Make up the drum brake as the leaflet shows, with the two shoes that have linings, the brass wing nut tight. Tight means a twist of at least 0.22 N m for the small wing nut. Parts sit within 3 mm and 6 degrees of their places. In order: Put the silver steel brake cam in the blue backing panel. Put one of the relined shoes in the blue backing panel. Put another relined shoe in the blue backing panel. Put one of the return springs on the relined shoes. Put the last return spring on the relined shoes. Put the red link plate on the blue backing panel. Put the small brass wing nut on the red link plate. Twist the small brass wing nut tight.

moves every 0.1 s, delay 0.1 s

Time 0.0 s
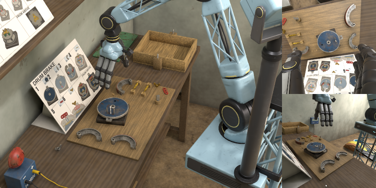C538 R470794660500600500444500417152t500408676i530590678m500590678r470590678e560667618

hold
Ri500503499r500503499
Ri500513494r500513494
Ri500520490r500520490
Ri500528482r500528482
Ri500522485r500522485
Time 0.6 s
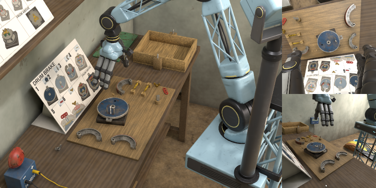C538 R470794660500600500444500417152t500408676i530605671m500590678r470605671e560667618

Ri500515489r500515489
Ri500507494r500507494
hold
Ri500501499r500501499
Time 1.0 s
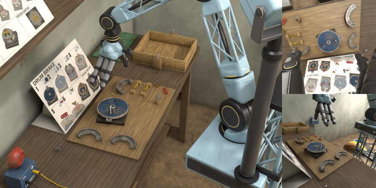C538 R470794660500600500444500417152t500407676i530623659m500590678r470623659e560667618

R504500502t500504500m500497500
R509501505t500507500m500493500
R520505510500499500500t500510500m500490500
R531511516500497500500t500511500m500490500
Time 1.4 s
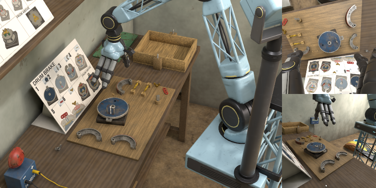C538 R472795661500600500445500417149t500413676i530622659m500585679r470622659e561666618

R541519521499490500500t500510499m500490499
R547526526498480501500t500508499m500489499
R549531527497471501500t500506499m500489499
R548533526497467501500t500506500m500490500
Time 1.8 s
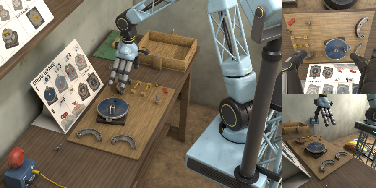C538 R488803670499600498462498408124t500424676i530623659m500571678r470623659e567666621

R546534524497466500500t500507500m500490500
R545536524497466500500t500508500m500489500
R544535524497470500500t500508500m500488500
R541533522498477500500t500509500m500488500
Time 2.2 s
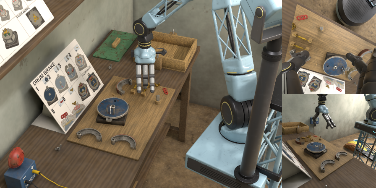C538 R507817680501600493508493401104t500431676i530623659m500559678r470623659e575669633

R534528518499485500500t500509500m500488501
R527523514t500509500m500488500
R521517511t500509500m500495500
R514511507t500509500m500495500
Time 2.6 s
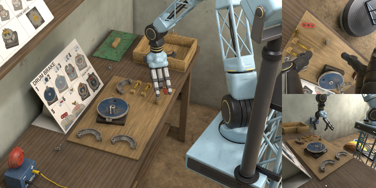C538 R520828687502600491526491404081t500440676i530623659m500545678r470623659e581674643

R508505504t500509500m500497500
Rt500509500
R501500500t500511500
Rt500504500i500501499m500491499r500501499
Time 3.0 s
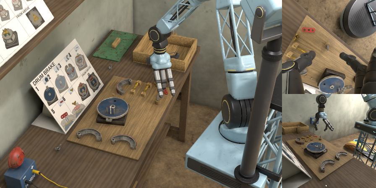C538 R523830689502600492526492404068t500450676i530623659m500541678r470623659e582675645

Rt500501500i500502498m500499500r500502498
R500500500t500501500
Rt500503500i500503497r500503497
R500501500t500502500m500498500
R499506499500499500500t500505500m500494500
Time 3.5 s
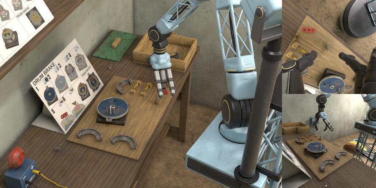C538 R523830689502600492526492404062t500454676i530622660m500539678r470622660e582675645

R498514499500498500500t500507500i500503497m500490500r500503497
R497524498500496500500t500510500m500489500
R497531498500495500500t500512500m500495500
R498531498t500512500m500495500
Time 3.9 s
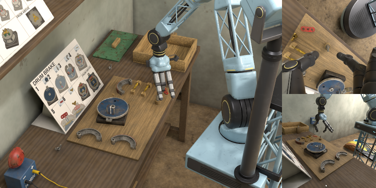C538 R522835688502600492528492405047t500460676i530621660m500531678r470621660e580678648

R498527498500498500500t500503499i500503497m500495499r500503497
R499519499t500508497i500501499m500483495r500501499
R500512500t500503500i500504496m500499500r500504496
R500506500t500506499i500503497m500495499r500503497
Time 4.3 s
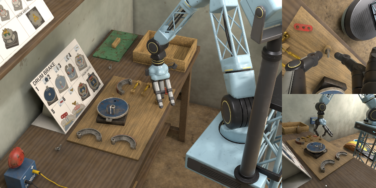C538 R522846688503600492532491406030t500469675i530620661m500523677r470620661e576684655

Rt500512498i500500499m500489497r500500499
Rt500500501i500503497m500505502r500503497
Rt500497501i500503497r500503497
Ri500504496m500511503r500504496
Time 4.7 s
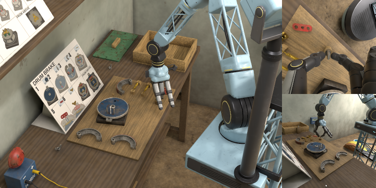C538 R522848688503600492532491406013t500478674i530617664m500514675r470617664e576685656

hold
hold
Rt500503500i500509492m500496500r500509492
Rt500504500i500509492m500495500
Rt500504500
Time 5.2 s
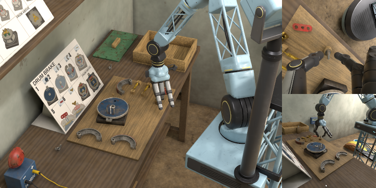C538 R522848688503600492532491406029t500473676i530616664m500525678r470616664e576685656

Rt500504500m500495500
Rt500504500m500495500
Rt500504500m500495500
Rt500504500m500495500
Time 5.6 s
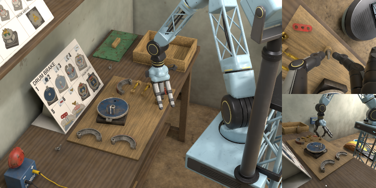C538 R522848688503600492532491406018t500478676i530620661m500519678r470620661e576685656

Rt500504500m500495500
Rt500504500m500495500
Rt500504500m500495500
Rt500504500m500495500
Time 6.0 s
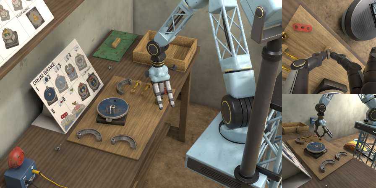C538 R522848688503600492532491406008t500482675i530620661m500513678r470620661e576685656

Rt500502499m500496498r500504496
Rt500507497i500502498m500488494r500501499
Rt500512494i500498502m500480489r500497502
R500497500t500514494i500494505m500478489r500494505
R500491500t500514494i500493505r500494505
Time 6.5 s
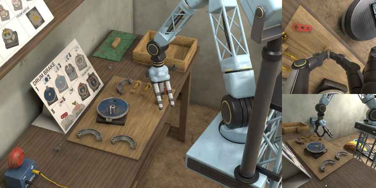C538 R522848688503600492532491406003t500484675i530618663m500510677r470618663e576685656

R499484500500502500500i500493505r500496503
R497477499500506500500i500495504r500496503
R489474498500515500500i500494504
R477473495500527500500
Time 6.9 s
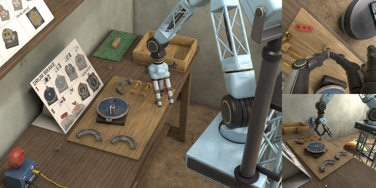C538 R521842687502600492529492405002t500485675i530611668m500510677r470611668e577682652

R466478493500537500500i500498501r500498501
R461484491500542500500
R462489491500544500500
R463492491499544500500r500497502
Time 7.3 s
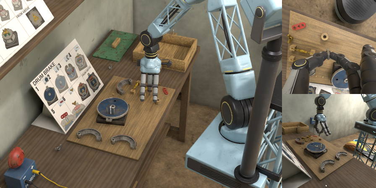C538 R509833685499600492483492402002t500485675i530603674m500510677r470607671e571677644

R464494491499544500500
R464496492500544500500
R463497491501544500500
R462497491501544500500r500501499
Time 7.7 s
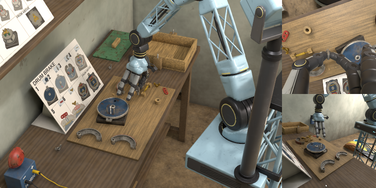C538 R494831682494600494429492430002t500485675i530603674m500510677r470605672e560676638

R461498491500543501500
R461500491500541501500r500500499
R464502491500535500500r500497501
R469503492500528500500r500495502
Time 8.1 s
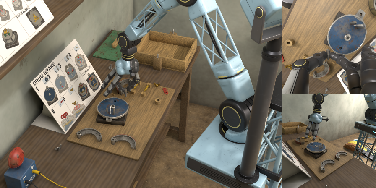C538 R479830678492600498402491483002t500485675i530603674m500510677r470605672e547677630

R477503495501519500500r500494503
R485503497501512500500r500493503
R491502498
R496501499500502501500
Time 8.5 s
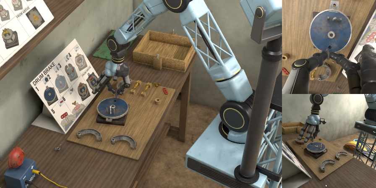C538 R469831676492600501401492513002t500485675i530603674m500510677r470599674e538680625

hold
hold
hold
R499502499500500499500
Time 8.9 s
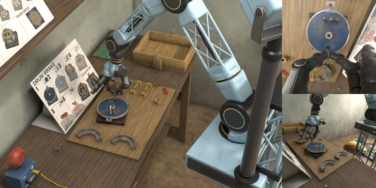C538 R468832676492600501402491515002t500485675i530603674m500510677r470596676e537680625

R498505499
R497508498501501499500
R498509499501501499500
R499511499
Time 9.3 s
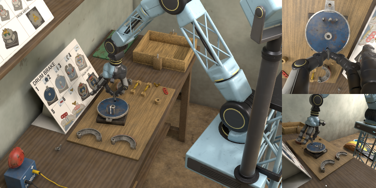C538 R467834675493600502402493516002t500485675i530603674m500510677r470596676e535681624

R499514500
R500514500
R500511500
R500506499
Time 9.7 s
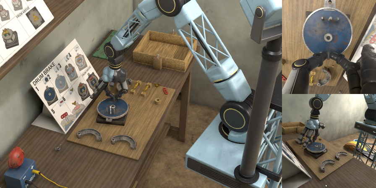C538 R467839675493600502402493516002t500485675i530603674m500510677r470596676e533684626

R500503500
hold
hold
Rt500507497i500503498m500489495
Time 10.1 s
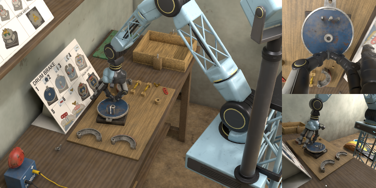C538 R467840675493600502402493516002t500485675i530603674m500510677r470596676e532685626

Rt500500501i500501500m500499500
Rt500499500m500501500
hold
Rt500499499m500500499
Rt500499500m500501500r500502499
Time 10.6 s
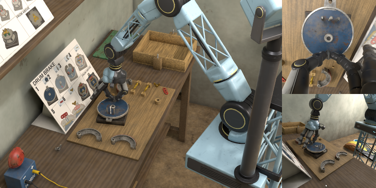C538 R467840675493600502402493516006t500483675i530603673m500512678r470596676e532685626

Rt500495500i500503499m500506500r500505498
Rt500490500i500512492m500512500r500515492
Rm500510500r500517490
Rt500495500i500515488r500516490
Rt500500501i500510492m500502501r500514490
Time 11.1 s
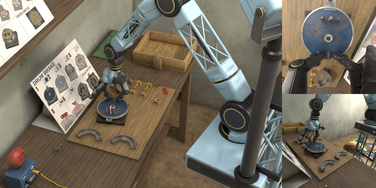C538 R467840675493600502402493516022t500475675i530612668m500521677r470608669e532685626

Ri500509492r500511491
Ri500508493r500508494
Rt500501500i500505496
R500496500i500505496
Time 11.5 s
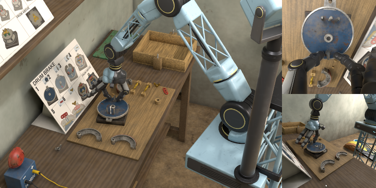C538 R467840675493600502402493516025t500475676i530620661m500523678r470622659e532685626

R500489500
R501479503500504499500
R502471510499510499500
R502471519498512499500i500502498
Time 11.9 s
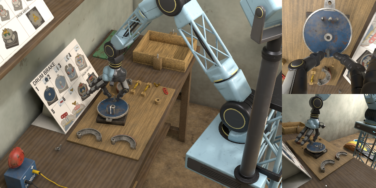C538 R467836676494600502402493517025t500475676i530623658m500523678r470624657e533683625

R504480529499508499500
R504493528
R502502519
R501504510
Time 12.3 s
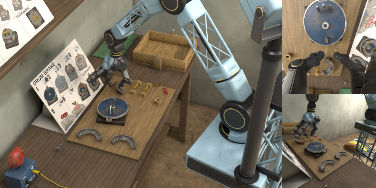C538 R468828685495600501404495529024t500475676i530623659m500523678r470624657e536682626

hold
hold
hold
hold
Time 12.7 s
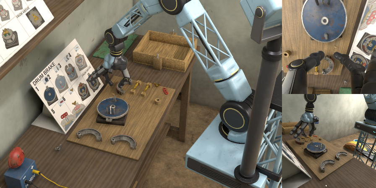C538 R468829687495600501404495528024t500475676i530623659m500523678r470624657e535683628

Rt500490504i500498502m500509503r500496504
Rt500470507i500491507m500531506r500485511
Rt500445504i500480514m500544505r500478516
Rt500443497i500473516m500550499r500472516
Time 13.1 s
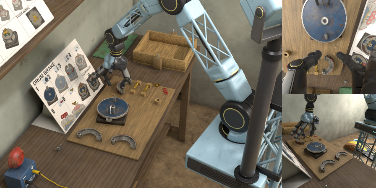C538 R468829687495600502404495528057t500460681i530616664m500540683r470616664e535683627

Rt500459494i500480510m500540494r500478511
Rm500526494
Rt500488496m500513496r500495502
Rt500492497i500500499
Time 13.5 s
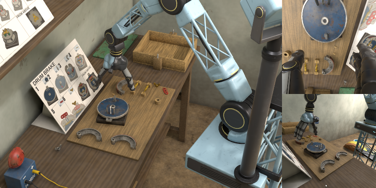C538 R468829687495600502404495528152t500413678i530590679m500588679r470591677e535683627

R500500501t500497498i500498499m500500499r500497500
R501501505500501500500t500503499i500494500m500496499r500494500e497502500
R502502512500503500500t500508500i500492500m500492500r500491500
R503504524500507500500t500510500i500490500m500490500r500490500
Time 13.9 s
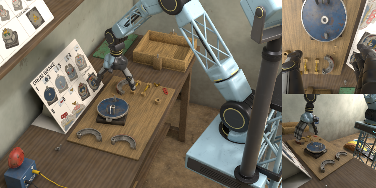C538 R469829689495600502404495529152t500411676i530586678m500587678r470586678e535684628

R505508536500510500500t500511500i500490500m500490500r500490500
R507514546500513500500t500509500i500489500m500490500r500490500
R507517551500515500500t500507500i500490500m500490500r500489500
R507518550500515500500t500506500i500489500m500489500r500489500
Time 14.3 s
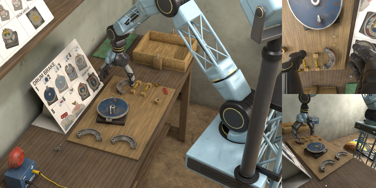C538 R470833704496600502410495543128t500423676i530573678m500574678r470573678e532689634

R506518544500513501500t500506499i500489500m500489500r500488500
R505517535501510501500t500507499i500489500m500489500r500489500
R504514527501508501500t500508499i500489500m500489500r500488500
R502510517501506500500t500509500i500488500m500489500r500488500
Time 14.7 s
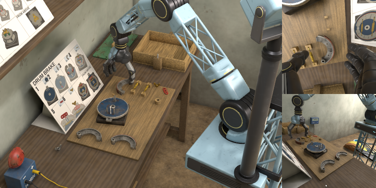C538 R473840720496600502418495558108t500430676i530560678m500561678r470559678e529699644

R501506510501504500500t500509500i500488500m500489500r500488500
R500503504t500510500i500488500m500489500r500488500
Rt500510500i500495500m500489500r500495500
Rt500511500i500495500m500495500r500495500
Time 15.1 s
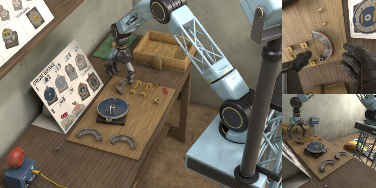C538 R473843724496600503421495562085t500439676i530547678m500548678r470545678e528703647

Rt500510500i500496500m500496500
Rt500510500
R500500500t500501500i500499500
Rt500505499i500496499m500495499r500496499
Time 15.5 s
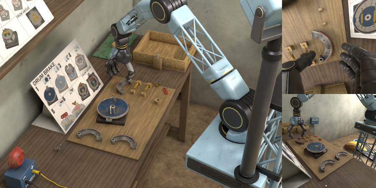C538 R473843724496600503421495562069t500451676i530543678m500543678r470543678e528703647

Rt500502500i500499500m500499500r500499500
R500502500t500506500i500496500m500496500r500496500
R500507500t500508500i500495500m500495500r500496500
R500514501t500510500r500495500
R499521501500499500500t500510500i500495500m500495500r500495500
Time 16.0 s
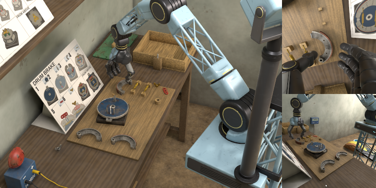C538 R473844724496600503421495562058t500456676i530538678m500538678r470538678e528704647

R499524501t500505500i500495500m500495500r500495500
R499522500t500505500
R500516500t500504499
R500511500t500501500
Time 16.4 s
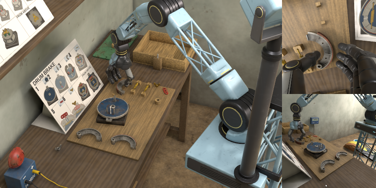C538 R473853725496600503421495561046t500464676i530533678m500533678r470533678e526709650

R500506500t500503500i500499500m500498500r500499500
R500502500t500501500m500501500
Rm500501500
Rm500501500
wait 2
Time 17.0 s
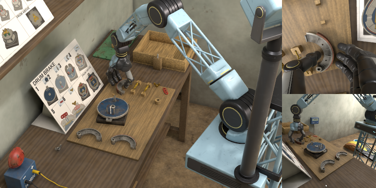C538 R473855725496600503421495561044t500466676i530532678m500532678r470532678e525710651

Rt500503500i500497500m500497500r500497500
Rt500504500i500495500m500495500r500496500
Rr500496500
Rt500505500i500496500m500495500r500496500
Ri500496500m500495500r500496500
Rt500505500i500496500m500495500r500496500
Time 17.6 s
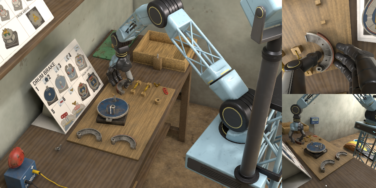C538 R473855725496600503421495561037t500468676i530527678m500528678r470528678e525710651

Rt500505500i500496500m500495500r500496500
Rt500505500i500496500m500495500r500496500
Rt500505500i500496500m500495500r500496500
Rt500505500i500496500m500501500r500496500
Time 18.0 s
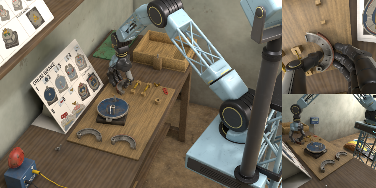C538 R473855725496600503421495561029t500470676i530523678m500522678r470523678e525710651

Rt500506500i500496501m500501500r500496501
Rt500501499i500496500r500496500
Ri500495500r500495500
Ri500494500r500495500
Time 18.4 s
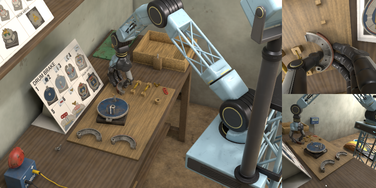C538 R473855724496600503421495561027t500472677i530518678m500522678r470519678e525710651

Ri500495500r500495500
Rt500500501i500495500r500495500
Rt500504499i500498499m500497499r500499499
Rt500511497i500495498m500494498r500496498
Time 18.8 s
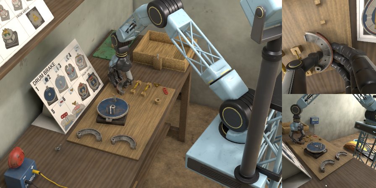C538 R473855725496600503421495561028t500471676i530513679m500522678r470514679e525710651

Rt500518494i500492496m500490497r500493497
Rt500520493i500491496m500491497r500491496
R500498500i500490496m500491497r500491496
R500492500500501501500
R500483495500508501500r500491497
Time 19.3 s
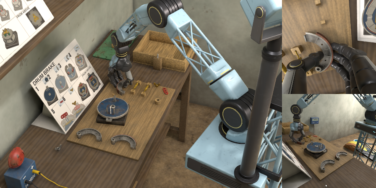C538 R473855725496600503421495561023t500474675i530513678m500519677r470514678e525710651

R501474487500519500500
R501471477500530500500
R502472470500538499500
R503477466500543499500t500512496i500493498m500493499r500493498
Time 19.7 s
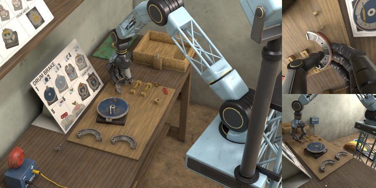C538 R473847720496600504437494577011t500481673i530508676m500515676r470509676e525703643

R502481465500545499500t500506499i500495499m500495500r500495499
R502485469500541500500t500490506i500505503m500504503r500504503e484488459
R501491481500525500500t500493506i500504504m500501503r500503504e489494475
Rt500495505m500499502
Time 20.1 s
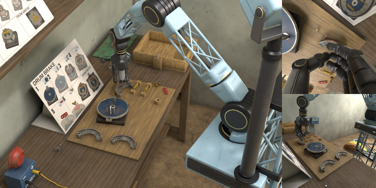C538 R474838707499600506491494599000t500490671i530502675m500511676r470503675e519695626

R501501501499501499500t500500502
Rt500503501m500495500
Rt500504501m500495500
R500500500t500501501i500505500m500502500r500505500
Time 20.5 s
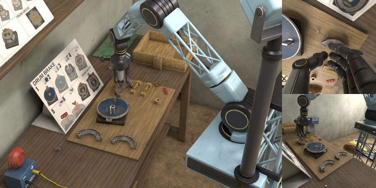C538 R474838705500600505500495600002t500485676i530506678m500510678r470507678e518695624

R500500505500495500500t500496500i500509500m500507500r500509500
R500501510500488500500t500492500i500512500m500508500r500512500
R500503520500475500500t500489500i500513500m500511500r500512500
R499506528500465500500t500488500i500512500m500512500r500512500
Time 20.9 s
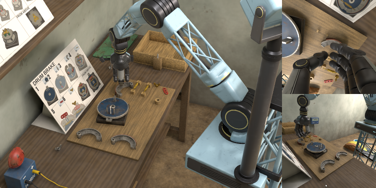C538 R474838707500600505492495600007t500484676i530513678m500514678r470514678e519695626

R499508529500463500500t500488500i500512500m500513500r500512500
R499510525500467501500t500488500i500511500m500512500r500512500
R499509516500476501500i500508500
R499507509500485501500
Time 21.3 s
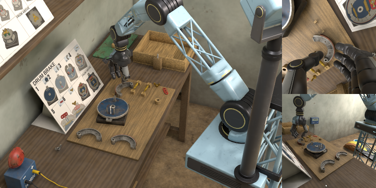C538 R474841717498600504448495585034t500471676i530528678m500528678r470528678e524700638

R499504503500493500500
R500502501501497500500
hold
hold
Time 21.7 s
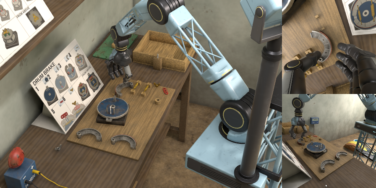C538 R473843720497600504436495577043t500465676i530532678m500532678r470532678e525701642

R501504499500501500500
R501510499
R501518499
R500523500500501500500
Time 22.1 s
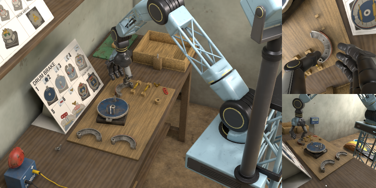C538 R474845720497600504436495577043t500465676i530532678m500532678r470532678e525702642

R500522500
R500518500
R500512500
R500509500
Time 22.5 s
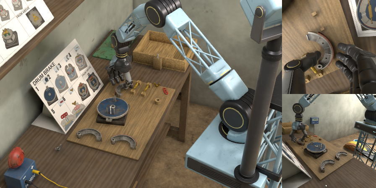C538 R474853720497600504437495577043t500465676i530532678m500532678r470532678e523707645

hold
hold
hold
Rt500504500i500496500m500496500r500496500
Rt500506500i500495500m500494500r500494500
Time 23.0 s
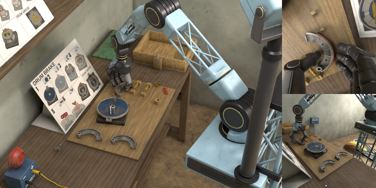C538 R474855720497600504437495577043t500466676i530532678m500532678r470532678e522708646

Ri500495500
Rt500506500i500495500m500494500r500494500
Rt500507500i500495500m500494500r500494500
Rt500507499i500495500m500494500r500494500
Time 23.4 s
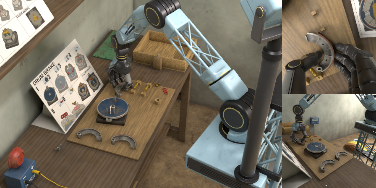C538 R474855719497600504437495577033t500469677i530526678m500525678r470526678e522708646

Rt500507499i500495500m500494500r500494500
R500502500t500507500i500495500m500500499r500494500
Rt500501500i500495500r500494500
Ri500495500r500494500
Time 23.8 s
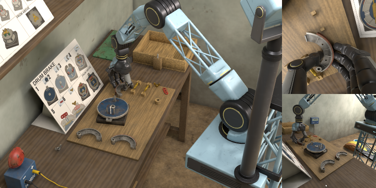C538 R474855719497600504437495577026t500474677i530520678m500522678r470519678e522708646

Rt500500499i500495500r500494500
Ri500495500r500500499
Ri500495499m500501500
Rt500504499i500498499m500499500r500496499
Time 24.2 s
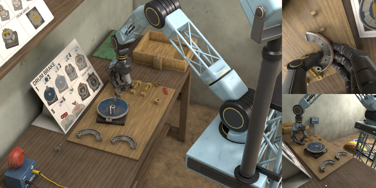C538 R474855719497600504437495577027t500473676i530515679m500523678r470516678e522708646

Rt500511497i500496498m500496499r500492498
Rt500518494i500492497m500492498r500488497
Rt500521492i500491496m500491497r500489496
Ri500490496
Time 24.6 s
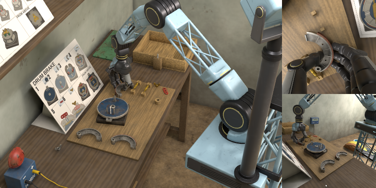C538 R474855719497600504437495577023t500474676i530515678m500521677r470514678e522708646

Rm500493498
Rt500519493
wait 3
R500500500
R500494500
R500485499
R500470491500503501500
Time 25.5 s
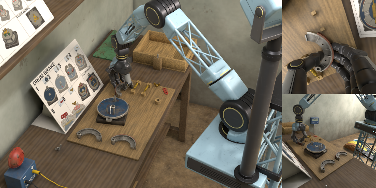C538 R474854719497600504437495577023t500475675i530515678m500521677r470514678e522707645

R501460481500508500500
R502461471500522500500
R502470465500536499500
R502479463499545499500
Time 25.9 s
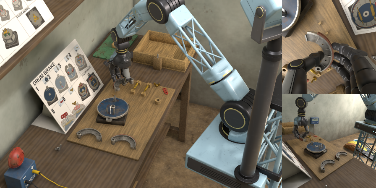C538 R474840711497600505454494588023t500475675i530515678m500521677r470514678e525697636

R502483464499547499500
R502487466500548499500e483492455
R502490467500548499500r500489495e482495456
R501492467500548499500e483498459
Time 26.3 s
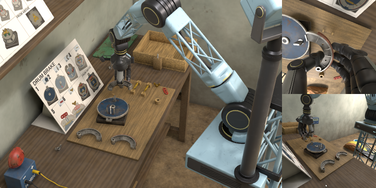C538 R475834697501600505517495598023t500475675i530515678m500521677r470514678e519691618

R502492468499547499500e485499462
R502494469499547499500
R502495468499547500500
R503496467500548499500
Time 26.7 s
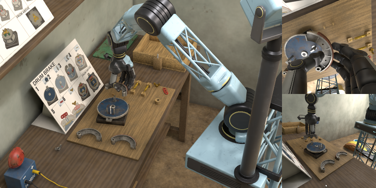C538 R476831684504600503574495567023t500475675i530515678m500521677r470514678e513690603

R503496466500548499500
R502498464500547499500
R502499463499545500500
R503500466499539500500
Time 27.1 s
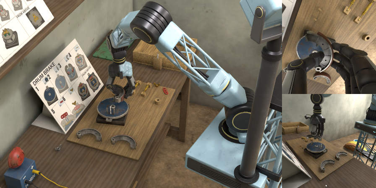C538 R477830670505600499600495507023t500475675i530515678m500521677r470514678e510690588

R503502470499531500500
R502504478500521499500
R501503486500512500500
R500502494500505500500
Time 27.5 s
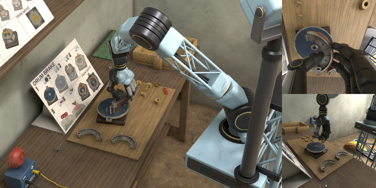C538 R478831659504600497594495467023t500475675i530515678m500521677r470514678e509690578

hold
R501500500
hold
hold
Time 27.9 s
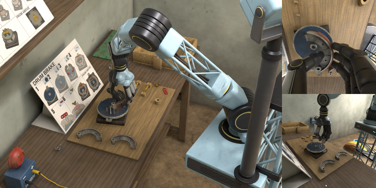C538 R478831658504600497594495465023t500475675i530515678m500521677r470514678e509690576

hold
R499502499500501500500
R498505497500503500500
R498509497500503500500
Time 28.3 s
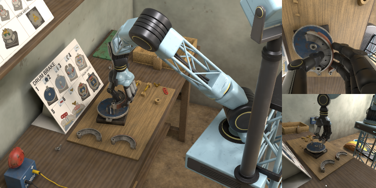C538 R478832658504600497593495464023t500475675i530515678m500521677r470514678e509690576

R499511498500504500500
R500515500500505500500
R500519500500506500500
R500520500500506499500t500516495m500491497r500487496
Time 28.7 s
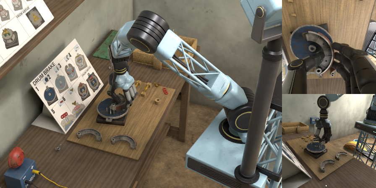C538 R478836657503600496591495459023t500476675i530516679m500522678r470514678e507693577

R500516500500505499500i500487495
R500511500500502500500
R499506501500499500500i500486494r500492497
Rt500508497i500492497m500494498r500495499
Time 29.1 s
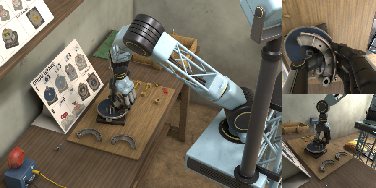C538 R477842657504600496589495454007t500486672i530509676m500516676r470504674e503696578

Rt500507498i500492497m500493498
R500500500i500492498
Ri500491497m500492498r500497499e498502497
Rt500507498i500491497r500497499
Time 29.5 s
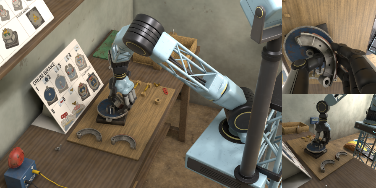C538 R477842657504600496589495455006t500487672i530508676m500515676r470502675e503697579

Rt500508498m500492497
Ri500491497m500492497r500497499
R500497500m500491497r500497499
R500493500r500496499
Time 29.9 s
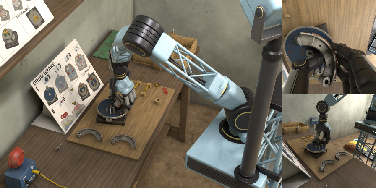C538 R478842657504600496589495455005t500486673i530508677m500515676r470501675e503697578

R500487500
R501483500
R507485501
R517491502500499500500t500509497i500490496m500490497r500497499
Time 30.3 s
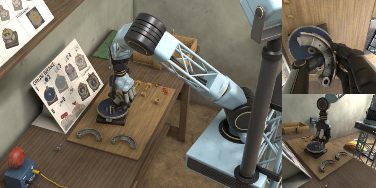C538 R478837657503600496589495455005t500486673i530507677m500514676r470499675e505695577

R531500504500498499500
R544509505501497499500
R551518505501496499500
R552523505501496500500
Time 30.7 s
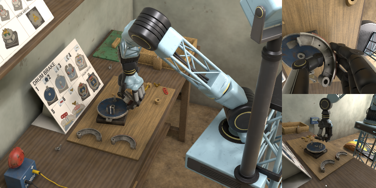C538 R491838659504600497591495458004t500486674i530507677m500513677r470499675e508691579

R547525505501496500500
R538525504
R526522503500498499500
R514519501t500510497m500490495r500496498
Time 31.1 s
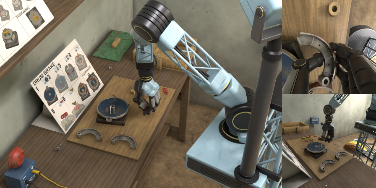C538 R509849661504600498592495462004t500486674i530507677m500513677r470499674e511689589

R505516500
R501512500501500500500
R500507500
hold
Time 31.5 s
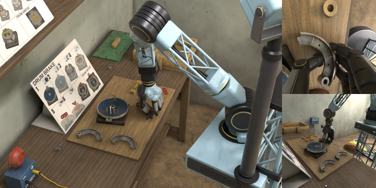C538 R511855661505600498593495463004t500486674i530507677m500513676r470497674e509692594

R500500500
Rm500489496r500498500
hold
hold
Rt500505498i500495498m500494498r500499499
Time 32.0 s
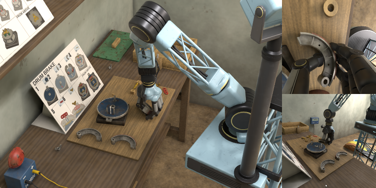C538 R511855661505600498593495463004t500486674i530507677m500513676r470497674e508693594

R500500500t500501500i500499500m500500499r500500499
Rt500499500i500501500m500501500
Rr500501500
Rt500499500i500501499m500501500r500502500
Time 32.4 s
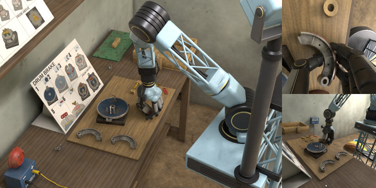C538 R511855661505600498593495463007t500485675i530508678m500515677r470497674e508693594

Rt500499499
Rt500495500i500505500m500505500r500506501
Rt500489501i500512500m500510501r500516503
Rt500483501i500518500m500513501r500517502
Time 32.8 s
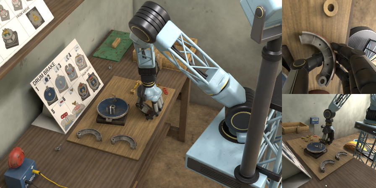C538 R511855661505600498593495463012t500482674i530511678m500517677r470501674e508693594

Rt500482501i500519500m500514501r500522503
Rt500483500i500515500m500514500r500526501
Rt500482500i500512500m500513500r500523501
Rt500481499i500510500m500513500r500517500
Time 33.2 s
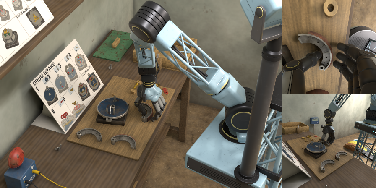C538 R511855661505600498593495463047t500464675i530531677m500534678r470528677e508693594

Rt500483499i500508500m500508500
Rt500487499m500504500
Rt500501501m500500501r500501501
Rt500508501m500498500
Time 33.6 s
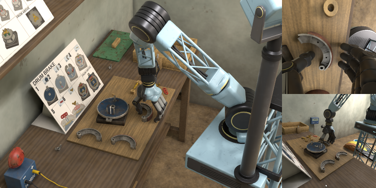C538 R511855661505600498593495463074t500446675i530540677m500543678r470540677e508693594

Rt500510501
Rt500509501i500500501m500498500
Rt500507500
Rt500506500
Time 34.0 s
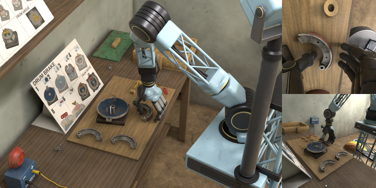C538 R511855661505600498593495463064t500454676i530541678m500541678r470540678e509693594

Rt500505500
Rt500505500
Rt500504500
Rt500503500
Rt500502500
Rt500501500
R501501500500499500500t500504500i500498500m500498500r500498500
R500500502500495500500t500506500i500494500m500495500r500494500
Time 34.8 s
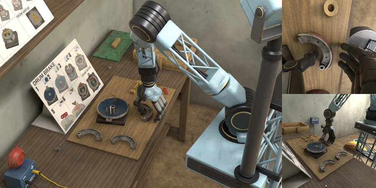C538 R511855661504600499593495463059t500459676i530541678m500541678r470540678e509692594

R500500504500490499500m500495500
R500500506500486499500t500505500i500494500m500495500r500494500e500501504
R500500506500484500500t500501500i500499500m500499500r500499500e502500506
R500501505500486500500t500506499i500497499m500497499r500497499e503499507
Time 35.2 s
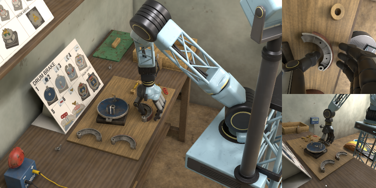C538 R511855663505600499597495477048t500464676i530535678m500535678r470534678e509692596

R500502504500490500500t500511498i500495499m500495499r500495499e502500506
Rt500513497i500493499m500494499r500493499
Rt500499500i500499500m500499500r500500501
Rt500494501r500502500
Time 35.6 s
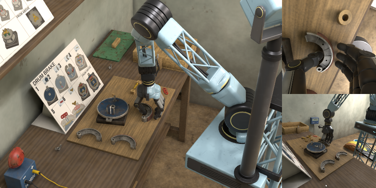C538 R511855664505600500599495489035t500473674i530530678m500531677r470529678e510692598

hold
Rt500492502m500501501
hold
Rt500493501
Rt500501501i500497500m500497500r500497500
Rt500503501i500496501m500495500r500496501
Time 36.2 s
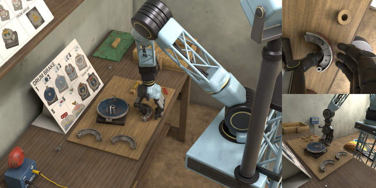C538 R511855664505600500599495488042t500467675i530531678m500533678r470532678e510692598

Rm500495500
Rt500505500i500495500m500495500r500495500
Rt500505500i500494500m500495500r500494500
Rt500506500i500494500m500495500r500494500
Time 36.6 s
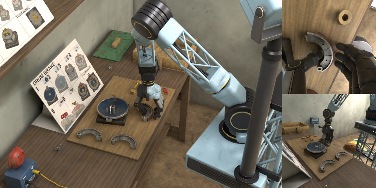C538 R511855664504600500599496488035t500469676i530527679m500528678r470528678e511691598

Ri500494500m500495500r500495500
Rt500506500i500494500m500495500r500494500
Rt500506500i500494500m500500499r500494500
Rt500507500i500494500m500501500r500494500
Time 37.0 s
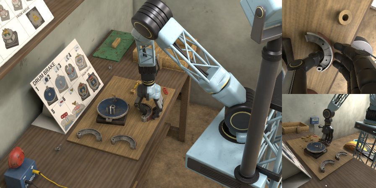C538 R510855664504600500599496488027t500472676i530520678m500523678r470522678e511691598

Rt500502500i500494500r500494500
Rt500501499i500494500r500494500
Rt500507498i500497499m500498500r500498499
Rt500515495i500495497m500494498r500495497
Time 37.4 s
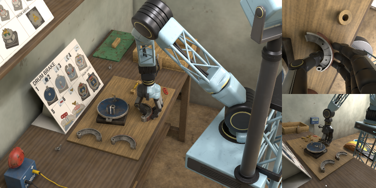C538 R511855664504600500599496488028t500473677i530515679m500524678r470516679e511691598

Rt500522492i500492496m500490497r500493496
Rt500523491i500490496m500491497r500491496
R501498500t500521492i500490496
R501492500r500490496
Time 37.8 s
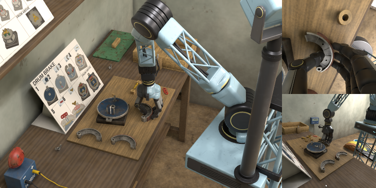C538 R511855664504600500599496488023t500476676i530515678m500522678r470516678e511691598

R495483499500501499500m500491497
R485474497500504499500
R470467495500508500500
R458463493500511500500
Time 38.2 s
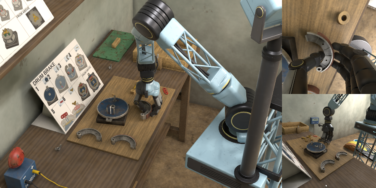C538 R508849663505600500599495486023t500476676i530515678m500522678r470516678e512689593

R452464493500513500500
R452470492500513500500
R457477493500511500500
R464484494500508500500
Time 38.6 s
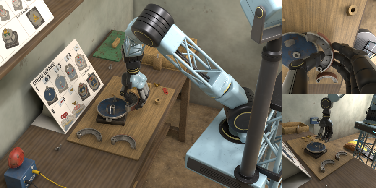C538 R491835660505600499595495470023t500476676i530515678m500522678r470516678e511689579

R473491496500505500500
R482498498
R490500499500501501500
hold
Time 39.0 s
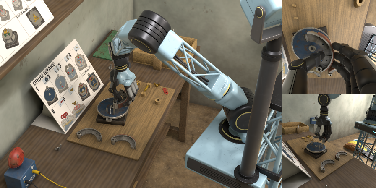C538 R479831658505600499592495462023t500476676i530515678m500522678r470516678e508691574

hold
hold
Ri500489496
hold
R500500500
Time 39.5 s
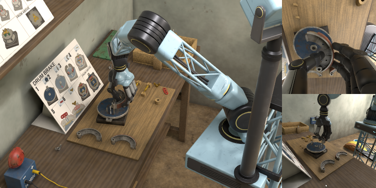C538 R478831658504600499592495462023t500476676i530515678m500522678r470516678e508691574

hold
R500503501
R500506501
R500509501
R500510500
R501514500
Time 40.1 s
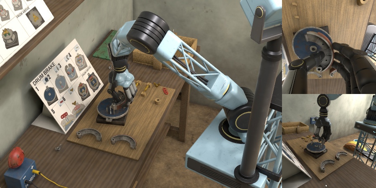C538 R478833659504600498592495462023t500476676i530515678m500522678r470516678e507693575

R501518501
R501517501
R500513500500499500500
R500507500500498500500
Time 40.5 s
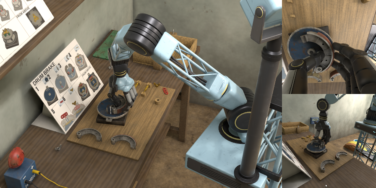C538 R478840659504600498592495462023t500476676i530515678m500522678r470516678e504696577

R500504501500498500500
hold
Rt500519493i500488495
hold
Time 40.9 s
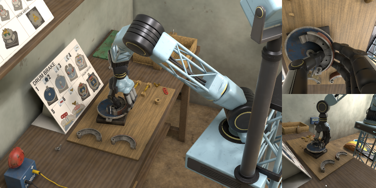C538 R478842659504600498593495464022t500476676i530515678m500522678r470516678e503697578

hold
R499501501t500510497i500494498m500495499r500495499
R498501501t500501500i500500501m500499500r500499500
R498501501t500499500i500501500m500501500r500501500
Rt500499500
Rt500499499i500500499m500501499r500500499
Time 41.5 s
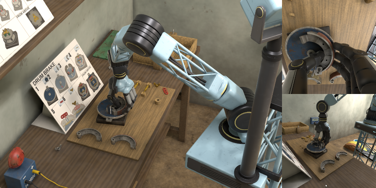C538 R478842659505600498593495464025t500475676i530517679m500524678r470518678e503697578

R499500500t500498500i500501500r500501500
R499495500t500494500i500505499m500504499r500505499
R499487500500498500500t500490500i500512499m500509500r500512499
R500475498500491500500t500492500i500512499m500507500
R500467494500482500500t500497500i500508500m500503501r500507501
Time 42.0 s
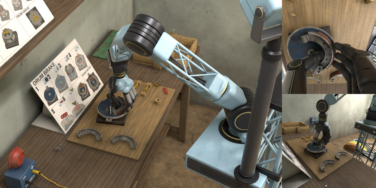C538 R477840659505600498593495465033t500471676i530522678m500527677r470522677e504696578

R501469484500472500500t500501500i500502500
R501478474500465499500m500498500e527474486
R501491467500460499500m500498500e524478487
R501500464500457499500e522481492
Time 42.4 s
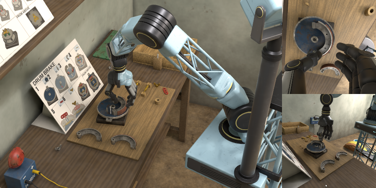C538 R478829653505600500600495499040t500468676i530529678m500531678r470529678e514685574

R502508465499456500500e519484497
R502512467499457500500e516487500
R501515468500457500500e514489503
R501516468500457500500
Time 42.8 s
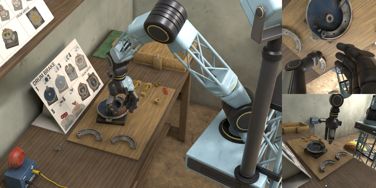C538 R478831639504600503583495556038t500469676i530529678m500529678r470529678e522679572

R502517468500459500500
R502518469500462500500
R502517473500468500500
R502515478499476500500
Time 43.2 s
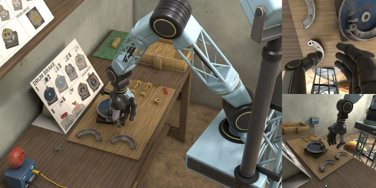C538 R479838627502600505539494592038t500469676i530529678m500529678r470529678e525676573

R501511485499485500500
R500507490500492500500
R500503495500496500500
hold
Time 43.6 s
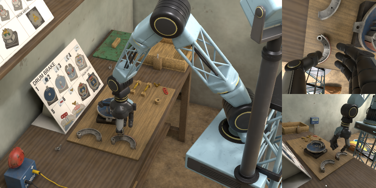C538 R479843620501600506514494599038t500469676i530529678m500529678r470529678e525676575

hold
hold
hold
R500505500t500498500i500502500m500502500r500502499
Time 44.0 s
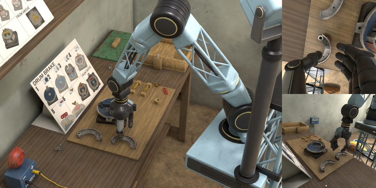C538 R479843619501600506513494599038t500469676i530529678m500529678r470529678e525676575

R501510500t500497500i500503500m500503500r500503499
R501519500r500503500
R501523501
R500523501
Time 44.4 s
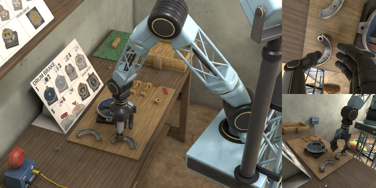C538 R479847619501600506513494599042t500466676i530531678m500531678r470532678e522678576

R500519500
R500513500
R500509500
hold
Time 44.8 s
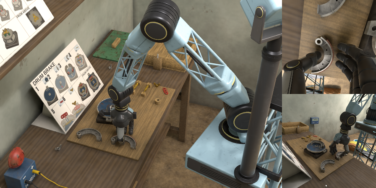C538 R479855620501600506513494599043t500466676i530532678m500532678r470532678e517683579

hold
hold
R500502501500500500500t500503500i500497500m500496500r500496500
Rt500504500i500496500m500495500r500495500
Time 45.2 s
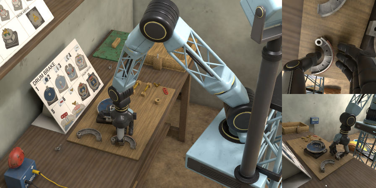C538 R479855620501600505513495599043t500466675i530532678m500532678r470532678e517683580

Ri500496500m500495500r500495500
Ri500496500m500495500r500495500
Rt500504500i500496500m500495500r500495500
Rt500504500i500496500m500495500r500495500
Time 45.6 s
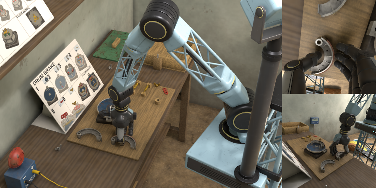C538 R479855619501600504513496599037t500467676i530528678m500527678r470527678e517683581

Rt500505500i500496500m500495500r500495500
Ri500496500m500499500r500495500
Rt500505500i500496500m500501500r500495500
R501502501t500506500i500496500r500495500
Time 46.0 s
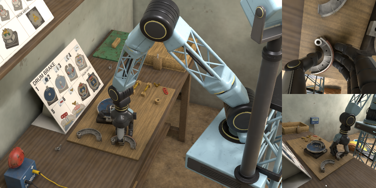C538 R479855619501600504513496599032t500467676i530523678m500523678r470521678e517683581

Ri500496501r500495500
Rt500506500i500496501r500495500
Rt500507499i500495500r500498500
Ri500494500r500500499
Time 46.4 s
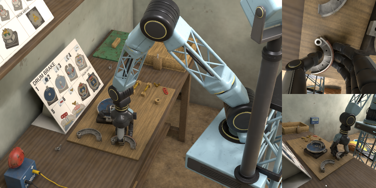C538 R479855619501600504513496599032t500469677i530519679m500524678r470516678e517683581

Rt500507499i500494499
Ri500494500r500501500
Rt500502499i500499499m500499499
Rt500508497i500496498m500496498r500497499
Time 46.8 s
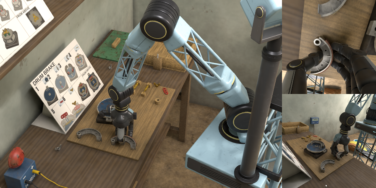C538 R479855619501600504513496599030t500471676i530513679m500524678r470516678e517683581

Rt500516495i500493497m500492498r500493498
Rt500521492i500490496m500490497r500490496
R500498501t500519493
R500492501501499500500m500493498
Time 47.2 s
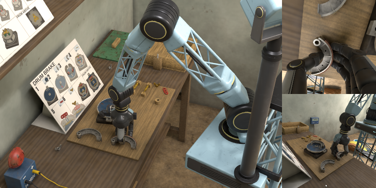C538 R479855619501600504513496599023t500474675i530512678m500520677r470515678e517683581

R499481502501494500500i500490496r500491497
R497469506500486500500
R492460513500475500500
R486455523500465500500
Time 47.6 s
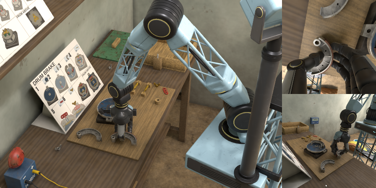C538 R479849620500600505504495600023t500474675i530512678m500520677r470515678e521679580

R481457530500459500500
R478463535500457499500
R477470537500457499500
R476475538500456500500
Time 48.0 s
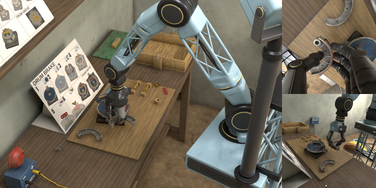C538 R472832631497600505453495588023t500474675i530512678m500520677r470515678e532672588

R475480540500456500500
R473486543500456500500
R473494542500459500500e492514536
R475503540500464501500
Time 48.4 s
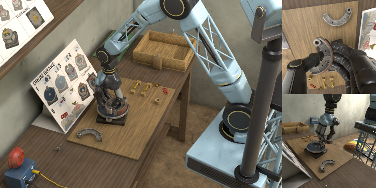C538 R462824647496600503410495544023t500474675i530512678m500520677r470515678e535673602

R479511532500471501500
R485517524500478501500
R490517515500485500500
R495514508500492500500
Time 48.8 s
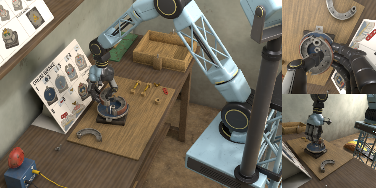C538 R453827660495600500400495503023t500474675i530512678m500520677r470515678e530681615

R497508503501496501500
R500503501
hold
hold
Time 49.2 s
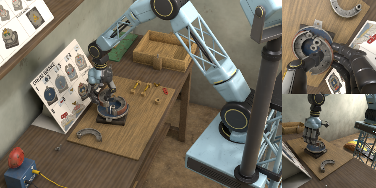C538 R452831663495600500400495494023t500474675i530512678m500520677r470515678e528684618

Rt500517494m500492497r500490496
hold
hold
R499503500
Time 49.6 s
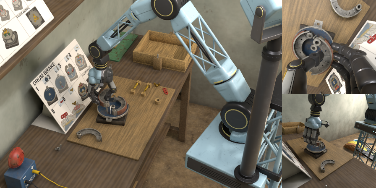C538 R452831663494600500400494494023t500474675i530512678m500520677r470515678e528683618

R498506500
R498509500500501500500
R499511500500502500500
R500515500
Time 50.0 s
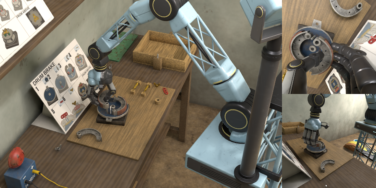C538 R451834663494600500400494495023t500474675i530512678m500520677r470515678e527685619

R500518500501502500500
R500517500501502500500
R500513500
R500508500500502500500
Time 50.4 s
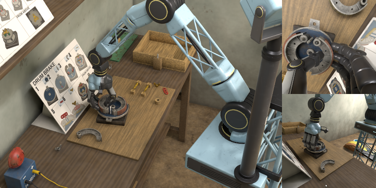C538 R451841663495600501400495498023t500474675i530512678m500520677r470515678e523688620

R501504500500502500500
hold
hold
hold
R501501500t500509497i500495498m500496498r500495498
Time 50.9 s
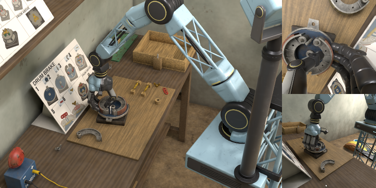C538 R451842663495600501400495500023t500474675i530512678m500520677r470515678e522689620

R502501500t500500501i500499500m500499500r500499500
Rt500499500i500501500m500501500r500501500
R502501500
Rt500499500i500501500m500501500r500501500
R501500500t500498500
R501495500500499500500t500493500i500505499m500505499r500505499
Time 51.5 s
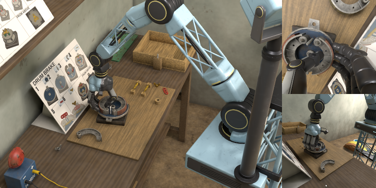C538 R452842663495600501400495500026t500474675i530515678m500522677r470517678e523689620

R501489500500496500500t500490500i500511499m500508500r500511499
R502479503500493499500i500514500r500513500
R505473507500490499500t500497500m500504501r500508500
R512473517500488499500t500501501m500500501r500503501
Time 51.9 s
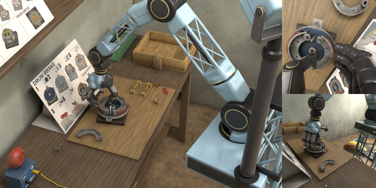C538 R452837663495600501400495493041t500465675i530526678m500529677r470528678e525687620

R519477526499487499500t500503500i500502500
R520486529499488498500t500503500
R517494525499490498500t500503500
R511501516500493499500
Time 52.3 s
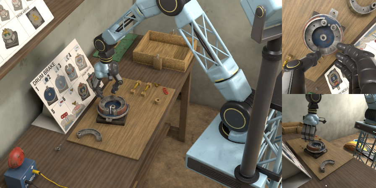C538 R459829673497600500403497476039t500467676i530529678m500529678r470529678e533683624

R507503510500496500500
R503503505500498500500
hold
hold
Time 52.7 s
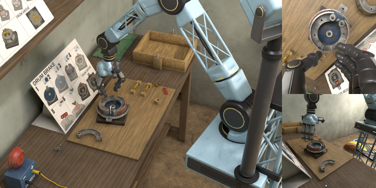C538 R461830676497600499404497471037t500469676i530529678m500529678r470529678e535684628

hold
Rt500497501i500505502m500504501r500505501
Rt500483506i500521504m500518505r500520503
Rt500460506i500557500m500534505r500558500
Rt500446500i500574489m500551500r500575489
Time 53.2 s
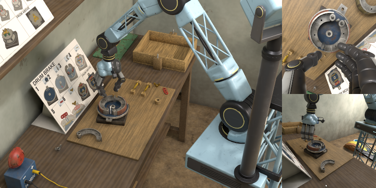C538 R461830676497600499404497471045t500465677i530535680m500533680r470535680e534684628

Rt500454496i500567480m500546496r500567480
Ri500543478r500543478
Rt500486495i500521485m500513496r500522485
Rt500493497i500511491r500511491
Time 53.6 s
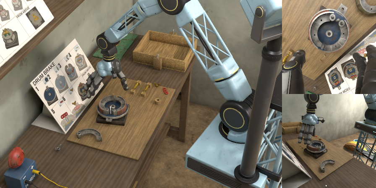C538 R461830676497600499404497471150t500414679i530613666m500587680r470613666e534684628

Rt500496498r500505496
R502500502500498500500t500501499m500497500
R506500506501496500500t500506500m500493500
R512501515501491500500t500509500m500490500
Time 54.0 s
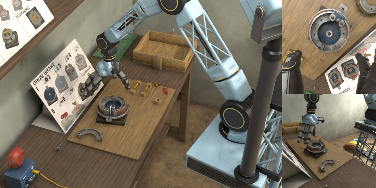C538 R461830677497600499405497470152t500409676i530624657m500590678r470622659e535684628

R520502525502485501500t500510500m500490500
R528504536503479502500t500510500m500490500
R535506545504474502500t500508500m500490500
R537509548504472503500t500507499m500489499
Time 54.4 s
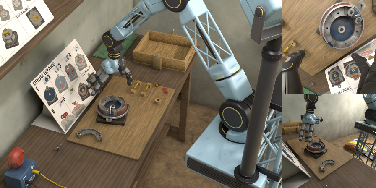C538 R469831686496600501412497452134t500420676i530624657m500577678r470624658e540683633

R537512549503472503500t500506499m500489499
R535514545503473503500t500506499m500489500
R531516541503475503500t500507500m500489501e529512533
R526517533502479503500t500508500m500489500e525514530
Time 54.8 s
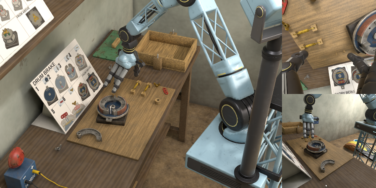C538 R483835705491600504438497422113t500428676i530624657m500564678r470624658e553686648

R520518526501483503500t500509500m500488500e521514526
R514516518501487502500t500509500m500489499e516512521
R508512510501492501500t500509500m500489494
R504507505501495501500t500509500m500490491
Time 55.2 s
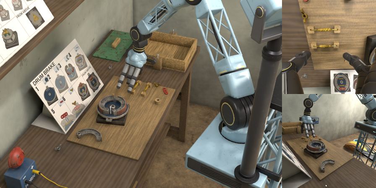C538 R492842716487599502460497408091t500436676i530624657m500550678r470624658e561692659

Rt500509500m500495495
Rt500509500m500498496
Rt500509498m500499498
Rt500511493
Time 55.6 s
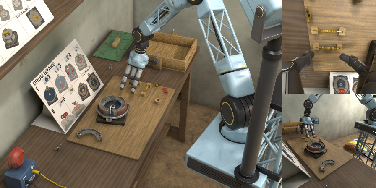C538 R493844718486599503464497407072t500446676i530624657m500541671r470624658e563693661

R500500500t500505497m500498499r500501499
Rt500506501i500496503m500490497r500499501
R500501500t500501498i500501500m500499498r500501499
R500506500t500504492m500498493
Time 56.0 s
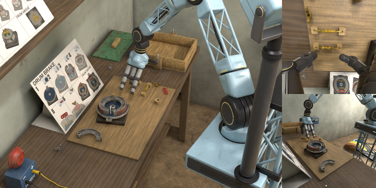C538 R493844718486599503464497407060t500455673i530623658m500537668r470623659e563693661

R501514501t500506487m500500493
R501521501t500504491
R501525501t500502494
R500521501t500501497
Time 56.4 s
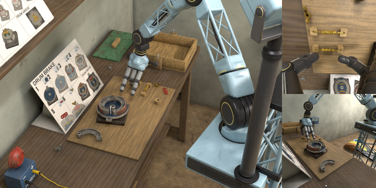C538 R493849718486599503464497407049t500461663i530625657m500534661r470623659e562696663

R500515500t500501497
R500507500t500501501i500499501m500497499
Rt500502503i500494505m500493498r500499501
Rt500499503i500501500m500501500r500503498
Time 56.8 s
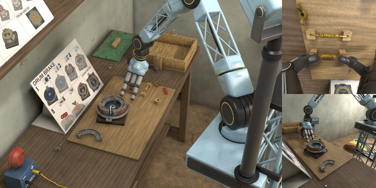C538 R493855718486599503464497407047t500463658i530625657m500534660r470623659e560700665

R500501499t500500499i500501499
R500502499m500504501
Rt500500498r500502498
Rt500500498
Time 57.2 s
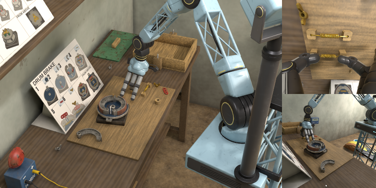C538 R493855718486599503464498407047t500464659i530624657m500534660r470623658e560700665

hold
hold
Rt500502500m500497500r500502498
Rt500504501m500495500
hold
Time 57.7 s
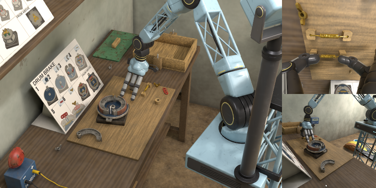C538 R493855718486599503464497407046t500464657i530624657m500533660r470623659e560700665

Rt500504501m500495501
Rt500506500m500496500
Rt500505500m500495500
Rt500499500m500499500
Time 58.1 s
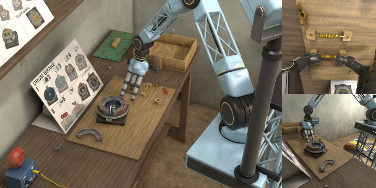C538 R493855718486599503464497407036t500468658i530624657m500528660r470622659e560700665

Rt500501499i500498502m500496498r500501499
Rt500503498i500493506m500493497r500498502
Rr500494505
R500498500t500505498i500492506m500492497r500492506
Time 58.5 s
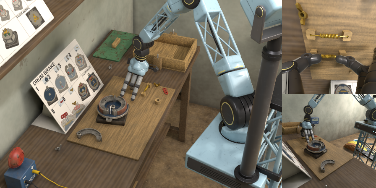C538 R493855718486599503464497407036t500469658i530621660m500527660r470620661e560700665

R500492500i500492506m500491497r500492506
R499483499500503500500i500492506r500494504
R497472495500509500500i500492505r500498501
R493465487500517500500i500492505
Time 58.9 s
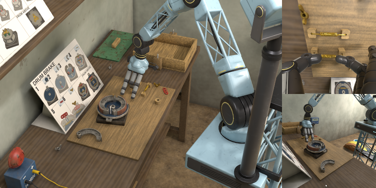C538 R493851718486599503461498408036t500468658i530611667m500527660r470607671e561698664

R486461474500525500500i500492505r500502498
R481464465500530499500i500492505
R478471462500531499500i500492504
R479479464500530499500
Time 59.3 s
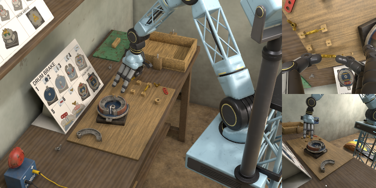C538 R487836707488599508432498427036t500468658i530602673m500527660r470602674e555686649

R480485465499528500500
R480488465500527500500t500506498i500496501
R480491465500527500500
R479493465500527499500
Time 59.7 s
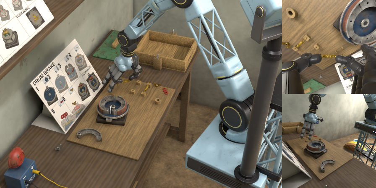C538 R479830693491599512409497459036t500469658i530596676m500527660r470602674e545679632

R479497463500527499500
R478500462500527499500
R479505463500524500500
R480510466500521500500
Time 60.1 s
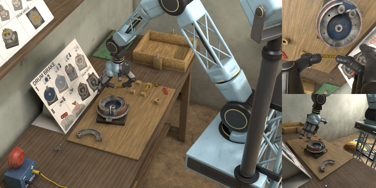C538 R471829678497599514400498496035t500469658i530594676m500527660r470602674e535678617

R486518476500516500500e475511480
R492523486500510499500
R498521495
R500515499500501500500
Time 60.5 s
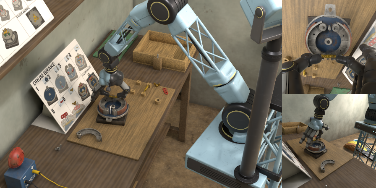C538 R466837670501599515401498516035t500469658i530594676m500527660r470602674e525682609

hold
R500502500
hold
hold
R502502500
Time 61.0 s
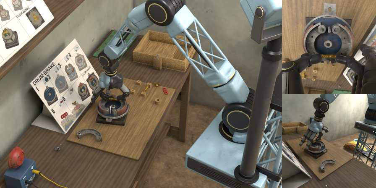C538 R466839670500599515401498516035t500469658i530594676m500527660r470602674e523684609

R502503500500499501500
R502505500
R501505500500498500500
R500506500
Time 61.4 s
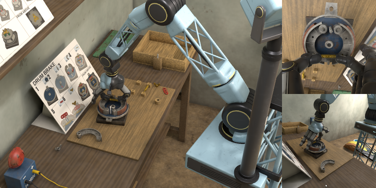C538 R466841670499599515401497516035t500469658i530594676m500527660r470602674e523684610

R500505500501499500500
R500503500
hold
hold
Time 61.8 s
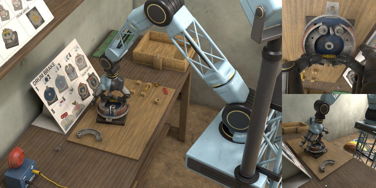C538 R466842670500599515401497514035t500469658i530594676m500527661r470602674e522685610

Rt500504498m500493497r500505497
Rt500501499m500498499r500502499
Rt500499500m500501500r500501500
hold
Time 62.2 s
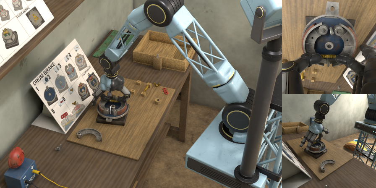C538 R466842670500599515401498514036t500469658i530594676m500528661r470603673e522685610

Rt500498500m500501500
Rm500502500r500498501
Rt500495500i500506498m500504500r500503498
Rt500493501i500513494m500506500r500510494
Rt500492501i500520489r500514490
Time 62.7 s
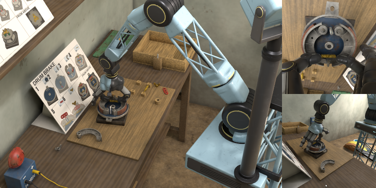C538 R466842670500599515401498514039t500468658i530595676m500530661r470602674e522685610

Ri500518488r500513491
R500499500i500516489r500511491
R500494500i500511491r500510492
R501486501500499501500i500507494
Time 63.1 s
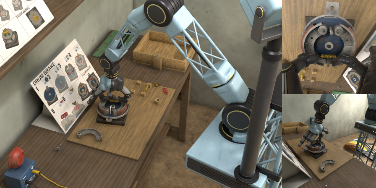C538 R466842670500599515401498514050t500462658i530617663m500534661r470618663e522685610

R506478506500494501500t500502500i500503497r500505496
R513475513500488500500t500503499i500505496r500504497
R520481521499482500500i500505496
R526489527499478500500i500505496e528490523
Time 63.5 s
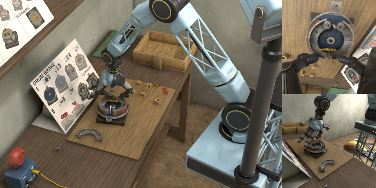C538 R468835672498599516400497506050t500461658i530621661m500534661r470623658e528680611

R529495530499476500500i500501499r500501499
R528498529500475500500t500501500
R527501527500475500500
R526503526500475500500
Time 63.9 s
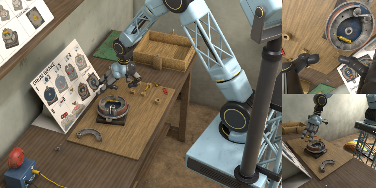C538 R479832683493599513404497474048t500463657i530624657m500534661r470623658e540677621

R525504526500475500500r500502498
R525506527500475500500
R525507527500475500500
R525508527500475500500
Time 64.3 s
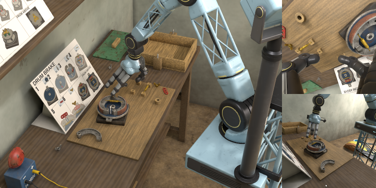C538 R489833693489599510419497441048t500464658i530624657m500534661r470623659e551678634

R526510527500474500500
R528513529499474500500
R526515528500477500500
R522516524500482500500
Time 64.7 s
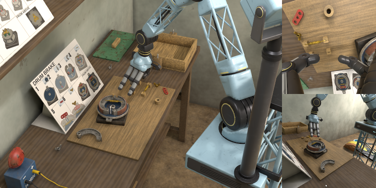C538 R499838704487599506445498416048t500464658i530624657m500534661r470623659e564682648

R515514515500487500500
R509511510500493500500
R504506504500497500500
R501503501500499500500
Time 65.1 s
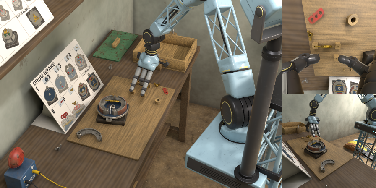C538 R506843712486599503463497407048t500464658i530624657m500534661r470623659e571687657

hold
hold
hold
R501507500
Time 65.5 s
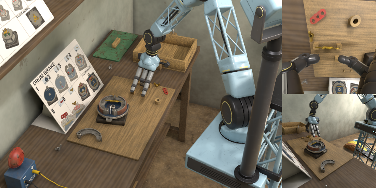C538 R506844712486599502464497407048t500464658i530624657m500534661r470623659e571688658

R502514501
R501522501
R500524500e489512509
R500521500e489511507
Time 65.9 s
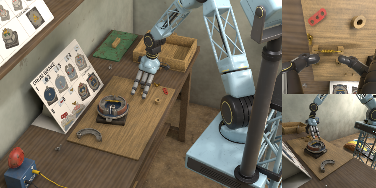C538 R507850713486599502464497407048t500464658i530624657m500534661r470623659e570691660

R500514500e493507505
R501507500e498504503
Re499501500
hold
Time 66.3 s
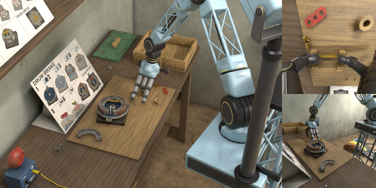C538 R507855713486599502464497407048t500464658i530624657m500534661r470623659e567694663

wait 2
Rt500501500m500499499r500502498
Rt500504500m500496499
hold
Rm500495500
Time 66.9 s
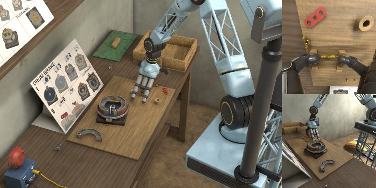C538 R507855712486599503464497407046t500464658i530624657m500533660r470622659e567694663

Rt500505500m500495500
Rt500505500m500495500
Rt500505500m500495500
Rt500499500m500500501
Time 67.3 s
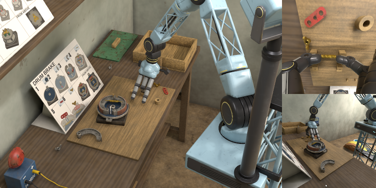C538 R507855713486599503464497407036t500469658i530624657m500528660r470622660e567694663

Rt500501499i500499501m500497499r500502498
Rt500503498i500495504m500494497r500499501
R500499500t500505498i500493506m500492496r500494505
R500493500i500493506r500492507
R499485499t500506498i500492506m500491497r500491507
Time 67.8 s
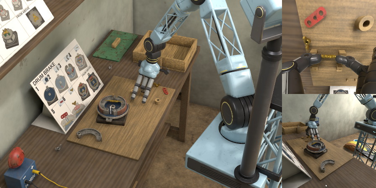C538 R507855712486599503464497407036t500468658i530620661m500527660r470620661e567694663

R494471493i500492506r500492505
R488462485500503500500i500492506r500495503
R480461474500511500500i500492505r500497502
R473466465500520500500
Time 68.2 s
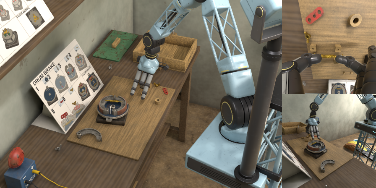C538 R505845710486599503463497407036t500469658i530612667m500527660r470607671e568688656

R470474462500525500500
R471480464500526500500i500495503
R474485466499526499500i500494503e478487467
R475488468499526499500e484491474
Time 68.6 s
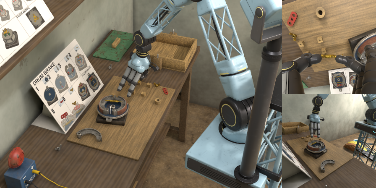C538 R494834696487599508436497423036t500469658i530605672m500527660r470605672e559678639

R475491468500526499500e485493478
R475493467500526500500i500496502e485495479
R474494467500526500500e485496480
R474496467500526500500e483498480
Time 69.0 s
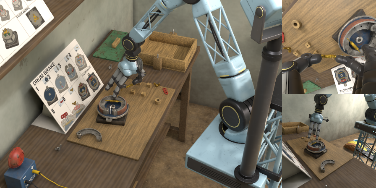C538 R484830683491599511413498451036t500469658i530599675m500527660r470605672e552675629

R473498467500526500500
R472499466500525500500
R472503464500525500500
R471508462500524500500
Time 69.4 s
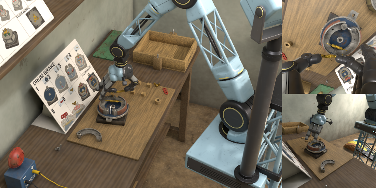C538 R473829670496599514401498486035t500469658i530597676m500527660r470606672e543675620

R476516470500520500500
R484522481500513500500
R494522492500507500500
R499517497
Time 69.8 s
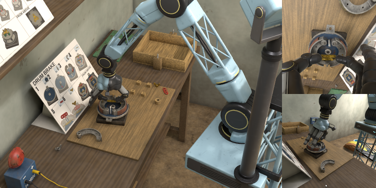C538 R464834657500599515401498514035t500469658i530597676m500527660r470606672e531679612

R500509499500500501500
hold
hold
hold
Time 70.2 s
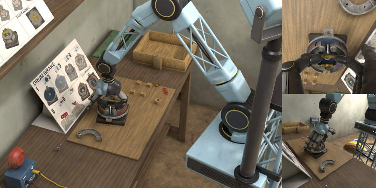C538 R463839657500599515401497516035t500469658i530597676m500527660r470606672e528681612

R502502501499499500500
R503504502
R503506501
R501507499
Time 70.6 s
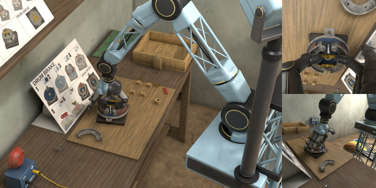C538 R464840657499599514401497515035t500469658i530597676m500527660r470606672e529681614

R500507499
R500508500
hold
hold
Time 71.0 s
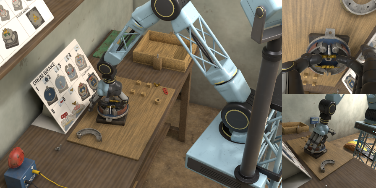C538 R464841657500599514401498515036t500470656i530597676m500529662r470606672e528682614

Rt500503501i500499500m500489494
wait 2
R500503501
R500501501
R500499501
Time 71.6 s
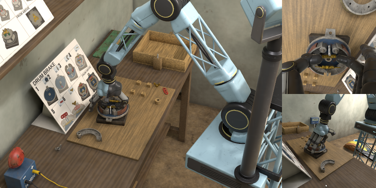C538 R464841657501599514401499515036t500470656i530595676m500529662r470606672e527682614

R500497501t500503501i500499500m500488493
R500495500
R500494500
Rt500505498m500491496
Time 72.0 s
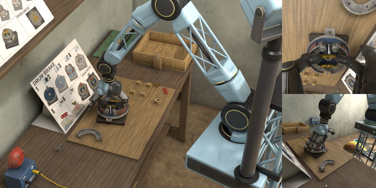C538 R464840657500599514401498515036t500468658i530594676m500527659r470606672e529681614

R500498500
hold
hold
R500500500500499500500
R500501499500498500500
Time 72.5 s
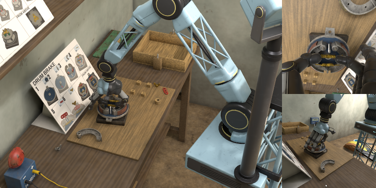C538 R464839657499599514401497515036t500468659i530594676m500526659r470606672e529681613

hold
R500501499
hold
hold
Rt500507497m500492498
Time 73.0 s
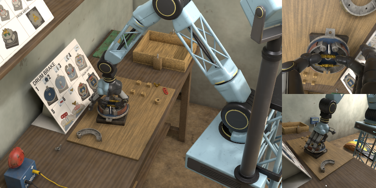C538 R464839657499599514401497513036t500468659i530594676m500526659r470606672e529681614

hold
hold
R500501500
R500503500
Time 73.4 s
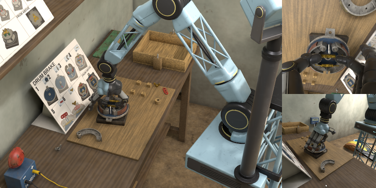C538 R464839657499599514401497513035t500468659i530594676m500527660r470606672e529681614

R500504500
R500504500
hold
hold
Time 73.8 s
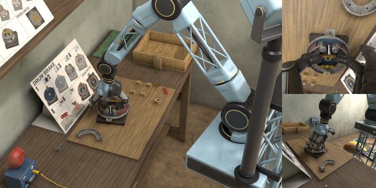C538 R464840657499599514401498513036t500469658i530594676m500528661r470606672e528681614

hold
hold
R501503500
R501506500
hold
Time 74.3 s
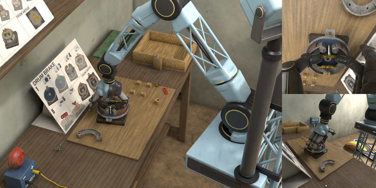C538 R464841657499599514401497513035t500469658i530594676m500528661r470606672e528682614

R500502500
R500501500
hold
hold
Rt500503499m500495498r500501499
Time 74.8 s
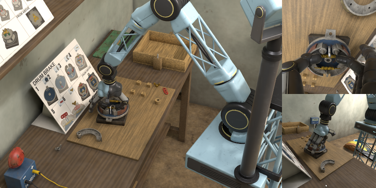C538 R464842657499599514401498513035t500469658i530594676m500527661r470605672e527682614

Rt500500499m500499500r500501500
Rt500499500m500501500
Rr500502499
Rt500498500m500502500
Rt500497500m500502500r500499501
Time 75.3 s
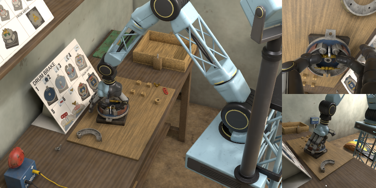C538 R464842657500599514401498513037t500469658i530594676m500528661r470606671e527682614

Rt500493500i500502499m500506500r500501500
Rt500493501i500514493r500509493
Rt500493501i500517491r500509494
Ri500520488r500512491
R500497500i500518488r500512491
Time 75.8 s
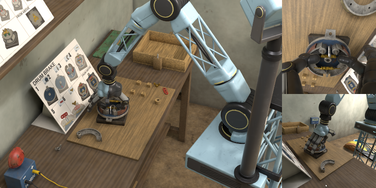C538 R464842657500599514401498513047t500464658i530605671m500534661r470611668e527682614

R501491500r500510492
R504484503500499501500t500499500i500508493m500500499
R509478507t500502499r500503497
R520480517499497500500t500503499
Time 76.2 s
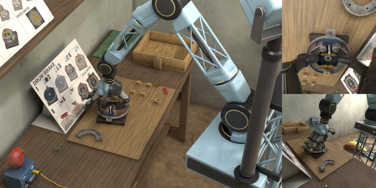C538 R465839657499599514401497512051t500460658i530622659m500534661r470624658e530680614

R533486528498495500500i500502499r500502498
R545494537497493500500t500502500r500504496e530491522
R551500541496491500500e524494518
R552504542496490500500e516497514
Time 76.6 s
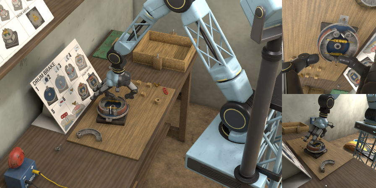C538 R476833667498599511400497506048t500463658i530625657m500534660r470622660e540676619

R551507542496490500500e511501514
R550508542497490499500e509504518
R549510540497490499500e513506525
R548511539497490499500e519507532
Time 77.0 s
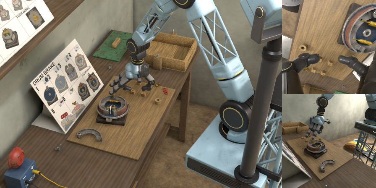C538 R497836683496600506400497492048t500463658i530625657m500534660r470622659e546676625

R549514540497491499500e523510537
R548516540497492499500e524512537
R545517536498494500500e522513535
R540517531499495500500
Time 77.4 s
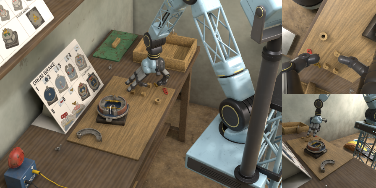C538 R516841699497600501402497479048t500463658i530625657m500534660r470622659e555679639

R532515526
R523514519
R514511512
R508507506
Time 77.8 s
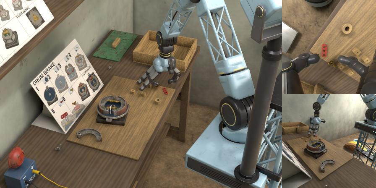C538 R530847710497600499403497475048t500463658i530625657m500534660r470622659e561684650

hold
hold
hold
hold
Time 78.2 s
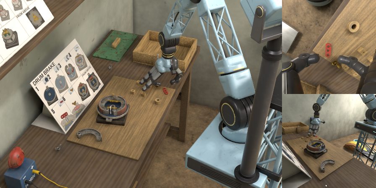C538 R532849712497600500403497475048t500463658i530625657m500534660r470622659e562685652

R501507498m500499500r500503497
R501515497499500499500t500504500m500496500
R501523497m500495500
R501525498m500495500r500503497
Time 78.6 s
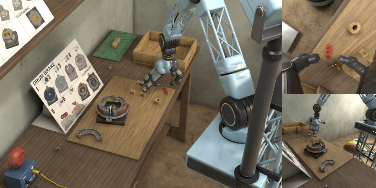C538 R532852711498600499403497475046t500464658i530625657m500533660r470622660e561687653

R501521498t500504500m500495500
R501514499t500502500m500499500
R500506500t500503499i500498502m500497499r500502498
R500502500t500502500i500500499m500499500r500504496
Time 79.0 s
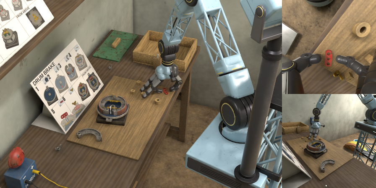C538 R532860710498600499403498475036t500468658i530625657m500528660r470621661e559692657

Rt500501500i500500499m500498500r500504496
Rt500502500i500498502m500496499r500502498
R500500500t500504499i500496503m500493498r500498502
Rt500505498i500493505m500493497r500494504
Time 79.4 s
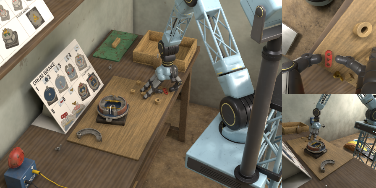C538 R532861710498600499403498475033t500470658i530620661m500526659r470619662e559692658

Rt500501500i500505496m500503501r500505496
Rt500501501m500501502r500507493
Rt500503501m500498502
Rt500504501m500496501
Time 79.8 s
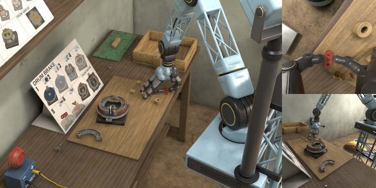C538 R532861710498600499403498475027t500473657i530623659m500523659r470622660e559692658

Rt500505500m500496500
Rt500505500m500496500
Rm500496500
Rt500503500m500496500
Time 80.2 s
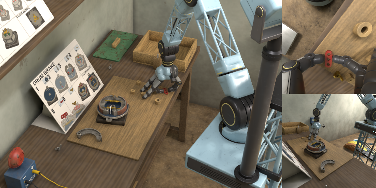C538 R532861710498600499403498475018t500477658i530623659m500519660r470619662e559692658

Rt500504500m500496500
Rt500504500m500496500
Rt500500499m500499500
Rt500501498i500500499m500497498r500504497
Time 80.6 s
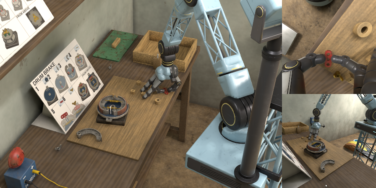C538 R532860710498600499403498475013t500480659i530623659m500516660r470619662e559692658

Rt500502498i500496504m500494497r500499501
R500497500t500503498i500492506m500495497r500495504
R500490500t500504499i500492506m500494498r500491507
R496480497500498500500i500492506r500491507
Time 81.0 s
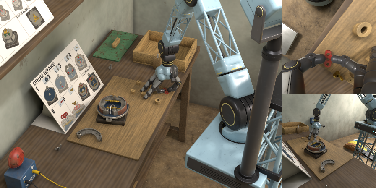C538 R532860710498600499403498475013t500479658i530616664m500515660r470617663e559692657

R490468491500493500500t500504498i500492505r500493505
R479462481500485500500i500492505m500494497r500495503
R468461471500477500500
R459466463500471500500i500493504r500497502
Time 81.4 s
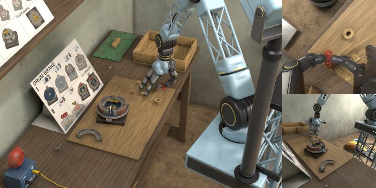C538 R527847705498600499408498461012t500479658i530607671m500515660r470608670e561685650

R454472460500468500500i500493504r500494503
R452477458499466499500e491488475
R451481457499465499500e489492479
R450484457500465500500i500497501r500495502e488494482
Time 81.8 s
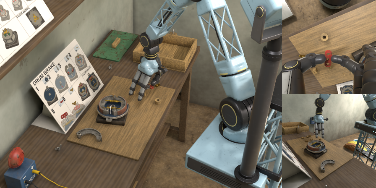C538 R508836689499600498434498425012t500479658i530600674m500515660r470602673e559677639

R450487456500467500500r500495503
R449490456499471500500i500498501r500494503
R449493455499476500500i500497501
R451497457500483501500
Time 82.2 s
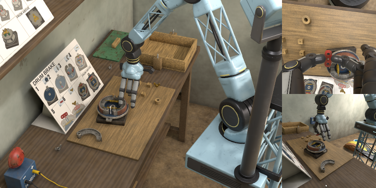C538 R488831671501600498473498404012t500479658i530597675m500515660r470597676e554675632

R454500459500492501500
R460503464
R468506472499500500500
R478508480
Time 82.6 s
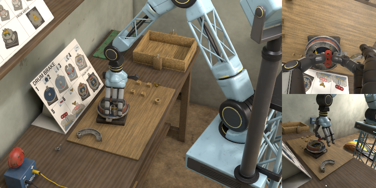C538 R471832656500600498484498401012t500479658i530594676m500515660r470595676e545677627

R486508488
R493505494
R497502498
hold
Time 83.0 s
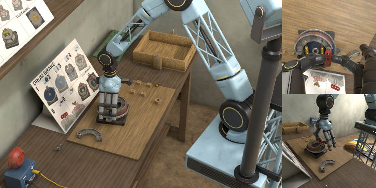C538 R465834651500600498484498401012t500479658i530594676m500515660r470595676e539680627

hold
hold
R501502499
R501504499500500501500
R501506499501500501500
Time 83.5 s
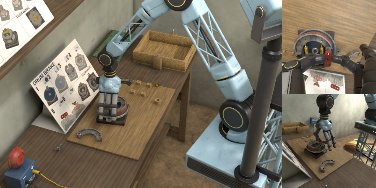C538 R465835651500600498484498401012t500479658i530594676m500515660r470595676e539680627

R500507500501500501500
R500509499501500501500
R500511500500500501500
R501510500500500502500
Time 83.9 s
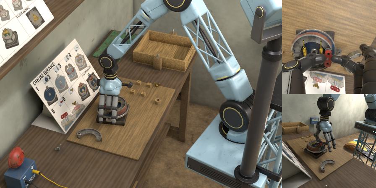C538 R465838651499600499484498401012t500479658i530594676m500515660r470595676e538681627

R500509500
hold
R500502500
hold
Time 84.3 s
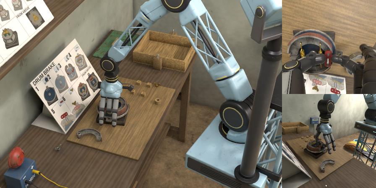C538 R465841651497600499484498401013t500479658i530594676m500515660r470595676e537682628

hold
Rt500502499m500497498
Rt500500501m500499500
Rt500499500m500501500
hold
Rt500498500m500502500
Rt500498500m500502500
Rt500494500m500505500
Rt500496500i500511494m500506500r500511494
Rt500499500i500519489r500517491
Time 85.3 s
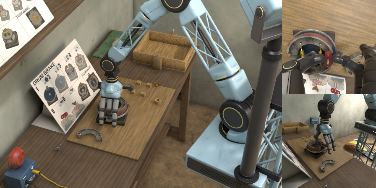C538 R466841651497600499484498401020t500476658i530595676m500519660r470595676e537682628

Ri500520488r500520487
R500497500500502500500i500518488m500501500r500516489
R500493500500505500500i500513491r500511491
R501486501500510500500r500509493
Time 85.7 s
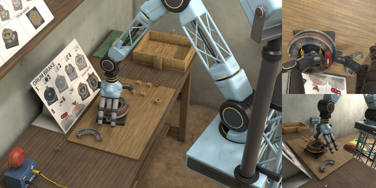C538 R466841651497600499482498402024t500475658i530617663m500522660r470617663e537682628

R502479503500515499500i500505496r500506495
R508475510500521499500
R516474520499527499500
R522479527499530500500
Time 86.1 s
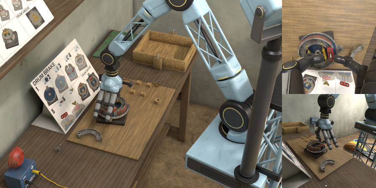C538 R467832653498600499459498409024t500476658i530624657m500522660r470624658e540678624

R524484531499529499500
R521491528499525499500
R518496524499521499500
R514500517499515500500
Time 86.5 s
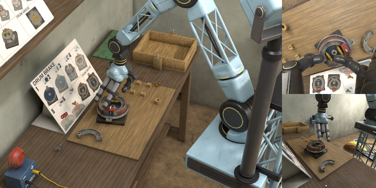C538 R476826665498600499428497431024t500476658i530624657m500522660r470624657e546674623

R508502510500510500500
R504503505500505500500
hold
R501501501
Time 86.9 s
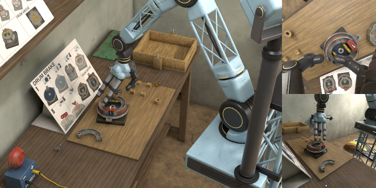C538 R479827668497600498420497441024t500476658i530624657m500522660r470624657e547674624

hold
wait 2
Rt500492508m500508507
Rt500473519m500529518
Rt500448520m500546519
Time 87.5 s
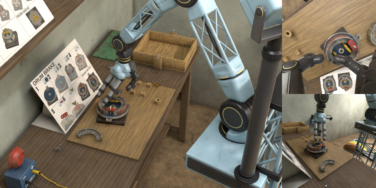C538 R479827669497600498420497440026t500474659i530624657m500524661r470624657e547674624

Rt500442511m500553511
Rt500459502m500537502
Rt500478497m500523498
Rt500489497m500512498
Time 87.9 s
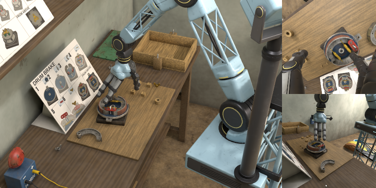C538 R479827669497600498420497440137t500418679i530624657m500579680r470624657e547674624

Rt500494498
R500500500500501500500t500498498m500499499
R503500503500505500500t500504499m500493500
R507500508500510500500t500507500m500490500
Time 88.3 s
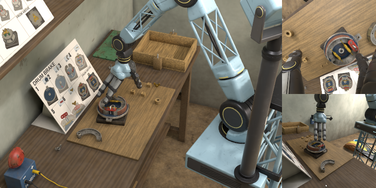C538 R479827669497600498420497441152t500409676i530624657m500590678r470624657e547674624

R513501517500520500500t500509500m500490500
R519503525500529500500t500510500m500490500e497502499
R524506531500537500500t500509500m500490500
R526508534500541500500t500508499m500489499
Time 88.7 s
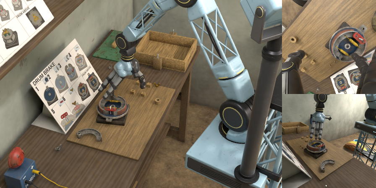C538 R484828675497600499407497463135t500419677i530624657m500577679r470624657e547675624

R528508536500543500500t500506499m500489499
R528509536500543500500t500506500m500489500
R528510535500543500500t500507500m500490500
R527511535500542499500t500508500m500489501
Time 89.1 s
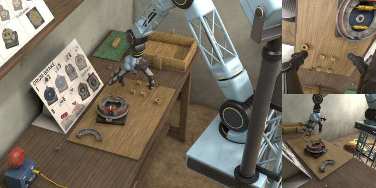C538 R495831689497600500402497521114t500427676i530624657m500564678r470624657e545677626

R527512535501542499500t500509500m500488500
R527512535501543500500t500509500m500488500
R527512535501543500500t500509500m500488500
R527512535500542500500t500509500m500490500
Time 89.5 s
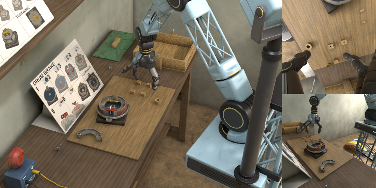C538 R506836703498600502432497573092t500435676i530624657m500550678r470624657e541682631

R525513532500540500500t500509500m500495500
R523513529501537500500t500510500m500496500
R520511524501531500500t500510500
R515509519501524500500t500510500
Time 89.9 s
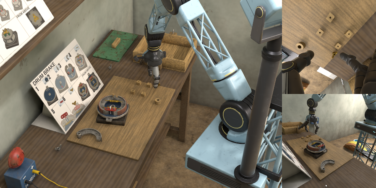C538 R516841716499600502482498598073t500445676i530624657m500542678r470624657e536688637

R510506513500516500500t500500499
R506504508500510500500t500502499i500499501m500494499r500498502e492508502
R503502504t500501500i500500499m500499500r500500499e493504500
R500501501501501499500t500505500m500501500e496501499
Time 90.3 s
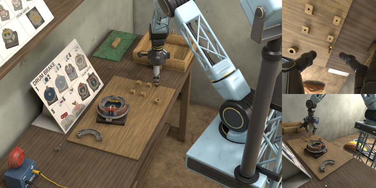C538 R521844722500600502509498600065t500451676i530624657m500539678r470624657e534693640

Rt500505500i500501499e500499499
R500500499500500500500t500501500m500501500
Rt500502500i500503497m500496499r500504497
Ri500503497m500501500r500505495
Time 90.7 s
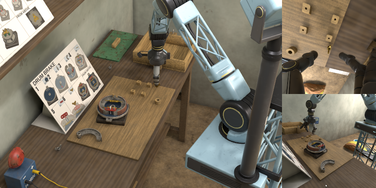C538 R521844722500600503510497599061t500455676i530621660m500540678r470619662e533693640

Rm500499500
R500504501t500503500m500498500
R500510502t500506500m500493500
R499518502500501500500t500509500m500490500
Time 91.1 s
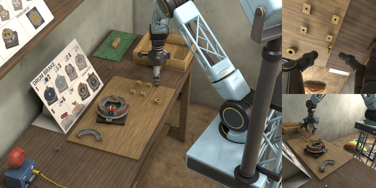C538 R521844722500600503510497599059t500456676i530621661m500538678r470624657e533693640

R499523502t500511500m500496500
R500523501t500510500m500496500
R500517500501500500500t500505500m500497500
R500510499t500501500m500499500
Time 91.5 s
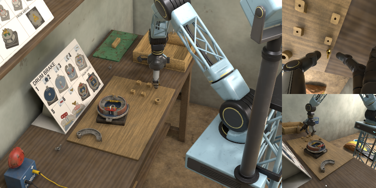C538 R520852723500600502511498599042t500466676i530620661m500531678r470624657e531698645

R500504499t500503499i500502498m500494499r500498502
Rt500501500i500504496m500499500r500501500
Rt500502500i500504496m500498500r500500501
Rt500505499i500502498m500495499r500495504
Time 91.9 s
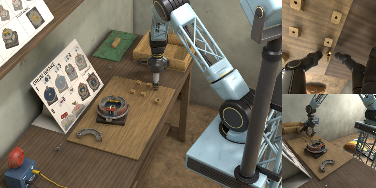C538 R521855723500600503511497599034t500469675i530620662m500527677r470624657e531699645

Rt500501500i500505495m500500501r500499500
Ri500503497r500502498
Rt500500501i500506494m500501501r500506495
Rt500504500m500496500
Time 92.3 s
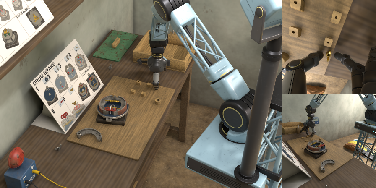C538 R521855723500600503511497599031t500471675i530619662m500526678r470619662e531699645

Rt500504500m500495500
Rt500505500m500495500
Rt500504500m500495500
Rt500504500i500506495m500495500
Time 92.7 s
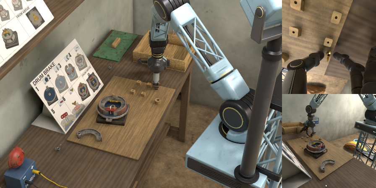C538 R521855723500600503511497599024t500475676i530619662m500522678r470624657e531699645

Rt500504500m500495500
Rt500504500m500495500
Rt500504500m500495500
Rt500504500m500495500
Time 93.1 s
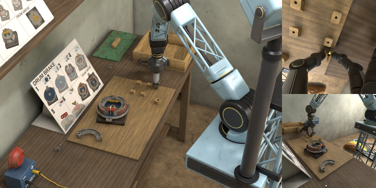C538 R521855723500600503511497599014t500479676i530624658m500516678r470625657e531699645

Rt500501500m500498499
Rt500503499i500498501m500494497r500498501
Rt500504498i500494505m500492496r500494505
R502499498t500505498i500492506m500492497r500492506
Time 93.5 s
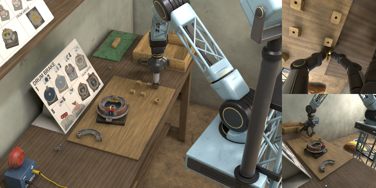C538 R521855723500600503511497599011t500480676i530624658m500515678r470624658e531699645

R505497495i500492506r500492506
R509497491i500492506r500492506
R513498489i500492505r500492505
R515500487i500492505r500492505
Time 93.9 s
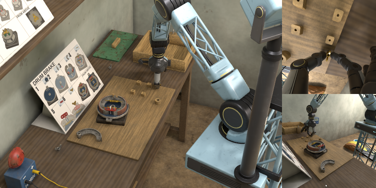C538 R522854722500600503511497599010t500481676i530615665m500514678r470615665e532698645

R514500488i500492505r500492505
R510501490i500493504r500493504
R506503493i500494504r500493504
Ri500494503
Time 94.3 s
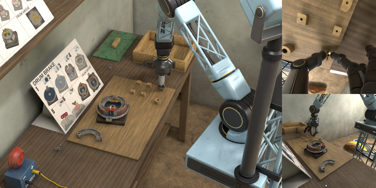C538 R528854717500600503511497599010t500481676i530606670m500514678r470605671e535694644

R501501499
hold
hold
hold
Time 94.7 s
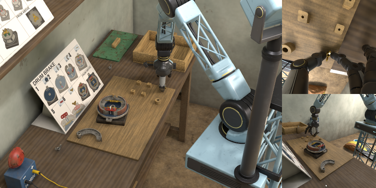C538 R528855716500600503511497599010t500481676i530600674m500514678r470601673e535694644

Rt500502499m500497499
Rt500501500m500499500
Rt500499500m500501500
Rt500499500
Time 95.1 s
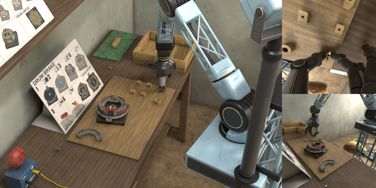C538 R528855716500600503511497599011t500480676i530599674m500514678r470601673e535694644

Rt500498500m500501500
hold
Rt500495500i500502499m500505500r500502499
Rt500492500i500512493m500510500r500512493
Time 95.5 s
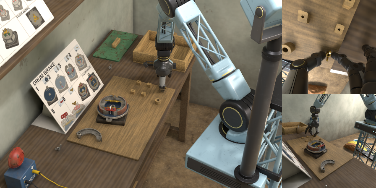C538 R528855716500600503511497599014t500479676i530599674m500516678r470601673e535694644

Rt500489500i500515491m500513500r500515491
Rt500488500i500515490m500513500r500515490
Rt500487500i500512492m500513500r500513490
Rt500490500i500509494m500510500r500509493
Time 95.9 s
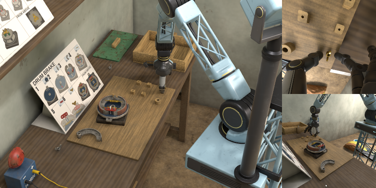C538 R528855716500600503511497599035t500469676i530613666m500527678r470615665e535694644

Rt500495500i500507495r500506495
Ri500504496
Rr500501499
Ri500504497r500501499
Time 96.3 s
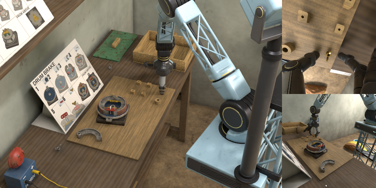C538 R528855716500600503511497599053t500461676i530622659m500537678r470623658e535694644

Ri500503497
Ri500505496
R500499500i500502498
hold
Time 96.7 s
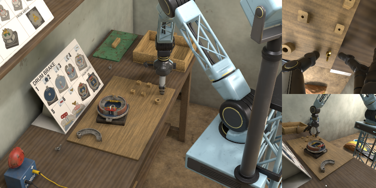C538 R528855716500600503511497599054t500461676i530623658m500537678r470624657e535694644

R500499500500497500500
R500500500500493500500
R500500500500486500500
R501500500500479500500
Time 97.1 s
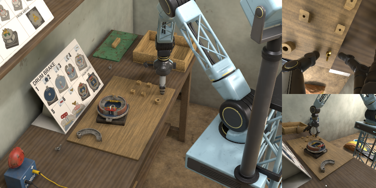C538 R528855716500600503507497600054t500461676i530625657m500537678r470624657e536694644

R500499500500474500500
R501499500501472500500
R500500500501471500500e514496506
R500500499500471500500
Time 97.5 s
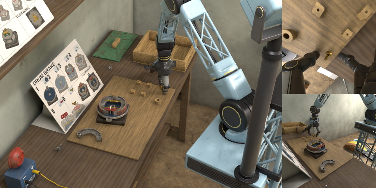C538 R528855716499600504473496596054t500461676i530625657m500537678r470624657e541692647

R500500499500472501500
R500500500500472501500
R501500500500472501500
R499500501500472500500
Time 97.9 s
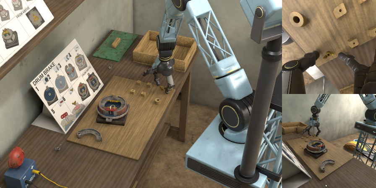C538 R528855716497600503438496578054t500461676i530625657m500537678r470624657e548691650

R500500500501473500500
R500500500501475501500
R501500500500479501500
R501500500500486501500
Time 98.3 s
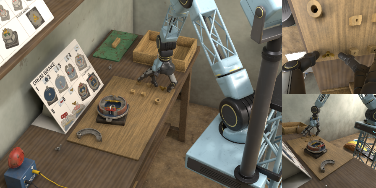C538 R528855716496600503413495549054t500461676i530625657m500537678r470624657e554690653

R500500500500492500500
hold
hold
R500500500
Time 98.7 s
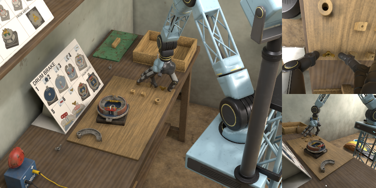C538 R528855716495600502407495536054t500461676i530625657m500537678r470624657e557690654

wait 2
Rt500504500m500496500
Rt500505500m500495500
Rt500505500m500495500
Rt500505500m500495500
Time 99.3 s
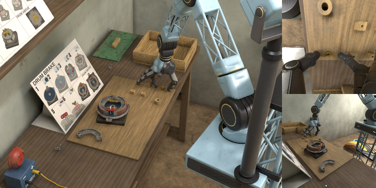C538 R528855716495600502407495536049t500463676i530625657m500535678r470624657e557690654

Rt500505500m500495500
Rt500505500m500495500
Rt500505500m500495500
Rt500505500m500495500
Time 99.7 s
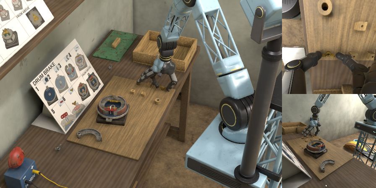C538 R528855716495600502407495536038t500468676i530625657m500529678r470624657e557690654

Rt500505500m500495500
Rt500501499m500498499
Rt500504499i500497503m500494498r500498502
Rt500506498i500493506m500489496r500493506
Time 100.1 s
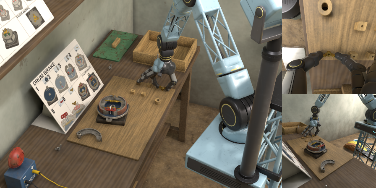C538 R528855716495600502407495536032t500471676i530625657m500526679r470624657e557690654

R500497500t500508498m500488496
R500491499500498500500i500492506m500488497r500492506
R495483494500493500500i500492506r500492506
R486477486500484500500i500492506r500492506
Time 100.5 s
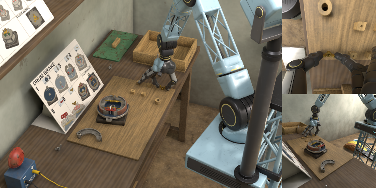C538 R528854716495600502407495535030t500472676i530618663m500525678r470618663e557689654

R476474477500474500500i500492505r500492505
R468475469500464500500i500492505r500492505
R464478465500459500500i500492505r500492505e502485482
R464481464500456500500i500492505r500492505
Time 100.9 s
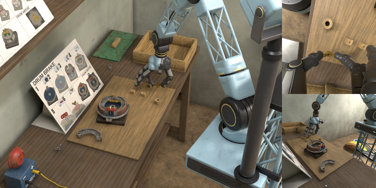C538 R520844708494600501400494503030t500472676i530608669m500525678r470608669e560683647

R465484465499456500500i500492504r500492505
R467486467499456500500
R468488468500456500500
R467490468500456500500i500496502r500499500
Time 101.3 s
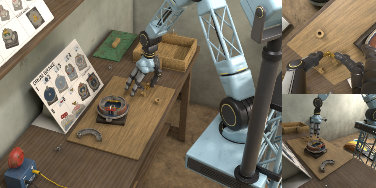C538 R506837693495600497417495444030t500472676i530598675m500525678r470599675e561679642

R468490468500457500500
R468491469499457500500
R467491468499456500500r500498500
R466491467500456500500
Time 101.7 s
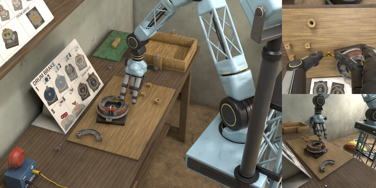C538 R493833680498600496465495407030t500472676i530595676m500525678r470598675e560678641

R465492466500457500500r500497501
R464492463500457500500
R464493464499460500500
R465494466500464500500e484506499
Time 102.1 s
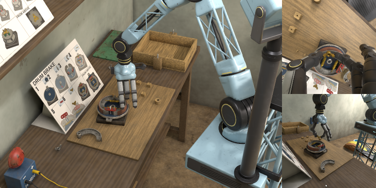C538 R479830667501600495525495403030t500472676i530595677m500525678r470595676e557680641

R470497470500471500500e484506498
R475499475500478501500e485506498
R481500481499485501500
R488501488499491501500
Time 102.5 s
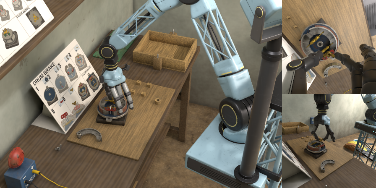C538 R467828654503600496564495423030t500472676i530595677m500525678r470594676e550683641

R493502493500495500500
hold
hold
hold
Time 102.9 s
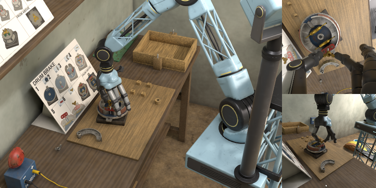C538 R463829651504600496571495429030t500472676i530595677m500525678r470594676e548684641

hold
hold
R501503501499501501500
R501505502
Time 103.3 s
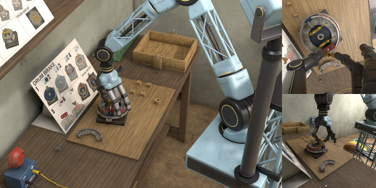C538 R463829651503600496570495429030t500472676i530595677m500525678r470594676e548684641

R501508502
R500508501
R500510500
R500510500
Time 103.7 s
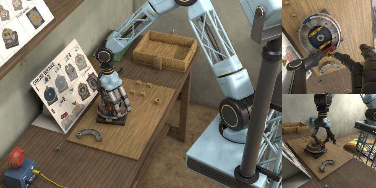C538 R464832652502600495570495429030t500472676i530595677m500525678r470594676e548685643

hold
hold
R501501500
hold
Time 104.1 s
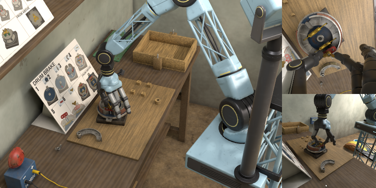C538 R464834652502600495570495429029t500472676i530595677m500524678r470594676e546686643

hold
R501501500500510500500
R501501500500521500500
R501501500499535500500
R501501500499544500500
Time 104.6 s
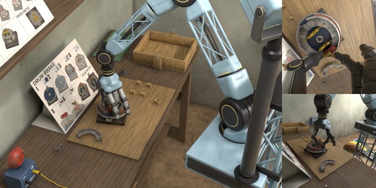C538 R464834652502600495560495420029t500472676i530595677m500524678r470594676e546686642

R501501500500551500500
R501501500500554500500
R501501500500555500500
R501501500500555500500
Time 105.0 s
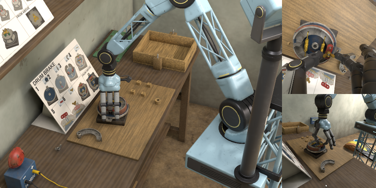C538 R463834652498600495498495400029t500472676i530595677m500524678r470594676e543682635

R501501500500555500500
R501501500500554500500
R501500500500553500500
R502501500500553500500
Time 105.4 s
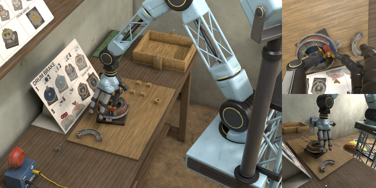C538 R463834652495600497430494429029t500472676i530595677m500525678r470594676e539679625

R502501500500553500500
R501501500500552500500
R501501499500552500500
R501501499500553500500
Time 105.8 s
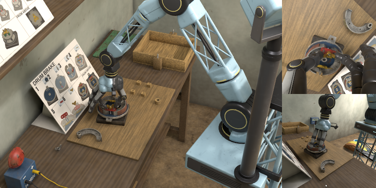C538 R464834652494600501400494495029t500473676i530595677m500525678r470594676e534678614

R501500500500553500500e482503468
R501501500500552500500
R501501499500552500500
R501501500500553499500
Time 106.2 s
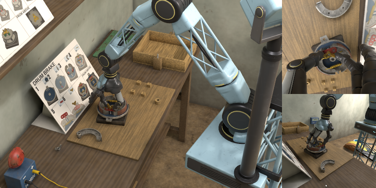C538 R464834652496600505422494563029t500473676i530595677m500526678r470594676e527678602

R501501500500553499500
R501501500500552499500
R501500500500552500500
R500500500500553500500
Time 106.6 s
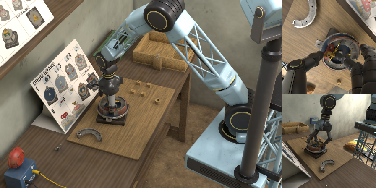C538 R464834652500600505484495599029t500473676i530595677m500525678r470594676e520681592

R498500500501554500500t500508498m500491497
R498500501501540500500t500509498
Rm500495498
R500500500500504500500m500494499
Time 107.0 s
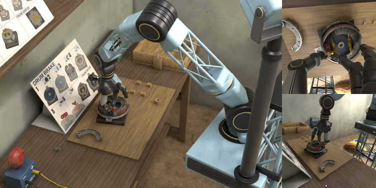C538 R464834651504600504551495586014t500478675i530595677m500515675r470594676e514686584

R500500500
Rt500502500m500497500
Rt500501500m500498499
Rt500501500m500499500
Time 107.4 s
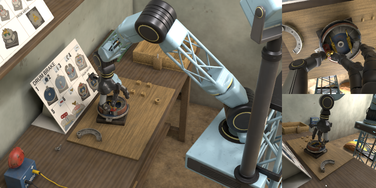C538 R464834651504600504554495584012t500479675i530595677m500514676r470594676e514686583

R500498500499499500500t500500499m500500499
R500489501497499503500
R500482502496496504500
R501479502497486503500
R500485501499474501500t500500501i500510495m500503501r500510495
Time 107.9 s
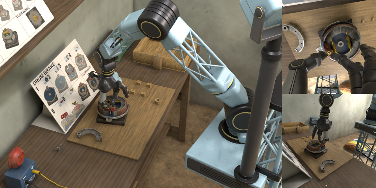C538 R464831652501600501552499585012t500479674i530595677m500514675r470594676e517683585

R499492499499460500500t500499501i500517491m500505502r500517491
R500497500499451500500t500498502i500521487r500517491
R500500501500447500500i500519487m500504502r500516489e511494519
R500501500500447500500i500513490r500514489
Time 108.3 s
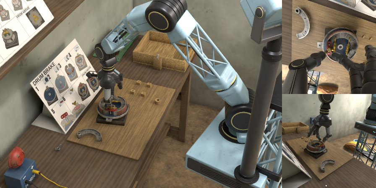C538 R464827652500600500505500600016t500478675i530609669m500518677r470609669e523679591

R500502499500447500500i500509493m500502501r500511491
R500503500500447500500
R500505501500447500500i500503497r500504497
R499507500499446500500
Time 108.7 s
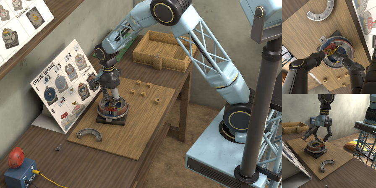C538 R464827652500600500435500576020t500477676i530623658m500520678r470622658e527677599

R500509500499450500500
R500506500500468500500
R500502500500487500500
hold
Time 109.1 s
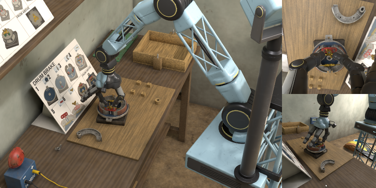C538 R464830652500600500402500522020t500477676i530624657m500520678r470625657e530678607

hold
hold
hold
R500503500500505500500t500503500m500497500
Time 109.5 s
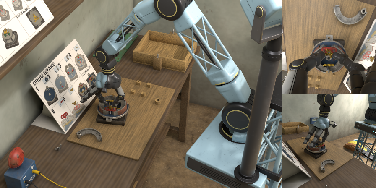C538 R463830652500600500402500520020t500477676i530625657m500520678r470625657e530678608

R500506500500511500500t500505498i500499501m500493498r500499501
R500506500500519500500t500501500i500501500m500499500r500501500
R500503500500527500500t500502499i500500501m500498499r500500501
R500500500500537500500t500507498i500495504m500490497r500496504e490502482
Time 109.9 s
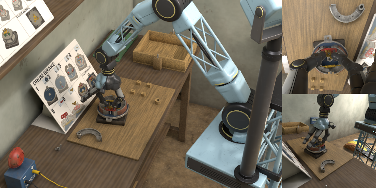C538 R463832652500600500406500533013t500480675i530625657m500516677r470625657e528679607

R501500500500545500500t500500501i500499500m500501501r500499500
R500500500500550500500t500501500i500500499m500498500r500500499
R501500500501552500500t500504499i500496503m500494498r500496503
R501500500501553500500t500505498i500494505m500492497r500493506
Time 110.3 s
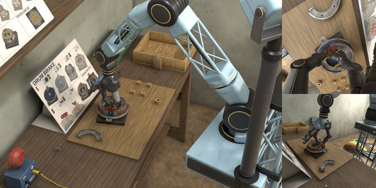C538 R463832652500600499440500580012t500481675i530622658m500516677r470622658e524680600

R501500500500554500500i500493506m500494498r500492506
R501500500500554500500t500502499i500492506m500496499r500492506
R500500500500553500500i500493505m500498499r500492505
R500500499500543500500t500499501i500494504m500500501r500495504
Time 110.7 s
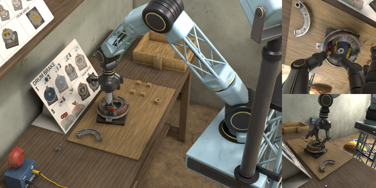C538 R464832652500600500512500599007t500483675i530616664m500513677r470615665e519682591

R500499500500507500500i500498501m500501500r500499501
R500497500500470500500t500498501i500503499r500503498
R500493501500450500500i500506496r500506496
R500490500500446500500t500498501i500512491m500503501r500513490e516490515
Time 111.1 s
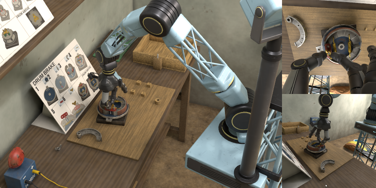C538 R463832652500600500528500596009t500482675i530612667m500514677r470611667e518682590

R499489500500446500500i500507494e516490515
R500491499500446500500i500511491
R500493500500446500500
R500496500500447500500i500505496
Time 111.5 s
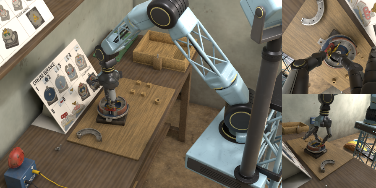C538 R463828652500600500454500589013t500481676i530620661m500517678r470623658e525678596

R499497500500447500500r500501499
R500498500500447500500
R500499500500447500500
R500500500500447500500
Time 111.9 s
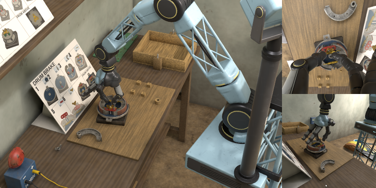C538 R463827652500600500406500534013t500480676i530624658m500517678r470624657e531676604

R500501500500447500500
R501501500499447500500i500502498
R501503500499447500500e508502518
R500505500500447500500
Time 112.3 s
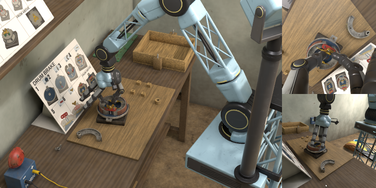C538 R463827651500600500408500461014t500480676i530623658m500517678r470625657e535676612

R500508499500446500500
R500509500500448500500
R501509501500477500500
R500508500500517500500
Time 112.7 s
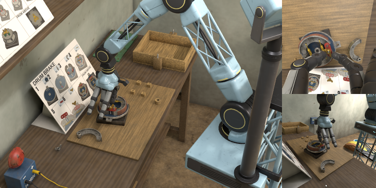C538 R464830651500600500460500409014t500480676i530623659m500517678r470625657e538678620

R499506499500545500500
R499504500500554500500
R500502500500555500500
R501500499500554500500t500501499
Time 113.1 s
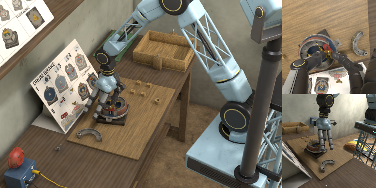C538 R463832652500600500426500433015t500480676i530623659m500517678r470625657e534679617

R500500499500553500500
R500500500500553500500
R500500500500554500500
R501500500500554500500
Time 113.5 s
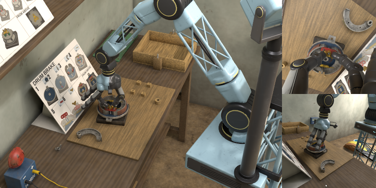C538 R463832652500600500400500502015t500480676i530623659m500518678r470625657e530679609

R501500500500554500500e486503476
R500500500500553500500
R500500499500553499500t500502500
R501500500500553499500
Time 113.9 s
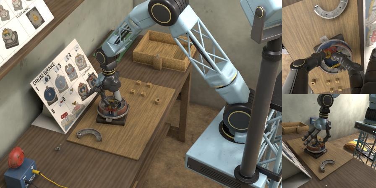C538 R463832652500600499429500570015t500480676i530623659m500518678r470625657e524680600

R500500500501553500500
R500500500501553500500m500499500
R501500500500553500500m500498499
R501500501500553500500
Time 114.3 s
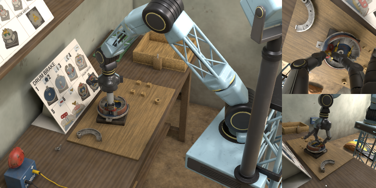C538 R463832652500600500496500600015t500481676i530623659m500518678r470625657e519682591

R501500500500546500500
R500500500500527500500
Rt500501499
hold
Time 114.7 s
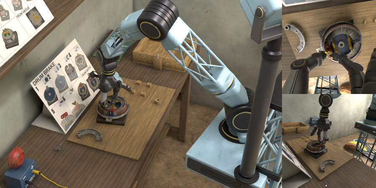C538 R464832652500600500554501584014t500481676i530623659m500518678r470625657e515685585

hold
R500499500500478499500
R500497500500458500500e510493513
R500493501500446500500m500499500
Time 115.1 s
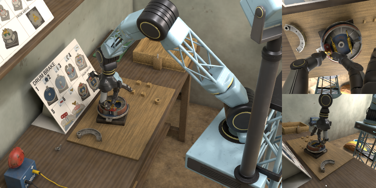C538 R464832652500600500546500589014t500481676i530623659m500517678r470625657e516684586

R500490500500446500500t500500501
R499489500500446500500m500501501
R500491500500446500500
R500493500500446500500
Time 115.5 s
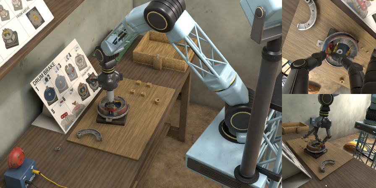C538 R463829652500600500473500596013t500481676i530623659m500517678r470625657e522680593

R500495500500446500500
R500497500499447500500
R500498500499447500500
R500499500500448500500
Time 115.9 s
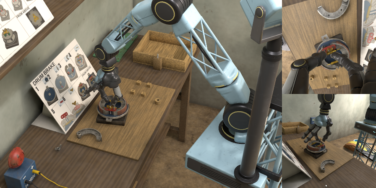C538 R463827652500600500414500551014t500481676i530623659m500518678r470625657e529677601

R500500500500448500500
R500500500500449500500e509499516
R500501500500449500500
R500503499500449500500
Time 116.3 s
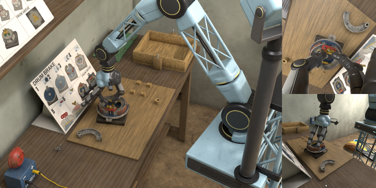C538 R463827652500600500402500480014t500481676i530623659m500518678r470625657e533676608

R500504500499449500500
R500506501499448500500
R501508500500447500500
R501509499500462500500
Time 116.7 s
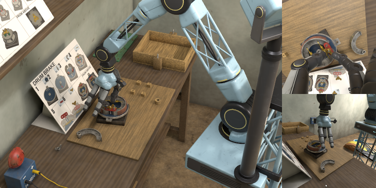C538 R463828652500600500440500420014t500481676i530623659m500518678r470625657e537677617

R500509500500501500500
R499508500500536500500
R499505499500553500500e484501479
R500502500500555500500e486500477
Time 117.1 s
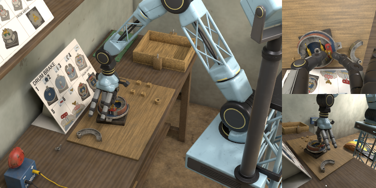C538 R463832652500600500448500414014t500481676i530623659m500518678r470625657e536679619

R501500500500555500500t500500499
R501500500500555500500
R500500500500554500500m500499499
R500500500500554500500
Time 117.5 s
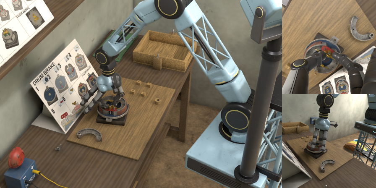C538 R463832652500600500403500475015t500480676i530623659m500518679r470625657e530679610

R500500500500554500500
R501500500501554500500t500501500
R501500500501554500500e485504475
R500500499500554500500t500502500
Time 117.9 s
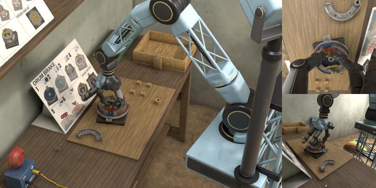C538 R463833652500600500412500548015t500480676i530623659m500518678r470625657e526680603

R500500500500553500500
R500500500500553500500
R501500500500554500500m500498500
R501500500500554500500t500502499
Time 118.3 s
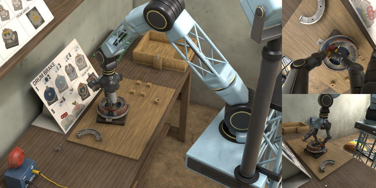C538 R463832652500600500469500595015t500480676i530623659m500518678r470625657e520681594

R501500500500554499500
R500500500500549499500
R500499500501516500500e494504489
R500497500501476500500
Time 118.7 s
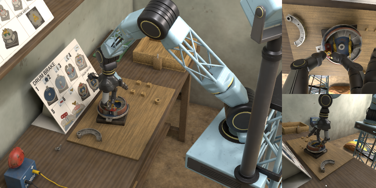C538 R464833652500600499542501591014t500481676i530623659m500517678r470625657e515685585

R500494501500451500500
R500491501500446500500t500499500m500500499
R500489500500446500500m500501500
R500490499500446500500
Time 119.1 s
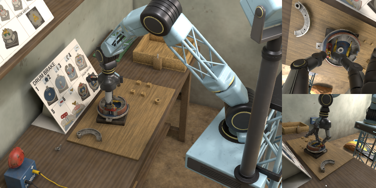C538 R463831652500600500494500600012t500481675i530623659m500516678r470625657e519682590

R499493500499447500500
R500495501499447500500
R500497500500447500500e512495517
R500498499500447500500
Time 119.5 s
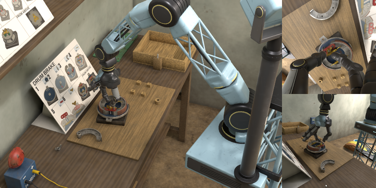C538 R463828652500600500427500569014t500480676i530623659m500517678r470625657e526678598

R499499499500447500500
R500499501500447500500
R500500500500447500500
R500501499500447500500
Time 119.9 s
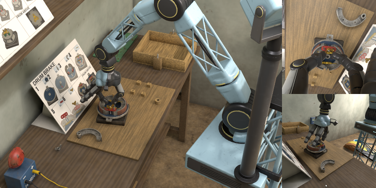C538 R463827652500600500400500501014t500480676i530623659m500517678r470625657e531676605

R500503500500447500500
R501505501500446500500
R501507500500446500500e506504520
R500509499500447500500e505505520
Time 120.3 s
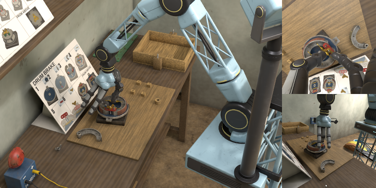C538 R463828652500600500427500432014t500480676i530623659m500517678r470625657e535676613

R500507499500459500500e504505516
R500504500499478500500e503503509
Re501501503
R500500500500500500500
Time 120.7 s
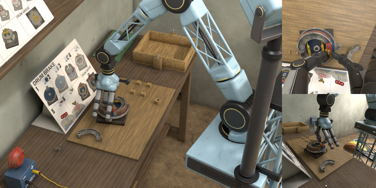C538 R464831651500600500475500403014t500480676i530623659m500517678r470625657e537678619

hold
hold
R500503500500521500500
R500506500500542500500
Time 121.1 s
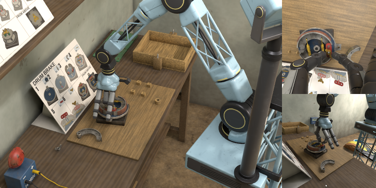C538 R463831651500600500474500404014t500480676i530623659m500517678r470625657e537678619

R500506499500554500500
R500503499500554500500
R501501500500553500500t500501500
R500500500500553500500
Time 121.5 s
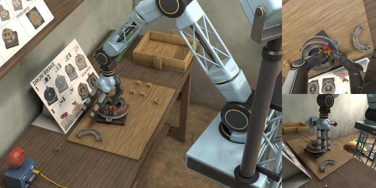C538 R463833652500600500416500446015t500480676i530623659m500518678r470625657e532678613

R500500499500554500500
R500500499500554500500
R501501500500553500500
R501501500500553500500t500502500e486504477
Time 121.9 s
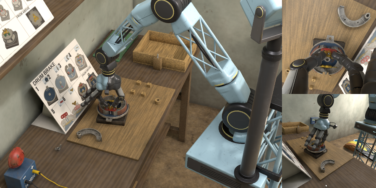C538 R463833652500600500402500518015t500480676i530623659m500518678r470625657e528679606

R500500500500553500500
R500500500500553500500m500499500
R500500500500553500500
R501500500500553499500t500501500
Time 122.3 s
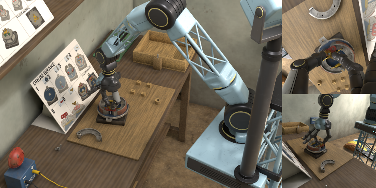C538 R463833652499600500440500580015t500480676i530623659m500518678r470625657e522680597

R500500500500554499500
R500500500501554500500m500498499
R501500500501553500500e485509475
R501501500500552500500
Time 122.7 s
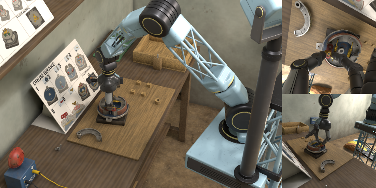C538 R463832652500600500511500599015t500480676i530623659m500518678r470625657e517683588

R500500500500527500500m500498499
R501498500500487500500
R501495501500457500500
R500492501500447500500
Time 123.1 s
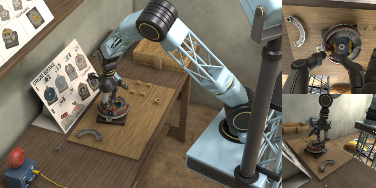C538 R464832652500600500528500596013t500481676i530623659m500517678r470625657e515685584

R499489500500446500500m500500501
R499490499500446500500t500499500e517490516
R500492500500446500500
R500495500500447500500
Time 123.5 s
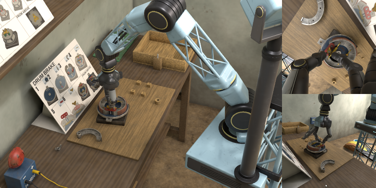C538 R463829652500600500454500589013t500481676i530623659m500517678r470625657e522680592

R500495500500447500500
R500497500500447500500
R500498500500447500500
R500500500500447500500
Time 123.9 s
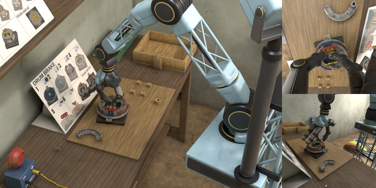C538 R463827651500600500406500534014t500480676i530623659m500517679r470625657e528677599

R500501500499447500500e509499518
R500501500499447500500
R500502500500447500500
R501504500500447500500
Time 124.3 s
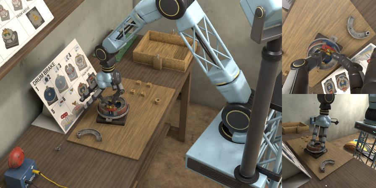C538 R463827651500600500408500461014t500480676i530623659m500517679r470625657e532676607

R501506500500447500500
R500508500500447500500
R500509500500459500500
R500509500500496500500
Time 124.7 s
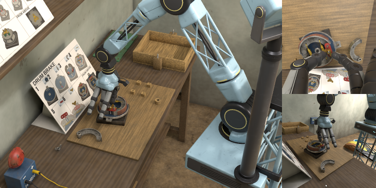C538 R464830651500600500459500409014t500480676i530623659m500517679r470625657e536677615

R500508500500533500500
R500505500500552500500t500501500
R500503499500554500500m500501499
R500501500500554500500t500501499e486501477
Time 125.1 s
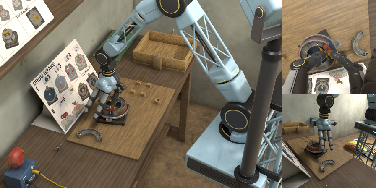C538 R463833652500600500425500433015t500479676i530623659m500517679r470625657e533679614

R500500500500554500500t500501499
R500500500500554500500t500501499
R500500500500554500500
R500500500500553500500t500502499m500499500
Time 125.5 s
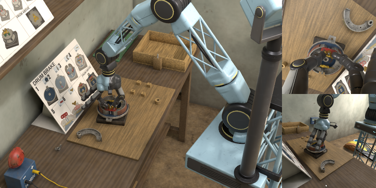C538 R463833652500600500400500503016t500480676i530623659m500518678r470625657e528679606

R500500500500553500500
R500500500501553500500t500502500
R501500500501554500500e486505475
R500500500500553500500
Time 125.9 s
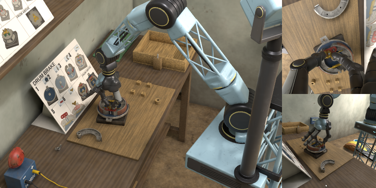C538 R463833652500600500429500570015t500480676i530623659m500518678r470625657e523680598

R501500500500553500500m500498500
R501500501500553500500
R501500500500553500500
R501500500500553499500m500498500e484511475
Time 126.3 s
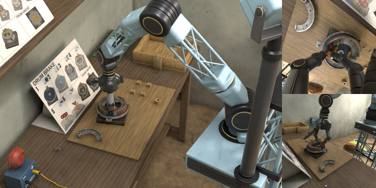C538 R464833652499600500496500600014t500480676i530623659m500518678r470625657e518683589

R501500500500552499500
R500500499500537500500
R500500500501517500500
hold
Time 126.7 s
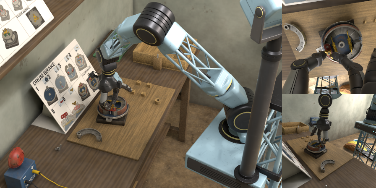C538 R464833652500600500554501584014t500481676i530623659m500518679r470625657e512687581

hold
Rt500501499
Rm500498499
R500499500500491500500
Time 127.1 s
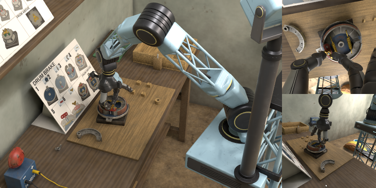C538 R464833652500600500554500584014t500481676i530623659m500517679r470625657e512687580

R500498501500472500500
R499496502499456500500
R499493502499448500500t500499500m500500499
R500490500499446500500m500501500
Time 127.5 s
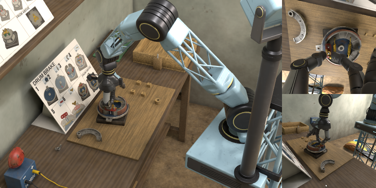C538 R463832652500600500515500599011t500481675i530623659m500516678r470625657e515685584

R500489500500446500500t500499501
R500491500500446500500e516490517
R499494500500446500500e514492517
R499496500499446500500e514493519
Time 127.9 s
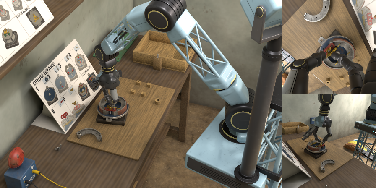C538 R463828652500600500442500582013t500480676i530623659m500517678r470625657e522680592

R500496500499447500500e514494520
R500499500499448500500e513495519
R500499500500448500500
R500500500500448500500
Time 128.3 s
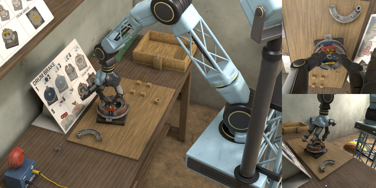C538 R463827652500600500402500520013t500480676i530623659m500517678r470625657e527678600

R500500500500449500500
R500502500499449500500
R501503500499449500500
R501505500500448500500
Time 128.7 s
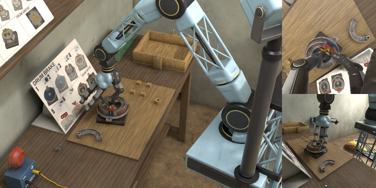C538 R463828652501600500413500450013t500480676i530623659m500517678r470625657e532677608

R500507500500448501500e507502519
R500509499499448501500
R500509500499473500500
R500509501500513500500
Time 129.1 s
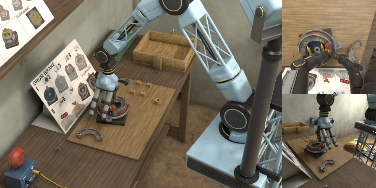C538 R463831652500600499468499405013t500480676i530623659m500517678r470625657e535678616

R499507499500543500500
R500504499500554500500
R501501501500555500500
R501500500500554500500
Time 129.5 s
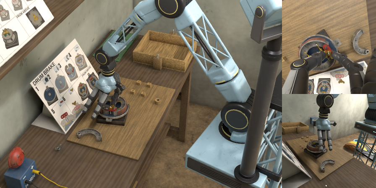C538 R463833652500600499422499437015t500480676i530623659m500518678r470625657e531679613

R500500500500554499500e486502476
R500500500500554499500t500501499
R500500500501554500500
R500500500501554500500
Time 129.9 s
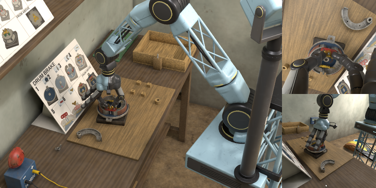C538 R463833652500600499400500508015t500480676i530623659m500518678r470625657e526680604

R501500500500554500500
R500500500500554500500m500499500
R500500500500553500500
R500500500500553499500e485508475
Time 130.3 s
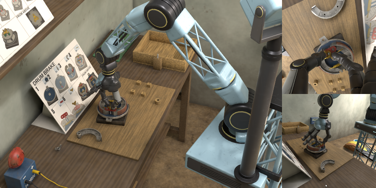C538 R463833652500600500434500575015t500480676i530623659m500518678r470625657e522681596

R500500501500554499500
R500500500501554500500t500502500
R501500500501553500500m500499500
R501500500500552500500
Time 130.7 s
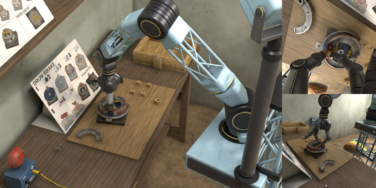C538 R463833652500600500503500600015t500480676i530623659m500518678r470625657e516684587

R500500500500543500500
R500499501500507500500e496503494
R500497501500469500500t500502499
R500494501500449500500t500502499
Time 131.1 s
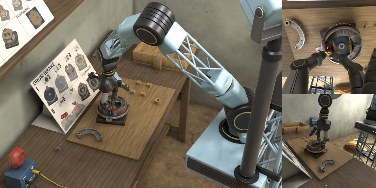C538 R463833652500600500537501593014t500480676i530623659m500517678r470625657e512687581

R500490500500446500500t500501500
R500489499500446500500t500499500
R499490500500446500500
R500493501500446500500
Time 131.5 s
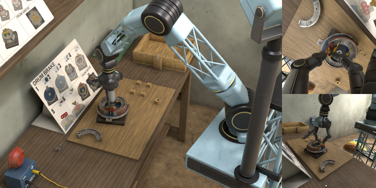C538 R463829652500600500463500593013t500481676i530623659m500517678r470625657e519682589

R500495500500447500500
R500497499500447500500e512494518
R500498500499447500500
R500499500499447500500
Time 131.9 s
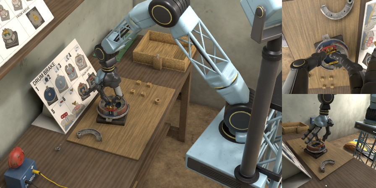C538 R463827652500600500409500542014t500480676i530623659m500517678r470625657e525678596

R500500500500447500500
R500500500500447500500
R500502499500447500500e510499518
R500504500500447500500
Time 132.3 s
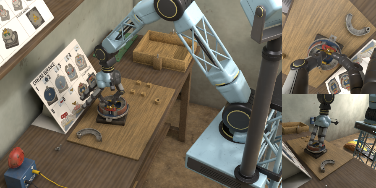C538 R463827652500600500405500469014t500480676i530623659m500517678r470625657e530677605

R500506500499447500500
R500507500499447500500
R501508501500447500500
R501506500500462501500
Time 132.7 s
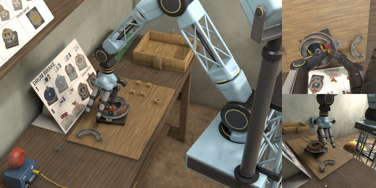C538 R463830652501600500451500413014t500480676i530623659m500517678r470625657e534677613

R500503499500482501500
Re499500499
hold
hold
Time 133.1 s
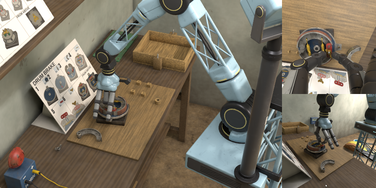C538 R463831652500600500475500403014t500480676i530623659m500517678r470625657e535678617

R501503501500521500500
R500506500500542500500
R499506499500553499500
R500503499500554499500
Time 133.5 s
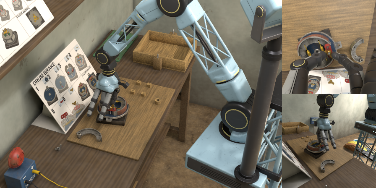C538 R463833652500600500442500419014t500480676i530623659m500517678r470625657e533678614

R501501500500554500500m500500499
R501500500500553500500t500501500e487502477
R500500500500553500500
R500500500500553500500
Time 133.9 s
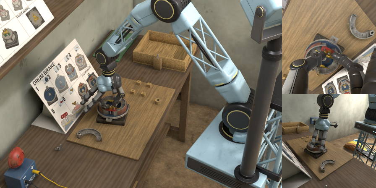C538 R463833652500600499402500480015t500480676i530623659m500518678r470625657e528679606

R500500500500554500500
R500500500500553500500
R500500500501553500500t500501500m500499500
R501500500501553499500
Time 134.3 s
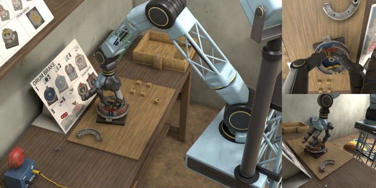C538 R463833652500600499415500552015t500480676i530623659m500518678r470625657e523681598

R501500500500553499500e485508476
R500501500500553500500
R500500500500554500500t500501500m500498500
R501500500500554500500
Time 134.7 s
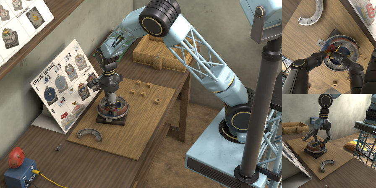C538 R463833652500600499473500596015t500480676i530623659m500518678r470625657e517683589

R500501501501552500500
R501501500501551499500t500502500m500498500e485513475
R501500500500529499500
R500498500500490500500t500502499
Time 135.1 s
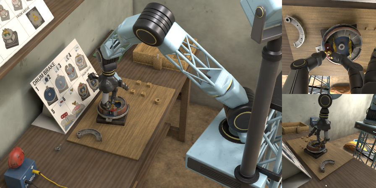C538 R464833652500600500544500590014t500480676i530623659m500517678r470625657e512687580

R500496501500459500500
R500492501500447500500
R499489500500446500500t500499500m500501500e518485519
R500489500499446500500e517486518
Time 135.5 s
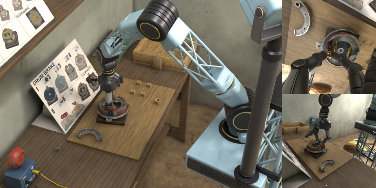C538 R463831652500600500492500600011t500482675i530623659m500516678r470625657e515685584

R500492500499446500500e516489518
R499495500500447500500
R500496500500447500500
R500497500500447500500
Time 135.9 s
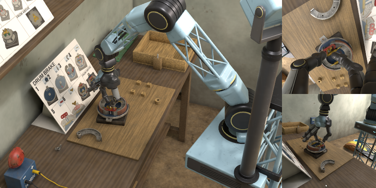C538 R463828652500600500426500567013t500481676i530623659m500517678r470625657e522680591

R500498500499447500500
R500499500499447500500
R500500500499447500500
R500501500500447501500e510497518
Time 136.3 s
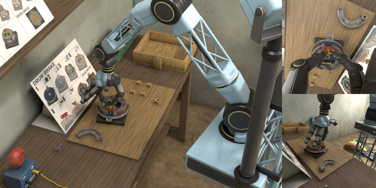C538 R463827652500600500400500499013t500481676i530623659m500517678r470625657e528677600

R500503500500447501500
R501504499500447500500
R501506500500447500500
R500508500500447500500
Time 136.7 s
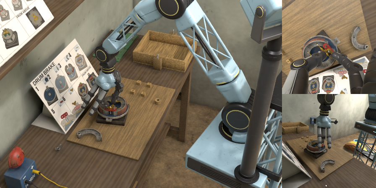C538 R463829651500600500428500431013t500481676i530623659m500517678r470625657e532677608

R500508500500451500500
R500505500499469500500
hold
hold
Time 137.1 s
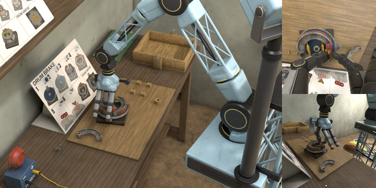C538 R463831652500600500476500403013t500481676i530623659m500517678r470625657e534678616

R500501500500504500500
R500504500500521500500e492502489
R500508500500540500500
R500508499500552500500
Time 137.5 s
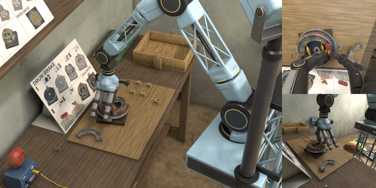C538 R463832652500600499458499409013t500481676i530623659m500517678r470625657e533678615

R500504499500555500500
R501500500500556499500
R500499499500555499500
R500499499500554500500
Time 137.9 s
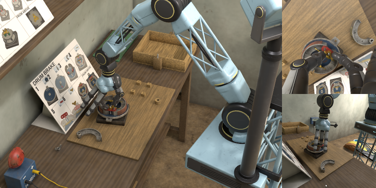C538 R463834652500600499407500463015t500480676i530623659m500518678r470625657e528679607

R501498500501553500500m500499499e487502475
R501499503501553500500
R500501502500553499500
R500502500500553499500m500499500
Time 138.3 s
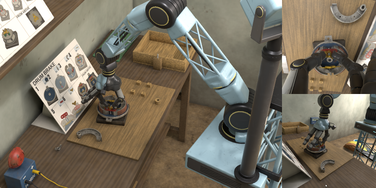C538 R463833652500600499407500536016t500479676i530623659m500518678r470625657e523680598

R500502500500553500500t500502500
R501502500501553500500m500499500e485509476
R501502500501553500500
R500502500500553499500t500502499m500498500
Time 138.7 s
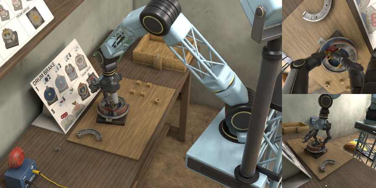C538 R463834652500600500456500590016t500480676i530623659m500518678r470625657e518683590

R501501500500553499500t500502499
R501501501500551500500
R501501500501548500500t500503499e486512478
R501501500500542500500m500497499
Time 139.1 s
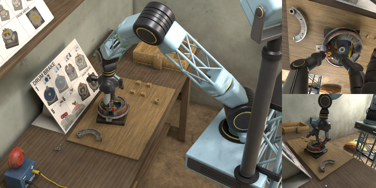C538 R463834652500600499527501596016t500479676i530623659m500519679r470625657e512687582

R501502500500537499500t500504499
R502501500500531499500
R502501500500525500500
R502502500500519500500t500505498m500496499
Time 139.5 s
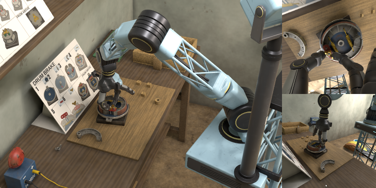C538 R463834652500600500569500573017t500479676i530623659m500519678r470625657e508691575

R502501500500513500500
R501501500500507499500t500506498
Rm500495499
Rt500506498
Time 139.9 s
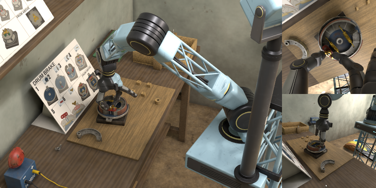C538 R463834652500600500579500562017t500479676i530623659m500519679r470625657e507692573

hold
Rt500507498m500494498
R502500500500494500500t500503498m500498498
R502497501500481500500t500499498m500503498e506494506
R501493501500477500500t500493498m500508498
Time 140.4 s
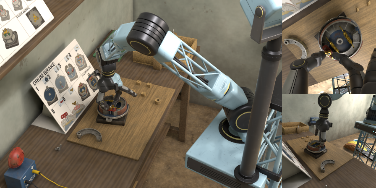C538 R463834652500600500575500566017t500479676i530623659m500519678r470625657e507692573

R501487501500484500500t500488498m500513499
R500479500500490500500t500484500m500514501
R500467500500491500500t500485501m500514501
R500457500500489500500t500486501m500513501
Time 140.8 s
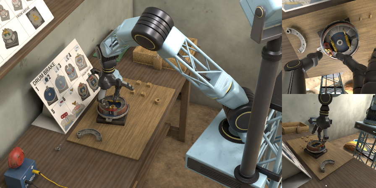C538 R464827652500600500558500581041t500467674i530623659m500532677r470625657e511688574

R500452500499488500500t500487501m500512501
R500456500499488500500e522481496
R500462501500490499500e518486496
R500473500500492499500m500502500e513490497
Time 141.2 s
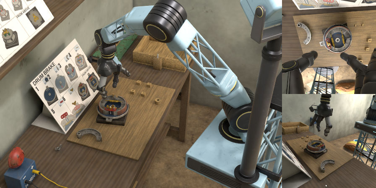C538 R464809652499600500544501590067t500454676i530623659m500544678r470625657e521679573

R500482500500495500500
R501491501500497500500
R500496500
hold
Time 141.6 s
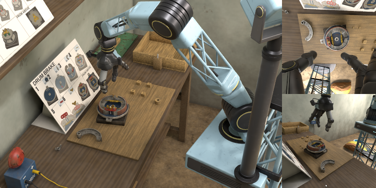C538 R464802652499600500538500592070t500453676i530623659m500546678r470625657e525676572

hold
hold
hold
hold
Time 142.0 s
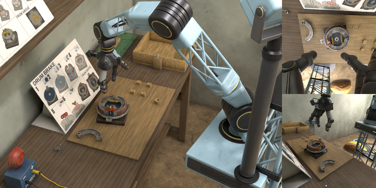C538 R464802652500600500538500592070t500453676i530623659m500546678r470625657e525676572

hold
hold
hold
hold
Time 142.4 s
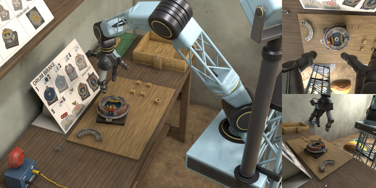C538 R464802652500600500538500592070t500453676i530623659m500546678r470625657e525676572

done
